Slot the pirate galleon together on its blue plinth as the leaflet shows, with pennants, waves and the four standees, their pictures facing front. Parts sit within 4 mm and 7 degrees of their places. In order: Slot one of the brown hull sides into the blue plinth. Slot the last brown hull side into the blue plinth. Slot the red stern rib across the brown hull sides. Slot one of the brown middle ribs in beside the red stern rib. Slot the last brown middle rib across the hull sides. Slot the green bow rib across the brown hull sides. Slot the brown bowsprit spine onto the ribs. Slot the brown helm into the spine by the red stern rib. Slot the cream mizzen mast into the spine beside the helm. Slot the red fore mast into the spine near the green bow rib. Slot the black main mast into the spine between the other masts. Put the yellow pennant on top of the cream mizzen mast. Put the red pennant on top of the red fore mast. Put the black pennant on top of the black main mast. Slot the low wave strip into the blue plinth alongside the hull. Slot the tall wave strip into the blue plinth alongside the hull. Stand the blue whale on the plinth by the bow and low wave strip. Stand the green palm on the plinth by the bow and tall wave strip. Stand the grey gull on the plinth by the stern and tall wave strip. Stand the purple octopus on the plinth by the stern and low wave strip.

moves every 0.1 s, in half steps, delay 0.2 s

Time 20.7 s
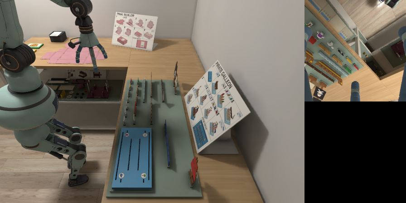C539 R427608459499600500463500593142t500418647i571541647m429541647e347509465

hold
B501498498
B504494493
B507489487
B511483481
B514478475
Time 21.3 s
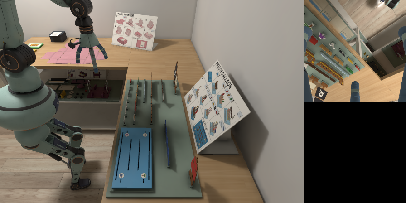C539 R429607456500600499465500594142t500418647i571541647m429541647e349509463

B517474469
B519470465
B520467462
B521464459
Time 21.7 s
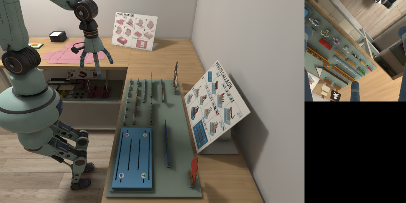C539 R438608440500600500473500596142t500418647i571541647m429541647e360509455

B522463458
B523463458
B522464458
B521465460
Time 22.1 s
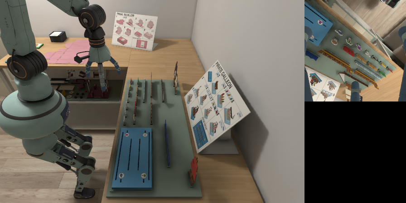C539 R450608416499600500486500599142t500418647i571541647m429541647e373509441

B519468463
B518472467
B516476471
B513480477
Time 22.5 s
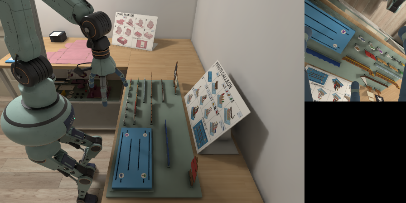C539 R457608393499600500497500600142t500418647i571541647m429541647e384509427

B509485483
B505491489
hold
hold
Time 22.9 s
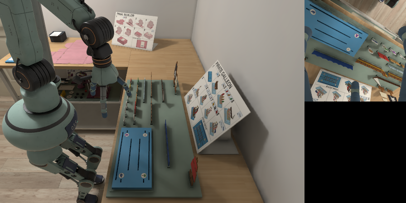C539 R459608382499600500503500600142t500418647i571541647m429541647e388509420

hold
hold
hold
R500498500
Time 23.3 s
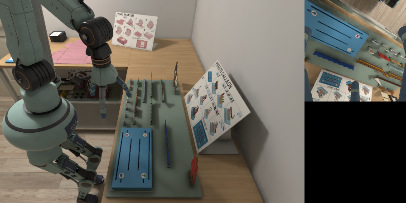C539 R459608383499600500503500600142t500418647i571541647m429541647e388509420

R502488501e500488500
R503472499e501470498
R503462499e501456498
R503468499500500500500e502458497
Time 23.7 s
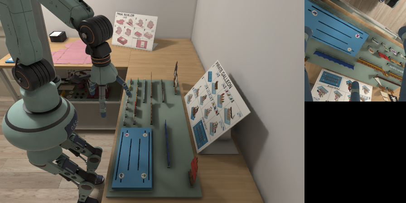C539 R459604383500600500503500600142t500418647i571541647m429541647e388507420

R500484500e504472497
R496500500
hold
hold
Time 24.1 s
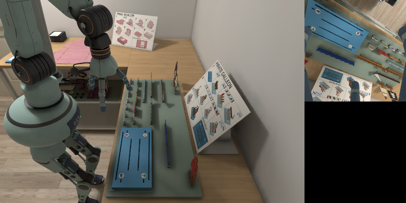C539 R460600382500600500503500600142t500418647i571541647m429541647e389500419

R500498500500500500500
R502500501
R503498502t500512500i490494500m510494500
R503492504
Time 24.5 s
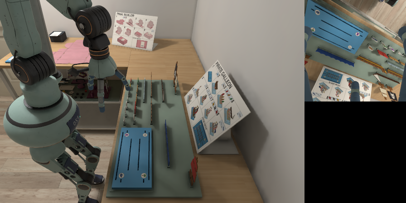C539 R459600382499600500503500600142t500418647i571541647m429541647e389501419

R508492514500504500500t500511500i491495500m509495500
R518496526500508500500t500507499i491495499m509495499
R525502533500514500500t500506500i491495500m509495500
R527504534500522500500t500505500i491495500m509495500
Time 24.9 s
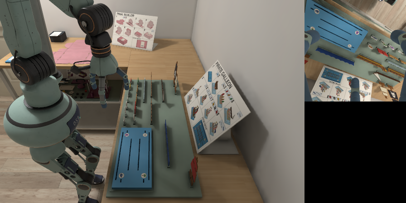C539 R461599386499600500506500600120t500432647i559534647m441534647e389501419

R525506533502526501500t500506500i490494500m510494500
R524508532503528499500t500507500i490494500m510494500
R525508530501528498500t500508500i490494500m510494500
R525510533500528500500t500508500i490494500m510494500
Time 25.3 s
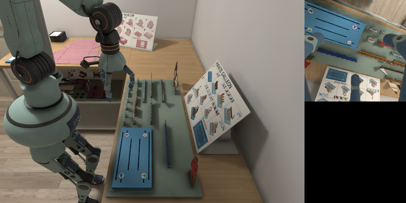C539 R467600393499600500524500597097t500439647i547527647m453527647e392501419

R525510533500526500500t500508500i490494500m510494500
R525512533501526498500t500508500i490494500m510494500
R524512532501528498500t500508500i489494500m511494500
R524512532501528498500t500511500i489494500m511494500
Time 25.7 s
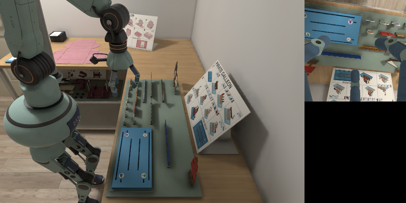C539 R472603400499600500543501590073t500449647i536520647m464520647e396502418

R525514533502526501500t500512500i489494500m511494500
R525516533502526501500t500512500i489494500m511494500
R524516532501528498500t500512500i489494500m511494500
R524516532501528498500t500513500i495497500m505497500
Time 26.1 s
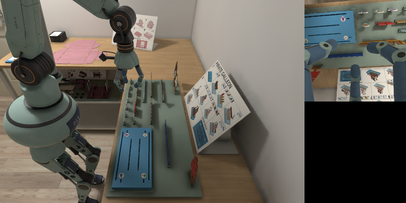C539 R478606407499600500561501579045t500463647i523514647m477514647e401503418

R524518532500526500500t500513500i495497500m505497500
R525520530500526500500i498499499m502499499
R526520531501528498500t500506497i489494495m511494495
R525522533503528499500t500504500i499499500m501499500
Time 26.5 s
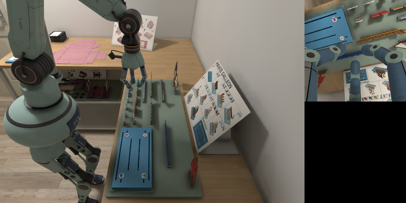C539 R483610414499600500576501565025t500478647i517510647m483510647e407505419

R524524532502528501500t500506498i493496497m507496497
R524526532500526500500t500510496i490494494m510494494
R524528532501526498500t500500501i503502501m497502501
R524528532501528498500t500497502
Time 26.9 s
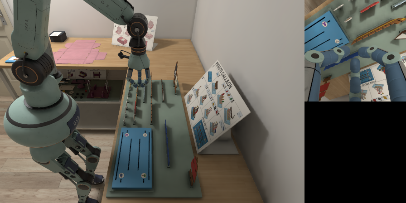C539 R488615421499600500588501547008t500485644i509505644m491505644e413507421

R524532532500528500500
R524536532500526500500
R525540530501526498500i502501501
R525544530501528498500
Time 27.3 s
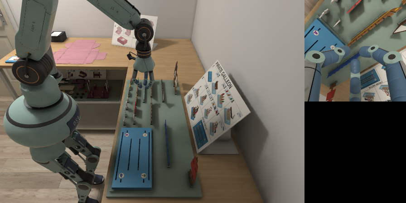C539 R493622428499600500596501528019t500482646i515509646m485509646e421511423

R523550529500528500500
R521558528500526500500
R519566524501522498500
R514570519501516498500
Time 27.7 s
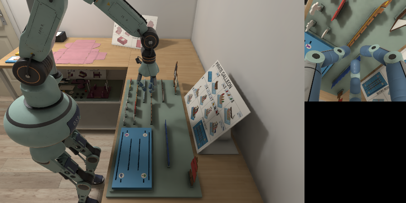C539 R498634434499600500600501508020t500482647i516509647m485509646e430517426

R510566515500510500500
R505558507500506500500
R502544501
R500528500
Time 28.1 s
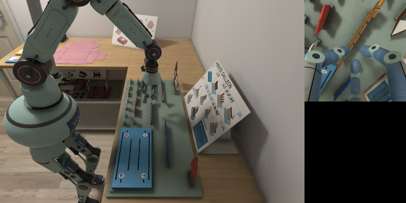C539 R501648438499600500600501499020t500482647i516509647m485509646e439524428

R500514500
hold
hold
R500500500
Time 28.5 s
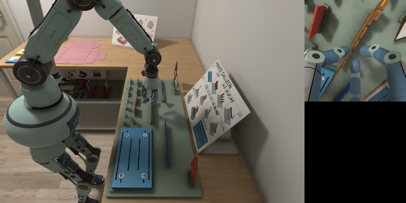C539 R501652438500600500600500498020t500482647i516509647m485509646e441526429

hold
R502504501
R503512502
R505520503
R506524501500498500500
R504524500
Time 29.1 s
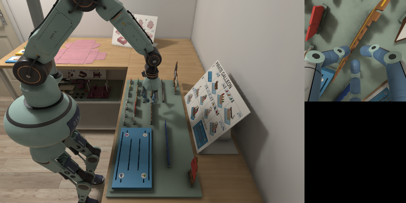C539 R501654438499600500600501498020t500482647i516509647m485509646e443527429

R502522501
R500520500
R500520500
R500518500
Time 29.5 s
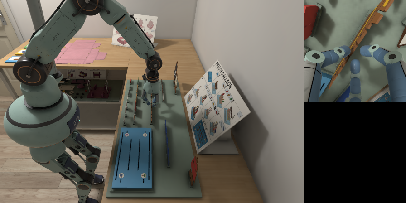C539 R502659438499600500600501499020t500482647i516509647m485509646e445530429

R500516500
R500510500
R500504500
hold
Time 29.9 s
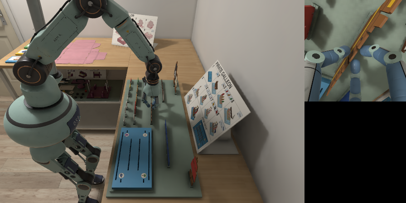C539 R502663438499600500600501499020t500482647i516509647m485509646e447532430

hold
Rt500505500i496497500m504498500
hold
Rt500505500i495497500m504498500
Rt500505500i495497500m504497500
Rt500505500i495497500m504497500
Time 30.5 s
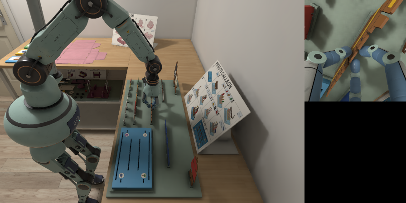C539 R502663438499600500600501499013t500486647i513507647m488507646e447532430

Rt500505500i495497500m504497500
Rt500500499i494497499m502499500
Rt500504498i495497497m503498498
Rt500509495i490493493m510494494
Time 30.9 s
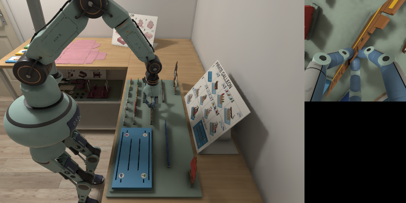C539 R502663438499600500600501499005t500489647i509505648m491506647e447532430

Rt500515492i486490489m515490489
Rt500515492i485489489m516490489
R498500499t500515492m514490490
hold
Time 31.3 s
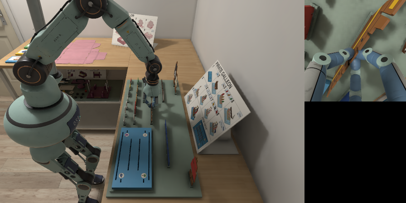C539 R502663438499600500600501499000t500490646i505504646m494504645e447532430

hold
Ri486489489
hold
hold
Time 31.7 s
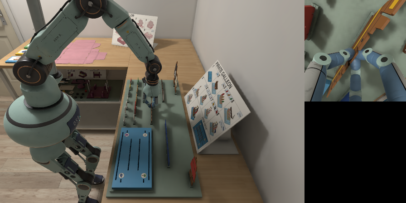C539 R502663438499600500600501499000t500491646i505504646m494504645e447532430

hold
R500496500i487488490m513489491
R500490500
R498484499
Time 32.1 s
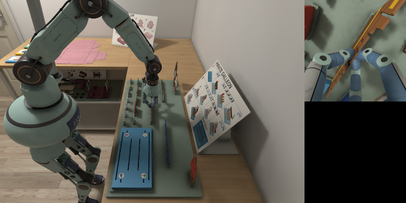C539 R502663438499600500600501499000t500491646i505504646m494504645e447532430

R498480499
R498476492
R494474474
R489474450
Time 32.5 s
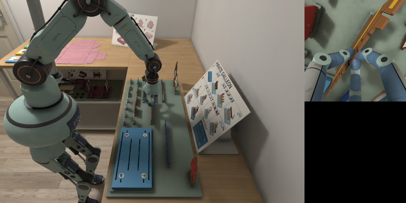C539 R501659438500600500600500499000t500490646i505504646m494504646e445529429

R485474425502500501500
R480480409i488487490m512489490
R479486403502500501500
R480490401502500501500
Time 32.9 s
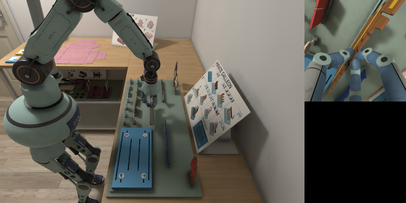C539 R499653425499600501600501499000t500490646i506504646m494504646e440524421

R479492399501500503500
R479494399501500503500
R478496400502500501500
R479500399502500501500i488488490m511489491
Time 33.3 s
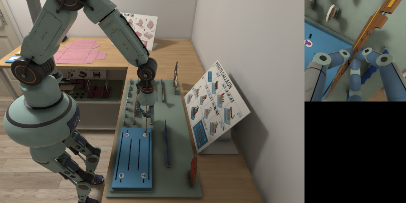C539 R494651403498600503600502499000t500490646i506503646m494504645e438523411

R481502400501500503500
R480504404501500503500
R482510414
R487514438
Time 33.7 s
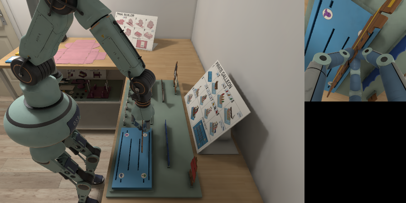C539 R490651381497600505600503500000t500490646i506504646m494504645e436524400

R493520468i489487490
R499516490500500500500
R501508498
hold
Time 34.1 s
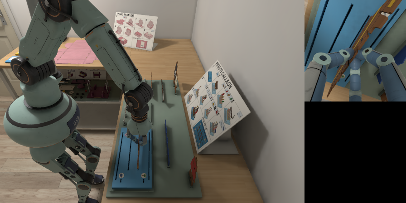C539 R487655370497600506600503500000t500490647i506503646m494504645e438527395

Rt500516491i490488491m510488491
hold
R499502502
R499504502497502501500
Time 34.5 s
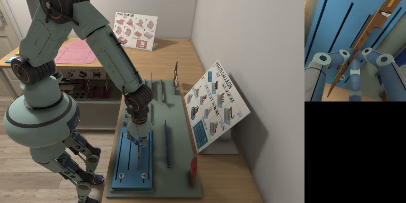C539 R487655370497600506600503499000t500490647i506503646m494504645e438527395

R499506502496504503500
R499506502
R501506503
R501508503497500501500
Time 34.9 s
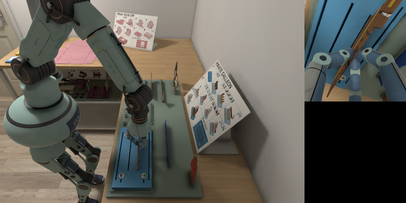C539 R487656370496600504600504498000t500490647i506503646m494504645e438527395

R500510500i491487492m509488492
R499508497
R500508496
R500508500496500500500
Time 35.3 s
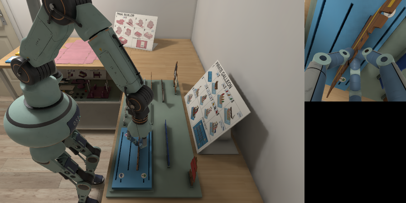C539 R487658370496600503600505498000t500490647i506503646m494503645e439528395

R501510503
R501508503497500501500
R500508500497500501500
R497510501
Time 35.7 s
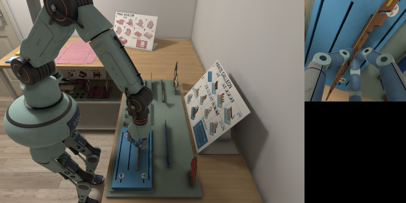C539 R487660370496600501600504498000t500490647i506503646m494503645e440529395

R497510501498500499500
hold
Rt500517490i491487492m508488493
hold
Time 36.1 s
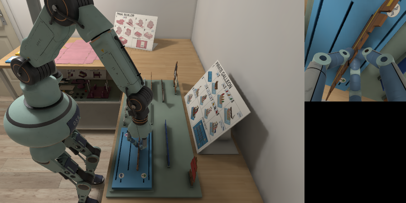C539 R487660370496600499600504498000t500490646i506503646m494503645e440529396

hold
R499500502
R500492500500500500500
R500490500
R500488500
R500488500
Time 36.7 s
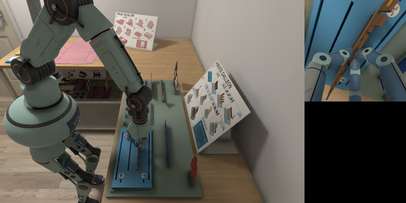C539 R487659370496600499600504497000t500490646i506503646m494504645e439528396

R500490500
R500492500504500500500
R501496498509500500500
R499498497511500501500
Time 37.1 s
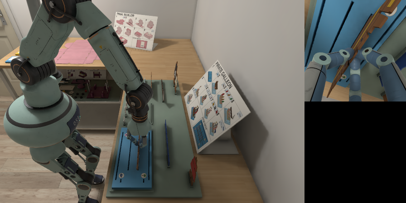C539 R487657370496600499600504498000t500490646i506503646m494504645e438527396

R499498497512500500500
R501496498510500499500
R501496498510500499500
R500498500
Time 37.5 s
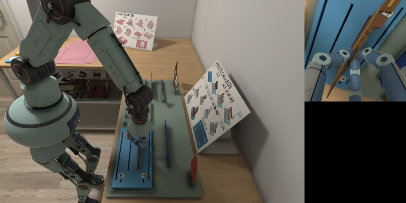C539 R487656370496600507600504498000t500490646i506503646m494504645e438528394

hold
hold
hold
hold
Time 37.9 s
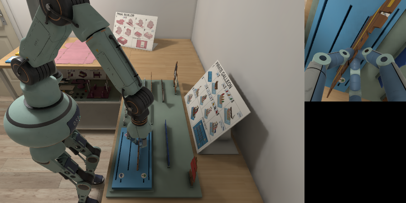C539 R487655370497599511600504498000t500490646i506503646m494504645e438528393

hold
R499500502i492487493m507488493
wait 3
R500502500497498501500
R500504500493498501500
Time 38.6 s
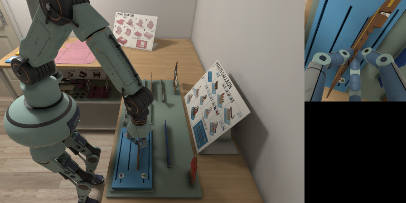C539 R487655370497599511600504498000t500490646i506503646m494503645e438528393

R499504502493500501500
R499504502495500502500
R500508500496500500500
R501510498496500500500
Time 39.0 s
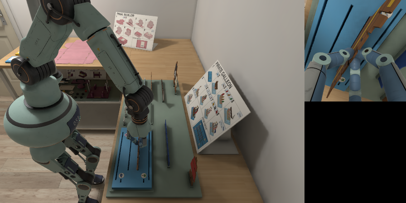C539 R487656370496600506600504499000t500490646i506503646m494503645e439528394

R501508498
R499506497
R499508497498500499500
R500508500496500500500
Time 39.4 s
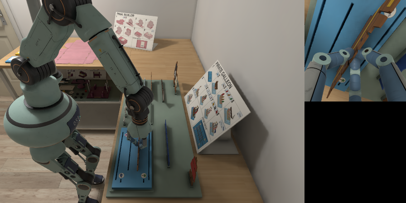C539 R487658370496600504600504499000t500490646i506503646m494504645e439528394

R499510502
R499510502497500501500
R500508500497500501500
R499506502
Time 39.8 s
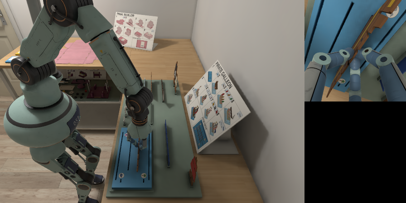C539 R487660370496600502600504498000t500490646i506503646m494503645e440529395

R499502502498500499500
R500502500
hold
hold
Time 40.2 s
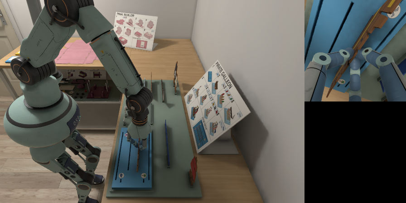C539 R487661370496600500600504498000t500490646i506503646m494503645e440529395

Rt500514492i493492494m506493495
R499500502t500505498i498497499m502497499
Rt500499500i501500500m499500500
R502500501t500497500i503501500m497501500
Rt500495500i505502500m496502500
R501498498t500492499i510505500m492504500
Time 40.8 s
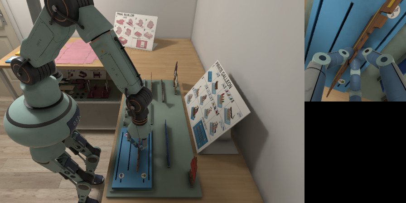C539 R487660370496600500600504498004t500488647i507504647m492505646e440529395

R501488498
R502478501t500497500i506503500m495503501
R502468508i502501500
R503462520t500501500
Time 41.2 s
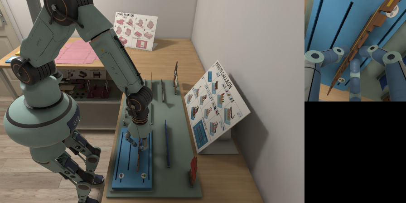C539 R487658370496600500600504498020t500480646i516509646m485508646e439528396

R505460549t500501500
R510462577
R512470596
R513476604
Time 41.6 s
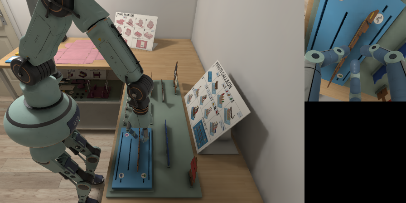C539 R489650380497600500600503498020t500482646i516509646m485509647e435522403

R515482605501500498500
R512488605
R512490605
R513492608
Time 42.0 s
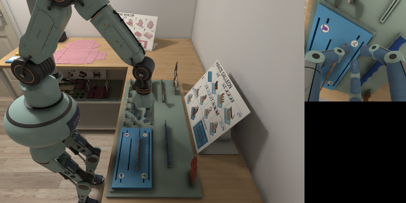C539 R491645403497600499600503498020t500482646i516509646m485509647e433519413

R514494606
R514496606
R514498606501500498500
R514500606
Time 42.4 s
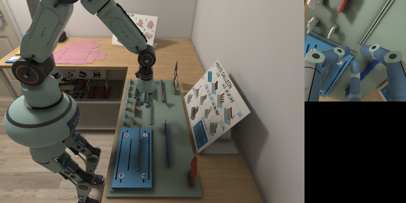C539 R494644427497600499600503498020t500482646i516509646m485509647e434519423

R513502608
R513502608503498499500
R514504606
R512508605
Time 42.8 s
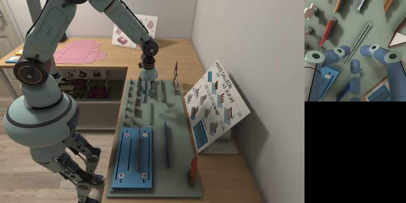C539 R497644451498600499600502499020t500482646i516509646m485509647e436522434

R512510605501500498500
R514512606
R514516606
R513522604
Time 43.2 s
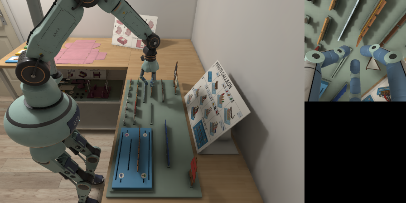C539 R500646474499600499600501499020t500482646i516509646m485509647e439528445

R512530594
R510536577
R506534547
R502528517
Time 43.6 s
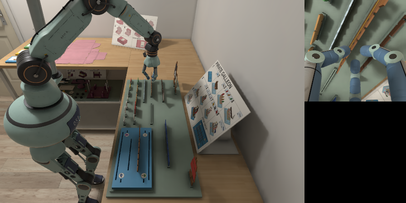C539 R502653494499600499600501499020t500482646i516509646m485509647e443538457

R501516503
R501506498501500498500
hold
hold
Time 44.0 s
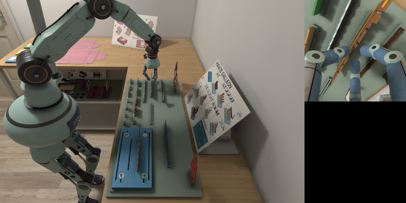C539 R502657496499600499600501499020t500482646i516509646m485509647e444540458

R498510499
R499518497
R501522498
R502522501
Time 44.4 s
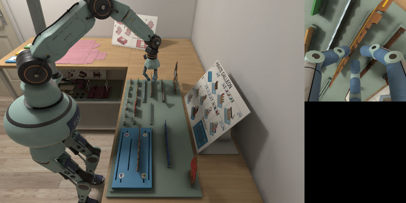C539 R502658496500600499600500499020t500482646i516509646m485509647e445541459

R500520500
R500516500
R500510500
hold
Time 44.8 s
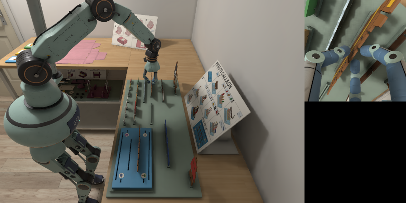C539 R502663496500600499600500499020t500482646i516509646m485509647e446544459

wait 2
Rt500505500i496498500m504498500
hold
Rt500505500i496498500m504497500
Rt500505500i496498500m505497500
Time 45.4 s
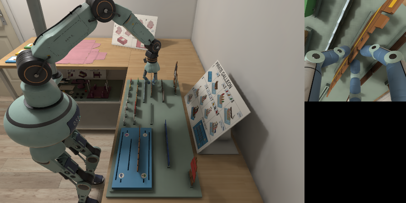C539 R502663496500600499600500499017t500484647i515508646m486508647e446544460

Rt500505500i496498500m505497500
Rt500505500i496498500m505497500
Rt500499500i496497500m505497500
Rt500501499i499499499m504497499
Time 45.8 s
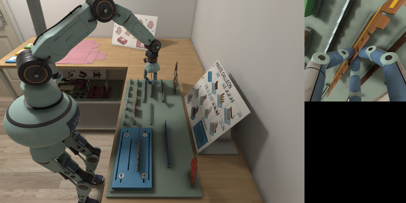C539 R502663496500600500600500499007t500489647i510506647m491506647e446544460

R500500500t500507497i494496496m508495495
Rt500514493i488493492m512492491
Rt500517491i484490489m516489488
Ri485490490m514489489
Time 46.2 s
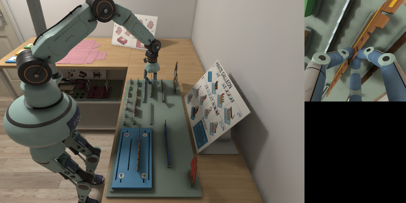C539 R502663496500600499600500499002t500490647i508505646m494505647e446544460

hold
Rm514488489
R498500499
hold
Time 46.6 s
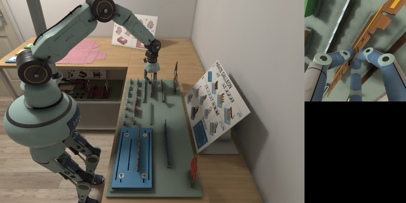C539 R502663496500600500600500499000t500491646i506505645m495505646e446544460

Ri487490491
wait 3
R500496500
R500488500i488489491m513487489
R500482500
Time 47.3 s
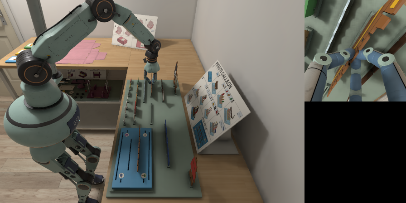C539 R502663496500600500600500499000t500491646i506505645m495505646e446543459

R498478499
R497468494
R495452481
R490444456
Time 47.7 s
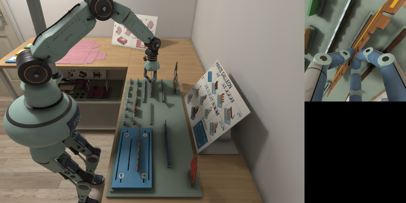C539 R502659496500600500600500499000t500491646i507504645m495504646e444540458

R485442429502500501500
R481448411
R481458400i488489491m512486489
R480468397
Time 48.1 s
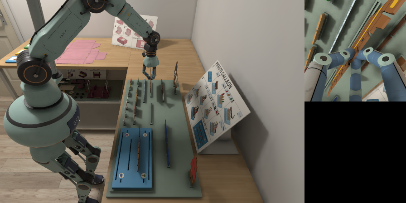C539 R500647484500600501600500499000t500491646i507504645m495504646e438528448

R479476394501500503500
R477480393
R478484392
R478488392499500502500
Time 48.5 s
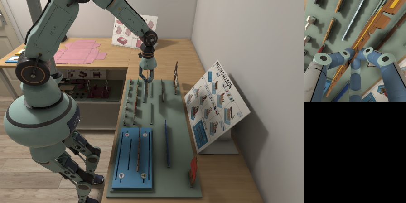C539 R495640462499600502600501499000t500491646i506504645m495504646e432519436

R478492392501500503500i489489492m511486490
R478494392
R478498392
R477500391499500502500
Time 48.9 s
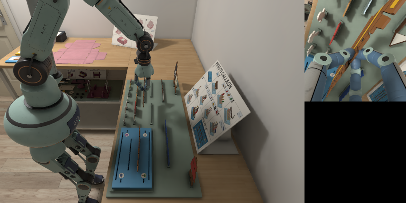C539 R490638438498600503600502499000t500491647i506504645m495504646e427515425

R478504392501500503500
R480506392
R478510392
R478512392t500516491i490489492
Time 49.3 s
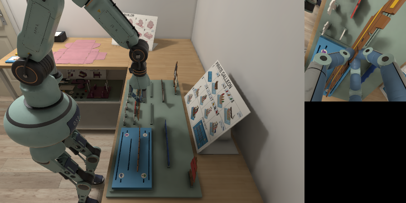C539 R486638414497600505600503499000t500491647i506504645m495504646e425513416

R480516392500500500500
R480524392
R481530395499500502500
R481540407
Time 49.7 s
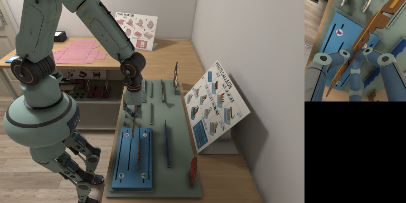C539 R481641391497600506600503499000t500491647i506504645m495504646e426515406

R486554423499500502500
R491554447
R496544475i491488493m510486491
R498528495
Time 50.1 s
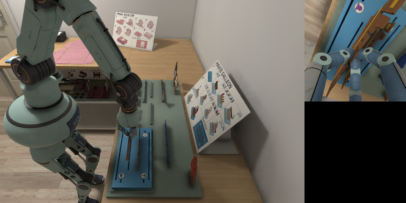C539 R477650372496600506600504499000t500491647i506504645m495504646e431521396

hold
hold
hold
hold
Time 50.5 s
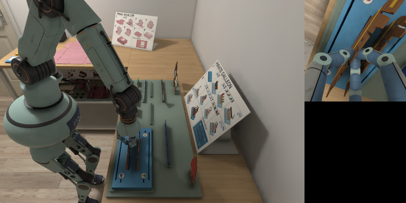C539 R477655370496600506600504499000t500490647i507504646m494504646e433523395

R502504501
R504506500498498499500
R503506499
R502504501
R500508500t500517490i492489493m509486491
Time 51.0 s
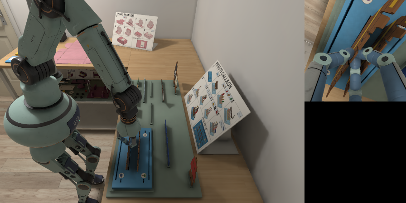C539 R477656370496600505600504500000t500490647i507504646m494504646e434524395

R500510500497500501500
R501508498
R501508498
R499508497498500499500
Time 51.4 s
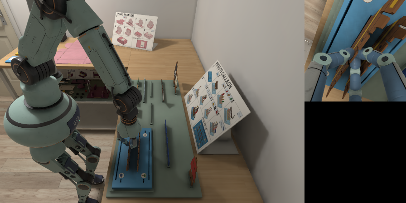C539 R477658370496600504600504500000t500490647i507504646m494504646e435525395

R500508500496500500500
R501508503496500500500
R500508504497500501500
R499508502497500501500
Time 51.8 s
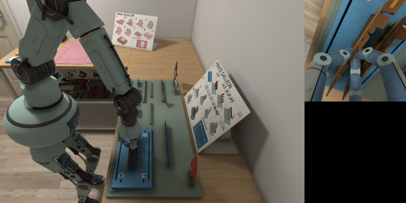C539 R477660370496600502600504500000t500490647i507504646m494504646e436525395

R500506500498500499500
R500504500498500499500i493488493m508486492
hold
hold
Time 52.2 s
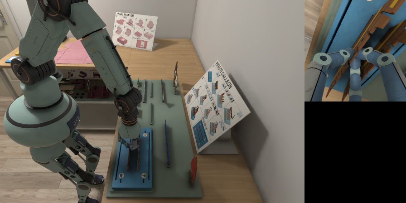C539 R477661370496600500600504500000t500490647i506504646m494503646e436526395

R500502500t500513493i494493495m507490494
Rt500505498i498497499m502496498
R500500500t500499500i501500500m499500500
R502500501t500497500i503501500m497501500
Rt500495500i505502500m496502500
R500498500t500493499i508504500m491505500
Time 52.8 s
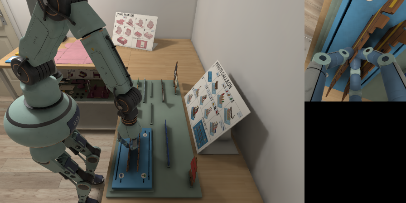C539 R477661370496600500600504500004t500488647i508505646m493504646e436525395

R500488500t500494499i507504501
R502478501t500498500i504503501
R502468505m498501500
R502460517
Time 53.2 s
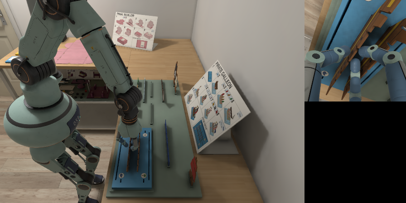C539 R478658370496600500600504500019t500481646i515508646m485509646e435524396

R501454547
R504456575
R502466595501500498500
R501476604
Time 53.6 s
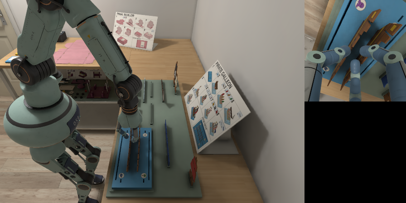C539 R478649380497600499600503500019t500482647i515509647m485509646e430518403

R502486607
R504492608
R504498608501502498500
R501502608
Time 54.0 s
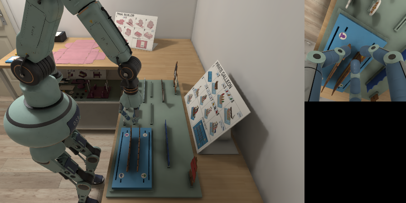C539 R479645403498600499600502500019t500482647i515509647m485509646e426514414

R501508608
R502516607503500499500
R503526598504500497500
R503534580
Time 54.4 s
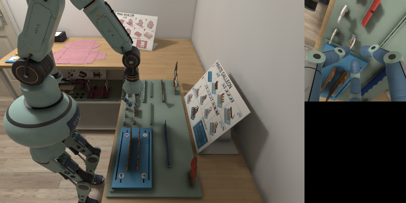C539 R479647426499600499600501499019t500482647i515509647m485509646e427514423

R502536549
R501530519
R501518503
hold
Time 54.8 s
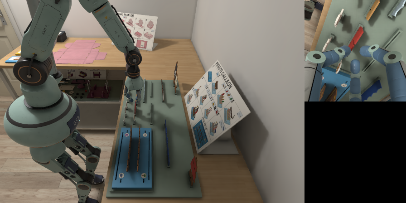C539 R479653438500600499600500499019t500482647i515509647m485509646e431518429

hold
hold
R500508500i501500500
R500518500
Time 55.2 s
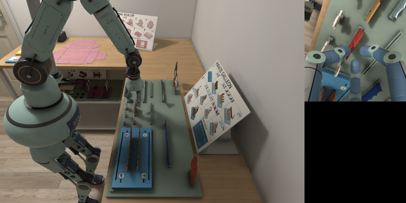C539 R479654438500600500600500499019t500482647i515509647m485509646e432518429

R500522500
R500522500
R500520500
R500516500
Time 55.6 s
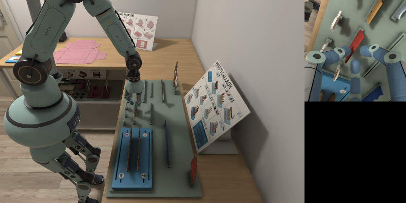C539 R479659438500600500600500499020t500482647i516509647m485509646e435521429

hold
hold
hold
Rt500506500i496498500m504498500
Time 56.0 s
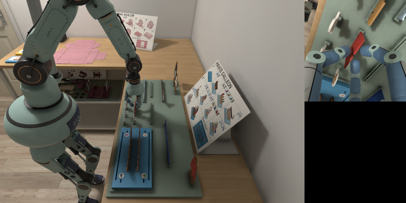C539 R479661438500600500600500499020t500482647i516509647m485509646e437522429

hold
Rt500506499i496498500m504498500
Rt500506500i495498500m504497500
Rt500505500i496498500m504497500
Rt500501500i495497500m504497500
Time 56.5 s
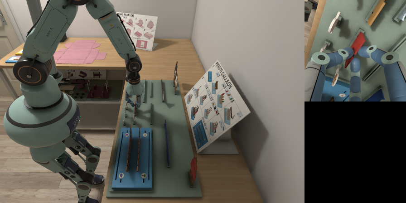C539 R479661438500600500600500499009t500489647i512507647m489507647e437522429

Rt500499499i500499499m505497499
Rm506496499
Rt500503499i498498499m501499499
Rt500509496i491495496m506496496
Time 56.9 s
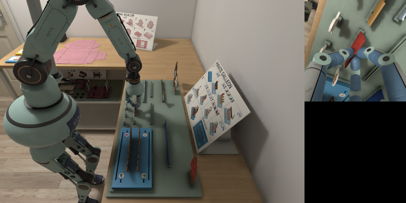C539 R479661438500600500600500499005t500488647i509506646m493505647e437522429

Rt500514494i485491492m511492492
Rt500516491i483489488m516489488
Rt500515492i485489490
R498500499i486489490m515489489
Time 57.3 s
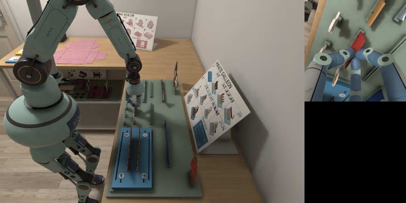C539 R479661438500600500600500499000t500491646i506505646m494505646e437522429

hold
hold
Ri485490489m516490489
hold
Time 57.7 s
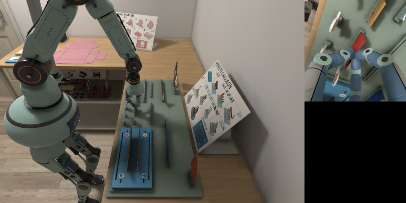C539 R479661438500600500600500499000t500491646i506505646m494505646e436522429

hold
hold
R500496500
R500490500
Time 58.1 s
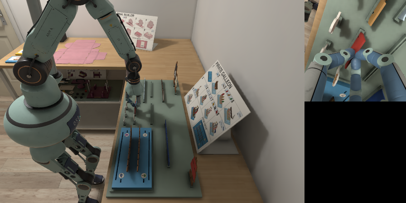C539 R479661438500600500600500499000t500491646i506505645m494505646e436522429

R500484500
R500478500
R498468495500498500500
R499456486499492502500
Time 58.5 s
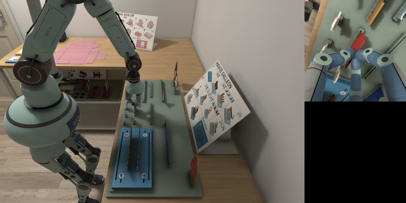C539 R479657438500600500600500499000t500491646i506505645m494505646e434520429

R499452477499484502500
R501458470500474500500
R501468466500466500500
R502474464499462502500
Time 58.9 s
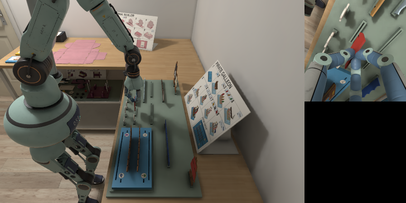C539 R479648433500600500599500511000t500491646i506505645m494505646e427515426

R503478463497462501500
R500480463497462501500
R500484463500462500500
R502486464500464500500
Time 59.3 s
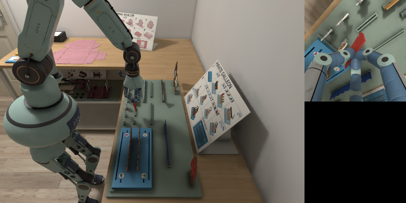C539 R479643425499600499592501539000t500491646i506505645m494505646e424512423

R503486463497464501500
R503488463497464501500
R502490464499462502500
R502492464499464502500
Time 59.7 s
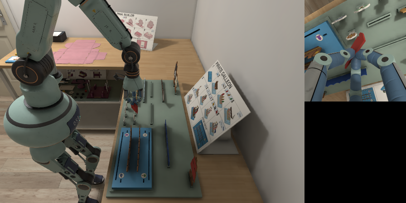C539 R480640417499600499578501563000t500491646i506505645m494505646e422511420

R503492463498464499500
R503492463498464499500
R502494464499462502500
R503494465499462502500
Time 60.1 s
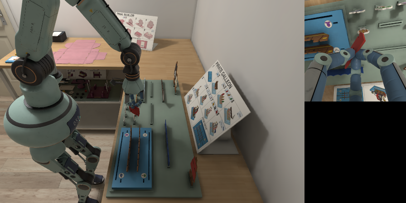C539 R480638409499600498558502582000t500491646i506505645m494505646e421511417

R503496465497464501500
R502496464498464499500
R503496463500462500500
R503498463499464502500
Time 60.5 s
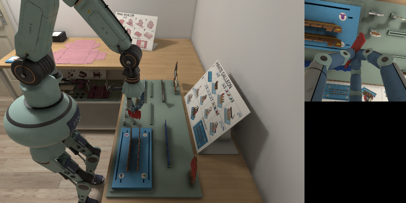C539 R481637401499600498532502595000t500491646i506505645m494505646e421511414

R503500463497466501500
R503502463497468501500
R501508469498476499500
R501516478
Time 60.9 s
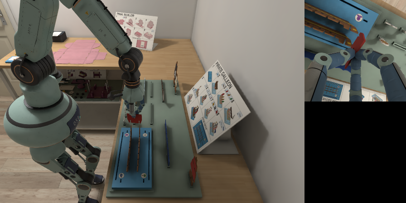C539 R481637393499600497506503600000t500491646i506505645m494505646e422512411

R500516491500498500500
R499508497
hold
R500500500
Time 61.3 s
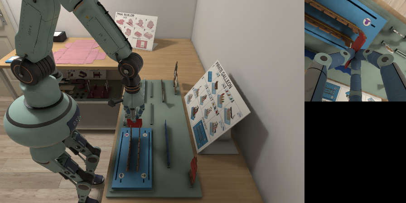C539 R481639390499600497501503600000t500491646i506505645m494505646e424513410

hold
hold
R501502498501498503500
R503504499503496504500
R503506499503498504500
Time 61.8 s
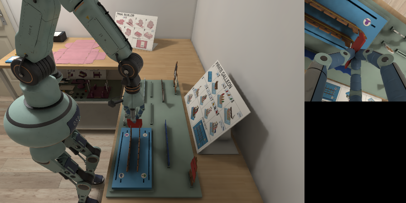C539 R481640390499600497501503600000t500491646i506505645m494505646e424513410

hold
R501504498
R500508500
R500514500
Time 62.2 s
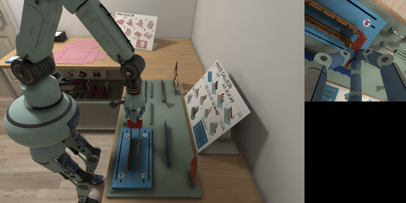C539 R482641390497600498500502600000t500491646i506505645m494505646e426514409

R500518500
R500518500
R500518500
R500520500
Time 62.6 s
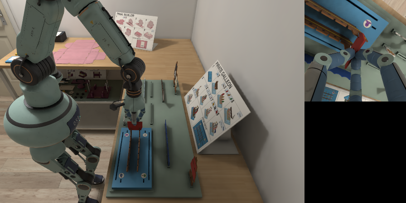C539 R482644390497600498500502600000t500491646i506505645m494505646e428516409

R500520500
R500520500
R500518500
R500516500
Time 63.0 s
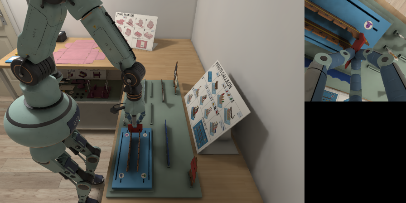C539 R482649390497600498500502600000t500491646i506505645m494505646e431518408

R500512500
R500512500
R500516500
R500514500
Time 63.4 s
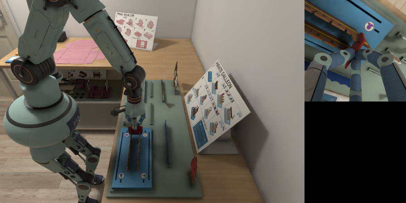C539 R482652390497600498500502600000t500491646i506505645m494505646e433519407

R500508500
hold
R500502500
hold
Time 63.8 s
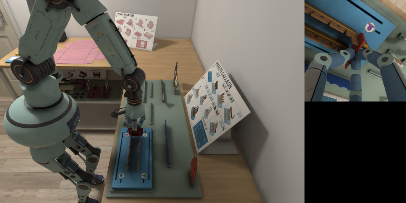C539 R482653390497600498500502600000t500491646i506505645m494505646e434520407

hold
R500498500t500507496i492494495m508495495
R499496502t500500501i499500500m501500500
R499494502t500498500i502501500m498501500
R499492502t500496500i504502500m497502500
R500492500t500494499i506502500m494503500
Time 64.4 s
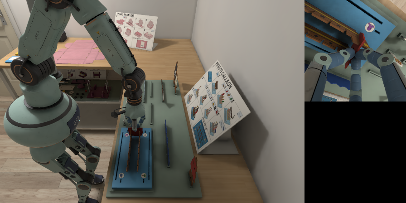C539 R482653390497600498500502600002t500490647i506505646m493505646e433520407

R502492501t500494499m494502500
R502486501t500497500i505502501
R500478504
R498478515500504500500
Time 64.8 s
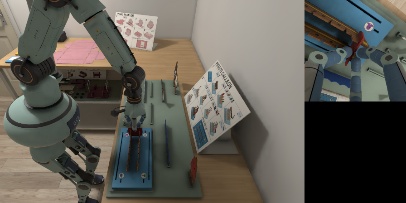C539 R482651390497600498500502600014t500484646i512507646m488508646e432519408

R499484531500508500500i501500500
R498492545500518500500
R498500552500530500500m499500500
R498504552500536500500
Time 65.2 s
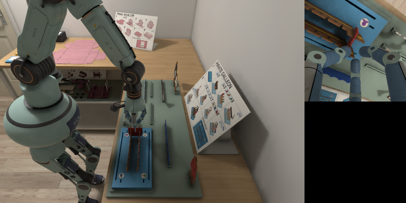C539 R481647395497600498505502600016t500483647i514508647m486508646e429516411

R498504552501538498500
R497506554501538498500
R498506552501538498500
R498506552502538501500
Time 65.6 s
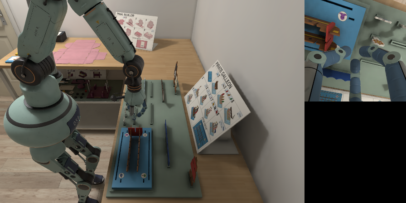C539 R481648406498600498531502595017t500483647i514508647m486508646e429516416

R497506551502536501500
R497506554501538498500
R497506554501538498500
R497508554501538498500
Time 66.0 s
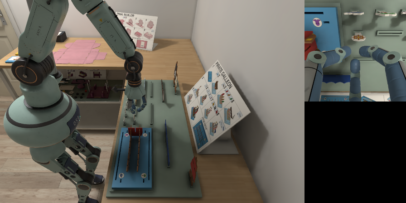C539 R480649418498600499557502582017t500483647i514508647m486508646e429516420

R498508552501538498500
R500508553502538501500
R500508553502538501500
R500508553501538498500
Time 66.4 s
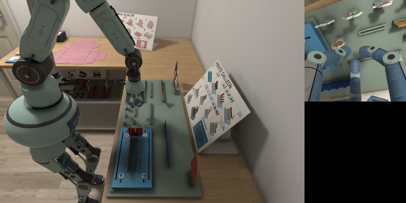C539 R480651429499600499578502563017t500483647i514508647m486508646e430517425

R497508554501538498500
R497508554501538498500
R500508553501538498500
R500510553500538500500
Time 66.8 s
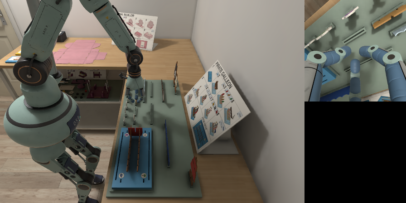C539 R480652441499600499593501538017t500483647i514508647m486508646e431518431

R500512553502536501500
R501512556503534499500
R499514555501530498500
R498518540500518500500
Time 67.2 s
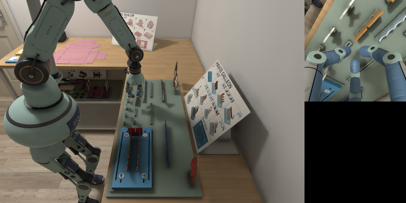C539 R480655453499600500599501511017t500483647i514508647m486508646e433520437

R499520522
R500512509
hold
hold
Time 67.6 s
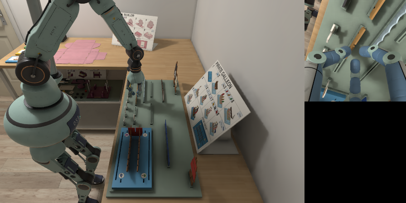C539 R480658460499600499600501500017t500483647i514508647m486508646e435523441

R500510500t500498500i502501500m499501500
R500518500500502500500
R500522500
R500522500
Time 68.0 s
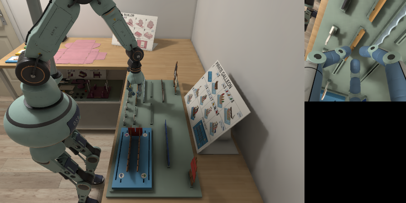C539 R479660461499600500600501500018t500483647i515509646m485508646e436524441

R500520500
R501516498
hold
R500502500
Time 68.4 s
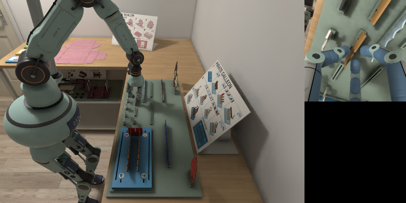C539 R479664461499600500600501499020t500482647i516509647m485509646e439527442

hold
hold
Rt500506500i496497500m504498500
hold
Rt500506500i496497500m504498500
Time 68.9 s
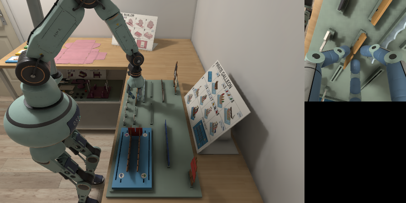C539 R479665460499600500600501499019t500482647i515509647m485509646e439527442

Rt500506500i495498500m504497500
Rt500505500i495498500m504497500
Rt500506500i495498500m504497500
Rt500500499i499499500m505497500
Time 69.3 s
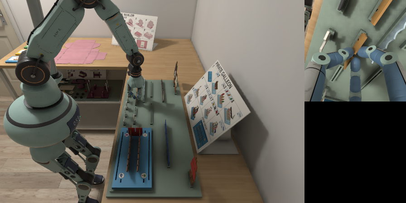C539 R479665460499600500600501499007t500489647i510506647m490506647e439527442

Rm505497500
Rm506496499
Rt500509496i492495495m507495495
Rt500515494i486491491m512492491
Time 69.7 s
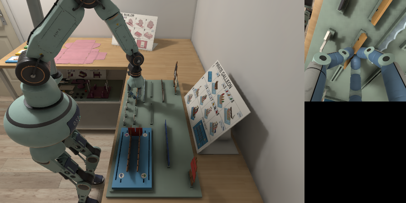C539 R479665460499600500600501499004t500488647i509506647m494505648e439527442

Rt500519491i481489487m516490487
Ri483489488m516489487
R500500500
R500500500t500515492i484489489m515489488
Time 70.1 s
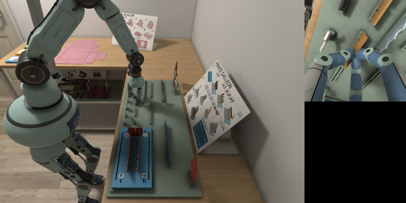C539 R479665460499600500600501499000t500492647i506505646m495505646e439527442

hold
R498500499
hold
R500500500
hold
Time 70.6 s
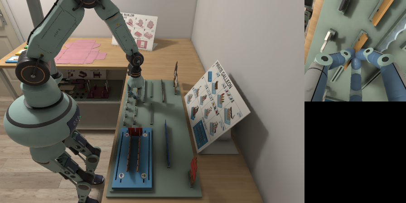C539 R479665460499600500600501499000t500492647i506505646m495505646e439527442

hold
R500494500
R500486500
R500480500
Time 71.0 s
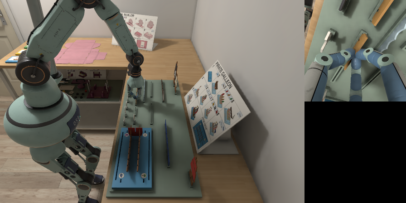C539 R479665460499600500600501499000t500492647i506505646m495505646e439526442

R500474500
R499464493500498500500
R498450483500496500500
R500440463500486500500
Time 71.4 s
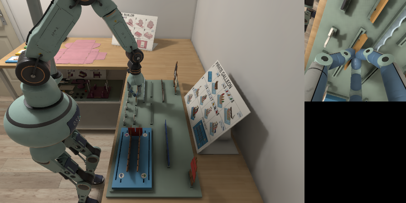C539 R479659460500600500600500499000t500492647i506505646m495505646e435523440

R501438445500476500500t500516491m514489489
R500448438500468500500
R500460438499464502500
R500470438497464501500
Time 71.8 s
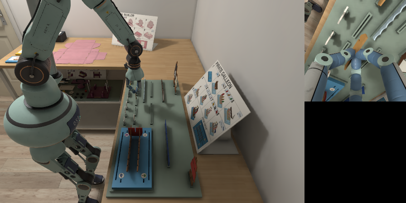C539 R479646449500600500599500516000t500492647i506505646m495505646e427515432

R500476438497464501500
R499480436497464501500
R502484435499464502500
R501486436499464502500
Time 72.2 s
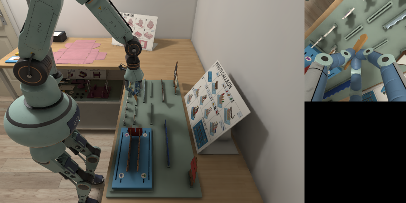C539 R479640436499600499591501542000t500492647i506505646m495505646e422512426

R501488436497464501500
R503490437498464499500
R503492437498462499500
R501494436497462501500
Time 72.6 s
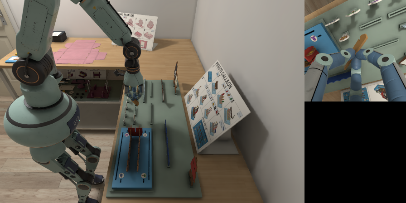C539 R480638422499600499576501565000t500492647i506505646m495505646e420510421

R502496435497464501500
R501498436497464501500
R501500436499464502500
R501502436499464502500
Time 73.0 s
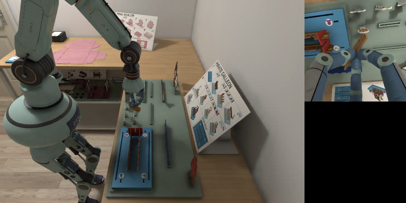C539 R480637408499600498555502584000t500492647i506505646m495505646e420510416

R503504437498464499500
R503506437498464499500
R503508437497464501500
R502512435497462501500t499516491m514489490
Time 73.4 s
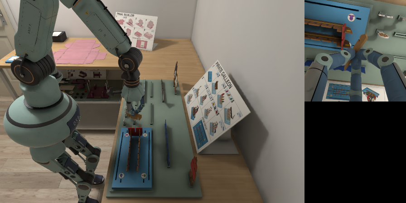C539 R481637394499600498530502595000t500492647i506505646m495505646e422512411

R501518436497464501500t499517491
R503532437498472499500t499517491
R503540442498480499500t499516491
R500538463t499516490
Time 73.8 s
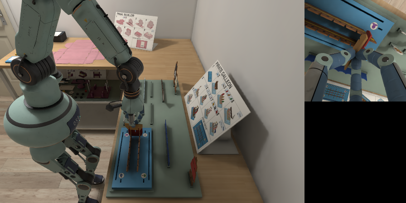C539 R481642380499600498505502600000t500492647i506506646m495505646e426515405

R501530487t499516490
R501518498t499516490
Rt499516491
Rt499516491
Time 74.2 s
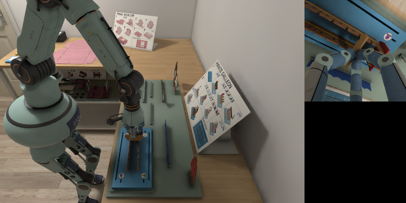C539 R481648375500600497501503600000t500492647i506506646m495506646e430519401

Rt499516491
Rt499516491
R500502500503500499500t498516491m513489490
R499506497t498516491
R499508497501500498500t498516491
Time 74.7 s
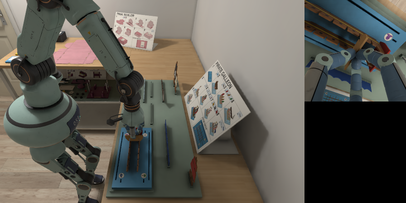C539 R481649375500600498501502600000t500492647i506506646m495506646e430519401

R500510500t498516491
R500514500t498516491
R500516500t498516491
R500516500t498516491i485489490
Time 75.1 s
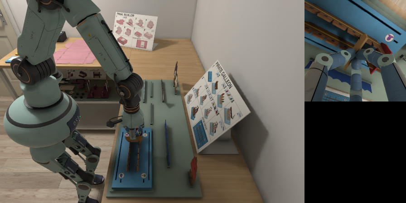C539 R481651375501600498501502600000t500492647i506506646m495506646e432520400

R500518500t498516491
R500514500t498517491
R500512500t498517491
R500512500t498517490
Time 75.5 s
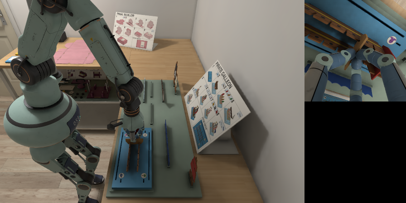C539 R481655375501600498501502600000t500492647i506506646m495506646e434522399

R500516500t500515491i484488488m516488488
R500514500
R500508500
hold
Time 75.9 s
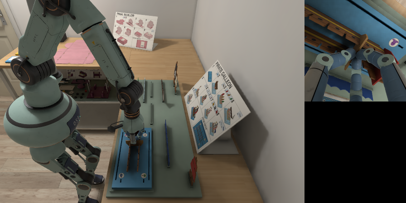C539 R481658374501600498501502600000t500492647i506506646m495506646e435523399

hold
hold
R501500503499498502500
hold
R501500503497500501500
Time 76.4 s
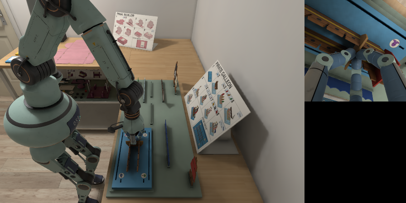C539 R481658375500600498500502600000t500492647i506506646m495506646e436524399

R500502500497500501500
hold
R500502500
hold
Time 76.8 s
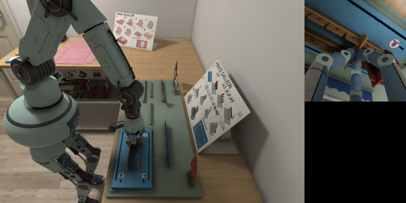C539 R481658375500600497500503600000t500492647i506505646m495505646e436524399

R500504500
R500508500
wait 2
R499502502t500512494i488492492m512491492
R499496502t500504498i496497497m504497497
R499494502t500499500i501501500m499501500
R499492502t500497500i503501500m497502500
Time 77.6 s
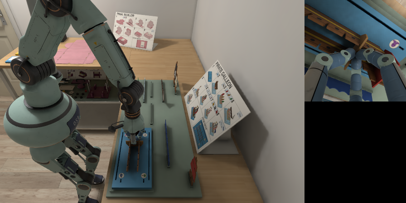C539 R481658375500600496500504600000t500492647i506506646m494506646e436523399

R499492502t500496500i504502500m496502500
R502492501t500493499i505502500m494502500
R502486501t500494499i505501500m494501500
R501478503t500496499
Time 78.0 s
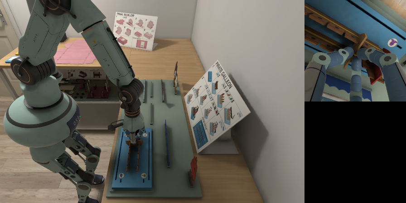C539 R481656375499600497500503600009t500487647i510508646m490508646e435522400

R499470511t500499500i503500501
R498466524500504500500t500501500
R499468550500512500500
R497474574500522500500
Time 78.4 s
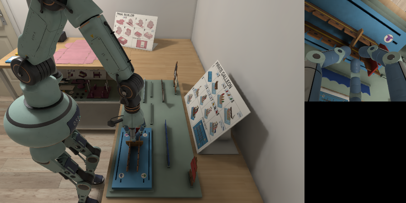C539 R481650378500600496501504600017t500483646i514508647m486508646e431519403

R499480584500532500500
R498486581503536499500
R499492580503536499500
R499494580503538499500
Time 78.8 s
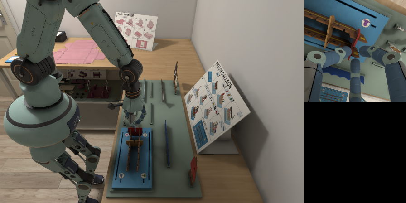C539 R481645395499600496522504597016t500484646i514508647m486508646e427515411

R499496580503538499500
R499496580503536499500
R499498580503536499500
R499500580503538499500
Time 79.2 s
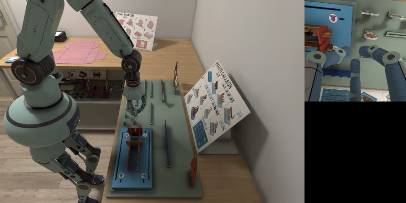C539 R480644412499600497549503587016t500484646i514508647m486508646e425513418

R499500580503538499500
R499500580503536499500
R499502580503536499500
R500504582503538499500
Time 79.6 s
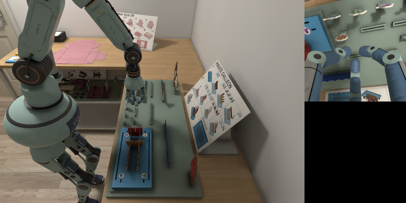C539 R480644430499600498571502570016t500484646i514508647m486508646e425513425

R501504581502538501500
R499506580502536501500
R499508580503536499500
R501510581503538499500
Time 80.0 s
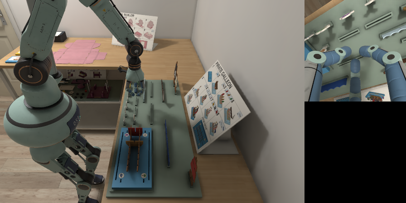C539 R480645448499600498588502548016t500484646i514508647m486508646e427515432

R501510581503538499500
R500514582503538499500
R501516581503536499500
R501522581503534499500
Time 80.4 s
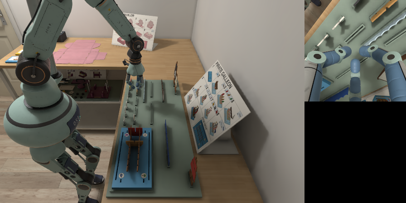C539 R480648466499600499598501521016t500484646i514508647m486508646e429518440

R501534576503528499500
R500542569503518499500
R501538544500508500500
R500530516500502500500
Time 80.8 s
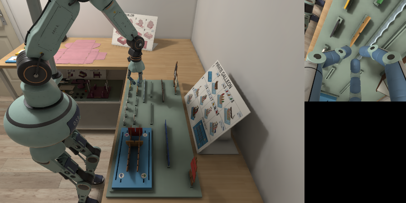C539 R480654482500600500600500500016t500484646i514508647m486508646e433525450

R500518500
hold
R500500500
hold
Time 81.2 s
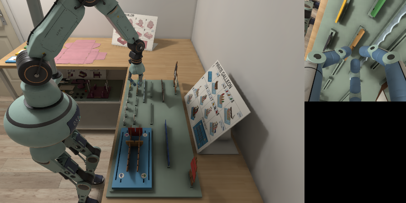C539 R480659484500600499600500500016t500484646i514508647m486508646e435527453

Rt500498500i502501500m498501500
R500508500
R500518500
R500522500
R500522500
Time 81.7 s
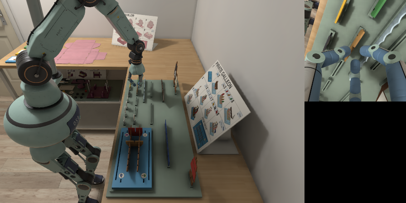C539 R480661484500600500600500500020t500482646i516509647m485509646e436528453

R501520498
R501516498
R500508500
hold
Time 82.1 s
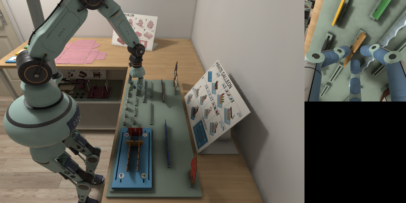C539 R480665484500600500600500500020t500482646i516509647m484509647e438531454

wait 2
Rt500504500i495497500m504498500
hold
Rt500504500i495497500m504497500
Rt500504500i495497499m504497500
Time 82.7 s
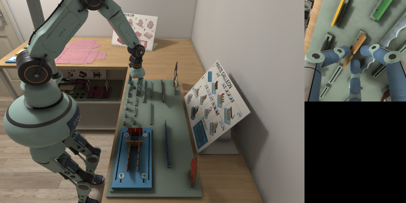C539 R480665484500600500600500500017t500484646i514508647m486509647e438531454

Rt500504500i495497499m504497500
Rt500504500i495497500m505498500
Rt500501500i496498500m505497500
Rt500499500i495497500m505497500
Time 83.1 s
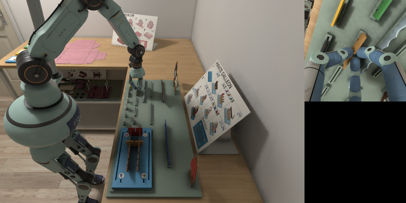C539 R480665484500600500600500500006t500488647i509505647m490505647e438531454

Rt500504498i496497497m504497497
Rt500510495i490494493m510494493
Rt500515493i484491488m516491488
Rt500515493i483490488m516491488
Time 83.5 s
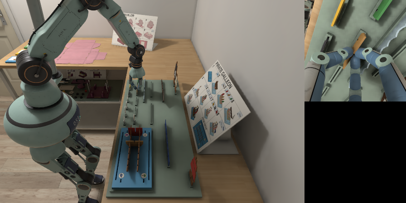C539 R480665484500600500600500500002t500488647i506504647m493504647e438531454

Rt500514493
R500500500
R498500499
hold
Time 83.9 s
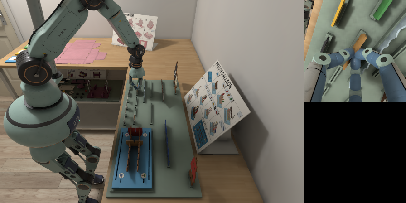C539 R480665484500600500600500500000t500490646i505504646m494504646e438531454

hold
hold
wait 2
R499496502
R499490502
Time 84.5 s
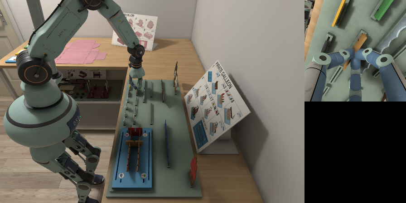C539 R480665484500600500600500500000t500490646i505504646m494504646e438531454

R500484500
R499480497
R499470493
R499456481
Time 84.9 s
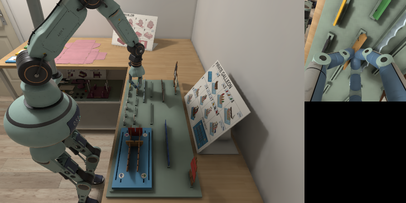C539 R479662484500600500600500500000t500490646i505504646m494504646e437529453

R500448459500492500500
R499446433500482500500
R499452417500474500500
R501462409499468502500
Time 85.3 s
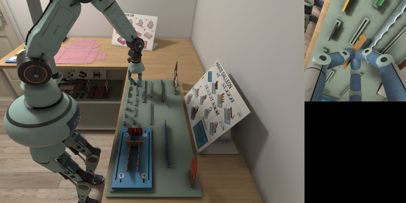C539 R479651475500600500600500506000t500490646i505504646m494504646e431521446

R500470406497464501500
R499476408497462501500
R499480408497462501500
R502484407497464501500
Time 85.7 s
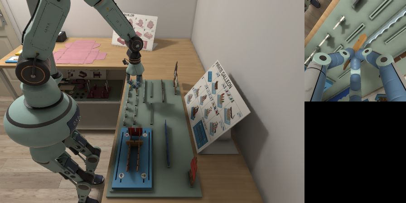C539 R479644455500600500595500532000t500490646i505504646m494504646e426515435

R502488407497464501500
R502488407497462501500
R502490407499462502500
R501492409499464502500
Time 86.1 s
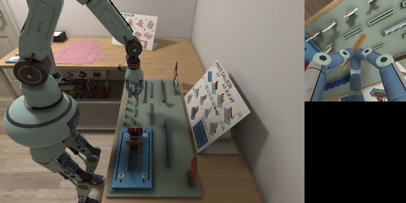C539 R480641435499600499582501557000t500490646i505504646m494504646e423512426

R502494407497464501500
R502496407498462499500
R502498407498462499500
R501500409497462501500
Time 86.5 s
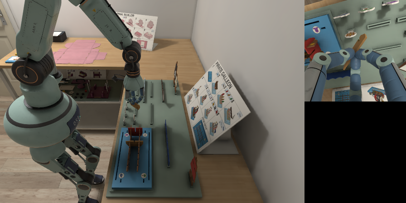C539 R480639414499600500563501578000t500490646i505504646m494504646e422511418

R501500409497462501500
R503502408497464501500
R503502408496464500500
R502506407497462501500
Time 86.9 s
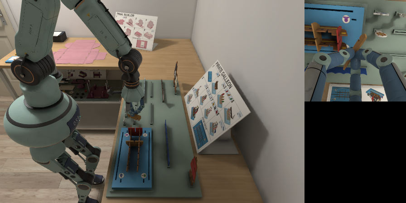C539 R480639394499600499539501592000t500490646i505504646m494504646e423513411

R502508407497462501500
R502510407497464501500
R503516410497468501500
R502526414498478499500
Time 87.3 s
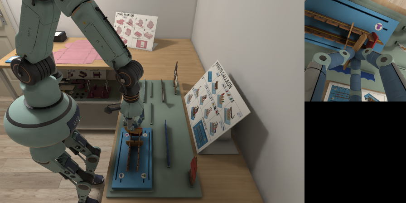C539 R481641374499600498512502599000t500490646i505504646m494504646e426516402

R502530435498488499500
R502530467
R500522491
R500510500
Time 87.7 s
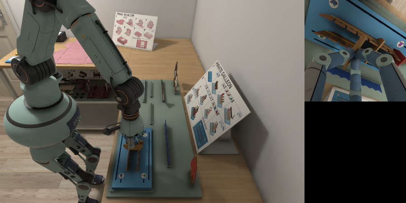C539 R481647360499600498501502600000t500490646i505504646m494504646e430521394

R500502500498500499500
hold
hold
R499502502497500501500
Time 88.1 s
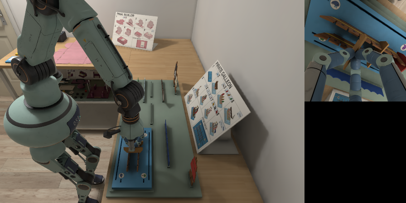C539 R481648360499600497501503600000t500490646i505504646m494504646e431522394

R499504502495498502500
R501504503
R501504503497500501500
R499506502497500501500
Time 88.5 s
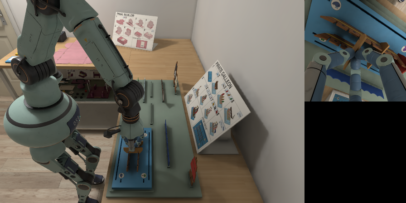C539 R481649360499600495500505600000t500490646i505504646m494504646e431522395

R500508500
R500512500
R500516500
R500520500
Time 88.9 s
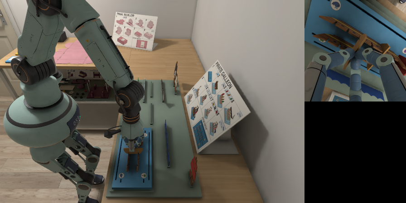C539 R481651360499600494500506600000t500490646i505504646m494504646e432522395

R500520500
R500514500
R500512500
R500514500
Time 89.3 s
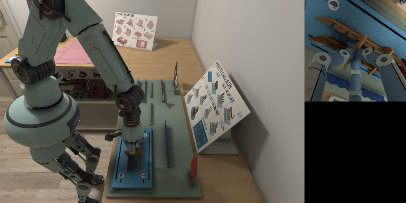C539 R481655360499600494500506600000t500490646i505504646m494504646e434524394

R500516500
R500512500
R500508500
hold
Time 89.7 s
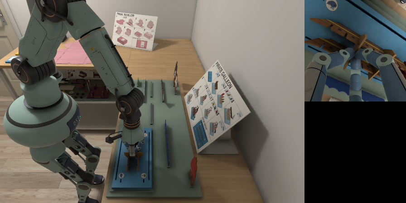C539 R481658360498600494500506600000t500490646i505504646m494504646e436526393

hold
R499500502t500510495i488492492m512493492
R499496502t500503499i496497498m504497498
R501494503t500499500i501501500m499501500
R501492503t500497500i503502500m497502500
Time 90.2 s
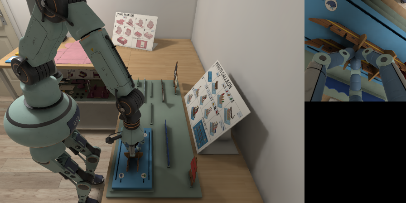C539 R481658360499600494500506600000t500490647i506504646m494504646e436526393

R499492502t500496499i504502499m496502499
R500490500t500494499i507503500m494503500
R500484500t500494500
R501478503t500498500m496502501
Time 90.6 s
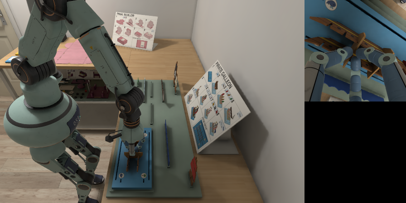C539 R481656361499600494500506600009t500485646i510506646m490506645e435525394

R500474512
R500470525500502500500t500502500
R500470553500508500500
R499474580500514500500
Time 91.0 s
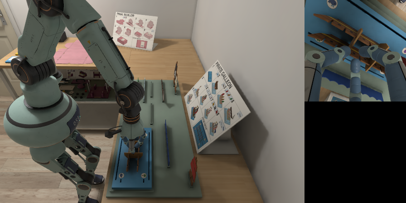C539 R481650363499600493501507600016t500483646i514508647m487508646e432521397

R498482598503524499500
R498486602503532499500
R499490605503536499500
R499492605503536499500
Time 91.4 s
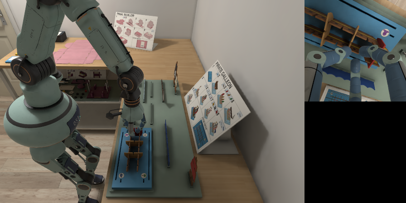C539 R481646383498600494518506598016t500484646i514508647m486508646e428516407

R500494606503536499500
R499496605503536499500
R500498606503536499500
R500498606503536499500
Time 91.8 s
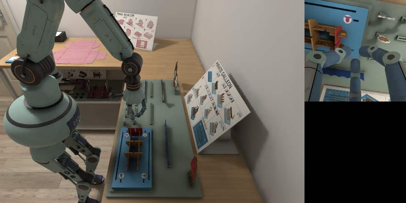C539 R480644406498600495543506590016t500484646i514508647m486508646e426514416

R499500605504536497500
R499500605504536497500
R500502606503536499500
R502504607503536499500
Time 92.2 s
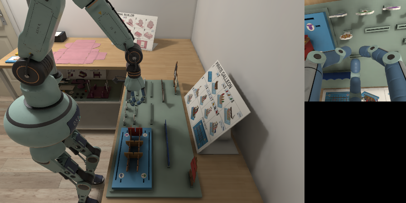C539 R480644429498600496566504575016t500484646i514508647m486508646e426513425

R502504607504536497500
R500504606505536498500
R500506606504536500500
R500508606503536499500
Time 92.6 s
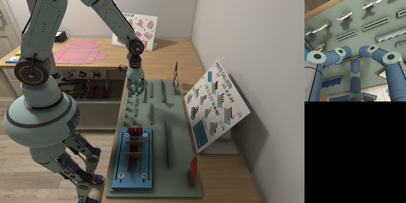C539 R480645452499600497584503554016t500484646i514508647m486508646e427515434

R500510606503536499500
R502510607503536499500
R502512607503536499500
R501516604504536497500
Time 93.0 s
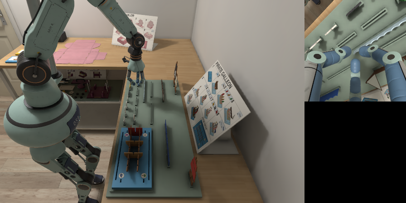C539 R480646475499600498595502530016t500484646i514508647m486508646e429520445

R501520604504534497500
R502524599503530499500
R500532590503522499500
R503538573503512499500
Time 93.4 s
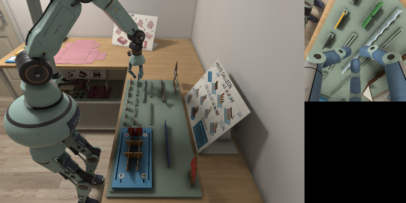C539 R480651498499600499600501505016t500484646i514508647m486508646e432527457

R501536544
R500530516
R502516501501500498500
hold
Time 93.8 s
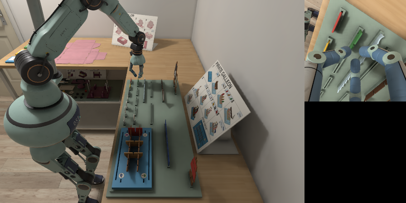C539 R480658508500600500600500499016t500484646i514508647m486508646e435534465

hold
R500508500t500498500i502501500m498501500
R500518500
R500524500
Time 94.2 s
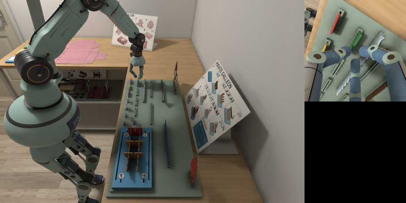C539 R480659508500600500600500499017t500484646i514508647m486508646e435535465

R500524500
R500520500
R500516500
R500508500
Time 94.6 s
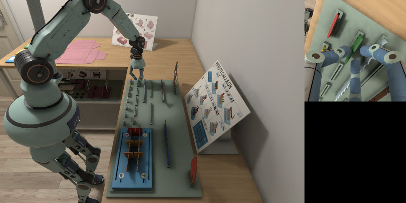C539 R480664508500600500600500499020t500482646i516509647m485509646e437537466

hold
hold
Rt500505500i496497500m504498500
hold
Ri496497500m504497500
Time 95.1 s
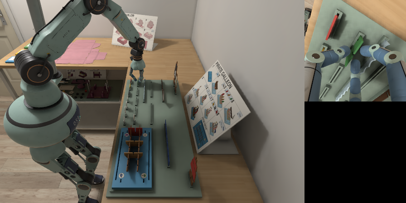C539 R480665508500600500600500499019t500483646i515509647m485509646e437538467

Rt500505500i495498500m504497500
Ri495498500m504497500
Rt500505500i495498500m504498500
Rt500499500i495497500m505497500
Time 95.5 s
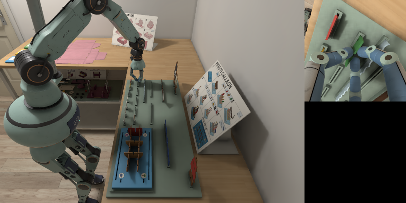C539 R480665508500600500600500499007t500489647i510506647m490506647e437538467

Ri495496500m505497500
Ri495496499m505496499
Rt500508497i493495495m506496495
Rt500514494i487492490m513493491
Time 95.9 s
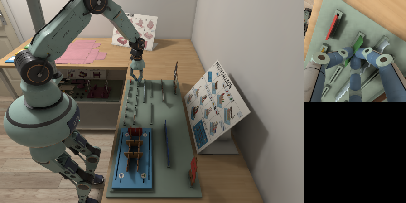C539 R480665508500600500600500499003t500487647i507504648m493504648e437538467

Rt500517492i482490486m517491487
hold
hold
R498500499
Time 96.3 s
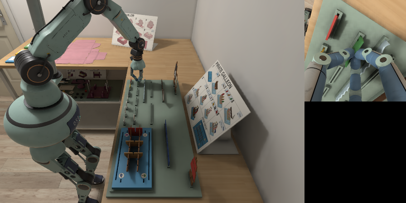C539 R480665508500600500600500499000t500490646i505504647m494504646e437538467

hold
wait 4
R500498500
R500492500
R500486500
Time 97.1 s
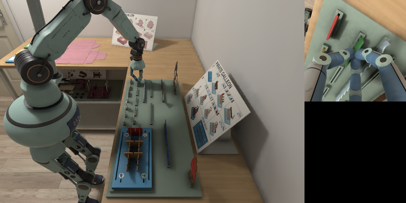C539 R480665508500600500600500499000t500490646i505504647m494504646e437538467

R500482500
R499478497
R499466486
R499454469500498500500
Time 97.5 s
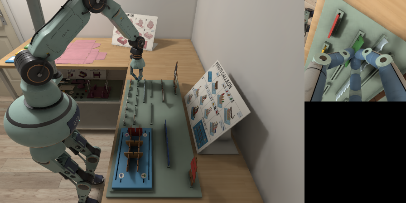C539 R480662508500600500600500499000t500490646i505504647m494504646e435535465

R499452444499492502500
R499454419499486502500
R499460403499478502500
R498466401500472500500
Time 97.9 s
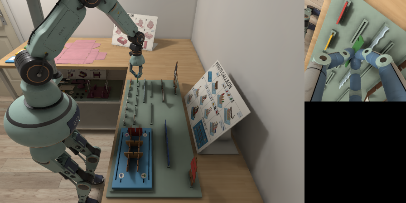C539 R480653499500600500600500503000t500490646i505504647m494504646e432526456

R499474399498468499500
R500478397497468501500
R500482394497468501500
R500484394497468501500
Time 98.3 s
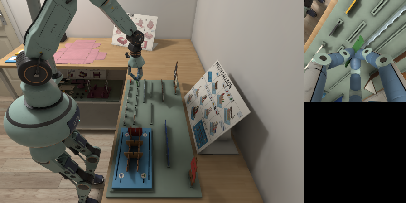C539 R480646477500600500597500525000t500490646i505504647m494504646e428518443

R500486394497466501500
R500490394497466501500
R500492394497468501500
R501492395497468501500
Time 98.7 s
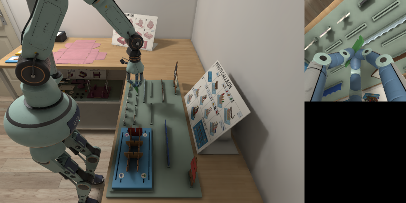C539 R480642454500600500588500548000t500490646i505504647m494504646e424513432

R501492395497468501500
R502494394497468501500
R501496393497466501500
R501496393497466501500
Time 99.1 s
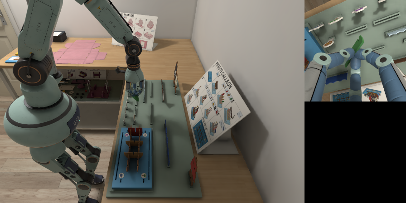C539 R480640431499600500574501568000t500490646i505504647m494504646e422511423

R502498394497468501500
R504498395497468501500
R502500394497468501500
R502502391497466501500
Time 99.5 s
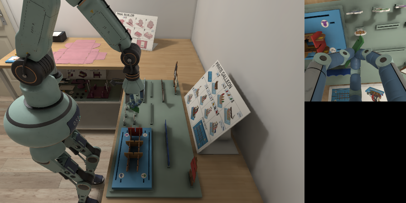C539 R480639407499600499555501584000t500490646i505504647m494504646e422512415

R502504394497466501500
R502504394497468501500
R502506394497468501500
R503508392497468501500
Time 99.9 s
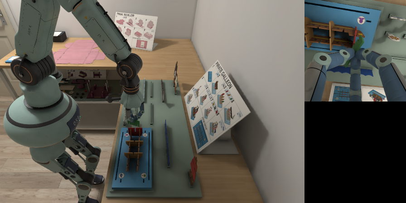C539 R480640384499600499532501595000t500490646i505504647m494504646e424514406

R503510392496468500500
R503514396497472501500
R503520405498480499500
R503528417498488499500
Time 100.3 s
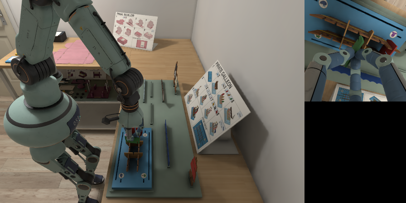C539 R481641361499600498509502600000t500490646i505504647m494504646e428519395

R501530450
R501526482
R501514498
R500506500
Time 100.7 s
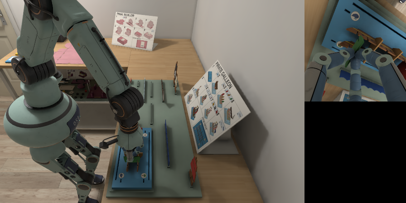C539 R481647347499600498501502600000t500490646i505504647m494504646e431524388

hold
hold
R500502500499498502500
R502504501501498503500
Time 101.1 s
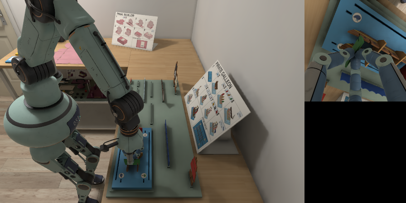C539 R481649346499600497501503600000t500490646i505504647m494504646e432525387

R502504501503500502500
R500504500503500502500
R498506499
R500508500
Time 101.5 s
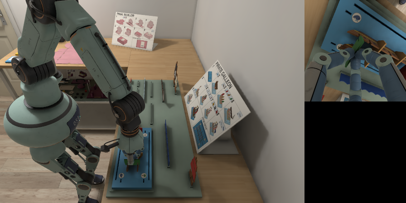C539 R481649347498600499500501600000t500490646i505504647m494504646e433526387

R500512500
R500516500
R500518500
R500518500
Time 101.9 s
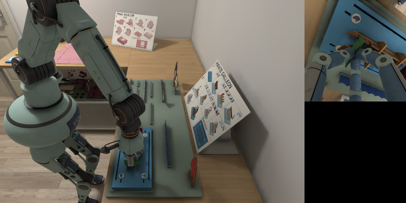C539 R481651347497600499500501600000t500490646i505504647m494504646e434527386

R500516500
R500512500
R502512501
R500516500
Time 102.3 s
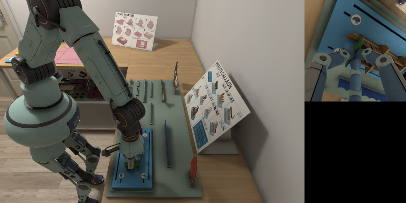C539 R481655347497600499500501600000t500490646i505504647m494504646e435529385

R500514500
R500508500
hold
R500502500
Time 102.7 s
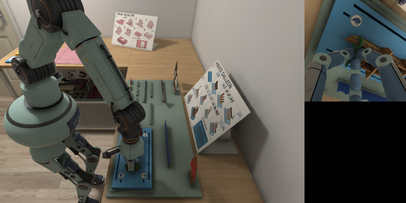C539 R481658347497600499500501600000t500490646i505504647m494504646e436530384

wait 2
R500498500t500507497i491494495m508495495
R499496502t500499500i499500500m501500500
R499494502t500498500i502501500m498501500
R501492503t500496500i503502500m497502500
R502492501t500494499i507504499m494503499
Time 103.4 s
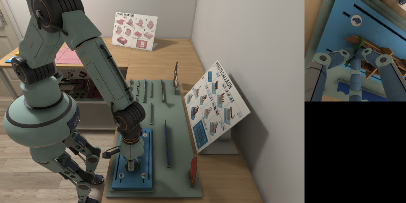C539 R481657347497600499500501600002t500489647i506505647m493505647e436530385

R500490500t500494499m494503500
R500484500t500497500i506502500
R501478503t500500501
R502468508t500501500
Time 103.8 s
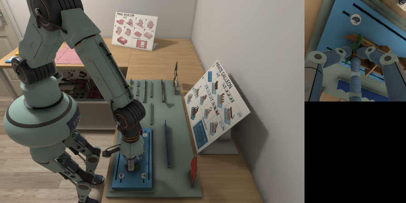C539 R481655347497600499500501600015t500482646i512508646m488507646e435528385

R504460518t500501500
R512458544500506500500
R521460574500514500500
R524468592500524500500
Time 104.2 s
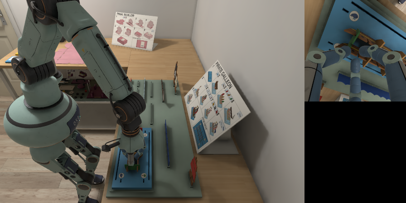C539 R482648350498600499501501600017t500483647i514508647m486508647e432524390

R528476598500532500500
R530482602503536499500
R530486602503536499500
R529490603503538499500
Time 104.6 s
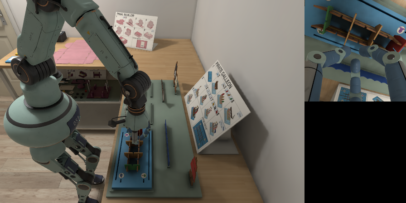C539 R487641370498600498520502598017t500483647i514508647m486508647e431519401

R527492602501538498500
R527494602501536498500
R529496603502536501500
R529498603502538501500
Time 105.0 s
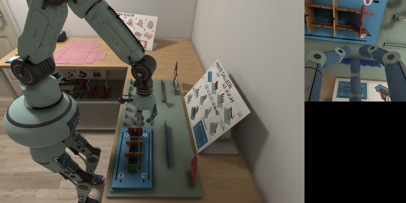C539 R494639393498600499547502588017t500483647i514508647m486508647e431518411

R530500602503538499500
R530502602501536498500
R530504602501536498500
R529508603503538499500
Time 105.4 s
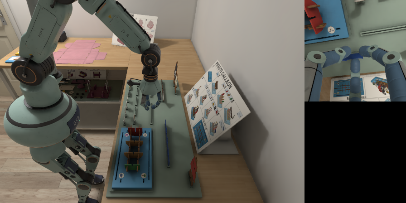C539 R500639415498600499569502572017t500483647i514508647m486508647e434519420

R530508602503536499500
R529510603501536498500
R529512603501538498500
R529516603501538498500
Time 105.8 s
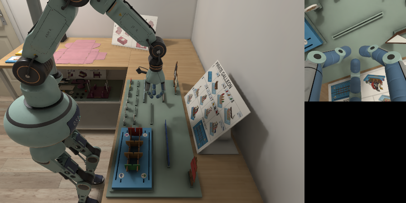C539 R506640438499600499586501550017t500483647i514508647m486508647e439524430

R530518602501536498500
R531522600503536499500
R530526597503534499500
R529534596501532498500
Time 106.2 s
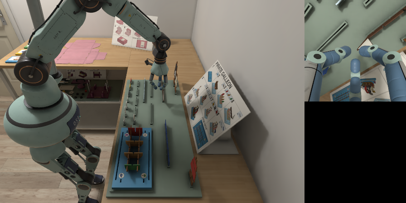C539 R513644461499600499597501524017t500483647i514508647m486508647e445532440

R528542594501528498500
R523554577501518498500
R519560556501510498500
R510550531
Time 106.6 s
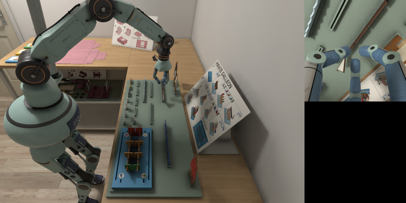C539 R519652481499600499600501502017t500483647i514508647m486508647e451545452

R504536509
R500518500
hold
hold
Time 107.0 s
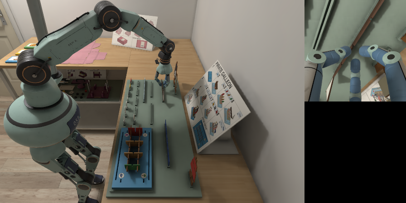C539 R520662487500600499600500499017t500483647i514508647m486508647e454552455

R500508500t500499500i502501500m498501500
R500518500
R500524500i501501500
R500524500t500499500
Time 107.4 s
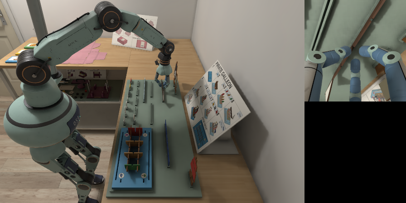C539 R520663487500600500600500499018t500483647i515508647m486509647e454553455

R500520500
R500514500
R500508500
hold
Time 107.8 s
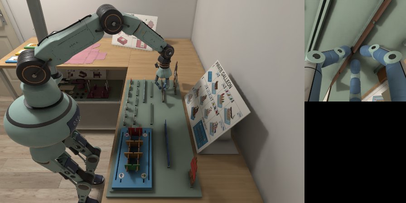C539 R520668487500600500600500499020t500482647i516509647m484509647e455555455

hold
Rt500505500i495497500m504497500
hold
Rt500505500m504497500
Rt500505500i495497500m505497500
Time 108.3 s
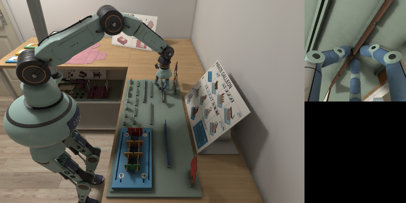C539 R520668487500600500600500499016t500484647i514508647m486508647e455556455

Rt500505500i495497500m505498500
Rt500505500i495497500m505498500
Rt500500499i494497499m505497499
Rt500503499i498498499m501498499
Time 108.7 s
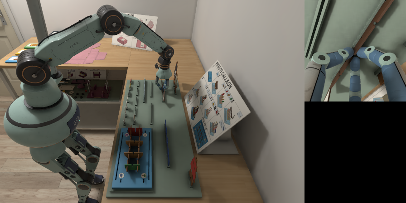C539 R520668487500600500600500499005t500489647i509505647m491506647e455556455

Rt500508496i492494495m507495496
Rt500514493i487491490m513492491
Rt500517491i483489487m517490487
Rm516490488
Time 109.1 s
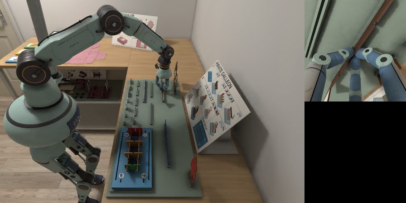C539 R520668487500600500600500499002t500489647i506504647m493505647e455556455

R498500499
Rt500515492
hold
hold
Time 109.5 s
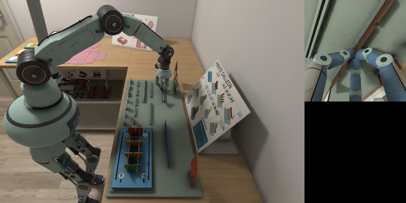C539 R520668487500600500600500499000t500491647i505504646m494504646e455555455

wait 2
R500498500
R500492500
R500486500i485489489
R500482500
R499476497
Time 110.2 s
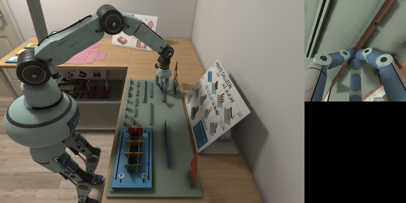C539 R520667487500600500600500499000t500491647i505504646m494504646e455554455

R496468486
R489460471
R482456446
R475456422
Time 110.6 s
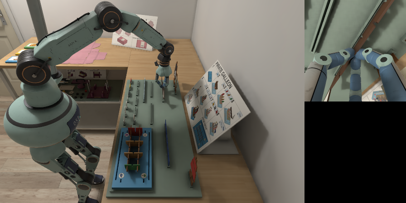C539 R519661485500600500600500499000t500491647i506504646m494504646e453549453

R472462411499500502500
R470468405
R470474403
R468480402
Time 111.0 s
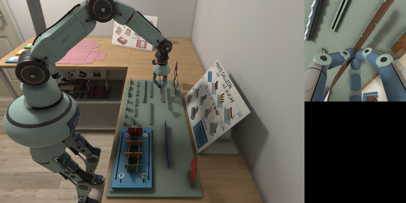C539 R514653468500600500600500499000t500491647i506504646m494504646e447535442

R468482402i486488489
R468484402498500503500
R468486402
R469488400
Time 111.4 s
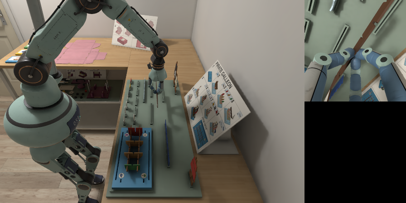C539 R507648447500600500600500499000t500491647i506504646m494504646e442527431

R469490400
R469490400499500502500
R470492403
R468492402
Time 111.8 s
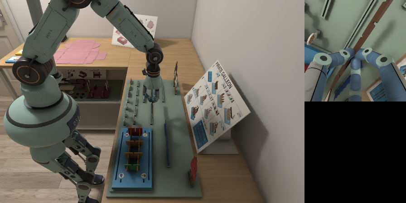C539 R500645425499600500600501500000t500490647i506504646m494504646e437521421

R468494402
R468494402499500502500
R469494400
R469496400
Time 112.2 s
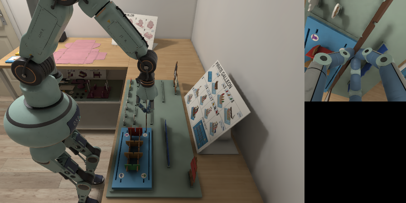C539 R493644403498600500600502499000t500490647i506504646m494504646e433519412

R469498400
R470500403
R471502408
R475504422
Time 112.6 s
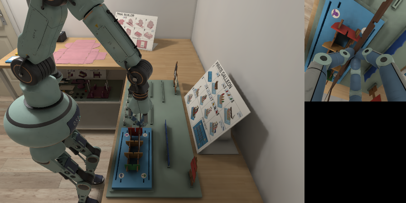C539 R487643381498600501600502499000t500490647i506504646m494504646e430518403

R483512452
R493518480
R500512496t499515491i487487489
R501504498499500502500
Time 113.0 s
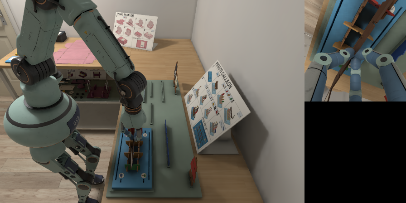C539 R482645367498600501600502499000t500490647i506504646m494504646e430520397

R500500500
hold
hold
hold
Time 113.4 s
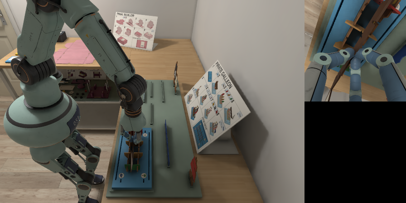C539 R482646367497600500600503499000t500490647i506503646m495504645e431520397

R500502500499502497500
R500504500499504497500
R500504500501504498500
R500506500501502498500
R500506500
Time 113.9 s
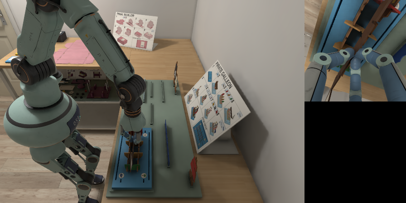C539 R482646367498600500600502497000t500490647i506503646m495504645e431520397

R500508500
R500512500
R500516500
R500516500
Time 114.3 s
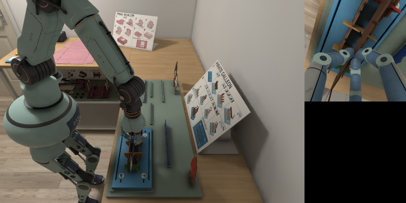C539 R482648367499600500600501497000t500490647i506503646m495504645e431521396

R500516500
R500516500
R500516500
R500516500
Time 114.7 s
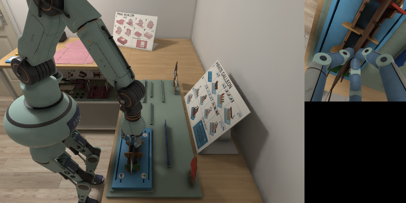C539 R482652367499600500600501497000t500490647i506503646m495504645e433523396

R500514500
R500512500
R500510500
R500510500t499516491i487487490
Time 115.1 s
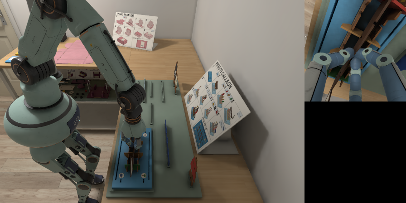C539 R482655367499600500600501497000t500490647i506503646m495504645e435524395

R501510498
R501508498
R500506500
hold
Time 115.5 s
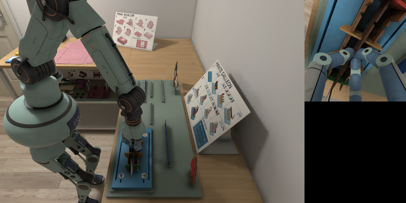C539 R482657366499600500600501497000t500490647i506503646m495504645e436526394

R500502500t499516491i488487490
Rt499516491
Rt499516491m515490489
Rt499512494i490491493m512492492
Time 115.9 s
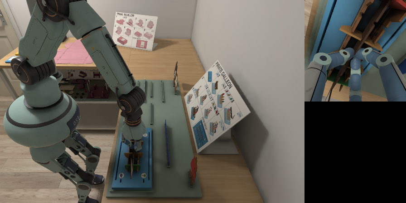C539 R482657366499600500600501497000t500490647i506503646m495504645e436526394

R500498500t500504498i497497498m504497498
R500496500t500499500i501500500m499501500
R502494501t500497500i503501500m497502500
R502492501t500496500i504502500m496502500
R503492499t500494499i507504500m494503500
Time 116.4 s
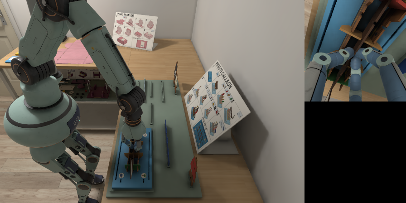C539 R482657366499600500600501497003t500488647i507504647m493505646e436525394

R500492500
R500486500t500498500m496502501
R499480502i502501500m497501501
R499472506t500501500
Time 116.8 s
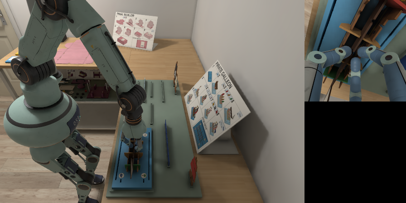C539 R483655367499600500600501497015t500483646i513508647m488508646e435524395

R500468516
R497472542
R496476569
R494484588500498500500
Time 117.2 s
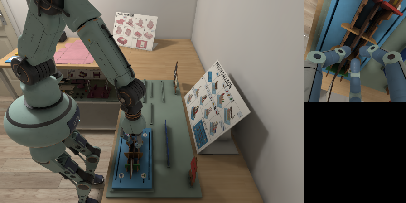C539 R482649369499600500600501497017t500483646i514508647m486508647e431520399

R494492597
R493498599
R494502597
R494508597501498498500
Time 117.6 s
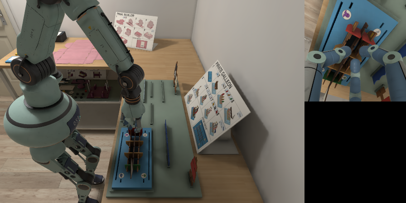C539 R481646389499600499600501498017t500483646i514508647m486508647e428516409

R495514596
R494524584
R497532567
R497532537
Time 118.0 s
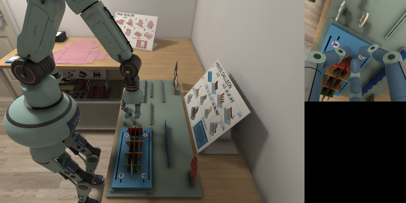C539 R480648410500600499600500499017t500483646i514508647m486508647e428515417

R499526513
R501514503
hold
hold
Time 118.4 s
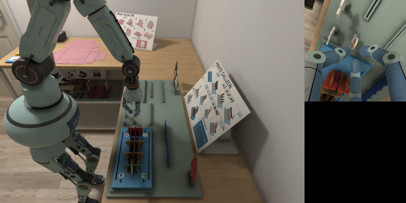C539 R479654417500600499600500499017t500483646i514508647m486508647e432518419

hold
R500508500t500498500i501501500m498501500
R500518500
R500524500
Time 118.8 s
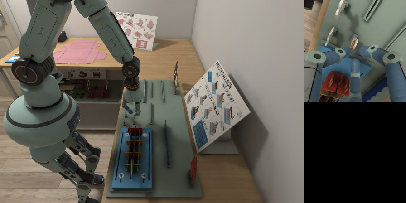C539 R479655417500600500600500499017t500483646i514508647m486508647e432518419

R500522500
R500520500
R500516500
hold
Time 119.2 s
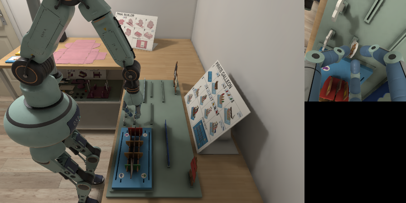C539 R479660417500600500600500499020t500482646i515509647m484509647e436521419

R500502500
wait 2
Rt500505500i496497500m504497500
hold
Rt500505500i496497500m505497500
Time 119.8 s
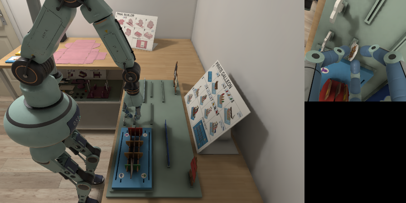C539 R479661417500600500600500499020t500482646i515509647m484509647e437521419

Rt500505500i495497500m505497500
Rt500505500i495497500m505498500
Rt500505500i495497500m505497500
Rt500499500i499500500m505497500
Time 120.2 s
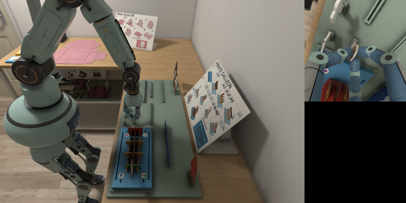C539 R479661417500600500600500499008t500488647i510506647m489506647e437521419

Rt500501499i498498499m504497499
Rt500507496i492495495m507495495
Rt500514493i486491491m512493491
Rt500517491i482489487m516490488
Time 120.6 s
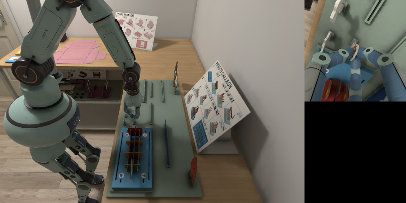C539 R479661417500600500600500499004t500488647i508505647m493504648e437521419

Rt500515492m515490489
Ri486489489m513489490
R498500499i485490489m515490489
hold
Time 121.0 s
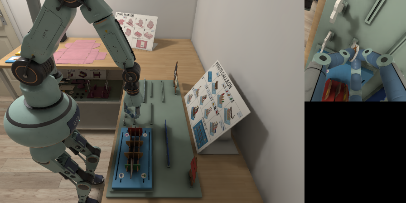C539 R479661417500600500600500499000t500491646i505504646m495504646e437521419

hold
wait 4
R500496500
R500488500
R498482499
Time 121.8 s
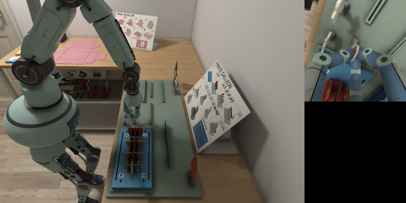C539 R479661417500600500600500499000t500490646i505504646m495504646e436521419

R498478499
R499474497500494500500
R501466494499486502500
R500466488499478502500
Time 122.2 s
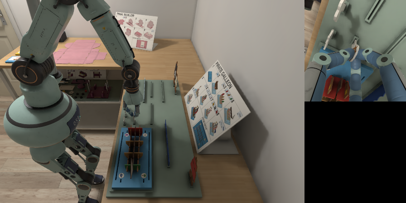C539 R479657417500600500600500500000t500490646i505504646m495504646e433518419

R500472484500470500500
R501476482500464500500
R503480483499462502500
R503482483499462502500
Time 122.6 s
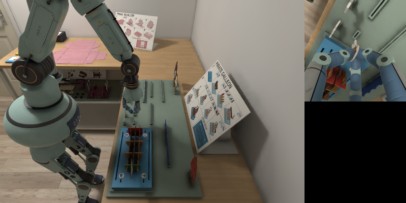C539 R479650414500600500598500518000t500490646i505504646m495504646e428515418

R501484482500464500500
R501486482500464500500
R501486482499462502500
R502488480499462502500
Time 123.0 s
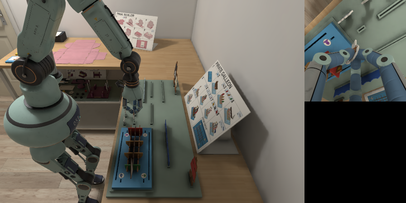C539 R479646410499600500589501545000t500490646i505504646m495504646e426514416

R504488481500464500500
R504490481500464500500
R504490481497462501500
R504492481497462501500
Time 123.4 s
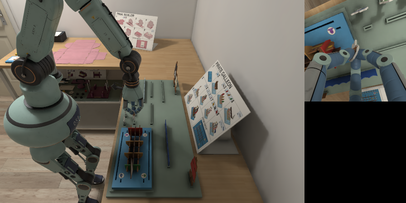C539 R480643406499600499573501568000t500490646i505504646m495504646e425513415

R503492483500464500500
R503492483500464500500
R504494481500462500500
R504494481499464502500
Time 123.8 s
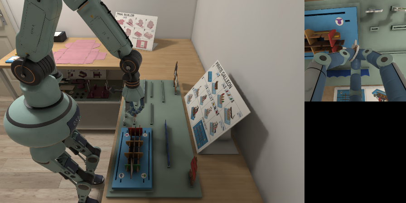C539 R480641402499600499551502586000t500490646i505504646m495504646e424513414

R503494483499464502500
R502496485500466500500
R501498487498470499500
R502498488498472499500
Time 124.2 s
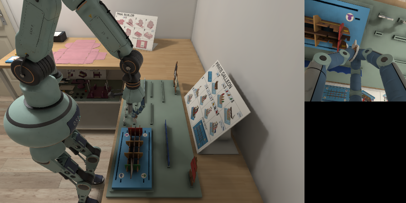C539 R481640398499600498525502597000t500490646i505504646m495504646e424513412

R503498486500472500500
R502506485500480500500
R501516489500490500500
R501516494
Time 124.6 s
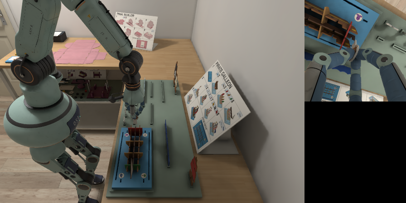C539 R481640395500600498504502600000t500490646i505504646m495504646e424513411

R501508498
hold
hold
R500504500499500502500
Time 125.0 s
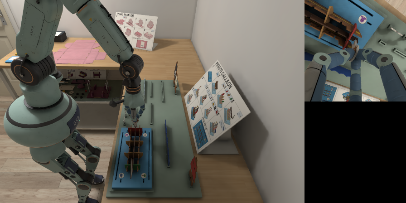C539 R482642394500600498501502600000t500490646i505504646m495504646e426514411

R500510500501500503500
R500510500
R501508498
R500510500
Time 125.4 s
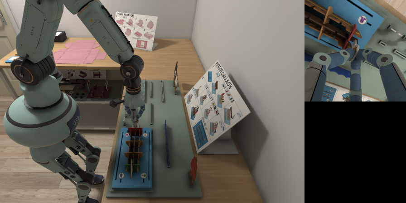C539 R482644394498600498501502600000t500490646i505504646m495504646e427515410

R500512500
R500514500
R500514500
R500512500
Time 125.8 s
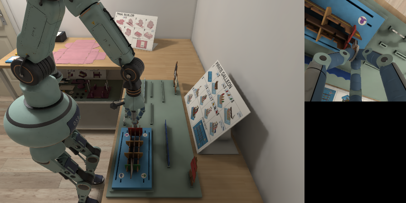C539 R482646394498600498501502600000t500490646i505504646m495504646e429516410

R500508500
R500508500
R500508500
R500506500
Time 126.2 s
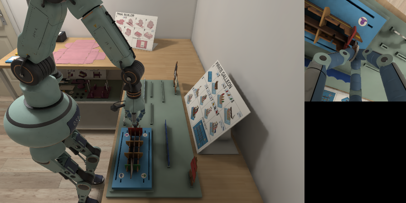C539 R482648394498600498501502600000t500490646i505504646m495504646e430517410

R500504500
hold
hold
hold
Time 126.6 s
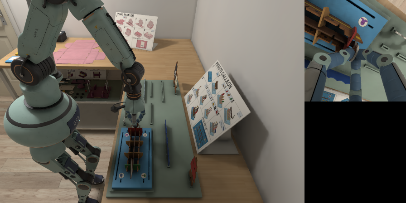C539 R482650394498600498501502600000t500490646i505504646m495504646e431518409

Rt500507497i492495495m508495495
Rt500499500i499500500m501500500
R499500502t500498500i502501500m498501500
R499498502t500496500i504502500m496502500
Rt500493499i508504500m492504500
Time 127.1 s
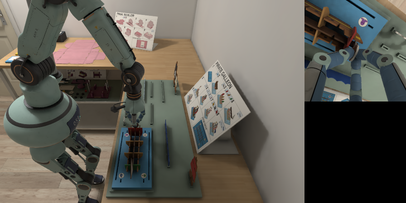C539 R482650394498600498501502600002t500488647i506505646m494505646e431517409

R502498501t500493499i507503500m492503500
R502490501t500497500i506502501
R501480503
R504472509
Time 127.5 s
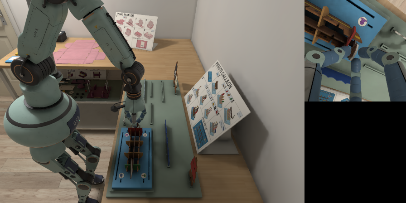C539 R482649394498600498501502600017t500482646i513508646m487508646e430517410

R513470521500502500500m499500501
R528472541500512500500
R540476559502522501500
R544482568502530501500
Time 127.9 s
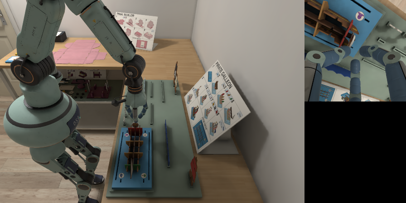C539 R485642399498600498505502600018t500483647i514508647m485509647e428515413

R542486567502536501500
R543488563503536499500
R544490564503536499500
R543490566503536502500
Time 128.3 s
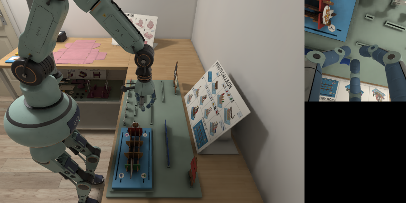C539 R494639413498600499530502595018t500483647i514508647m485509647e431517418

R543492566503536502500
R543492566503536499500
R542492565503536499500
R542492565503536499500
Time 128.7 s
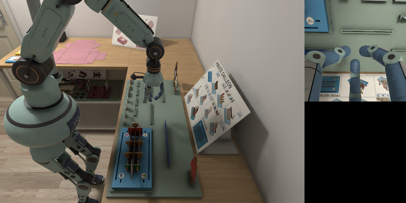C539 R504637428497600501554501584018t500483647i514508647m485509647e436521423

R543494566502536501500
R543494566502536501500
R542494565503536499500
R543494563503536499500
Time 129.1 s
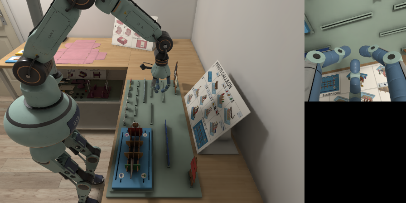C539 R513635442497600502575501566018t500483647i514508647m485509647e441526429

R544494564503536499500
R545496567503536499500
R545496567502536501500
R543496566502536501500
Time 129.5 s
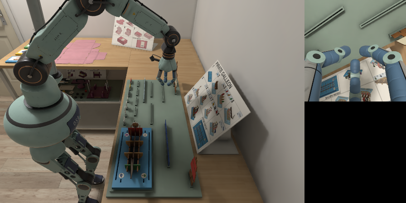C539 R522634457498600504591500543018t500483647i514508647m485509647e447533436

R543496566503536499500
R543498566503536499500
R545498567503534499500
R548500566503530499500
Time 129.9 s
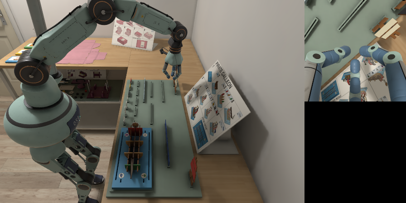C539 R532634471498600505599501516018t500483647i514508647m485509647e453544443

R544504564502522501500
R528510543500512500500
R514514524501504498500
R505510507
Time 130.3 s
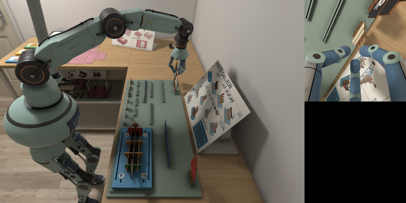C539 R540635484499600506600501499018t500483647i515508647m485509647e460560450

hold
hold
hold
hold
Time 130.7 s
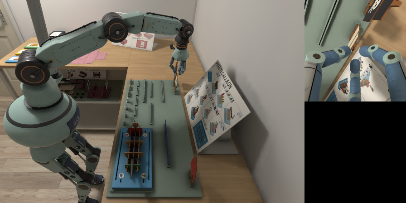C539 R541636485500600507600500499018t500483647i515508647m485509647e460562451

R500510500t500496500i504502500m497502500
R502520501
R501528503
R501530503i502501500m498501500
R501528503
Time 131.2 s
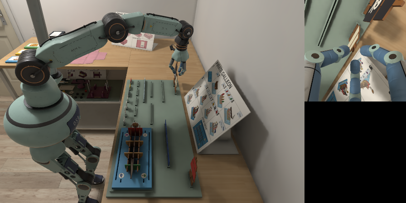C539 R541639485500600507600500499024t500479647i517510647m483510647e460563451

R499526502
R499524502
R500522500
R502518501
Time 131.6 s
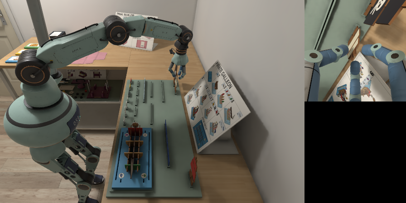C539 R541645486500600507600500499027t500479647i519511647m481511647e461565451

R502516501
hold
hold
hold
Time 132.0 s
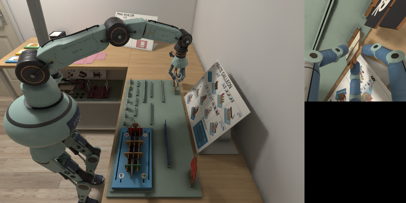C539 R541649486500600507600500499027t500479647i519511647m481511647e462567451

Rt500505500i495498500m505497500
hold
Rt500505500i495497500m505497500
Rt500505500i495497500m505497500
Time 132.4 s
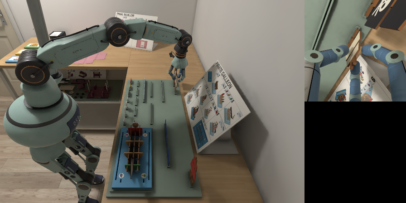C539 R541649486500600507600500499020t500482647i516509647m484509647e461567451

Rt500505500i495497500m505497500
Rt500505500i495497500m505497500
Rt500505500i495497500m506497500
Rt500505500i495497499m506497499
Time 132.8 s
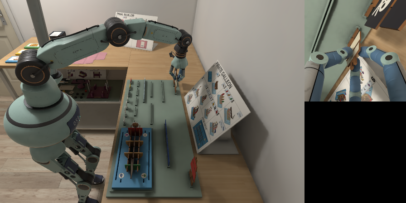C539 R541649486500600507600500499008t500488647i511506647m489506647e461567451

Rt500500499i495497499m501499499
Rt500504498i496497497m505496497
Rt500509495i490493493m510493493
Rt500515492i485490489m517489489
Rt500516492i485490489m518489488
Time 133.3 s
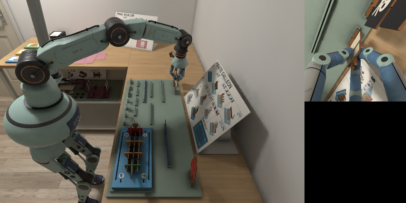C539 R541649486500600507600500499003t500489647i507505647m493505647e461567451

R498500499t500515492i487490491m515490489
hold
R497500501t500514492i485490489
Rm516490489
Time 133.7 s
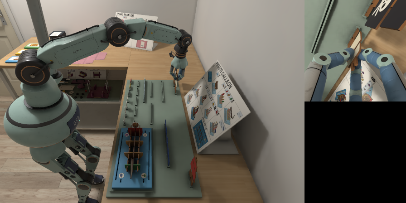C539 R541649486500600507600500499000t500490646i505504646m495504646e461566451

hold
hold
hold
hold
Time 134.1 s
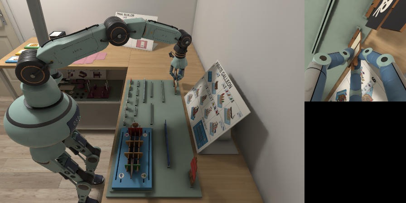C539 R541649486500600507600500499000t500490646i505504646m495504646e461566451

hold
R500496500
R500490500
R500482500
R500476500
R497464496
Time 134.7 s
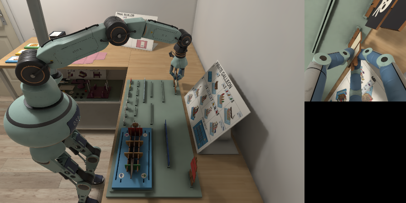C539 R541647486500600507600500499000t500490646i505504646m495504646e461565451

R494448490500498500500
R485434473500494500500
R472424452500486500500
R460426436499478502500
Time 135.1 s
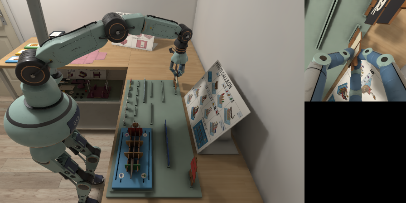C539 R540638484500600507600500500000t500490646i505504646m495504646e458557449

R456438427499468502500
R454450422499462502500
R453460421499462502500
R452468418499462502500
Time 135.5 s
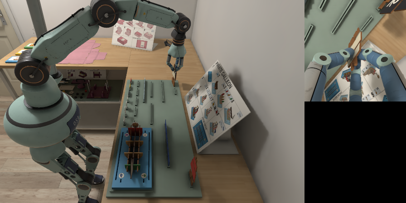C539 R532623470499600507598500519000t500490646i505504646m495504646e450538440

R452474418497462501500
R452478418497460501500
R454482419499460502500
R455488420498462503500
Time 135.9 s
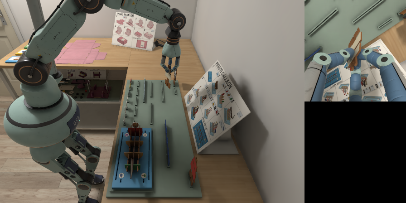C539 R521616452497600506589500547000t500490646i505504646m495504646e440525431

R455490420498462503500
R454492419499462502500
R452494418497462501500
R454498419497462501500
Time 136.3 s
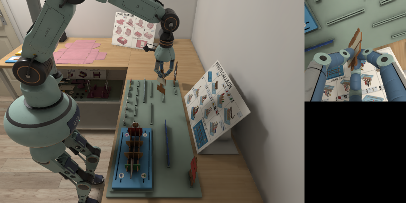C539 R511613434494600505571501570000t500490646i505504646m495504646e432518424

R455500420499462502500
R457504421499462502500
R455506420497462501500
R454510422497462501500
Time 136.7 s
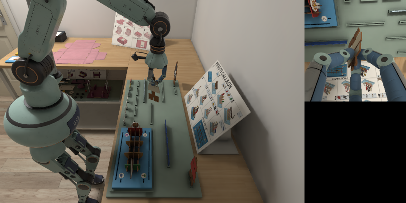C539 R501613417493600503548501588000t500490646i505504646m495504646e425513418

R454514422497462501500
R453520421499462502500
R454526419499462502500
R459538426497468501500
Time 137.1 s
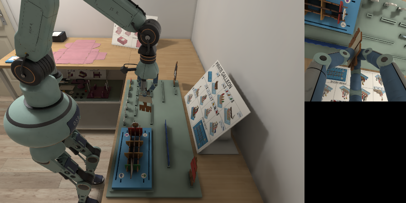C539 R491616399493600500521502598000t500490646i505504646m495504646e420510413

R463552436497480501500
R474554456497490501500
R488542480
R498526495
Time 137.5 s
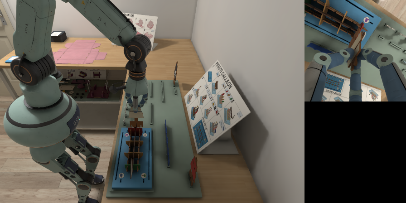C539 R482625384492600498501502600000t500490646i505504646m495504646e420511409

R500512500500500500500
hold
hold
hold
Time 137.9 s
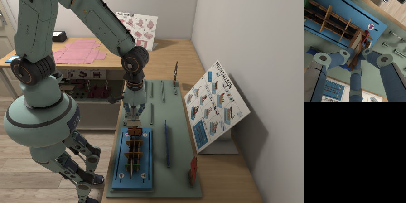C539 R482630382492600498500502600000t500490646i505504646m495504646e422512408

R500500500500502500500
R503502499
R503504499500502500500
hold
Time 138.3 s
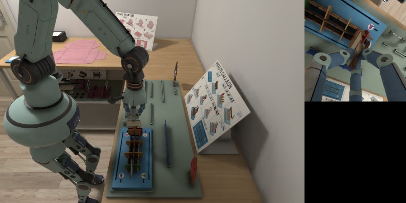C539 R482630382492600498501502600000t500490646i505504646m495504646e422512408

R500504500
R500508500
R500512500
R500516500
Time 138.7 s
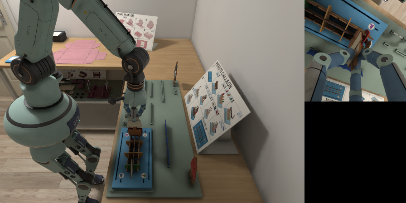C539 R482631382492600498502502600000t500490646i505504646m495504646e423513407

R500518500
R500518500
R500514500
R500512500
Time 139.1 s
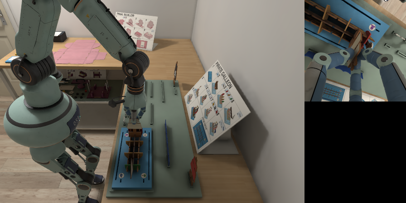C539 R482635382492600498502502600000t500490646i505504646m495504646e425514407

R500516500
R500522500
R500518500
R500510500
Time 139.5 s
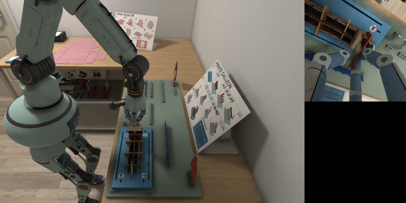C539 R482639382492600498502502600000t500490646i505504646m495504646e427516406

R500504500
hold
hold
hold
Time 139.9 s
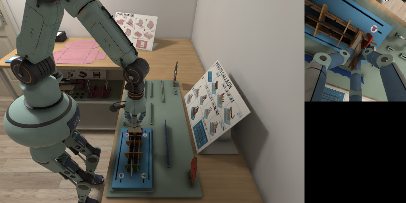C539 R482640382492600498502502600000t500490646i505504646m495504646e428516406

Rt500507497i492495495m508495495
R499500502t500499500i499500500m501500500
Rt500498500i502501500m498501500
R499498502t500496500i503502500m497502500
Rt500490499i510505500m489505500
R502498501t500487499i511505500m489505500
R502490501t500493500
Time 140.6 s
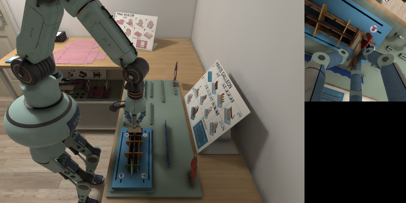C539 R482639383492600498502502600006t500487647i508506646m493506646e427516406

R502478501m494502500
R502470501i503501501
R502466501t500501500
R503464499
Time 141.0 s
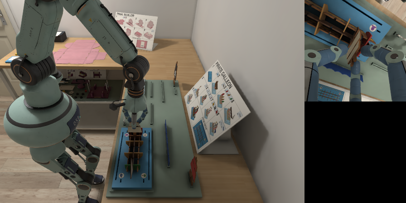C539 R482636383492600498502502600026t500478647i517510646m482510646e425514407

R505466498
R517470491498504499500
R529478482498510499500
R537486475497520496500
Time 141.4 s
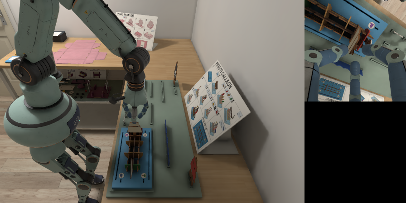C539 R483629383493600498502502600027t500478647i519511647m481510646e423513408

R542494471494530494500
R542496471494536494500
R542496471495538493500
R542496471493538492500
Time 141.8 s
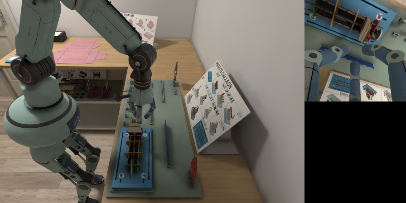C539 R491626377495600496520505598027t500478647i519511647m481510646e427516406

R542500471493536492500
R542500471493536492500
R542500471492536493500
R542500471492536493500
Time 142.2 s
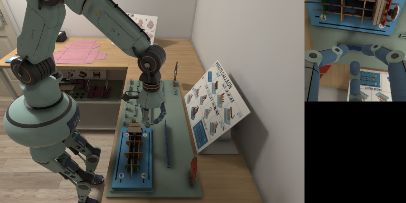C539 R501626370499600492547507588027t500478647i519511647m481510646e432519403

R543500472493536492500
R542502471493536492500
R541502472493536492500
R543502472492536493500
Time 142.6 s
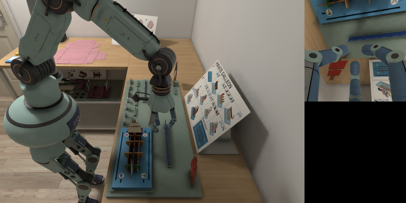C539 R510626364501599487569509572027t500478647i519511647m481510646e437525401

R543502472492536493500
R543504472493536492500
R543504472493536492500
R542504471492536493500
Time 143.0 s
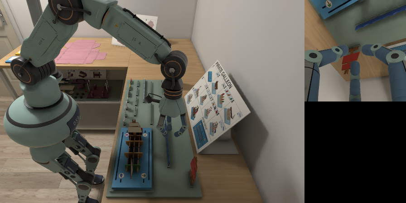C539 R519626357501598482587508549027t500478647i519511647m481510646e444532398

R544506470492538493500
R544508470493536492500
R544508470493536492500
R546512466495532493500
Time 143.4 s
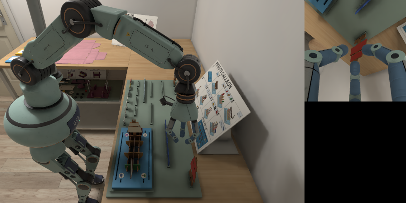C539 R529627351500597476597505523027t500478647i519511647m481510646e451542395

R547518465494528494500
R532522472496516495500
R514522483498506499500
R505512491
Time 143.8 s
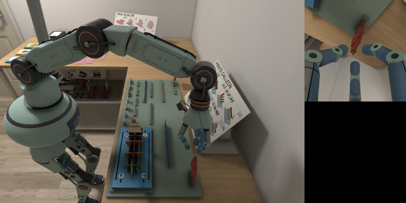C539 R538630344499596473600501500027t500478647i519511647m481510646e459557392

R501506498
hold
hold
R499510497
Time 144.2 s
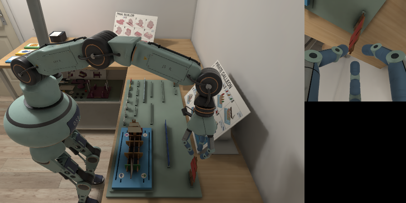C539 R539633342499596472600501498027t500478647i519511647m481510646e460560391

R499520493
R500526491
R500528491
R499530493
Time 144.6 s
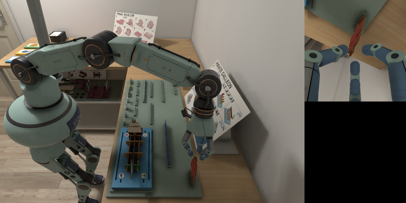C539 R539636341498596472600501499027t500478647i519511647m481510646e460562390

R499526493
R501522494
R501522494
R500520496
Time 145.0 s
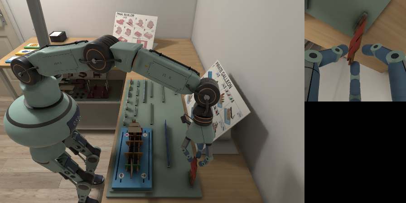C539 R539641340499596472600501499027t500478647i519511647m481510646e461565389

R500514496
R499508497
hold
hold
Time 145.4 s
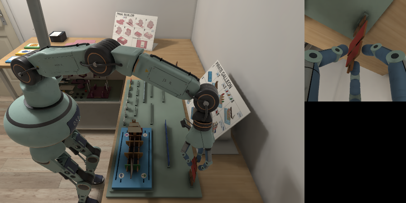C539 R539645339499596472600501499027t500478647i519511647m481510646e461567389

hold
Rt500505500i495498500m504498500
hold
Rt500505500i495497500
Rt500505500i495497500m504498500
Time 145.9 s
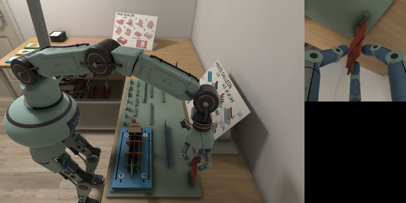C539 R539645339499596472600501499021t500482647i516509647m483509646e461567389

Rt500505500i495497500m504498500
Rt500505500i495497500m504498500
Rt500505500i495497499m504498500
Rt500505500i495497499m504498500
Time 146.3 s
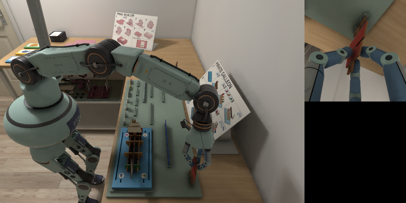C539 R539645339499596472600501499010t500487647i511506647m487507646e461567389

Rt500500499i499499500m504498500
Rt500499500m504497500
Rt500499499m505497499
Rm505497500
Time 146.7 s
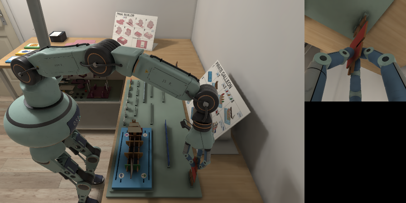C539 R539645339499596472600501499006t500488647i508505647m491506647e461567389

Rt500504499i496497498m503498498
Rt500509496i489493494m509494494
Rt500514493i483490489m514491489
Rt500515492i482490488m516490488
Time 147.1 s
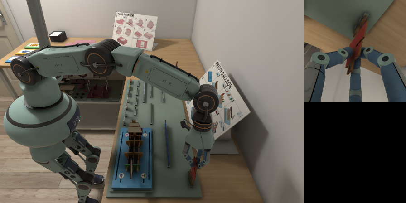C539 R539645339499596472600501499002t500489647i507504647m494504646e461567389

Ri483490488
hold
hold
R498500499
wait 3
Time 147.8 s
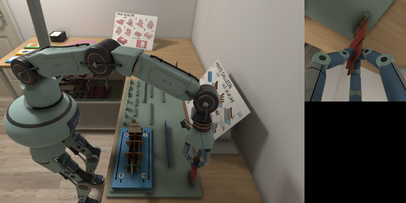C539 R539645339499596472600501499000t500490646i506504646m495504646e461566389

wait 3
R500496500
R500490500
R499482502
R499478502
R492472502500496500500
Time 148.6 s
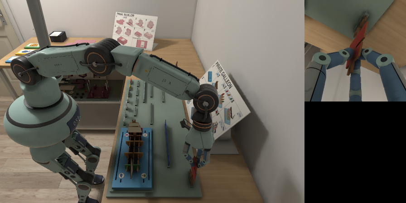C539 R539644338499596472600501499000t500490646i506504646m495504646e461565389

R476464505500490500500
R464462507500484500500
R456466510500474500500
R455474511500466500500
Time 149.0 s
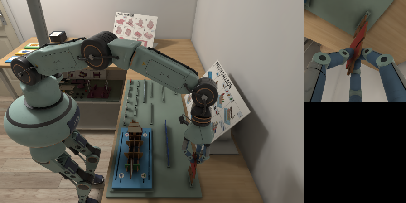C539 R536637339500596472600501504000t500490646i506504646m495504646e456553390

R453478510500462500500
R453484510499464502500
R455484511501464503500
R455486511502462501500
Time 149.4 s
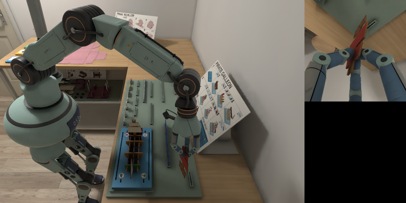C539 R526632341508596473596500529000t500490646i506504646m495504646e446537393

R456486510500462500500
R456488510499464502500
R455490511499464502500
R455490511502464501500
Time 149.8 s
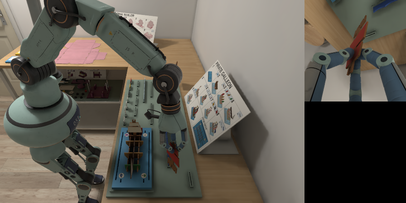C539 R517629344515596476584501555000t500490646i506504646m495504646e437527395

R456490510502464501500
R458492509500464500500
R457492511499462502500
R457492511501462503500
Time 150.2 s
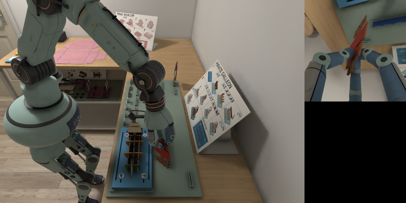C539 R507627346520596481566501575000t500490646i506504646m495504646e429519396

R458492509501464503500
R456494510500464500500
R457494511500464500500
R457494511499462502500
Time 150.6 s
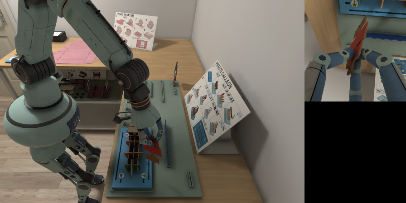C539 R498625349524596487542502591000t500490646i506504646m495504646e422514398

R457496511499462502500
R456498512500464500500
R452500512502468501500
R459506511501476503500
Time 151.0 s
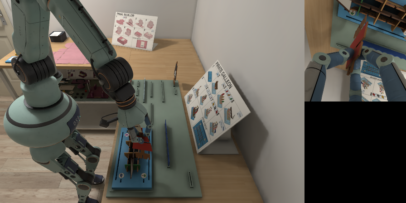C539 R488624351527596494515502599000t500490646i506504646m495504646e415511399

R475514507
R489516503
hold
R498504499500500500500
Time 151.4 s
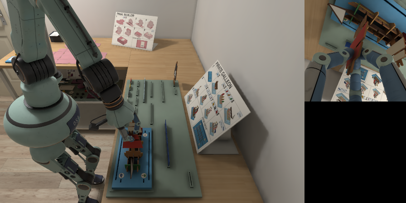C539 R481626353527596498501502600000t500490646i506504646m495504646e413510399

R500500500
R500500500
R502502501
R502506501499502502500
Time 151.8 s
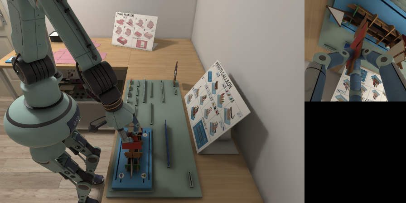C539 R481626353527596498501502600000t500490646i506504646m495504646e413510399

R502508501498502503500
R502508501
R500510500
R498514499
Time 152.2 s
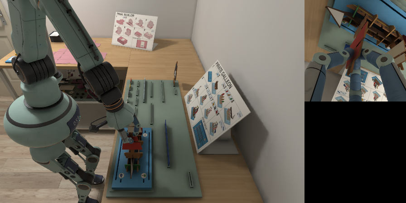C539 R481628353525597497502503600000t500490646i506504646m495504646e414510399

R500516500
R500518500
R500516500
R500512500
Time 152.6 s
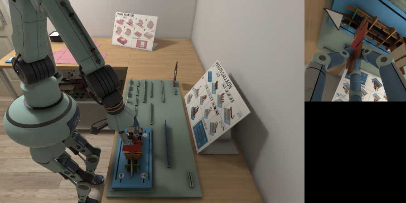C539 R481631353525597497502503600000t500490646i506504646m495504646e416511397

R500514500
R498520499
R498522499
R500514500
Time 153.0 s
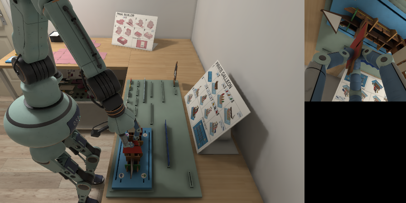C539 R481634353525597497502503600000t500490646i506504646m495504646e418513396

R500506500
hold
hold
hold
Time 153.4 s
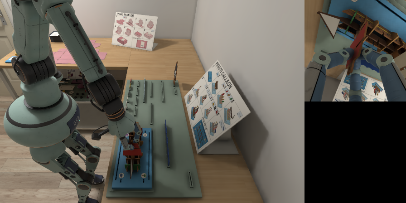C539 R481637353525597497502503600000t500490646i506504646m495504646e419513395

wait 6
Rt500508496i491494494m509494494
R500500500t500501500i499499500m501499500
R499500502t500498500i502501500m498501500
R499498502t500496500i503502500m497502500
Rt500491499i509505499m491505499
R500498500t500488499i511506500m489506500
R497490501t500493500
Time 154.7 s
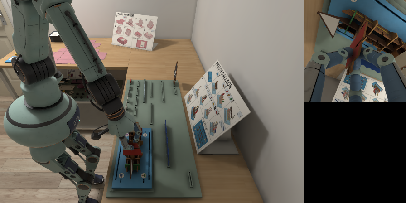C539 R481637354525597497502503600006t500486647i508505646m492505646e418513396

R495480502m494503501
R492470502
R490466501t500501500
R490466501
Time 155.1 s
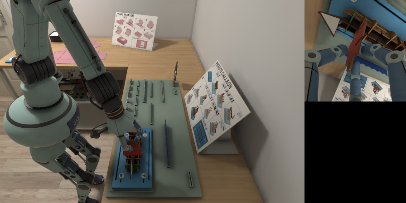C539 R480633354525597497502503600027t500478646i518511646m482511646e416511398

R493468505
R501470519
R511474538502502501500
R525480567504510505500
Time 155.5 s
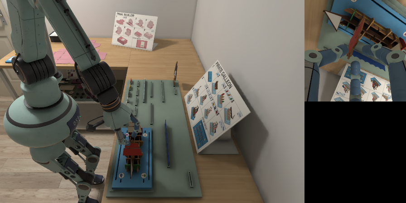C539 R478626355525597497502503600027t500478646i518511647m482511646e411508401

R536484587508518507500
R544488598509526508500
R544494601513532510500
R544496601515532511500
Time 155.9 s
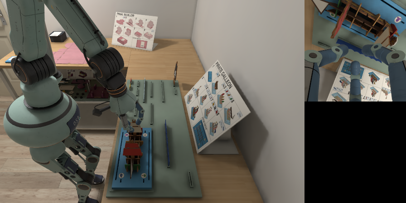C539 R484622370522598498512500599027t500478646i519511647m482511646e411507408

R547496600515532511500
R547496600515534511500
R546496602515534511500
R546498602515534511500
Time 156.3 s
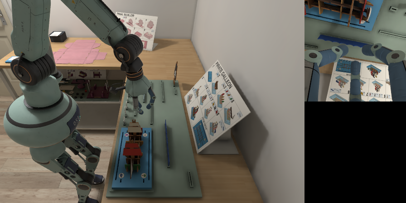C539 R494621392514599502536493593027t500478646i519511647m482511646e417509413

R547500600515532511500
R547500600515532511500
R545500599515534511500
R547502600515534511500
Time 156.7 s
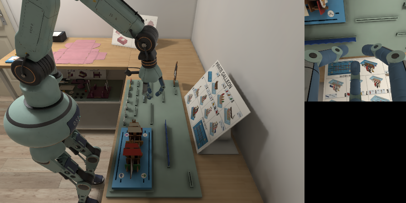C539 R503620415506599508559489580027t500478646i519511647m482511646e425513418

R545502599513532510500
R547502600514532508500
R545502599516534509500
R547504600515534511500
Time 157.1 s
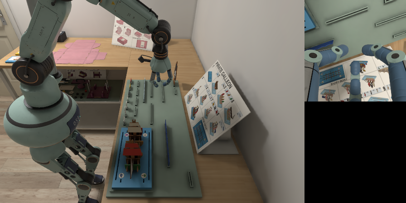C539 R513621437502599516578489562027t500478646i519511647m482511646e435520424

R547504600515532511500
R545506599515532511500
R546506597513532510500
R548506598513534510500
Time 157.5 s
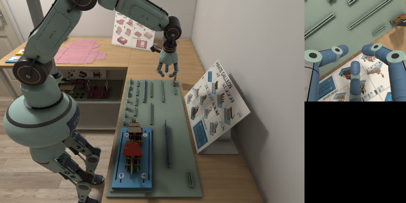C539 R523621459499597525592491539027t500478646i519511647m482511646e444529431

R545508599516534509500
R545512599516532509500
R546514597514530508500
R542518592510522506500
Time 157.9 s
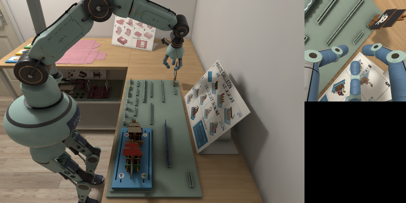C539 R533623481499594534599496514027t500478646i519511647m482511646e453542440

R535520581507514504500
R524522555
R513522530
R504514509
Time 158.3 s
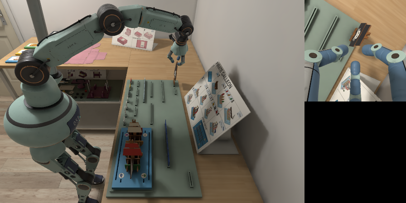C539 R540627500499592539600501500027t500478646i519511647m482511646e459558448

R502504501501502498500
hold
R500500500
hold
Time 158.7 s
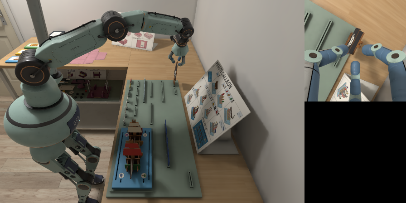C539 R541629503500592540600500499027t500478646i519511647m482511646e460559449

R502502501
R504508505
R505518507
R506524510
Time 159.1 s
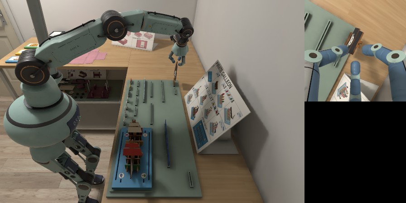C539 R542630503500592540600500499027t500478646i519511647m482511646e460560449

R505528512
R504526514
R500526512
R501522510
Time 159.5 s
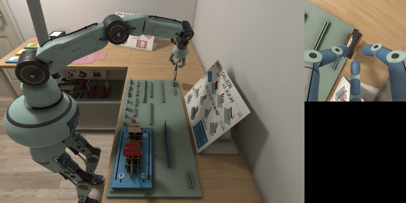C539 R543635505500592540600500499027t500478646i519511647m482511646e461566451

R501520507
R501520507
R501516507
hold
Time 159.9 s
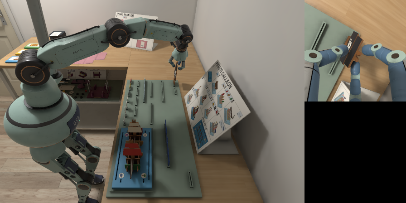C539 R543640507500592540600500499027t500478646i519511647m482511646e462569452

hold
hold
R498500499t500505500i496497500m504498500
hold
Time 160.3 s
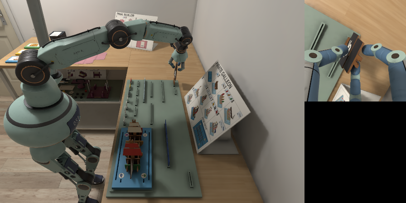C539 R543641508500592540600500499027t500478646i519511647m482511646e462569452

R496500500m504497500
R493500501t500505500i495498500m504497500
Rt500505500i496498500m504497500
R496500500i496498500m504498500
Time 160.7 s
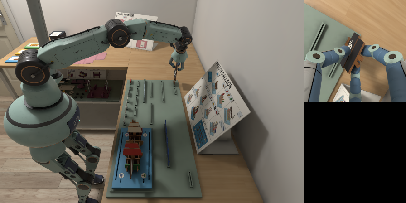C539 R542641508500592540600500499018t500483646i515508647m485509646e461567452

R496500500t500505500i495497500m504498500
Rt500505500m504498500
R500500500t500505500i495497500m504497500
Rt500499500i500499500m505497500
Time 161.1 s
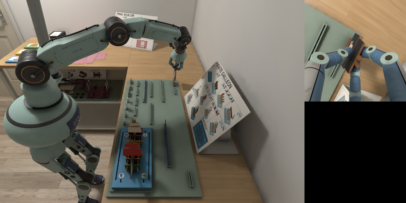C539 R541641508500592540600500499008t500489647i510506647m490506647e461566452

Rt500501499i498498499m502499499
R500500500t500507496i492495495m507495495
R500494500t500514493i486491491m512492491
R500484500t500517491i483489488m515489489
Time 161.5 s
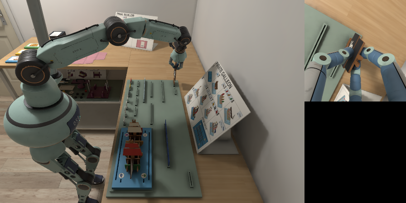C539 R541641508500592540600500499004t500489647i509505647m493505647e461566452

R500478500
R498472499
R497456496i486489490
R496440491500498500500t500514492
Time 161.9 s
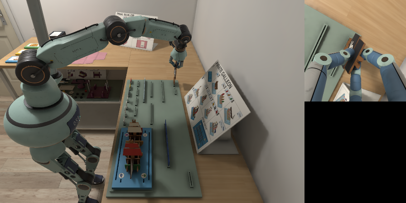C539 R541638508500592540600500499000t500491646i506505646m494505646e460564452

R491422479500496500500
R485410466500494500500
R479406452502488501500
R473412441501482503500
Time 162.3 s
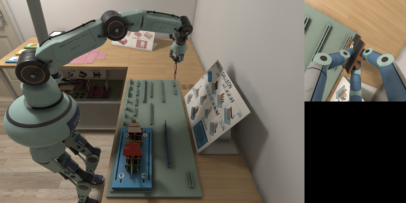C539 R540623505500592540600500501000t500491646i506505646m494505646e458555449

R471424433499478502500
R467430424499474502500i487488490m513488490
R464438420499472502500
R463442415499470502500
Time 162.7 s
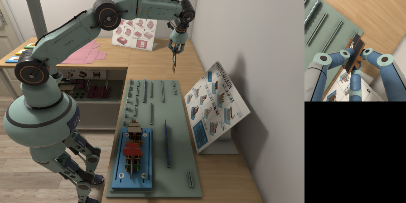C539 R534605492494591540599500514000t500491646i506505646m494505646e453543441

R462450412499468502500
R461456410497468501500
R462464408497468501500
R461468407499466502500
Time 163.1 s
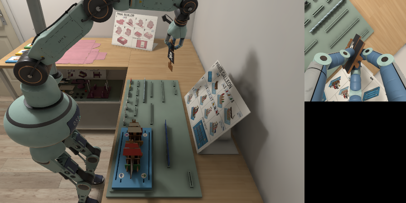C539 R526593473485591538593500536000t500491646i506504646m494504646e448534432

R460472404499466502500
R459476401499466502500t500515492i488487490m512488490
R459480401499466502500
R460486404499466502500
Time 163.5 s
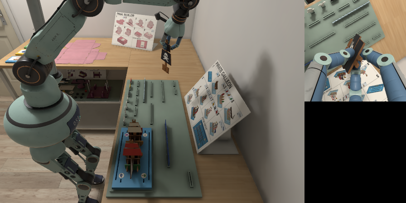C539 R517585452477591533582500557000t500491646i506504646m494504646e444528424

R459492401496464503500
R457494400496464503500i484490489m515491489
R458498399497464501500
R459504401499466502500
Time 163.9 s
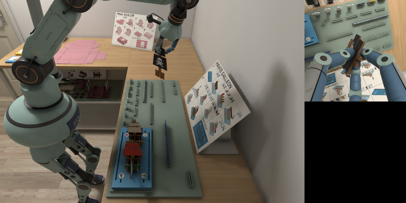C539 R508582431469591526565501576000t500491647i506504646m494504646e439524418

R459510401499466502500
R461514402497466501500
R459520401497464501500
R460528404497464501500
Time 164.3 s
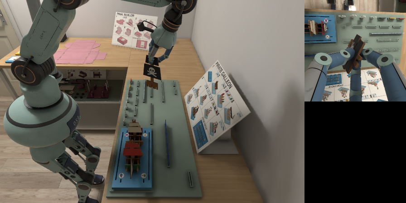C539 R499583409463591517544501590000t500491646i506505646m494505645e435520412

R462536405497466501500
R464544409497468501500
R466556414497470501500
R466566421497472501500
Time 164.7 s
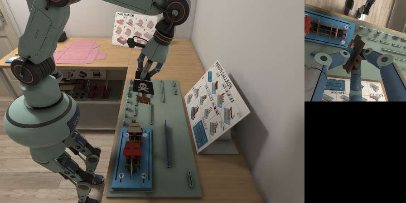C539 R490589388460591507520501598000t500491646i506505646m494505645e432519407

R472578432497480501500
R478588444497486501500
R487590463498492499500
R494584478498496499500
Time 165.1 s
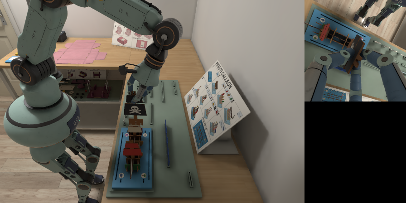C539 R483605372458591500503502600000t500491646i506505646m494505645e432520402

R496562491
R499538497
R500518500
R500506500
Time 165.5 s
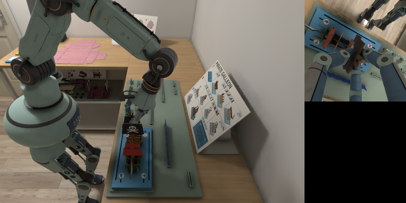C539 R482620367458591498500502600000t500491646i506505646m494505645e436524400

hold
hold
hold
R502502501497500501500
R503504499496498503500
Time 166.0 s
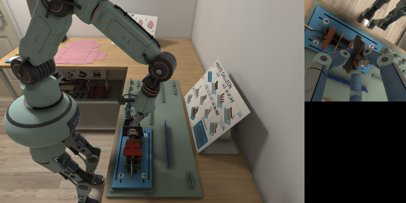C539 R482622367459591498500502600000t500491646i506505646m494505645e436524400

R503506499496498503500
hold
R499506502
R500508500
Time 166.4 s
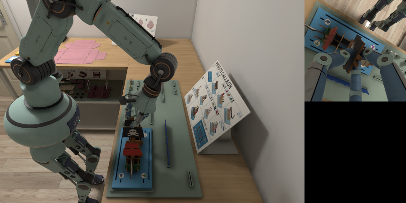C539 R482623367458590495499505600000t500491646i506505646m494505645e437525400

R500512500
R500516500
R500518500
R500516500
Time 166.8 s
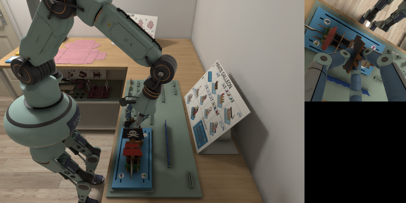C539 R482625367458590495499505600000t500491646i506505646m494505645e438525400

R500514500
R500512500
R501516498
R501522498
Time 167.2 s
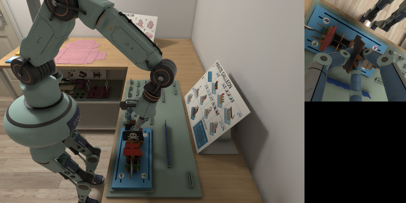C539 R482629367458590495499505600000t500491646i506505646m494505645e439527399

R500520500
R500510500
hold
hold
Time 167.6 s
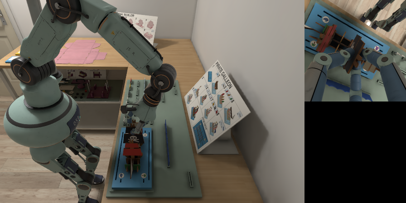C539 R482632367457590495499505600000t500491646i506505646m494505645e441528399

hold
Rt500507496i492495495m508495495
Rt500499500i499500500m501500500
R501500503t500498500i502501500m498501500
R501498503t500496500i503502500m496502500
Rt500491500i509505500m491505500
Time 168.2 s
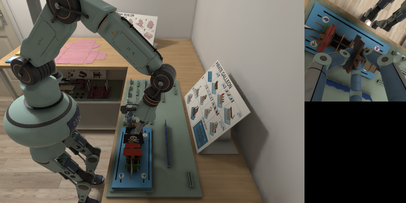C539 R482632367458590495499505600002t500489647i507505646m494505646e441528399

R500498500t500488499i510505500m490505500
R504490500t500492500m491504501
R509482500t500497500i505502501
R512474502
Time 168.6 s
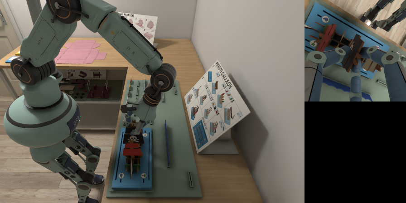C539 R482632367457590495499505600021t500479646i515510646m486510646e440528399

R515470502i502500500
R513470501
R512470502
R510470515
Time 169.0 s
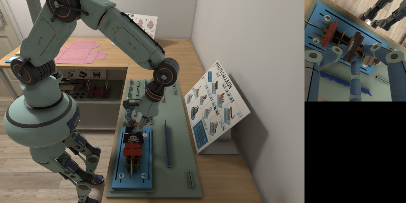C539 R485626368458590495499505600027t500478647i518511647m482511647e440527400

R507474532500502500500
R501480560497510496500
R494484584495518493500
R488488594491526491500
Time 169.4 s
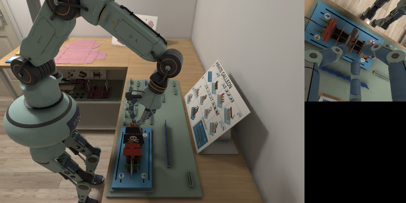C539 R487620373458591496501505600027t500478647i519511646m482511647e438524403

R487494593491532488500
R486498591491532488500
R487498593491532488500
R486500595491534488500
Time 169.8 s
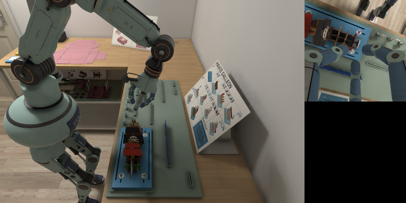C539 R485618393465594497521511597027t500478647i519511646m482511647e430517412

R485502592491534488500
R485504592491532488500
R485506592491532488500
R485508592491534488500
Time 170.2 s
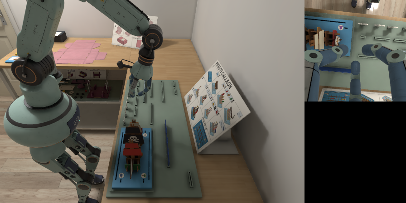C539 R482618413473596496546516588027t500478647i519511646m482511647e423512420

R487508593491534488500
R487510593491534488500
R484512594491532488500
R484514594491532488500
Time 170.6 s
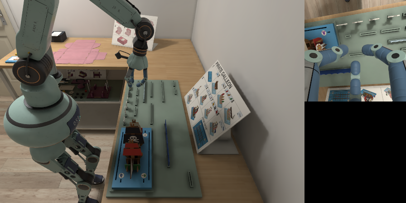C539 R479620434481598494567518572027t500478647i519511646m482511647e418510427

R484516594489534487500
R487520593491534488500
R487522593491532488500
R487526593491532488500
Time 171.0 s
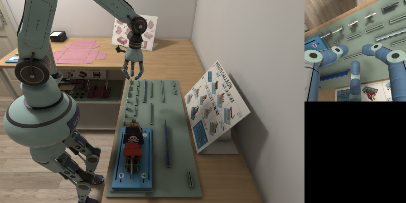C539 R475623455489599488584516552027t500478647i519511646m482511647e417510434

R487530593491534488500
R485534592491534488500
R486540595491532488500
R486548591491532488500
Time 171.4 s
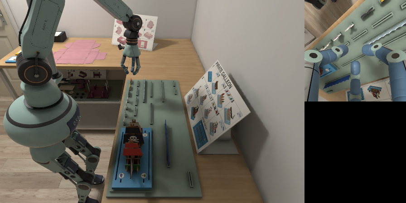C539 R472629475495598482595510528027t500478647i519511646m482511647e421515446

R486558586491530488500
R488572574494522490500
R489582560497516494500
R491586536497510496500
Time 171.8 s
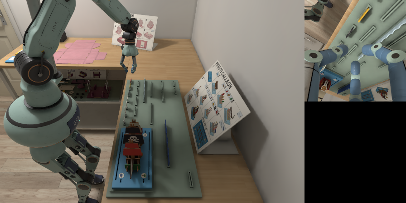C539 R469641494499597475600503506027t500478647i519511646m482511647e425525462

R495582513
R498562499
R501536494
R500516496
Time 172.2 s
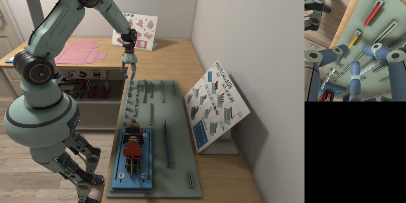C539 R467659501499596473600501499027t500478647i519511646m482511647e430535471

hold
hold
R500500500
R501502498
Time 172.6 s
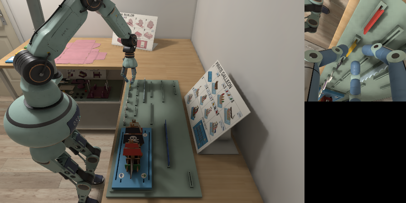C539 R468662500499596474600500500027t500478647i519511646m482511647e431536471

R499508497
R500516496
R499520493
R499522493
R500520496
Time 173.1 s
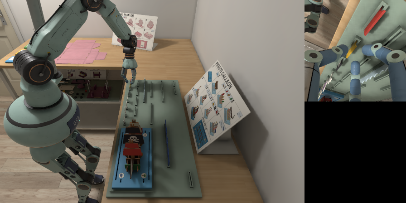C539 R468664499499596474600501500027t500478647i519511646m482511647e432537472

R500516496
hold
hold
R500500500
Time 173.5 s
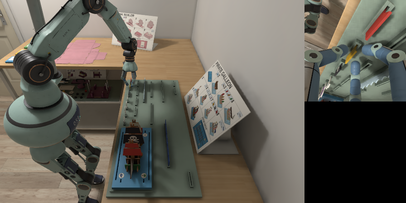C539 R467668498499596474600501500027t500478647i519511646m482511647e433539472

hold
Rt500505500i496498500m504497500
hold
Rt500505500m504497500
Rt500506500i496498500m505497500
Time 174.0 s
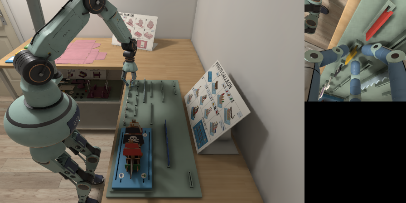C539 R468668498499596474600500500021t500482647i517509646m484509647e433539472

Rt500505500i496498500
Rt500505500i496498500m505497500
Rt500506500i496498500m505497500
Rt500506500i496498500m505497500
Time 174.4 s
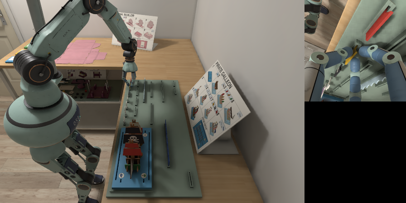C539 R468668498499596474600500500011t500487647i512507647m489506647e433539472

Rt500500499i496497500m505497499
Ri496497500m506497499
Rt500504498i499499499m502498498
Rt500511496i494496496m506495496
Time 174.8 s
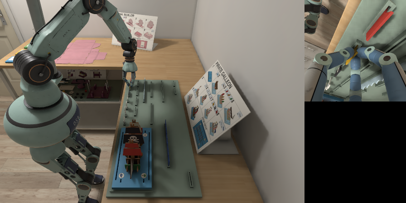C539 R467668498499596474600500500004t500488647i509505647m493505647e433539472

Rt500516493i488493491m511492491
Rt500518491i484490488m516489488
Ri485490489
Ri486490490m515489489
R500500500
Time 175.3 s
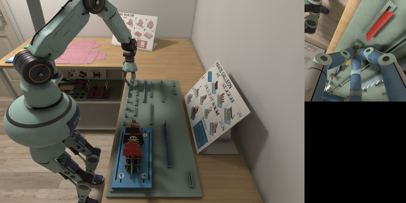C539 R467668498499596474600501500000t500491647i507505645m495505646e433539472

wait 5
Ri487489490m514488489
hold
R500498500
R500492500
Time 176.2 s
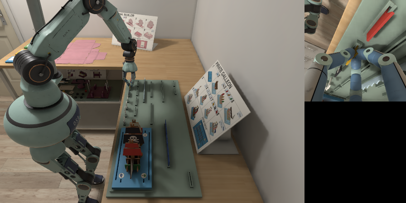C539 R467668498499596474600501500000t500491647i507505645m495505646e433539472

R500486500
R500480500
R500474500i488488490
R500458491i485491490m516489488
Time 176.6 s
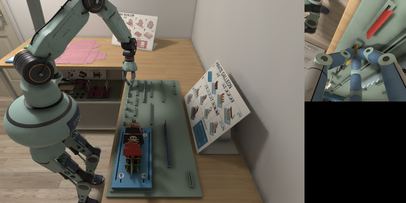C539 R467666498499597474600500500000t500491647i507505645m495505646e432537471

R502444480
R506430457
R508426436
R510432421
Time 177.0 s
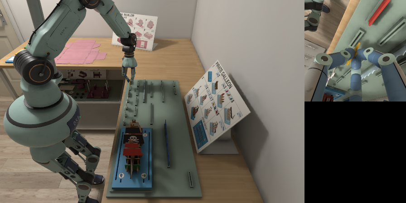C539 R468656495500597474600500500000t500491647i506505645m495505646e429529465

R511440410
R512450406
R513456404
R515460400
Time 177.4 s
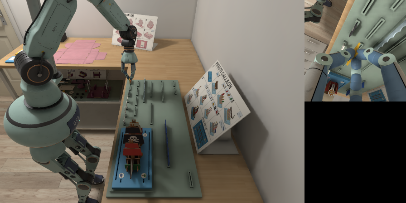C539 R470642477500597475600500500000t500492647i506505645m495505646e424518450

R515466400
R515470396499502502500
R513472395
R515472396497500501500
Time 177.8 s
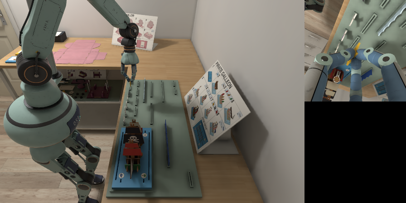C539 R473633456499597475600501499000t500492647i506505645m495505646e419511437

R515476396
R515480396497500501500
R516480394
R516482394
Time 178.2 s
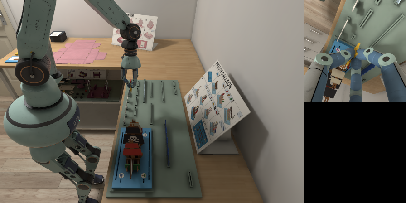C539 R476628433498597475600502499000t500492647i506505645m495505646e415508428

R516484394
R514486393
R515490396497500501500
R515492400
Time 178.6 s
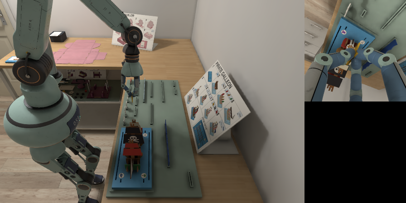C539 R480624409498597475600502499000t500492647i506505645m495505646e413507421

R514498414
R511508444
R506516473
R501512494
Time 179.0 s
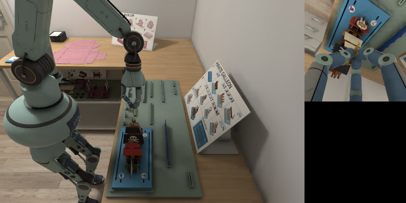C539 R482623389497597475600503499000t500492647i506505645m495505646e416508416

hold
R502502501
hold
hold
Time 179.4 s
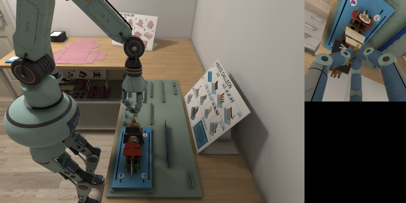C539 R483625388497596474600502499000t500492647i506505645m495505646e417509416

R500504500499502502500
R498508499500502504500
R498510499
R500508500
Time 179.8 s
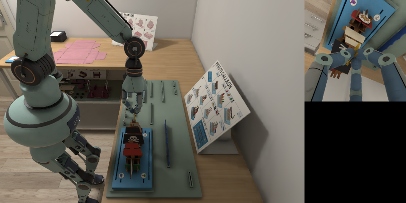C539 R483626387496596473600503498000t500492647i506505645m495505646e418510415

R500514500
R500518500
R500516500m515488489
R500512500
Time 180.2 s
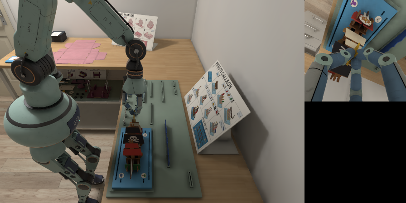C539 R482628387495596474600504498000t500492647i506505645m495505646e420511415

R500510500
R501508498
R501508498
R500508500
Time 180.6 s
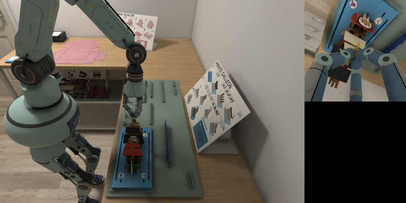C539 R483631387495596474600504498000t500492647i506505645m495505646e422511415

hold
hold
hold
hold
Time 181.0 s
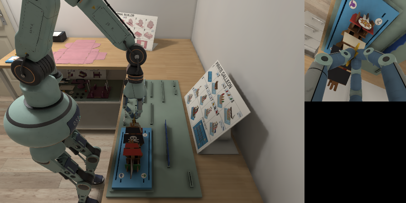C539 R482632387495596474600504498000t500492647i506505645m495505646e422512415

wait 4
Rt500512493i488492492m513491491
R500500500t500505498i495497497m505496497
R502498501t500499500i501500500m499500500
R502498501t500497500i503501500m497501500
R502496501t500496500i504502500m496502500
R501494503t500493499i504502500m493503500
R500486504i505502501m493502500
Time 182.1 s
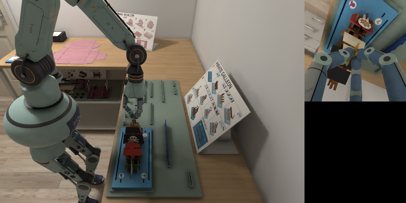C539 R483632387495596474600504498005t500488647i508506645m493506646e422511415

R501480507t500497499
R500478521
R496484539t500501500
R491494569503500499500
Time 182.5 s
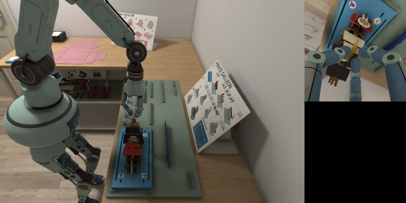C539 R483628389495596474600504498016t500483646i513508646m487508646e420510416

R489502593
R490506604504500500500
R488508608507500499500
R488510608507500499500
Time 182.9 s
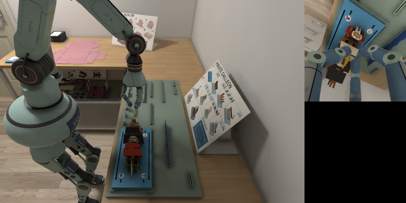C539 R481627405496597474600504498016t500484646i514508646m486508646e417509422

R487512610507500499500
R487514610508500498500
R488516610510500499500
R488516610509500500500
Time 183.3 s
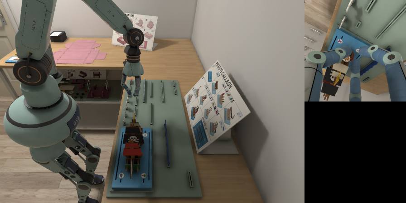C539 R478629429497598478600503498016t500484646i514508646m486508646e417509428

R489516609507500499500
R488520610508500498500
R487522610508500498500
R488522608509500500500
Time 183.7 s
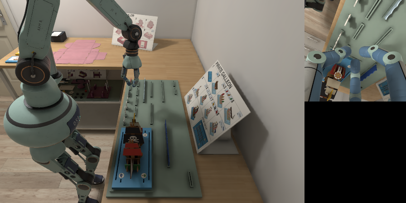C539 R475633453498598483600502499016t500484646i514508646m486508646e419512437

R488524608509500500500
R489526609507500499500
R489528609507500499500
R489532606508500498500
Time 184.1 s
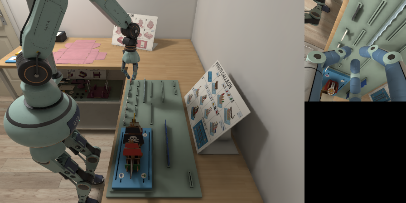C539 R472638477498599487600502499016t500484646i514508646m486508646e423516447

R490536604508500498500
R489542602507500499500
R490550595507500499500
R492562583
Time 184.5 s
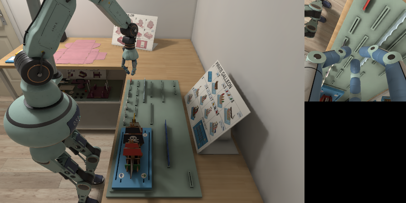C539 R470645499499600491600501499016t500484646i514508646m486508646e426524460

R494566561
R498556533
R500538512
R502520501
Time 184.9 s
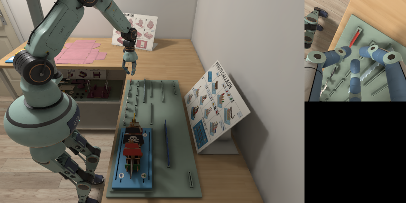C539 R468658515499600493600501499016t500484646i514508646m486508646e429534471

hold
hold
hold
R498508499t500498500i502501500m498501500
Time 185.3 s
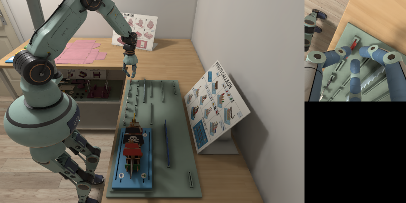C539 R468662516500600494600500499016t500484646i514508646m486508646e430536472

R498518499
R501524498
R501524498
R501520498
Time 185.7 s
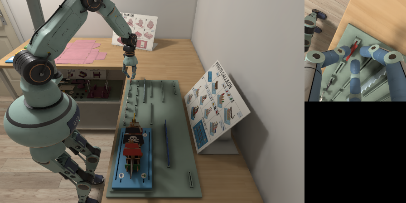C539 R468665516499600494600500499020t500482646i515509646m484509646e431538473

R500514500
R500508500
hold
hold
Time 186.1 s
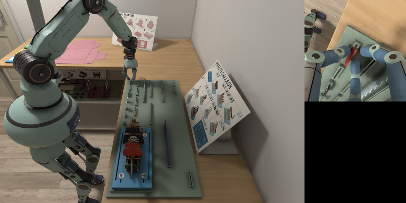C539 R468668515499600494600500499021t500482646i515509646m484509646e432540474

hold
Rt500505500i497498500m503498500
hold
Rt500505500i497498500m503498500
Rt500505500i496497500m504498500
Rt500505500
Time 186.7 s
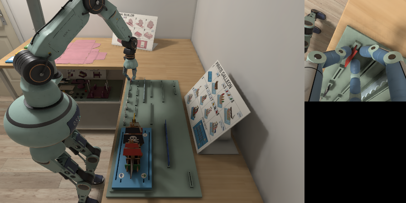C539 R468668515500600494600500499014t500486647i513508646m486508646e432540474

Rt500505500i496498500m504498500
Rt500499499i496498500m504498500
Rt500499499i496498500m504498500
Ri500499500m504497500
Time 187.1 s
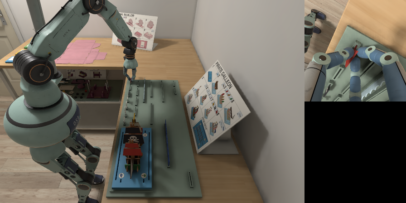C539 R468668515500600494600500499007t500489647i510506647m490506646e432539474

Rm504497500
Rm504497500
Rt500505498i492496496m506496496
Rt500511494i485492491m511493491
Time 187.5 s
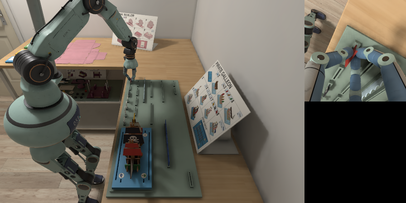C539 R468668515500600494600500499005t500487647i509505647m493504647e432540474

Rt500515492i481489488m516490487
hold
Rt500513493
R497500501i484491489
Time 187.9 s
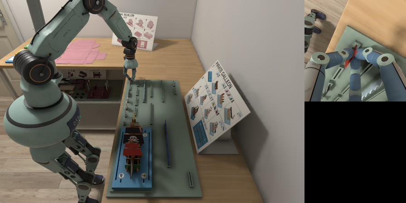C539 R468668515500600494600500499000t500489646i506503645m495503646e432540474

hold
hold
hold
hold
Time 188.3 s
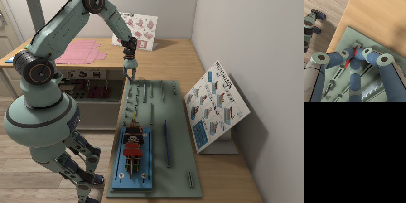C539 R467668515500600494600500499000t500489646i506503645m495503646e432539474

hold
R500496500
R500488500
R500482500
R498476499
R499464497
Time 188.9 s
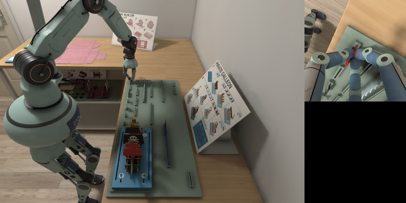C539 R467667515500600494600500499000t500489646i506503645m495503646e431538473

R501448494
R501430482
R502414467
R504408452
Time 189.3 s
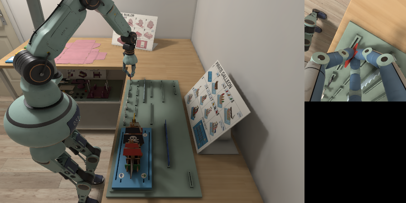C539 R467657514500600494600500499000t500489646i506503645m495503646e428531468

R505410438
R506420428
R507426419
R508434413
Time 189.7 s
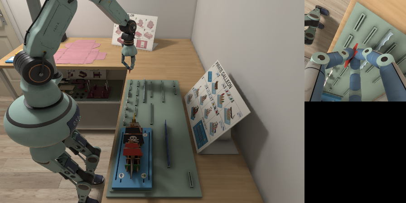C539 R469638503500600495600500499000t500489646i506503645m495503646e421518455

R509442406499500502500
R511448403
R509454402
R509458397
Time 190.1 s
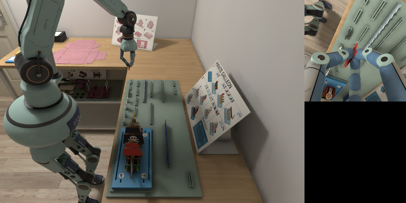C539 R470624484499600495600501499000t500489646i506503645m495503646e414510440

R509462395
R509466395
R511472394
R512474392
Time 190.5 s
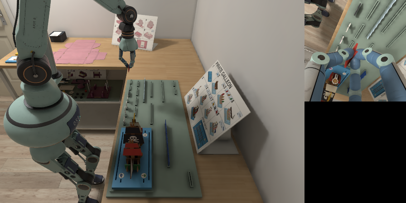C539 R472615462499600495600501499000t500489646i506503645m495503646e406505429

R510478393
R510480393
R511482391
R512486390
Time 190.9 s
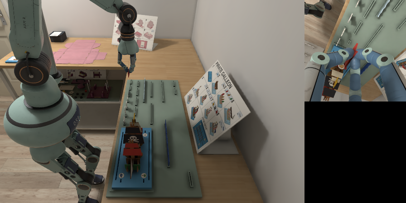C539 R475609438499600496600501499000t500489646i506503645m495503646e400503423

R512490390499500502500
R513492388
R513494388497500501500
R512498390
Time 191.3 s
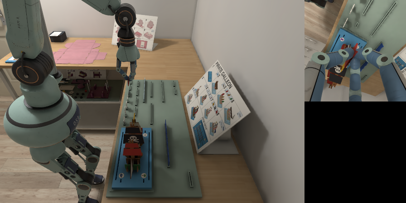C539 R477606415498600496600502499000t500489646i506503645m495503646e400503419

R512502390
R513508388497500501500
R513512388
R512518390
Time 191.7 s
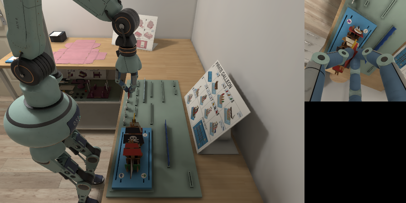C539 R479605391498600496600502499000t500489646i506503645m495503646e406505414

R511526391
R511540403
R509554418
R506556444497500501500
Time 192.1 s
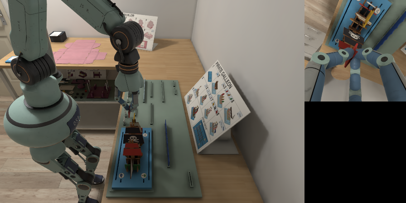C539 R481610367497600496600503499000t500489646i506503645m495503646e414509406

R504546472
R502528492
R500512500
hold
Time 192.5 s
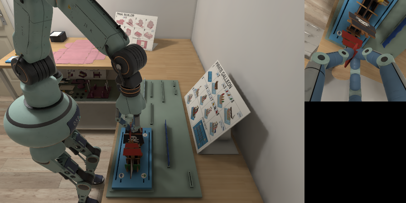C539 R482620358497600495600503499000t500489646i506503645m495503646e420513400

hold
R502504501498500499500
R502508501497498501500
R502510501
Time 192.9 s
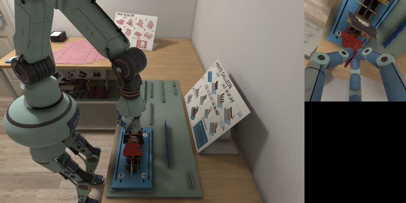C539 R482621358497600495600503499000t500489646i506503645m495503646e420513401

R500510500
R500514500
R500518500
R500516500
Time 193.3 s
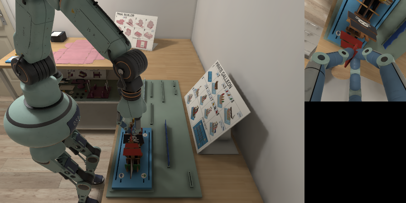C539 R482623358497600494600503500000t500489646i506503645m495503646e421514400

R500510500
R501508498
R501510498
R501510498
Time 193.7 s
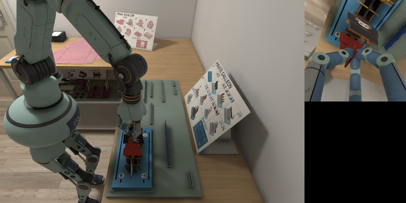C539 R482626358497600494600503500000t500489646i506503645m495503646e423514399

R500508500
hold
hold
hold
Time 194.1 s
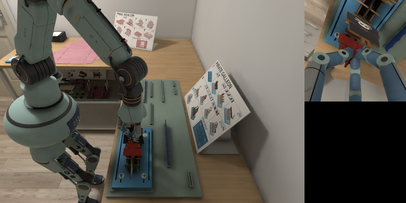C539 R483628358497600494600503500000t500489646i506503645m495503646e423515399

hold
hold
hold
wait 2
Rt500511495i486492491m513492491
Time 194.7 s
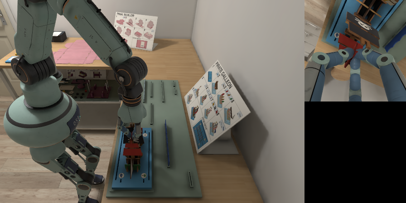C539 R482628358497600494600503500000t500489646i506503645m495503646e423515399

Rt500505498i494497497m506497497
R502498501t500499500i501500500m499500500
R502496501t500497500i502501500m498501500
R500496500t500496500i504502500m496502500
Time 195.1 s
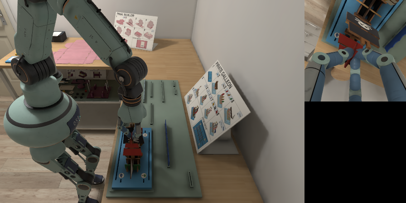C539 R483628358497600494600503500001t500488646i506504646m494504646e423515399

R500494500t500497499
R502486501
R502476501i504502500m496503500
R501466507t500500501i504502500m496503500
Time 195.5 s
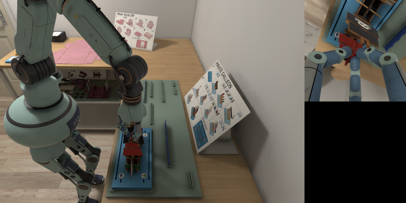C539 R483626358497600494600503500009t500484646i510506646m490505646e423514400

R498458520t500500501
R496452548i502501501
R492454576498500499500
R490462595496500500500
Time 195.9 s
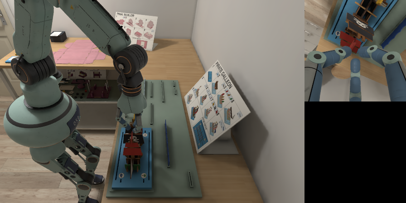C539 R483617363497600494600503500015t500484646i513508646m487508646e418511404

R488472603i501500500
R489480606497500501500
R489486609496500500500
R488492610496500500500
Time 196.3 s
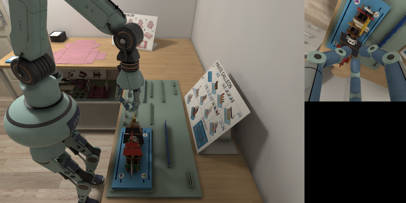C539 R480610385497599490600503500016t500484646i514508647m486508646e408505414

R488496608497500501500
R488502610497500501500
R489504609498500499500
R488510608498500499500
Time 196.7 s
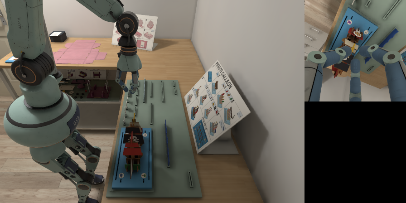C539 R478609409498599485600502500016t500484646i514508647m486508646e403503420

R487512610497500501500
R487518610496500500500
R489522609
R489526606497500501500
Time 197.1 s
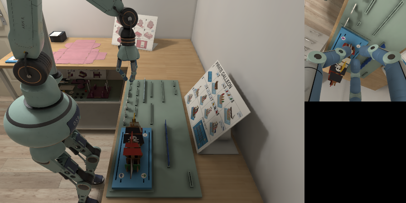C539 R475612432499598481600501500016t500484646i514508647m486508646e403504425

R489530606497500501500
R490538604497500501500
R489544602497500501500
R490554600498500499500
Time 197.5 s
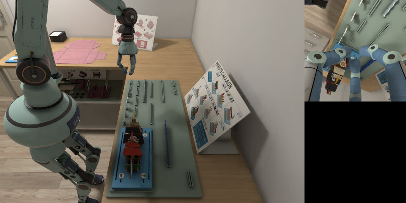C539 R472618455499597478600501500016t500484646i514508647m486508646e410507433

R489562593498500499500
R491572582498500499500
R491582573498500499500
R494592556
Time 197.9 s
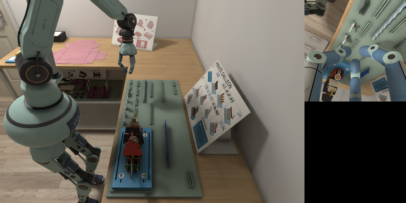C539 R469631475500597475600500500016t500484646i514508647m486508646e419514447

R493600537500500500500
R496600516
R497590501
R499566493
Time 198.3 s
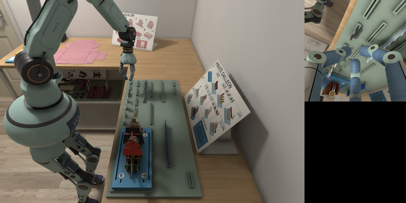C539 R468652484500596473600500499016t500484646i514508647m486508646e428525459

R499540493
R500518496
hold
hold
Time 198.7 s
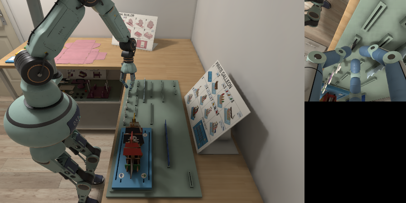C539 R467662483500597474600500500016t500484646i514508647m486508646e432530462

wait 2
R499508497t500498500i501501500m498501500
R500516496
R501522494
R501522494
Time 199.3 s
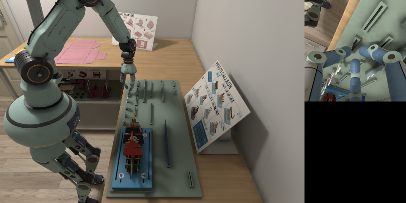C539 R467663482500597474600500500018t500483646i515508647m486509646e433531463

R499518493
R498514495
R499508497
hold
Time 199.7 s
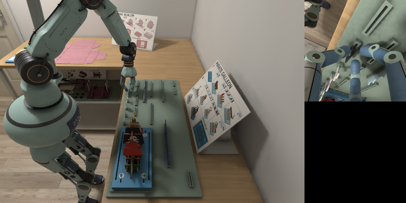C539 R467668481500597474600500499020t500482647i515509647m485509646e434533463

hold
Rt500505500i496498500m503498500
hold
Rt500505500i496498500m503498500
Rt500505500i495497500m504498500
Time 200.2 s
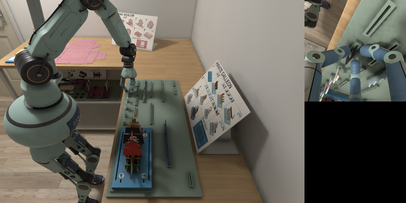C539 R467668481500597474600500500017t500484647i514508647m486509646e435533464

Rt500505500m503498500
Rt500503500i495497500m504498500
Rt500499499i495497499m504498500
Rt500499499i494496499m504497500
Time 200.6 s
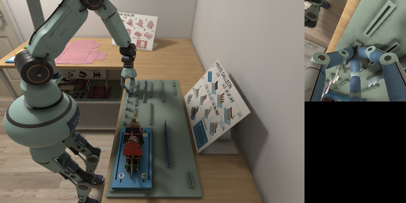C539 R467668481500597474600500500007t500489647i510506647m489506646e435533464

Ri499499499m504497500
Rm504497500
Rt500504498i496497497m504498497
Rt500509496i488493493m510494493
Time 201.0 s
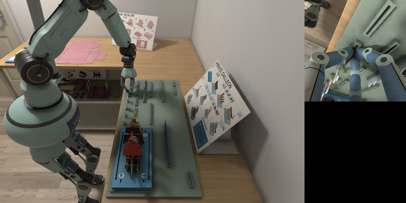C539 R467668481500597474600500500004t500487647i507504647m492504647e435533464

Rt500514493i482489488m515491488
Rt500514493i482489488m517490488
hold
Rm516491489
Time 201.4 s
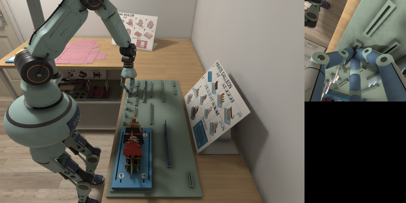C539 R467668481500597474600500500000t500489646i505503646m494503646e435533464

hold
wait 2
R497500501
hold
R500500500
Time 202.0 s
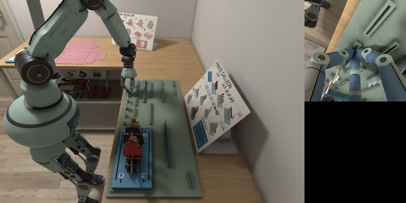C539 R467668481500597474600500500000t500489646i505503646m494503646e434533464

hold
R500494500
R500484500
R500478500
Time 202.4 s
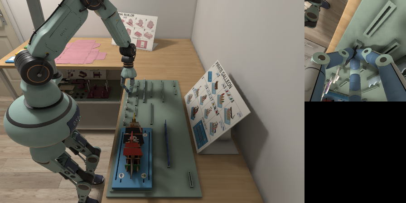C539 R467668481500597474600500500000t500489646i505503646m494503646e434533463

R499472497
R499456493
R502438485
R504422468
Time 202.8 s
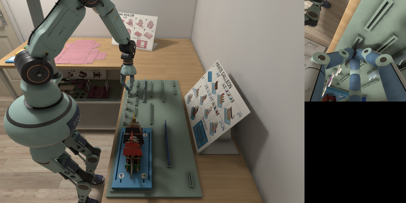C539 R467661480500597474600500500000t500489646i505503646m494503646e431528460

R506414448
R510416430
R511426419
R512436413
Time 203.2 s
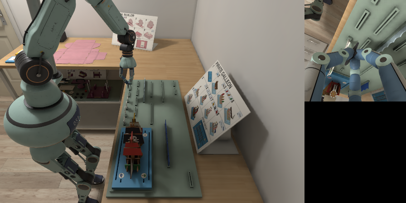C539 R469643470500597475600500500000t500489646i505503646m494503646e423517448

R512444408
R514450402496500503500
R515454400
R516460399
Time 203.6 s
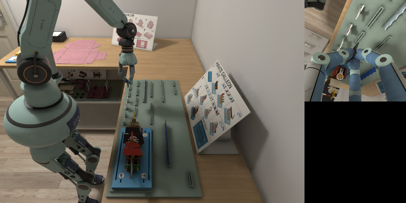C539 R471630450499597475600501500000t500489646i505503646m494503646e416509435

R515462396
R513466395
R514470393
R517474392
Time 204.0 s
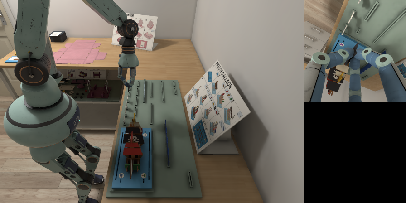C539 R475622427499597474600501500000t500489646i505503646m494503646e409506426

R516478394
R516480394499502502500
R518480391
R519484389497500501500
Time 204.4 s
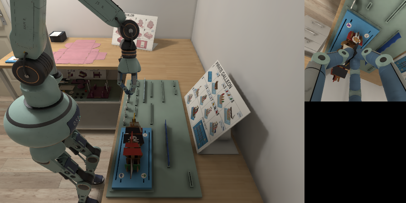C539 R478616404498597475600502499000t500489646i505503646m494503646e407505420

R517486392
R516492399
R514498409
R510508441
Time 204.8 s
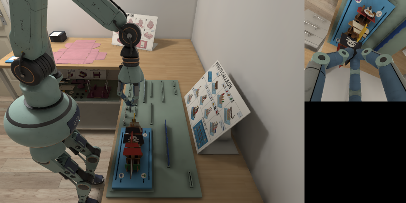C539 R481613381497597475600503499000t500489646i505503646m494503646e410506415

R505516471
R502512492
hold
hold
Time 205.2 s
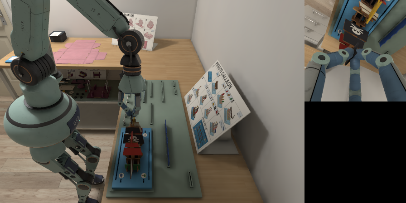C539 R482615372497597474600503499000t500489646i505503646m494503646e414508412

hold
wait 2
R503500499
hold
hold
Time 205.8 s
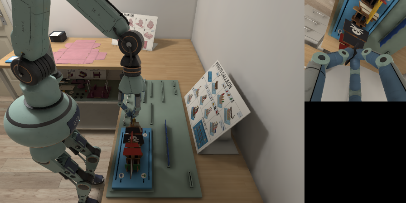C539 R482615372497596474600502499000t500489646i505503646m494503646e414508412

hold
R500504500
R500508500
R500508500
R500508500
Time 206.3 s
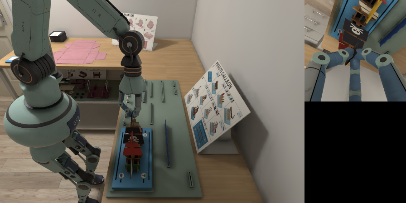C539 R483616372497596474600502499000t500489646i505503646m494503646e414508412

R500514500
R500518500
R500516500
R500512500
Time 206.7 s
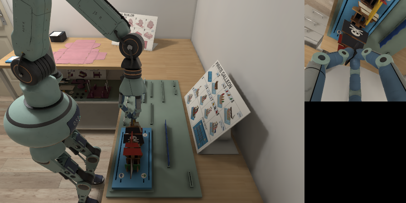C539 R483619372497596474600502499000t500489646i505503646m494503646e416509411

R500510500
R501510498
R501508498
R500506500
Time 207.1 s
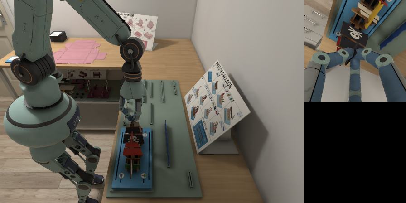C539 R483621372497597474600502499000t500489646i505503646m494503646e417509411

hold
hold
hold
Rt500507497i491495495m508495495
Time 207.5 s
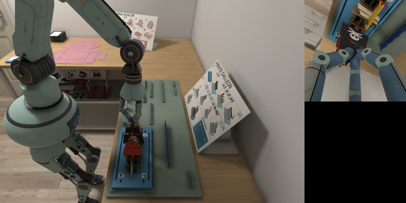C539 R483622372497597474600502499000t500489646i505503646m494503646e417510411

R503500499t500501500i499500500m501500500
R502498501t500498500i502501500m498501500
R502496501t500496500i504502500m497502500
R500496500t500494499i507504499m494503499
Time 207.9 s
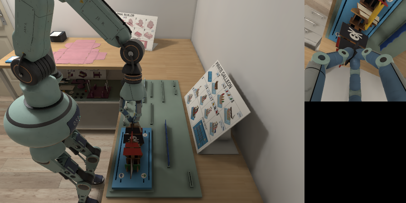C539 R483622372497596474600502499002t500488647i506504647m493504646e417510411

R499494502t500494500i507503500m495503500
R500488504t500499500m495503500
R501480507i503501501m497502501
R502480517
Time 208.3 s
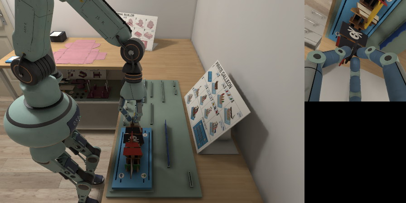C539 R483621372497597474600502499015t500482646i512507646m488507646e417509411

R505484532503500499500
R507494557507500499500
R509504578512500500500
R509514590516500500500
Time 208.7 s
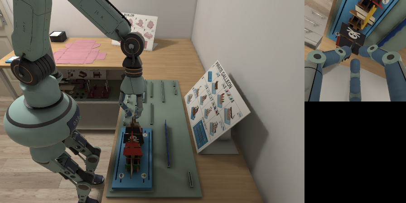C539 R484617378498597475600502499016t500484646i514508647m486508647e414508414

R509518594521500500500
R510522597522500498500
R510526600522500498500
R510530597521500500500
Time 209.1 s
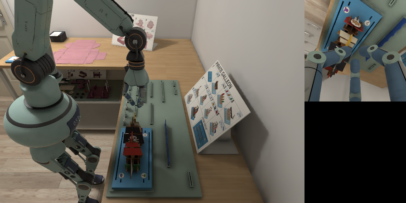C539 R486620398498599487600502499016t500484646i514508647m486508647e416508417

R510534597521500500500
R511538595522500498500
R510540593522500498500
R509544590522500498500
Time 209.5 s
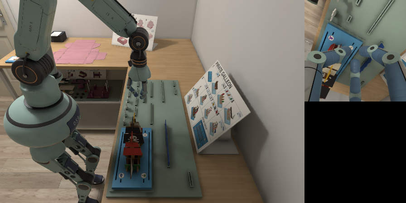C539 R488627420498600501600502499016t500484646i514508647m486508647e420510421

R510548588520500497500
R509556586519500499500
R507562582519500499500
R508570576517500498500
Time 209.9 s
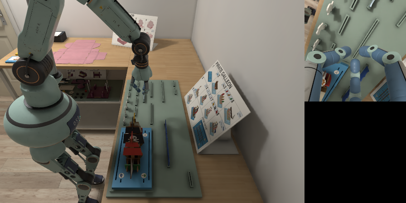C539 R490637440499599515600501499016t500484646i514508647m486508647e428515425

R506574567515500497500
R505576553
R503572540505500498500
R502554524
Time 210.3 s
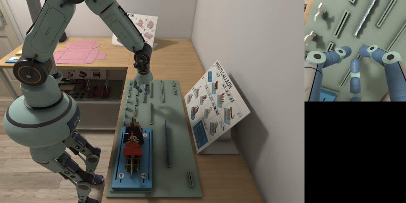C539 R491652456499597525600501500016t500484646i514508647m486508647e439524430

R502534513503500499500
R500516504
hold
hold
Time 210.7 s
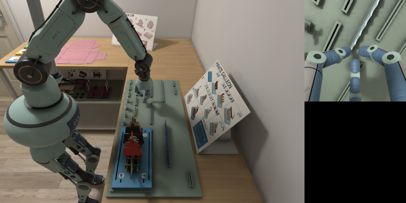C539 R491662461499596527600501500016t500484646i514508647m486508647e444529433

hold
R501510503t500498500i502501500m498501500
R500518504
R500522504m499501500
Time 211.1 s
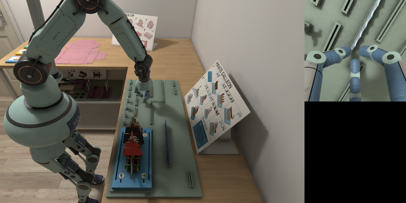C539 R491663461500596527600500500016t500484646i514508647m486508647e444529433

R502520505
R501518507
R500516504
hold
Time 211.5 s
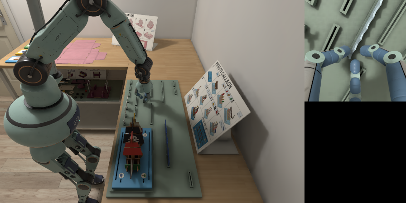C539 R491667462500596527600501500020t500482646i516509647m484509647e447532434

R500502500
hold
hold
Rt500505500i495497500m504497500
hold
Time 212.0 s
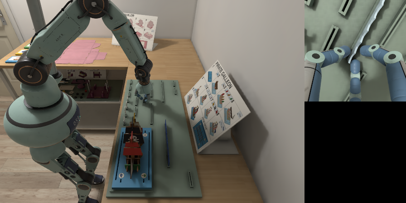C539 R491669462500596527600500500020t500482646i516509647m484509647e447533434

Ri495497500m504497500
Rt500505500i495497500m505497500
Ri495497500m505498500
Rt500503500i495497500m505498500
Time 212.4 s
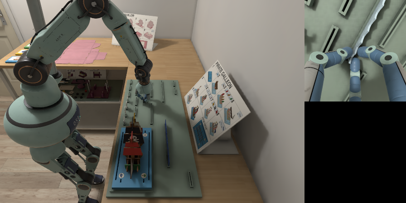C539 R491669462500596527600500500009t500487647i510506647m489506647e447533434

Rt500499499i494497499m500500499
Rt500507496i492495494m507494495
Rt500514493i485491489m515490490
Rt500519491i481488484m521487485
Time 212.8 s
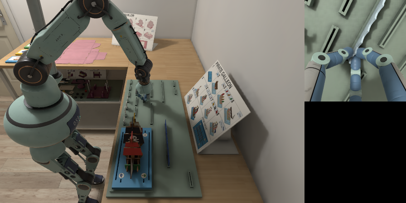C539 R491669462500596527600500500003t500488646i506504647m492506646e447533434

hold
Rt500517490
R500500500
hold
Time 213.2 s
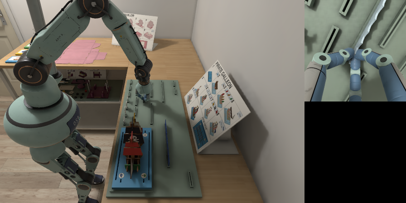C539 R491669462500596527600500500000t500490646i504503645m494504645e447533434

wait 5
R500498500503502499500
R500494500504502500500
R499490497507500499500
R499486497
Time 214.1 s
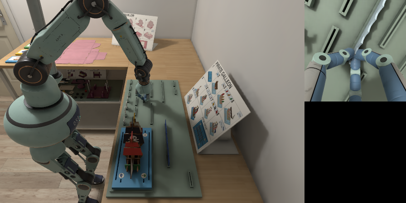C539 R491669462500596528600500499000t500490646i504503645m494504645e447533434

R501484498
R500474500502500501500
R500460500
R497440498
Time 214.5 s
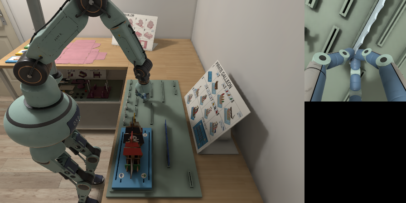C539 R491665462500595531600500499000t500490646i504503645m494504645e445530433

R490420494
R477414476
R461426451
R451446429
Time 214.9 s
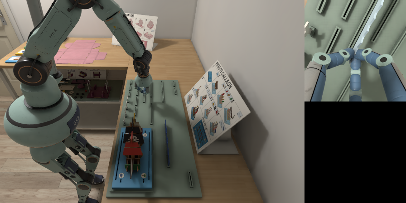C539 R489651461500595532600500499000t500490646i504503645m494504645e434520429

R447468415
R450482405
R456490399501500503500
R458494399
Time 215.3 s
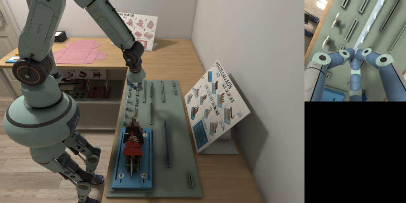C539 R479640445501595532600500499000t500490646i504503645m494504645e422512421

R462498396
R465500395499498502500
R468500393
R474500391
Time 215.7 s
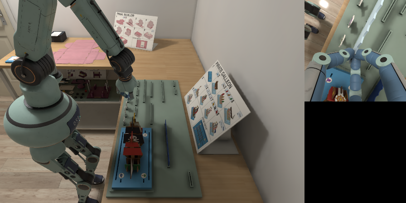C539 R470638423500594533600500499000t500490646i504503645m494504645e418510413

R477502391499500502500
R478502392
R483502392499500502500
R486504389
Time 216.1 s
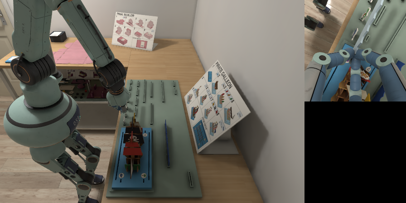C539 R464638399499594534600501499000t500490646i504503645m494504645e417511404

R491506389
R495506387499498502500
R498508389
R503512389501500503500
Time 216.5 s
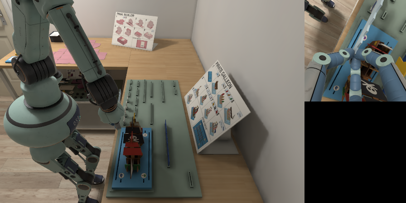C539 R462638376499594534600501499000t500490646i504503645m494504645e420515392

R507516389
R514530398
R519550412
R517570436
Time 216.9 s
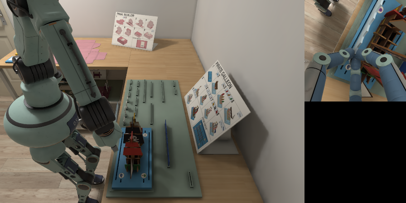C539 R463641352498594535600503500000t500490646i504503645m494504645e424524378

R512586466
R506578490
R503554499
R500530500
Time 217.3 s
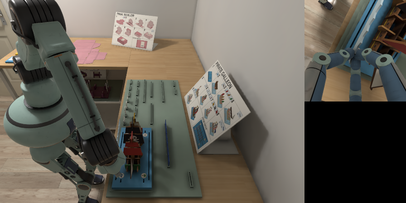C539 R465657340497593535600503500000t500490646i504503645m494504645e430537368

R500512500
hold
hold
R500500500498502499500
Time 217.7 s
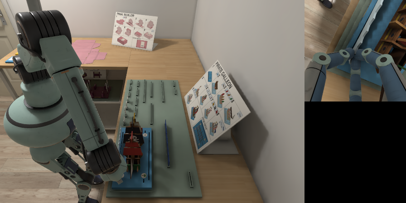C539 R466662340498594535600503500000t500490646i504503645m494504645e431539367

R499502502498504499500
R499502502498504499500
R499504502
R500508500
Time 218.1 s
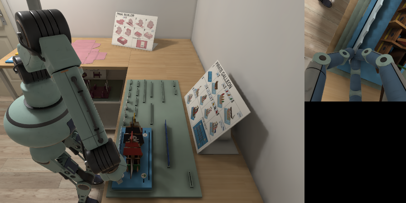C539 R466663341499594534600502498000t500490646i504503645m494504645e431539367

R500510500
R501508498
R500506496
R500506496498500499500
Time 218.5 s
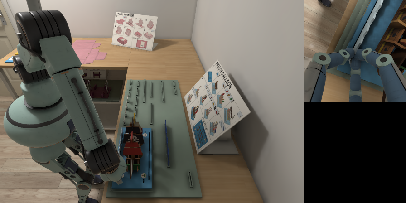C539 R466664341499594534600502497000t500490646i504503645m494504645e432540366

R501506498496500500500
R502504501496500500500
R501506503496500500500
R499506502
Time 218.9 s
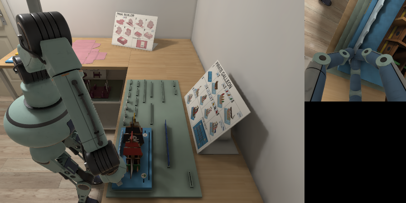C539 R466666340499595532600502497000t500490646i504503645m494504645e432540366

R499504502498500499500
R500502500
hold
hold
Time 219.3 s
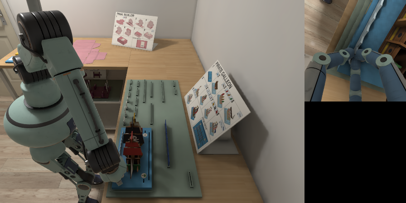C539 R466666340500595530600501497000t500490646i504503645m494504645e432539367

Rt500508496i490494494m510494494
R502498501t500499500i499500500m501500500
R503498499t500498500i502501500m498501500
R501498498t500496500i503502500m496502500
R501496498t500495500i507504500m495503500
R501494498t500495499m495503500
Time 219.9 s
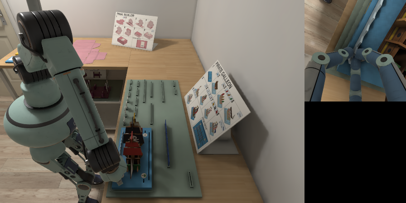C539 R466666340500595530600501497004t500487647i506504646m492505646e432539367

R500488496t500498500i506503501
R499478493
R499466490m498500500
R498456487m499500501
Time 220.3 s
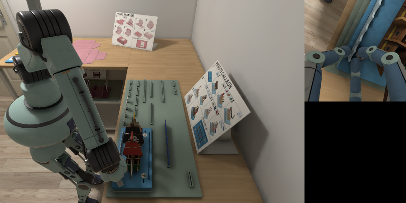C539 R466664339500595530600501497015t500483646i513508646m487508646e431538367

R501436482
R504420477497500501500
R513408473496500500500
R524404477494500499500
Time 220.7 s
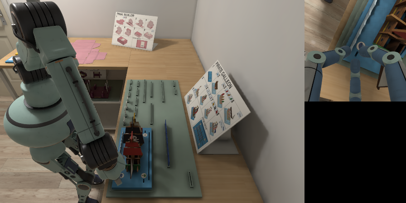C539 R466652336500596529600501497016t500483647i514508647m486508647e427532370

R546416491490500501500
R569430509486500501500
R582452530484498500500
R585470548481498501500
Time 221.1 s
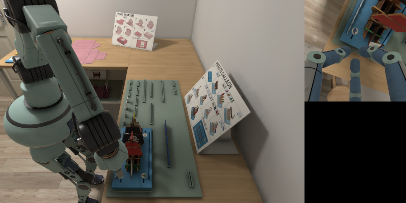C539 R474633332500597523600501497016t500483647i514508647m486508647e426526377

R584482563481500501500
R577486571479500500500
R572490577479500500500
R568494584480500498500
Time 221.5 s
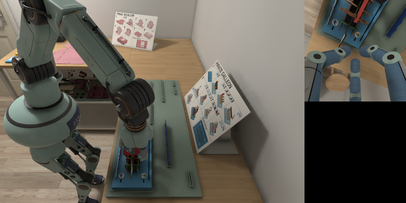C539 R492627343499600509600501498016t500483647i514508647m486508647e431525388

R563498588480500498500
R558498590479498500500
R551498593479498500500
R546500597479500500500
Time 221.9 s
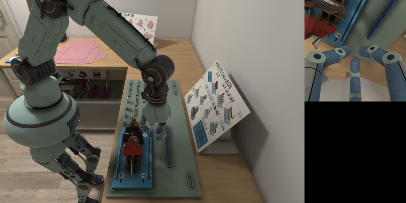C539 R506626361499600493600501498016t500483647i514508647m486508647e436524400

R541502599481500501500
R538504599481500501500
R533504601480500498500
R529506603479500500500
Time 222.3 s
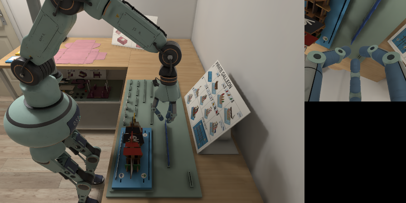C539 R516626382499597478600501498016t500483647i514508647m486508647e441525412

R522508604481500501500
R518512607479498500500
R510518604479498500500
R503528600481500501500
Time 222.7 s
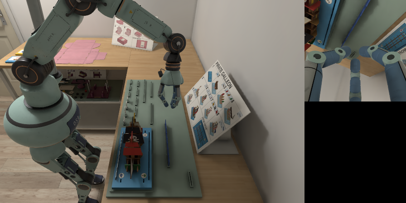C539 R522627404499593463600500498016t500483647i514508647m486508647e445529426

R493550578484500500500
R488574550487500499500
R489588508491500500500
R491592472493500501500
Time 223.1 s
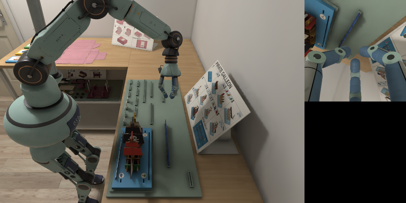C539 R522635423499587450600500499016t500483647i514508647m486508647e450537437

R494584458496500500500
R497572457498498499500
R498552467498498499500
R500532479
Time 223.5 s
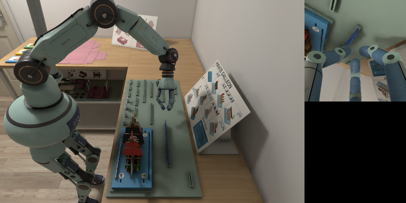C539 R520654418499584446600500499016t500483647i514508647m486508647e456545436

R500514491500500500500
hold
hold
R500506496t500499500i502501500m498501500
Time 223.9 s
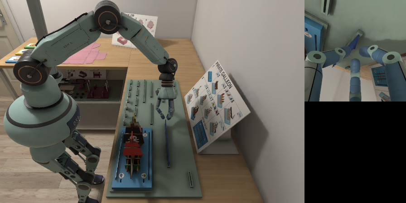C539 R520660414499584445600500499016t500483647i514508647m486508647e457548435

R499514490
R498520487
R501520487t500499500
R500516488
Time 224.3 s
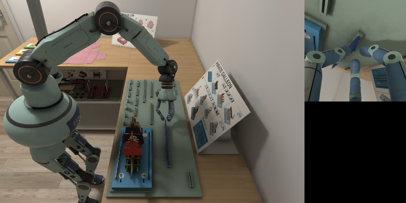C539 R520663412499584445600500499019t500482647i515509647m485509647e458549435

R500512491
hold
hold
R500500500
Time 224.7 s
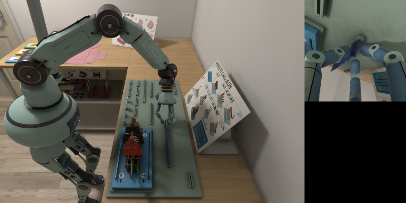C539 R520666410499584445600500499020t500482647i516509647m484509647e459550434

hold
Rt500505500i495497500m505497500
hold
Rt500505500m505497500
Rt500505500i495497500m505497500
Rt500505500i495497500m505497500
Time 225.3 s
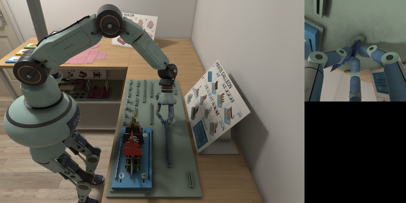C539 R520666410499584445600500499011t500486647i511507647m488507647e459550434

Rt500505500i495497500m505497500
Rt500499499i495497499m506496499
Rt500505497i495496496m506496496
Rt500512494i487492491m513492491
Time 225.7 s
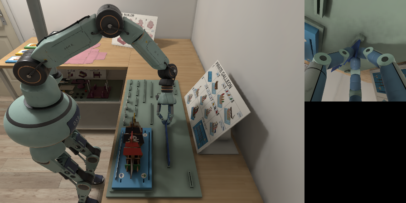C539 R520665410499584445600500499003t500489648i507505648m492505648e459550434

Rt500518490i480489485m520488484
Rt500518490i480488485m520488484
Ri480488485
R500500500
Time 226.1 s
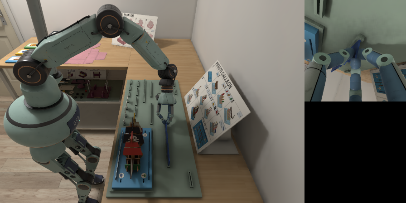C539 R520666410499584445600500499000t500490646i506504646m495504646e459550434

hold
R497500501
hold
hold
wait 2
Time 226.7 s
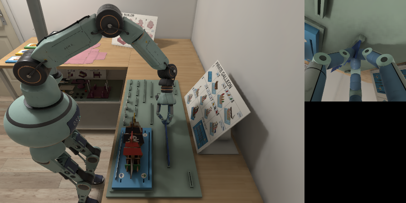C539 R519666410499584445600500499000t500490646i506504646m495504646e459550434

R502498501497500501500
R501496503496500500500
R501492503496500500500
R501488503496500500500
R499484502496500500500
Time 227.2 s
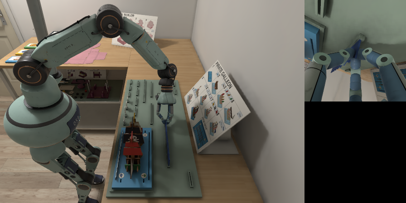C539 R519665410499582443600500499000t500490646i506504646m495504646e459550434

R496482500
R485480489
R470480476499500502500
R449478460
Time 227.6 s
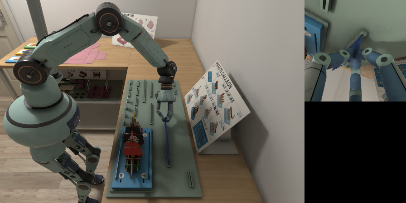C539 R518661410500581442600500499000t500490646i506504646m495504646e458547434

R432478446496502503500
R425484442496502503500
R432496446496502503500
R455508466
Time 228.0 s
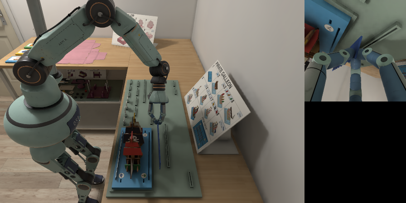C539 R505657399498580440600501499000t500490646i506504646m495504646e452537429

R479518484
R495514497
R500506500
hold
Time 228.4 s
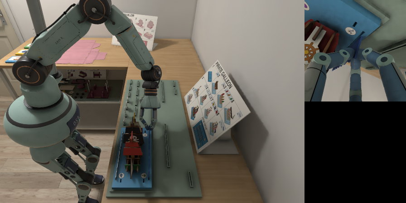C539 R499659394498580440600502498000t500490646i506504646m495504646e451536427

hold
R500502500499500497500
R500504500498500495500
R498504499
R498504499499500497500
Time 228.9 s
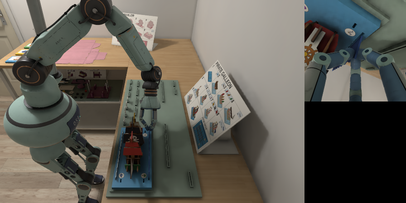C539 R499659394498580439600501498000t500490646i506504646m495504646e451536427

R500508500
R500512500
R501510503
R500506504
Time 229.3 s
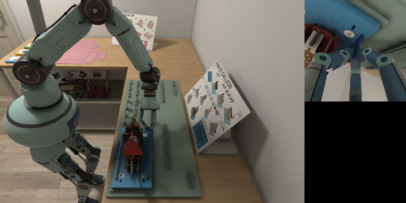C539 R498661394500579439600499498000t500490646i506504646m495504646e452537427

R500504504
R500504500503500499500
R499504497505500498500
R499504497
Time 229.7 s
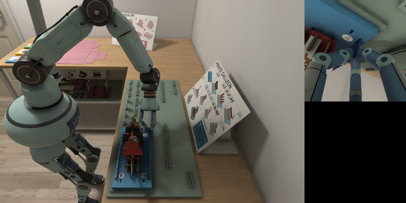C539 R498662395500579439600499498000t500490646i506504646m495504646e452538427

R499504497502500501500
R500504500502500501500
hold
R500502500502500501500
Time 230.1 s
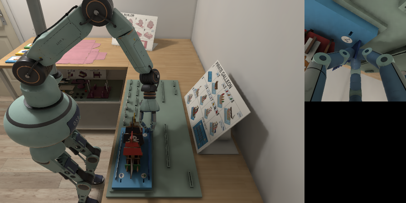C539 R498663394500581441600499498000t500490646i505504646m495504646e452538427

hold
hold
R500500500t500513493i485491489m515491489
Rt500504498i495497497m505497497
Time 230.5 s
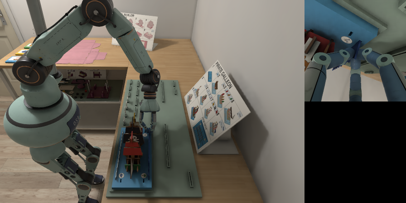C539 R498663394500581442600499498000t500490646i505504646m494504646e452538426

R502498501t500499500i501500500m499500500
Rt500497500i503501500m497501500
R501496503t500495500i504502500m496502500
R500494504t500494500i506503500m494503500
R500488509t500495500i506503500m494503500
R500484512t500499500
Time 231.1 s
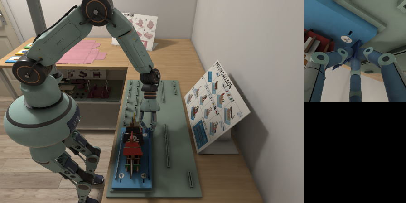C539 R499663395500581442600499498007t500486647i509506646m491506646e452537427

R499476518503500499500
R496468523506500501500
R493460526516500500500i501500501
R485460526525500500500
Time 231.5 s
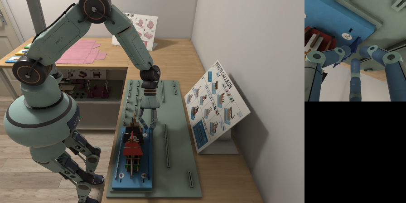C539 R498658398500582443600499498016t500483647i514508646m486508646e448533428

R477464524532500500500
R474468522537500500500
R471474518537500500500
R468480516537500500500
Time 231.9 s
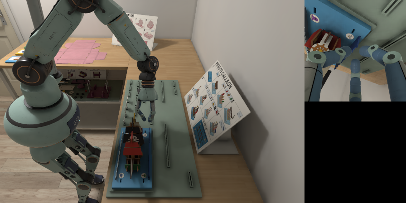C539 R495650404500592460600499498017t500484647i515508647m486509646e439523424

R467484514537500500500
R466488511537500500500
R465492510537498500500
R463496509536498502500
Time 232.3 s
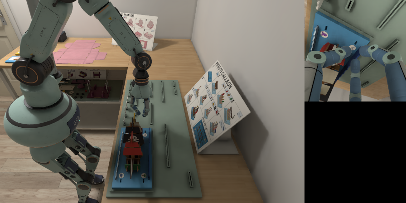C539 R488646408500599486600499498017t500484647i514508647m486509646e430516418

R464500507536500502500
R465502505537500500500
R463506505537500500500
R463510505537498500500
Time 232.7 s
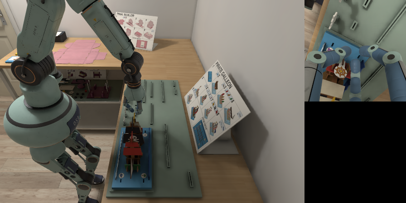C539 R480645411500599512600500498017t500484647i514508647m486509646e426514413

R464518503537498500500
R465524501535500499500
R467536498531500499500
R471546495523498499500
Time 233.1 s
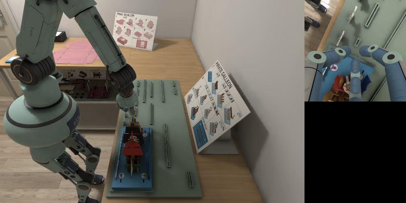C539 R472648412500592538600500499017t500484647i514508647m486509646e428517405

R481542496513498501500
R492530498
R498516499
hold
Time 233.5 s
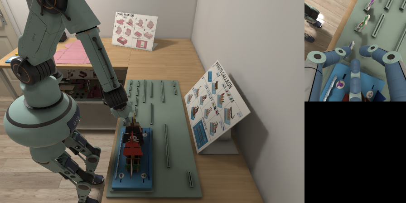C539 R467656412500586552600500500017t500484647i514508647m486509646e435523398

hold
hold
R499506493t500498500i501501500m498501500
R501510487
R502514485
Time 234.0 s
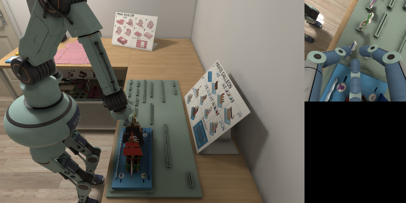C539 R466658412500586551600500500017t500484647i514508647m486509646e436524397

R500516488
R499518497
R502518505
R501516510
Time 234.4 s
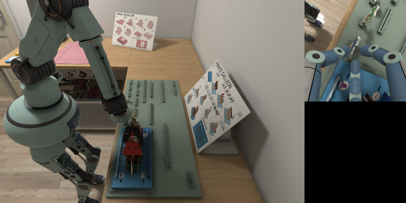C539 R466661409500586551600500500020t500482647i515509647m484509646e438527395

R501512507
R500506504
hold
hold
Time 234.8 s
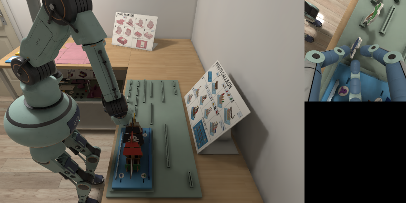C539 R466664411500586551600501500020t500482647i515509647m484510646e440528395

hold
Rt500505500i495497500m504497500
hold
Rt500505500i495497500
Rt500505500i495497499m504498500
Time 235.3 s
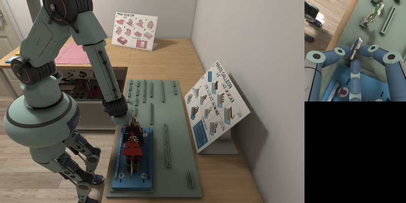C539 R467664411500586551600500500014t500485647i513507647m486508647e440528395

Rt500505500i495497499m504498500
Rt500505500i495497500m504498500
Rt500500499i497498500m505497500
Rt500499499i500499499
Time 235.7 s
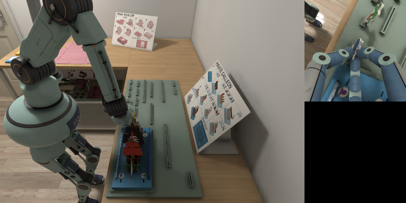C539 R466664411500586551600500500005t500489647i508506647m490506647e440528395

Rt500503498i498498498m501499499
Rt500510496i492494495m506496495
Rt500515494i485491491m512493492
Rt500516492i482488488m516490489
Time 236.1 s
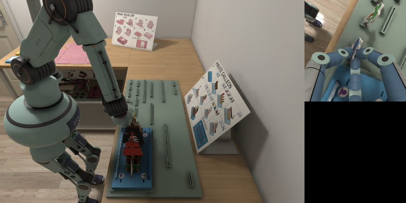C539 R467664411500586551600500500003t500489647i507505647m492505646e440528395

Rm516490489
R498500499t500515492i486488490m513490490
Ri487488490m514490490
hold
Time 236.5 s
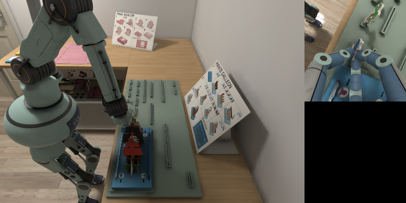C539 R466664411500586551600501500000t500491647i503504646m495504645e440528395

hold
hold
hold
Ri488487490m514491490
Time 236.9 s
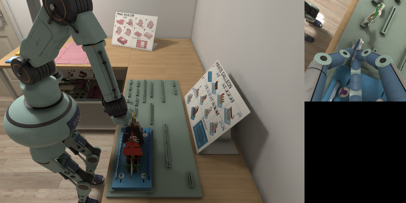C539 R466664411500586551600500500000t500490647i503504646m495504645e439528395

R500496500
R500490500
R500484500
R500478500
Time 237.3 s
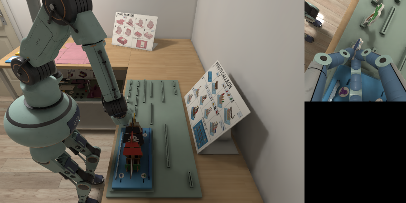C539 R466663411500586551600500500000t500490647i504504646m496504645e439528395

R498470499
R495458497
R482452479
R466456451
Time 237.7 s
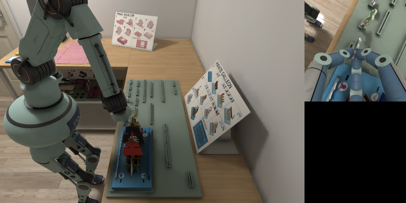C539 R466657410500586551600500500000t500490647i505503646m498504644e434523397

R460468425
R464482409501500503500
R472494402
R479498399
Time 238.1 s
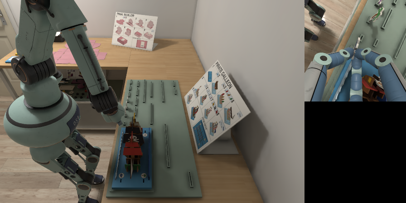C539 R458649396500586552600500499000t500490647i505502646m498504644e426519392

R487500396
R495500394499498502500
R504500395
R512502397
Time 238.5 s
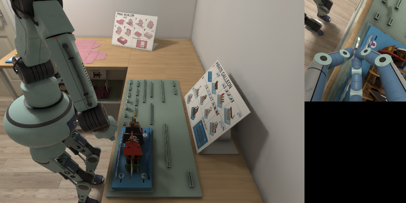C539 R455649373499585552600501500000t500490647i505502646m498504644e424523380

R520502399
R526502400499500502500
R534504402
R545508408
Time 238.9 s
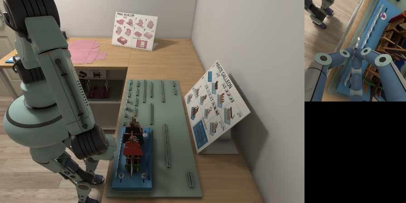C539 R459649351498585552600502500000t500490647i505502646m498504644e426532369

R547518421
R544534442
R533540466
R517536486
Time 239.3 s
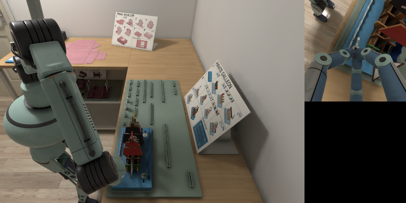C539 R468653334498585552600503500000t500490647i505502646m498504644e430546359

R505524498
R501510503
hold
hold
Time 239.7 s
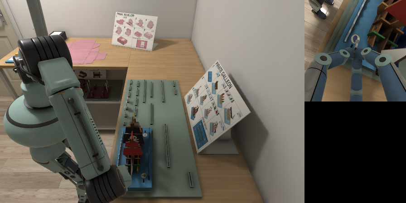C539 R471658332498586552600503500000t500490647i505502646m498504644e432551357

R500496500501500503500
R500490500502502505500
R500490500501506507500
R498492499501508510500
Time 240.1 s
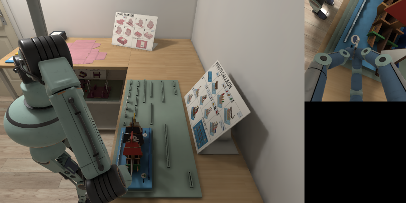C539 R471657332497585552600504499000t500490647i505502646m499504644e432551357

R499496497502510513500
R501502498503512515500
R501506498505512516500
R500512500505512516500
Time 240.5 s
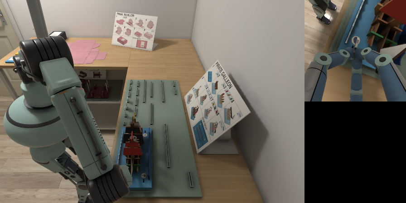C539 R470656332493584553599514492000t500490647i506502646m499504644e433553357

R500516500502510513500
R500516500501506507500
R500510500
hold
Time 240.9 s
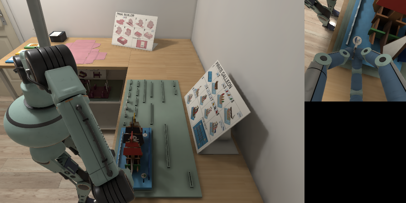C539 R470659332489582556596523485000t500490647i506502646m499504644e435558355

hold
R500502500502502501500
R501504498504504500500
R503504499504506500500
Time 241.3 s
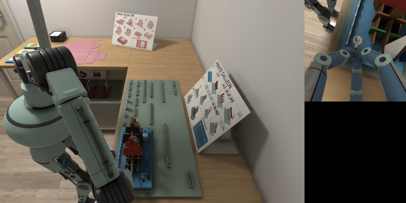C539 R470660332489582556596524485000t500490647i506502646m499504644e435559355

R501504498
R500504500
R500508500
R500510500
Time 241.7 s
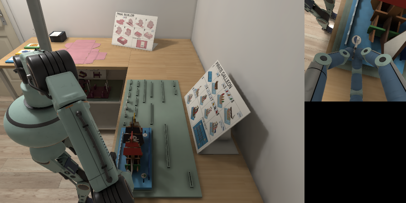C539 R471661332490581558595524483000t500490647i506502646m499504644e435560354

R500510500
R500506500
hold
hold
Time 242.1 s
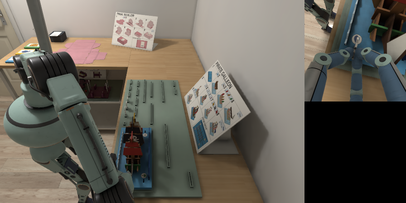C539 R471662332490581558596524483000t500490647i506502646m499504644e435561354

Rt499512493i489492492m508493494
R501498498t500504498i496497498m503497498
Rt500499500i501500500m499500500
R501498498t500497500i503502500m497502500
R502496497t500496500i504503500m495502500
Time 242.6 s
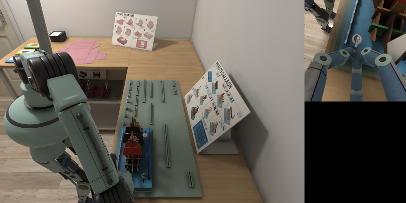C539 R471662331490581558596524483000t500489647i506502647m499505644e435562354

R502494497t500494499i507506499m492503501
R502490492t500496499m492502502
R502482488t500499499i506505499m493501502
R502472480i502502501m495501502
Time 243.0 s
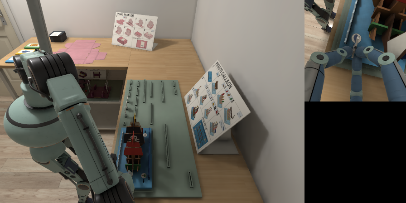C539 R471661331490581558596524483011t500483647i511506646m492507644e435562354

R500462475
R490448481i499500501
R478436494499498497500m499500500
R465448533498496495500
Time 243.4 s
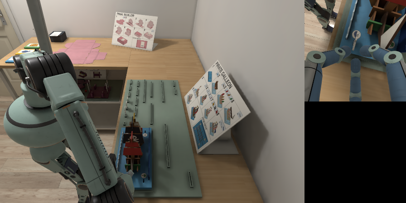C539 R471654326490581558596524483017t500483646i515509647m487508646e433560353

R457470572497494494500
R458486596496494495500
R464492601496494495500
R474496604497494494500
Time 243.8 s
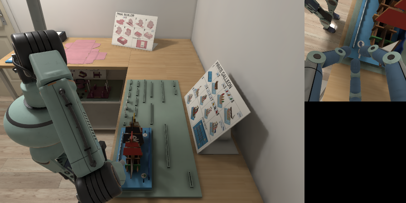C539 R463645336492582556597520485017t500483646i514509647m486508646e428540362

R480498606497494494500
R484498606497494494500
R488498608497494494500
R492500608498494495500
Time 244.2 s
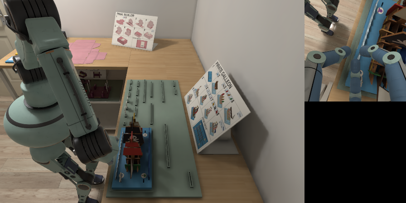C539 R458644358494585553598514488017t500483646i514509647m486508646e425526376

R498500606498494495500
R505500606497494494500
R509500606497494494500
R514500606498494492500
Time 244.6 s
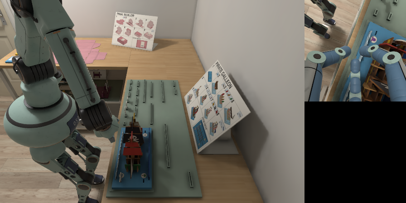C539 R457644382496586551599509493017t500483646i514509647m486508646e423518389

R519502605498496492500
R526504602498496492500
R532508598498494495500
R534522583500496496500
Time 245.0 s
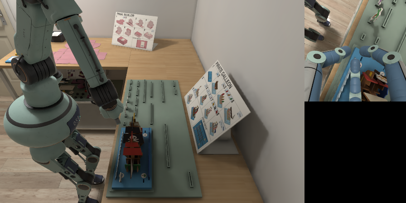C539 R460645405498588548600504497017t500483646i514509647m486508646e423514401

R531534568500498496500
R519534543
R508526523
R502514508
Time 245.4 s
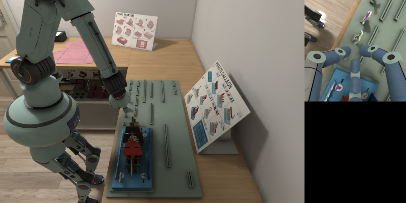C539 R466650422499589546600501500017t500483646i514509647m486508646e429517407

hold
hold
R501508503t500499500i502500499m498501500
R501516507
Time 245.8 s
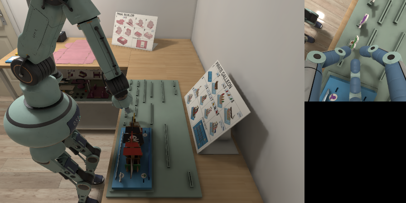C539 R467652424500588547600501499017t500483646i514509647m486508646e431518407

R500520509i501500500
R499520511t500499500
R500518509
R501514507
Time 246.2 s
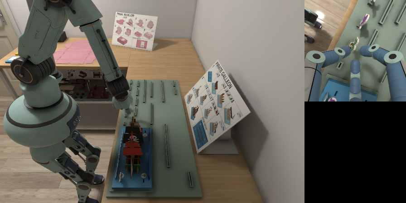C539 R467656425500588547600501499020t500482646i516509646m484509646e434520407

hold
hold
hold
Rt500505500i495498500m504498500
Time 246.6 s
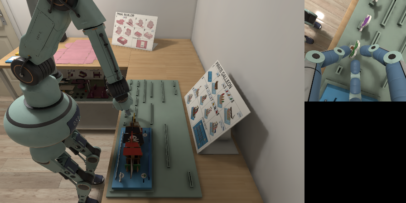C539 R466658427500588547600500499020t500482646i515509647m484509646e435521408

hold
Rt500505500i495497500m504498500
Rt500505500i495497500m504497500
Rt500505500i495497500m504497500
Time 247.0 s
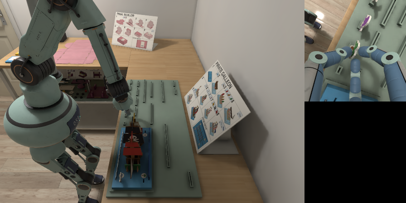C539 R466658427500588547600500499012t500486646i511507647m487508646e435521408

Rt500505500i495497499m504497500
Rt500499500i499499499m504497500
Rt500503498i495496497m504498498
Rt500509495i489493493m510494494
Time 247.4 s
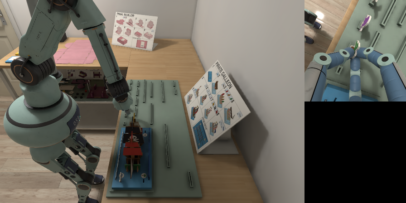C539 R466658427500588547600500499005t500489647i508505647m491506647e435521408

Rt500515492i484490490m514491490
Rt500516491i484489489m514491489
Rt500515492i484489488m515491489
hold
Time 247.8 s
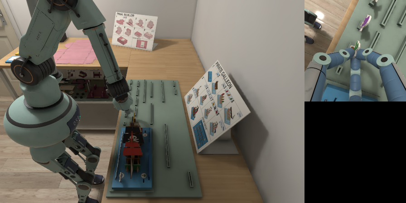C539 R466658427500588547600500499000t500490646i505504646m493504645e435521408

Rt500514493
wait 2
Rt500514492
hold
R500496500
R500490500
R497482501
R498478499
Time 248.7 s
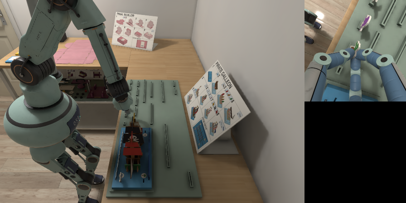C539 R466658427500588547600500499000t500491646i505504646m494504645e435521408

R501466498
R504452500
R512432495
R524416486
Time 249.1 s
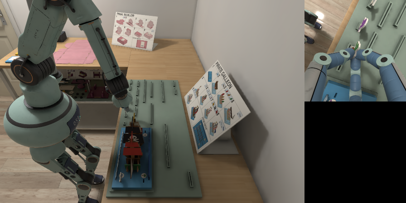C539 R466651426500588547600500499000t500491646i505504646m494504645e428516409

R537414470
R550424452
R558438438
R561452424
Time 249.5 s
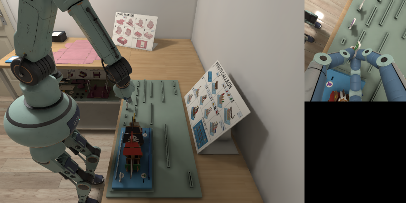C539 R473634422500589546600500499000t500491646i505504646m494504645e419511410

R557466415501500503500
R551478409
R548486403
R542492400
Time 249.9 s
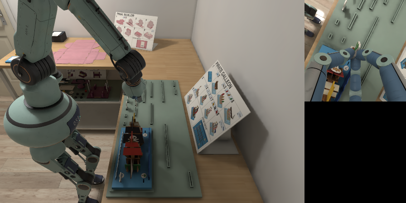C539 R485624405499588547600502499000t500491646i505504646m494504645e424514403

R535496400500498500500
R530498398
R526502396
R520508394
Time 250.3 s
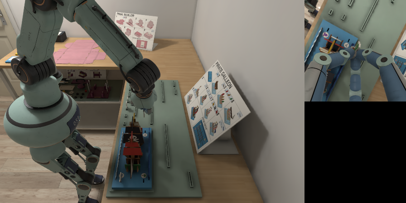C539 R494622383498588547600502500000t500491646i505504646m494504645e432523392

R513514395
R507518394
R498526398499500502500
R491536401
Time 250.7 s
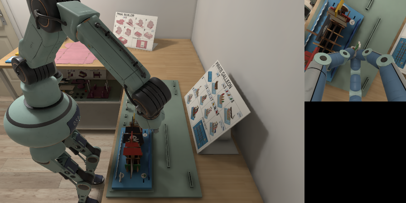C539 R498624360498588547600502500000t500491646i505504646m494504645e437535379

R485552412
R480568425
R480580445
R487584470
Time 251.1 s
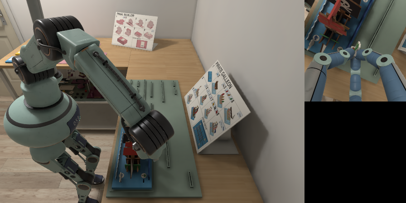C539 R495634339497588548600503500000t500491646i505504646m494504645e439549366

R493574484
R498552495
R500528500
hold
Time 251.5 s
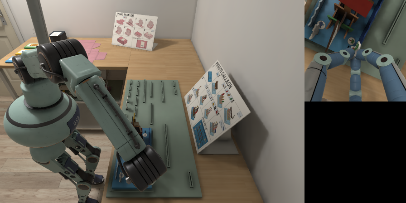C539 R493650333497588548600503500000t500491646i505504646m494504645e441558361

hold
hold
R500502500499498502500
R498506499499496502500
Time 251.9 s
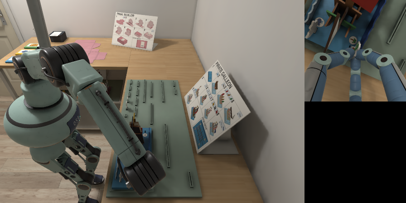C539 R493652333497588547600503500000t500491646i505504646m494504645e441558361

R498506499499496502500
R500504500501498503500
R500506500
R501508498
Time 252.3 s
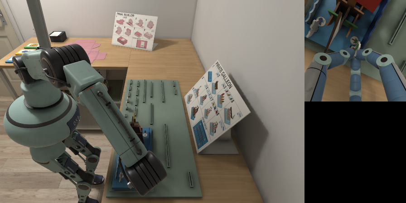C539 R492653333495588547600504503000t500491646i505504646m494504645e442560361

R500510500
R500510500
R500510500
R500510500
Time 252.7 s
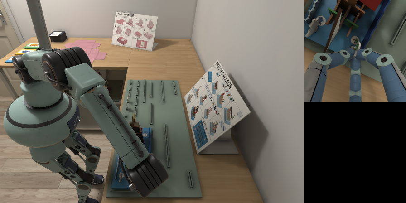C539 R492655333494588547600505503000t500491646i505504646m494504645e442561361

hold
hold
hold
R500500500t500507496i492494495m508495495
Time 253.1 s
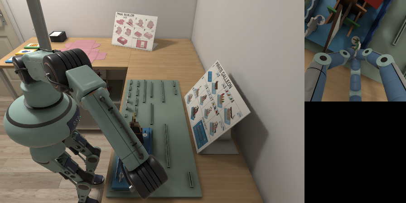C539 R492656333495588547600505503000t500490646i505504646m494504645e442562360

R501498498t500501500i499500500m501500500
Rt500498500i502501500m498501500
R501498498t500496500i503502500m497502500
R501496498t500494499i506503499m495502499
R501494498t500494499i507503500m495502500
R501488494t500497500i506502501m496502501
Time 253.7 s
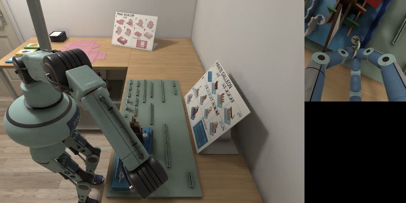C539 R493656332494588547600505503007t500486647i508506646m491506645e442562360

R501478489m497501501
R508468491
R516462500t500501500i501500500
R532462529496500500500
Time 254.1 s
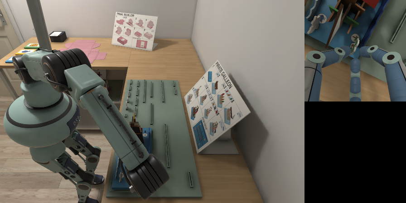C539 R493651331495588547600505503016t500483646i513508647m486508646e442562360

R544466564491500500500
R544474589487500499500
R536482600480500498500
R528486605478500499500
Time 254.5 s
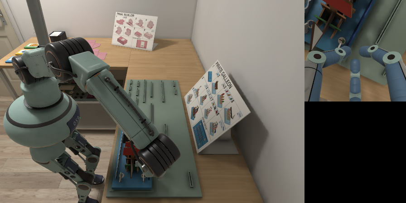C539 R502644342495591541600505502016t500484646i514508646m486508646e444552369

R522488608478500499500
R515492609477500501500
R511492612477500501500
R505494610478502499500
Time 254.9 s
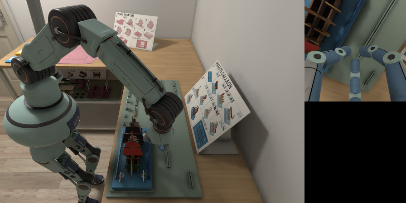C539 R507642365495597525600504502016t500484646i514508646m486508646e444537388

R500496610478502499500
R496498613478500499500
R493498611478500499500
R488498610478500499500
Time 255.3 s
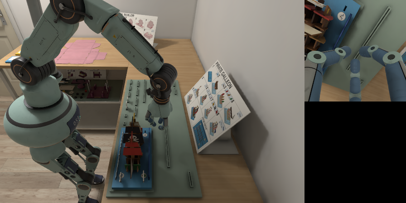C539 R507641389497600507600503500016t500484646i514508646m486508646e441527405

R485500609478500499500
R482502609478500499500
R478502609477500501500
R473502609477500501500
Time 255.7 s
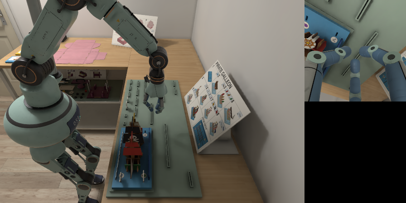C539 R504641413498599490600502500016t500484646i514508646m486508646e438522420

R470504607478500499500
R464506606479502500500
R462506605479502500500
R457508602478500499500
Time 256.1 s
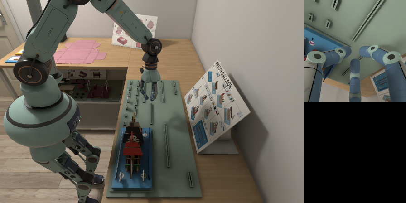C539 R497642436498596472600502500016t500484646i514508646m486508646e436522435

R452510597477500501500
R445514593477500501500
R440518590479500500500
R432524581479500500500
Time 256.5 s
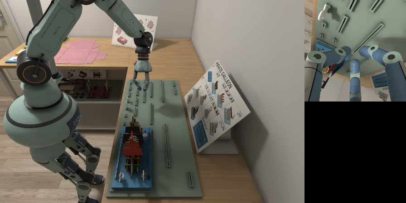C539 R487644457499590456600501500016t500484646i514508646m486508646e435526450

R425534568482502499500
R433548538488502500500
R446556506495500502500
R469548490
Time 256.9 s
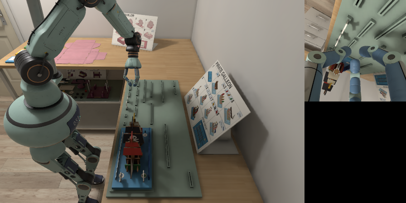C539 R471651471500583444600499499016t500484646i514508646m486508646e432532465

R490532485
R499516490
hold
hold
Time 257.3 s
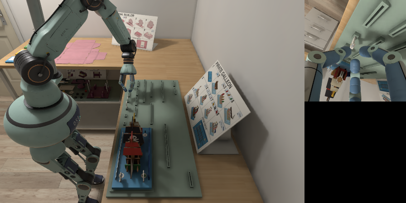C539 R467659468500583444600500499016t500484646i514508646m486508646e434535467

hold
R499506493t500498500i502501500m498501500
R500514488
R500518488
R500518488
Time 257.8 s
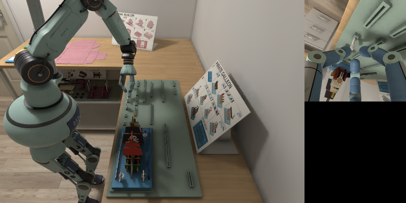C539 R467660467500583444600500499018t500483646i515509646m485508646e434535466

R500516488
R500514491
hold
hold
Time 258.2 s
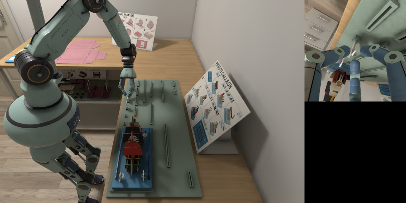C539 R467663465499583444600500499020t500482646i516509646m484509646e436537466

hold
Rt500505500i496498500m504498500
hold
Ri496497500
Rt500505500i496497500m504498500
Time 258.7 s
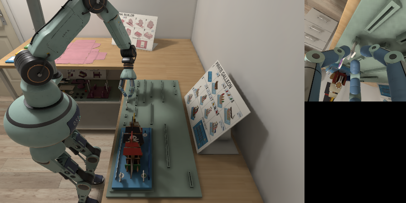C539 R467664465500583444600500500017t500484646i514509647m485508646e436537466

Rt500505500i496497500m504498500
Ri496498500m504498500
Rt500499500i495497500m504498500
Rt500499500i500500499m504497500
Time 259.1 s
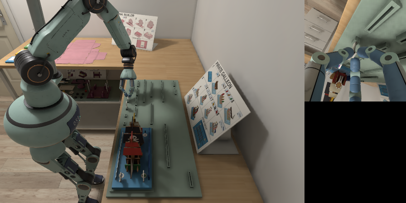C539 R467664465500583444600500500007t500489647i510506647m490506646e436537466

Rt500505498i495497497m504497498
Rt500512495i490494494m509494494
Rt500516492i485490490m514491489
Rt500511494i491492494m509493493
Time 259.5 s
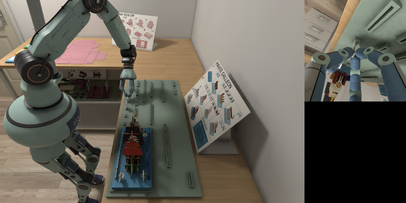C539 R467664465500583444600500500003t500489647i508505646m493505647e436537466

hold
hold
R498500499m509492493
hold
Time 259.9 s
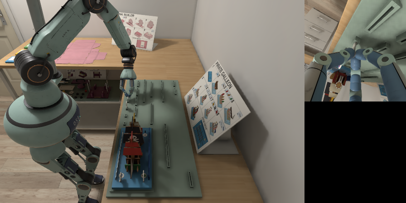C539 R467664464499583444600500500001t500491646i506505646m493505646e436537466

hold
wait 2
Rt500511494i493491494m508492494
R500496500
R500490500
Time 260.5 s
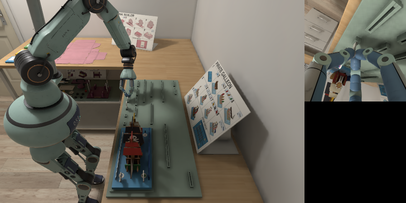C539 R467664464500583444600500500001t500490646i506504645m493505645e436537466

R501484498
R502480497
R508480482
R517484457
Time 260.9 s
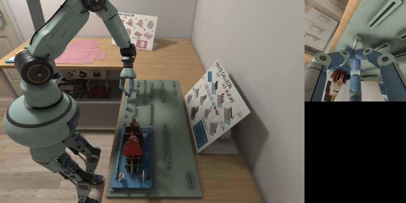C539 R467661464500583444600500500001t500490646i506504645m493504645e435535465

R529488432t500512494i494492495m507491494
R536488412499502502500
R541488402t500513493i493491495m508490493
R543488398t500514492i493490494m509490493
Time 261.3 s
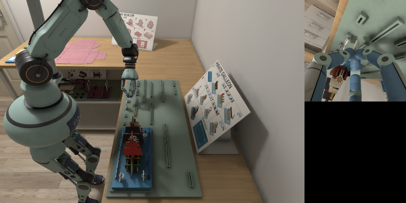C539 R473658450499583444600501499001t500490647i506504645m493504645e437531457

R541492399t500515491i491489492m511489491
R542492400499500502500t500516491i490489492m512488491
R543492398t500515491
R543494398m511488491
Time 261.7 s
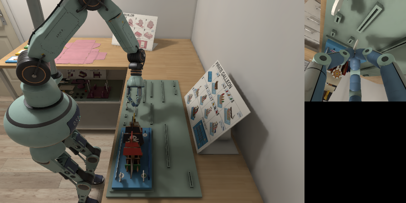C539 R482656428497583444600502498000t500490646i506503645m493504645e441529443

R541498402
R537502409
R530508430
R517516461
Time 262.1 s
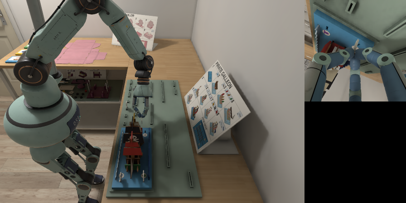C539 R491655407497583444600503498000t500490646i506503645m494503645e445530432

R505516487t500516491i492489493
R501508498500500500500
hold
hold
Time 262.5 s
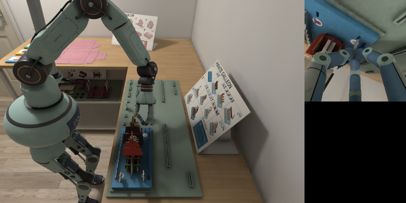C539 R493658401497583444600503498000t500490646i506503645m494503645e448532429

R502502501498502499500
R503504499497502501500
hold
R498504499m510488492
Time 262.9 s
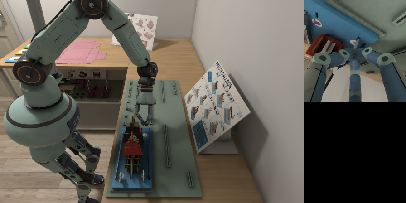C539 R494658401496582443600503497000t500490646i506503645m494503645e448533430

R498506499
R500508500
R500510500i493489494m509488491
R500512500
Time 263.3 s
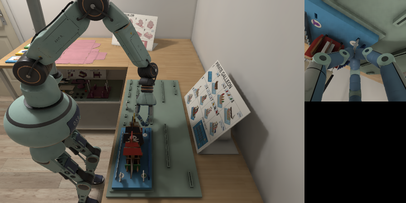C539 R494659401496582443600503497000t500490646i506503645m494503645e449534430

R500510500
R500508500
hold
R500502500
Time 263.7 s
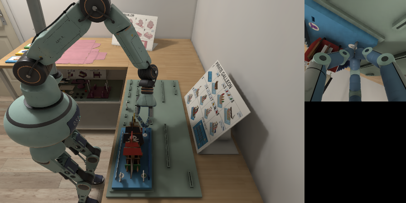C539 R493661401496582443600503497000t500490646i506503645m494503645e450535430

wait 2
Rt500509495i497494497m504494496
R500500500t500501500i499500500m501500500
R502498501t500498500i502501500m498501500
R502496501t500496500i504502500m497502500
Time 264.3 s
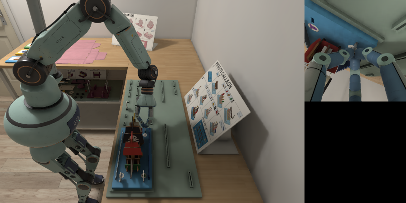C539 R493662401496582443600503497001t500489647i506503645m493504645e450535430

R501496503t500495499i506503500m495503500
R500494504t500495500i507504501m494503501
R501490507t500498500i505503501
R500482512
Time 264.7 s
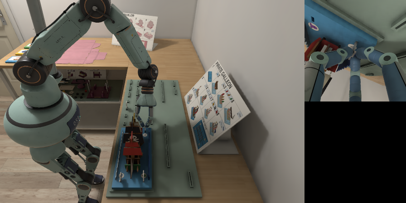C539 R494661402496582443600503497010t500485646i510506645m490506645e450535430

R499476522
R493474533497500501500
R480480555494500499500
R466488577489500499500
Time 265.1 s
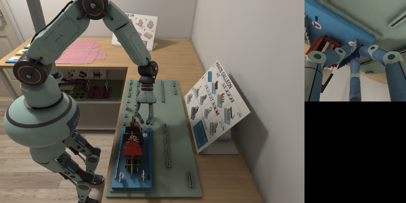C539 R493657405496582443600503497016t500483647i514508646m486508646e447532432

R456494590487498499500
R452498594484498500500
R450500593484500500500
R452502594485500498500
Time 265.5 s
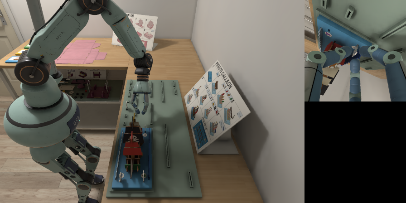C539 R486654422498577436600502498017t500484647i514508646m486508646e443532445

R450502593485500498500
R449504591486500501500
R452510581487500502500
R458516566490500501500
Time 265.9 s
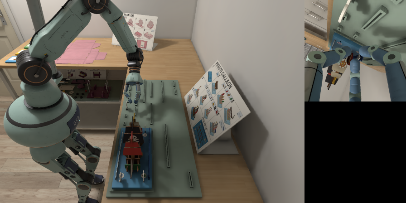C539 R475654443499568427600500499017t500484647i514508646m486508646e439536461

R474520529496500500500
R489518496
R498510487500500500500
R501504494
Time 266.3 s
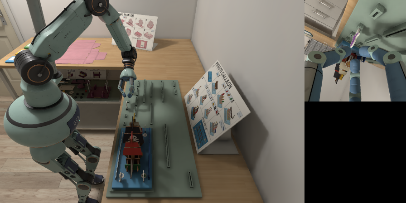C539 R467657453500564423600500499017t500484647i514508646m486508646e438541469

hold
hold
R499506493t500498500i501501500m498501500
R501512487
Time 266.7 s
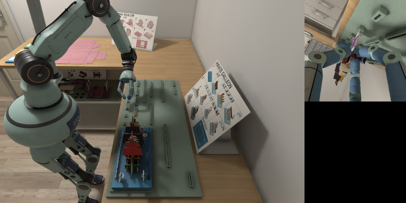C539 R467658452500564423600500499017t500484647i514508646m486508646e438541469

R500514484
R501514482
R500512484
R500510488
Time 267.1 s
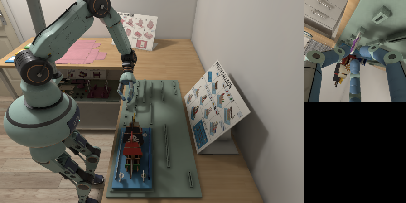C539 R467660449499564423600500499020t500482647i515509646m484509646e440543468

hold
R499502497
hold
hold
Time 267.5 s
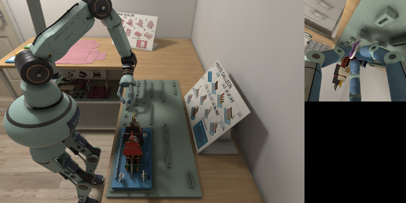C539 R467662447499564423600500499020t500482647i515509646m484509646e441543468

Rt500505500i496498500m504498500
hold
Rt500505500i496497500
Rt500505500i496497500m504498500
Rt500505500i496497500m504498500
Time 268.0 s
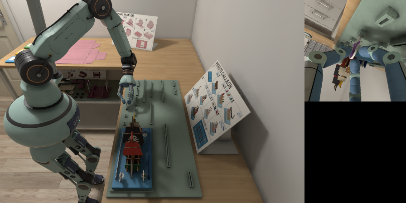C539 R467662447499564423600500499013t500486647i512508647m487507646e441543468

Rt500505500i496498500m504498500
Rt500501500i499500500m501500500
Rt500506497i493496496m506496496
Rt500511493i487492491m512492491
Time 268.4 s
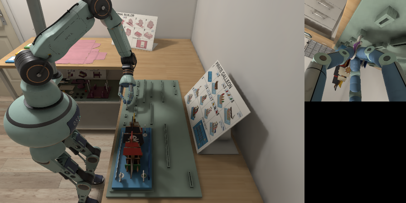C539 R467662447499564423600500499006t500490648i509506647m490506647e441543468

Rt500515491i484489488m516489488
Ri487490490m513490491
Ri488490491
hold
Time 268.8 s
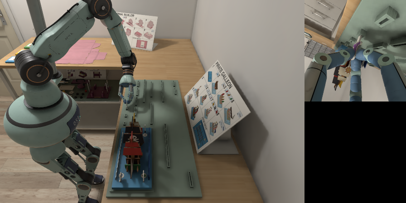C539 R467662447499564423600500499000t500491646i505505645m494505644e441543467

Rm511490492
R499500502
hold
Ri489489491m511489492
hold
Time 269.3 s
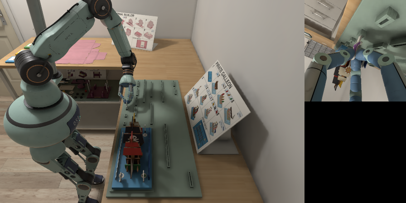C539 R467662447499564423600500499000t500491646i506505645m494505644e441543468

R500498500
R500492500
R500486500
R499484497
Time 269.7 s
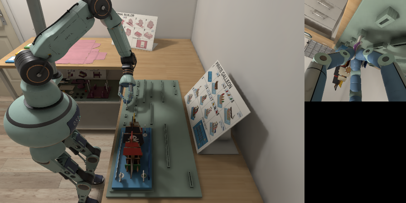C539 R467662447499564423600500499000t500491646i506504645m494505644e440543467

R499482493i489489492m510489493
R503482479
R505484459
R505486434
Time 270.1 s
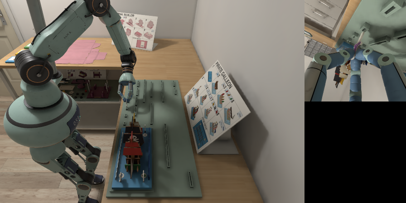C539 R467658445500564423600500499000t500491646i506504645m494504645e439539465

R507486414499502502500
R510486405t500515492i490488492m509489492
R511488403
R509490402499502502500
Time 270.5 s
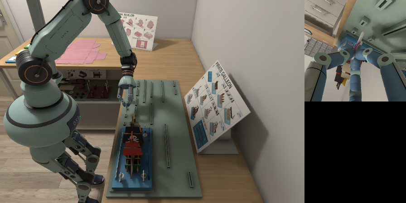C539 R469655427498564423600501498000t500490646i506504645m494504645e441534454

R509492402
R510496409
R506502423500500500500
R503512454
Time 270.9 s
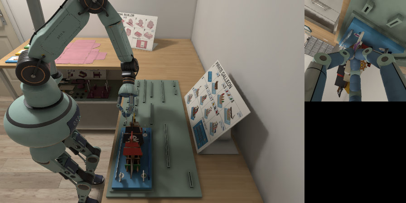C539 R471653406497564423600502497000t500490647i506503645m493504645e444531442

R501518482t500516491i491488492m508489493
R502514497
R502504501
hold
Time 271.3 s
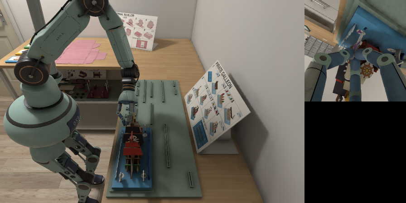C539 R472656400496564423600502497000t500490647i506503645m493504645e446533438

hold
R500502500i492488492
R500506500502502501500
R500508500
R500510500
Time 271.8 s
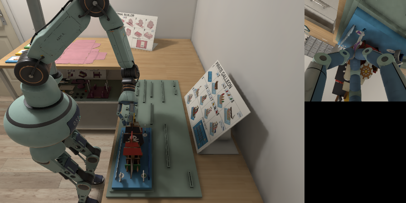C539 R472656400496564423600502497000t500490647i506503645m493504645e447533438

R500510500t500517490i493488493m507489494
R500510500
R500510500
R500510500
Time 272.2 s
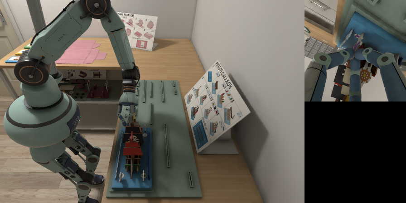C539 R472659400496564424600503496000t500490647i506503645m493504645e448535439

hold
hold
R500500500
hold
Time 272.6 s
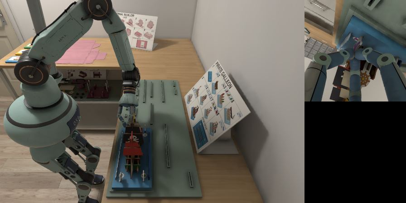C539 R472660400496564424600503496000t500490647i506503645m493504645e449536439

Rt500513493i495491495m506493496
Rt500505498i498497499m502497499
Rt500499500i501501500m499500500
R501498503t500497500i503501500m497501500
Rt500495500i504502500m495502500
R501498503t500495499i507503500m494503500
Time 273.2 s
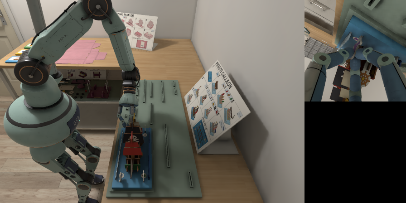C539 R472660400496564424600503496004t500488647i507505646m492505645e449536439

R502496505i506503501m495503501
R501490510t500499500
R502484517
R501478526
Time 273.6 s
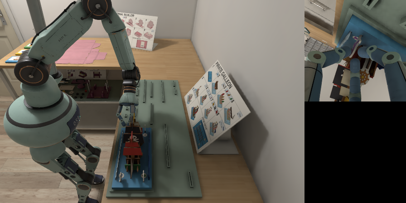C539 R472659401496564424600503496016t500483646i513507646m487507646e448535439

R503468536503500499500
R505448544510500499500
R507428550516500500500
R510414535516500500500
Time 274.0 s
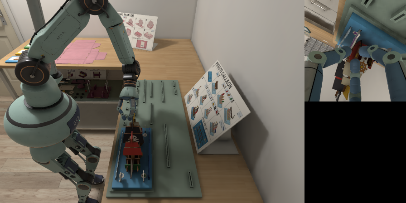C539 R473651409496567426600502497016t500484647i514508646m486508646e442529441

R515406515516500500500
R519406479518500501500
R520414447521498500500
R520430424523498499500
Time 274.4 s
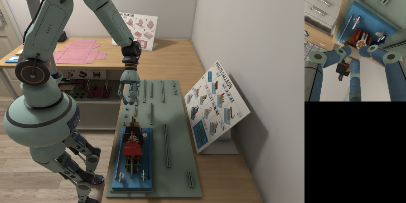C539 R476631413497576435600502498016t500484647i514508646m486508646e426515434

R518442411524500498500
R518454402527500497500
R516464401529498498500
R514474405526498499500
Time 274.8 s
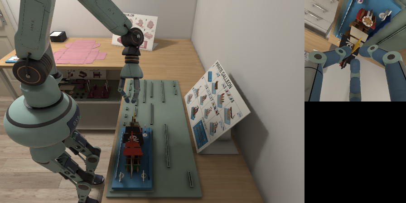C539 R480618394498588452600501498016t500484647i514508646m486508646e414507422

R511482415519498499500
R508498440512498500500
R503510470
R500510488
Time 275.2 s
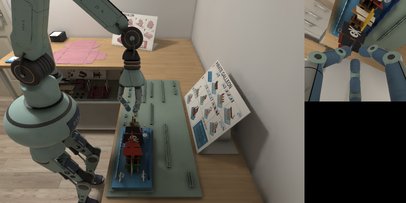C539 R483615377499594466600501500016t500484647i514508646m486508646e412507415

hold
R500500500
hold
R500502500
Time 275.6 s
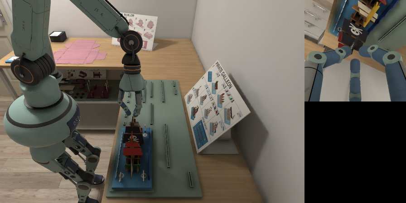C539 R483616375499594466600501500016t500484647i514508646m486508646e413507414

R501508498498500499500
R500516496
R500522496
R499522493
R499518493
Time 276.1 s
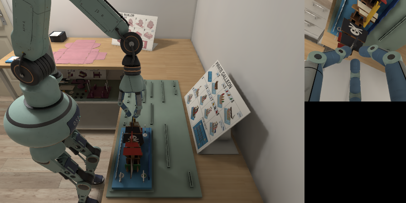C539 R483619375499594466600501500016t500484647i514508646m486508646e415508414

R499514493
hold
hold
hold
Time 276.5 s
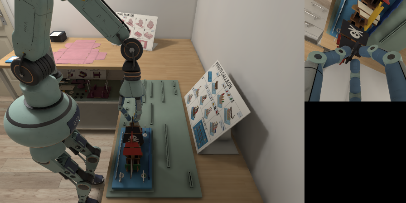C539 R483622373499594466600501500016t500484647i514508646m486508646e416509413

Rt500506499i496498500m504498500
hold
Rt500505500
Rt500504500i496498500m504498500
Rt500499500i496497500m504498500
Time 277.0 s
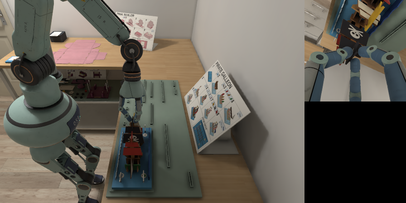C539 R483622373500594466600500500009t500489646i511507646m489506646e416509413

Ri500499500m502499500
Rt500506497i494496496m505496496
Rt500512495i488493492m511493492
Rt500516492i484491489m515491489
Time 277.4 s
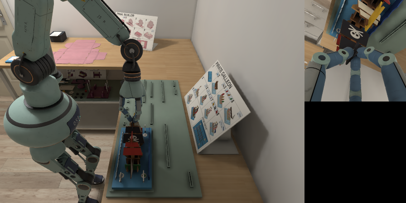C539 R483622373500594466600500500006t500488647i509505647m492505647e416509413

hold
Ri487490491
Rt500513493
R497500501
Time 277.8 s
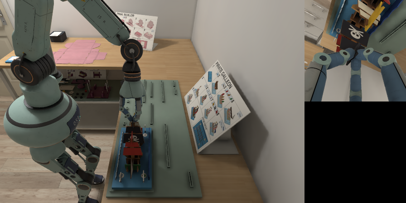C539 R483622373500594466600500500000t500491646i506505645m494505645e416509413

hold
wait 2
R501500498
R500500491504500500500
R501498487509500500500
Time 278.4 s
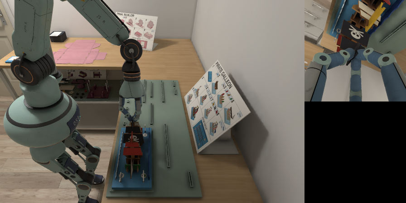C539 R482622373500594466600500500000t500491646i506505645m494505645e416509413

R502498485510500499500
R501498487507500499500i488490491m512490491
R499500493504500500500
hold
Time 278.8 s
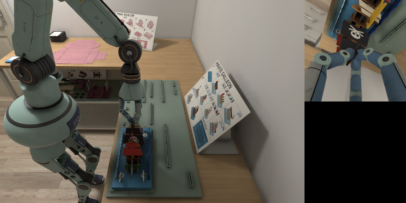C539 R482622371500596472600500500000t500491646i506505645m494505645e416509411

R500502504497500501500
R500502509496500500500
R500504509494500499500
R499502506496500500500
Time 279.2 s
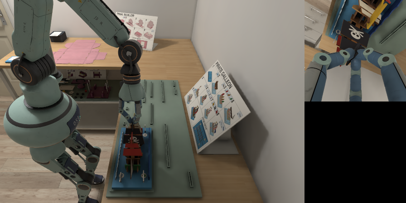C539 R482622371499596471600500500000t500491646i506505645m494505645e416509411

hold
hold
Rt500514492i489489491m512491492
hold
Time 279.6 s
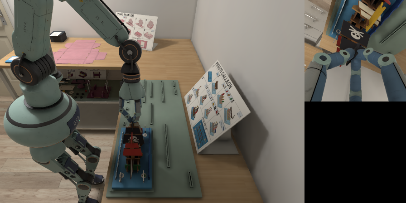C539 R482623372500595469600500500000t500491646i506505645m494505645e416509412

hold
hold
Rt500513493i487491491m513491491
hold
hold
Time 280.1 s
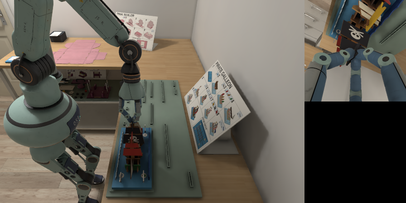C539 R482623372500595469600500500000t500491646i506505645m494505645e416509412

hold
Rt500507496i492495495m508495495
R500498500t500501500i499499500m501499500
R502498501t500498500i502501500m498501500
R502496501t500496500i503502500m497502500
R501496503t500496499i504502499m497502499
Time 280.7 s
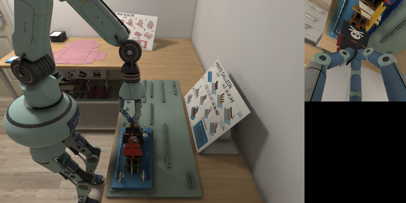C539 R482622372500595469600500500003t500489647i507506646m493506645e416509412

R501494503
R500486504t500498500i503501501m497501501
R499478506i503501501m496501501
R499466511504500500500t500499501i503501502m496501502
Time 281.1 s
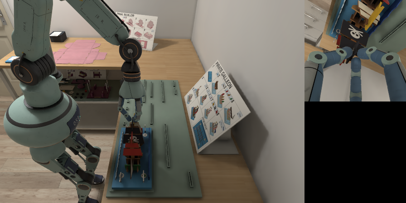C539 R483620373500595469600500500010t500485646i510507645m490507645e415508412

R497452517509500500500
R493432526518500501500t500499500i502500501
R490416534530500501500t500499500
R485416535535502499500m499500500
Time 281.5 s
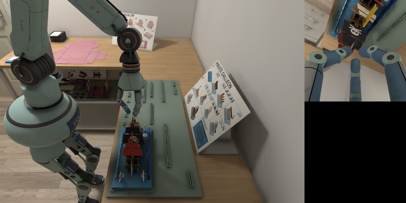C539 R482610377500597476600500500015t500484647i513508647m487508646e409506414

R481428530534502501500
R484452512522500501500
R491476492513500501500
R495492488
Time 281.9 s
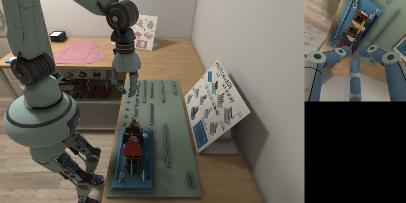C539 R478595383500600497600500499016t500484647i514508647m486508646e401503415

hold
hold
hold
Rt500488500i511506500m490506500
Rt500484500i515508500m486508500
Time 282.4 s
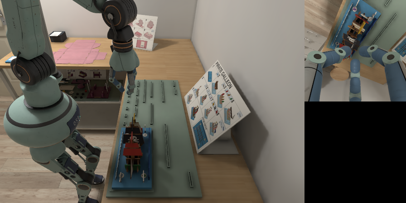C539 R478594381499600500600501499016t500484647i514508647m486508646e401503414

hold
hold
Ri503502500
hold
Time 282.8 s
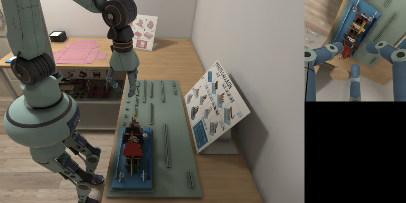C539 R478594381499600500600501499047t500468647i527515647m473516646e401503414

hold
hold
hold
hold
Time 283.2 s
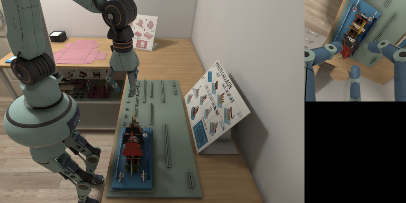C539 R478594381499600500600501499049t500468647i528516647m472516646e401503414

hold
hold
hold
hold
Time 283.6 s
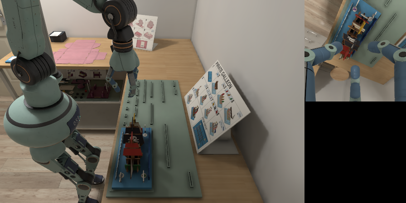C539 R478594381499600500600501499049t500468647i528516647m472516646e401503414

done
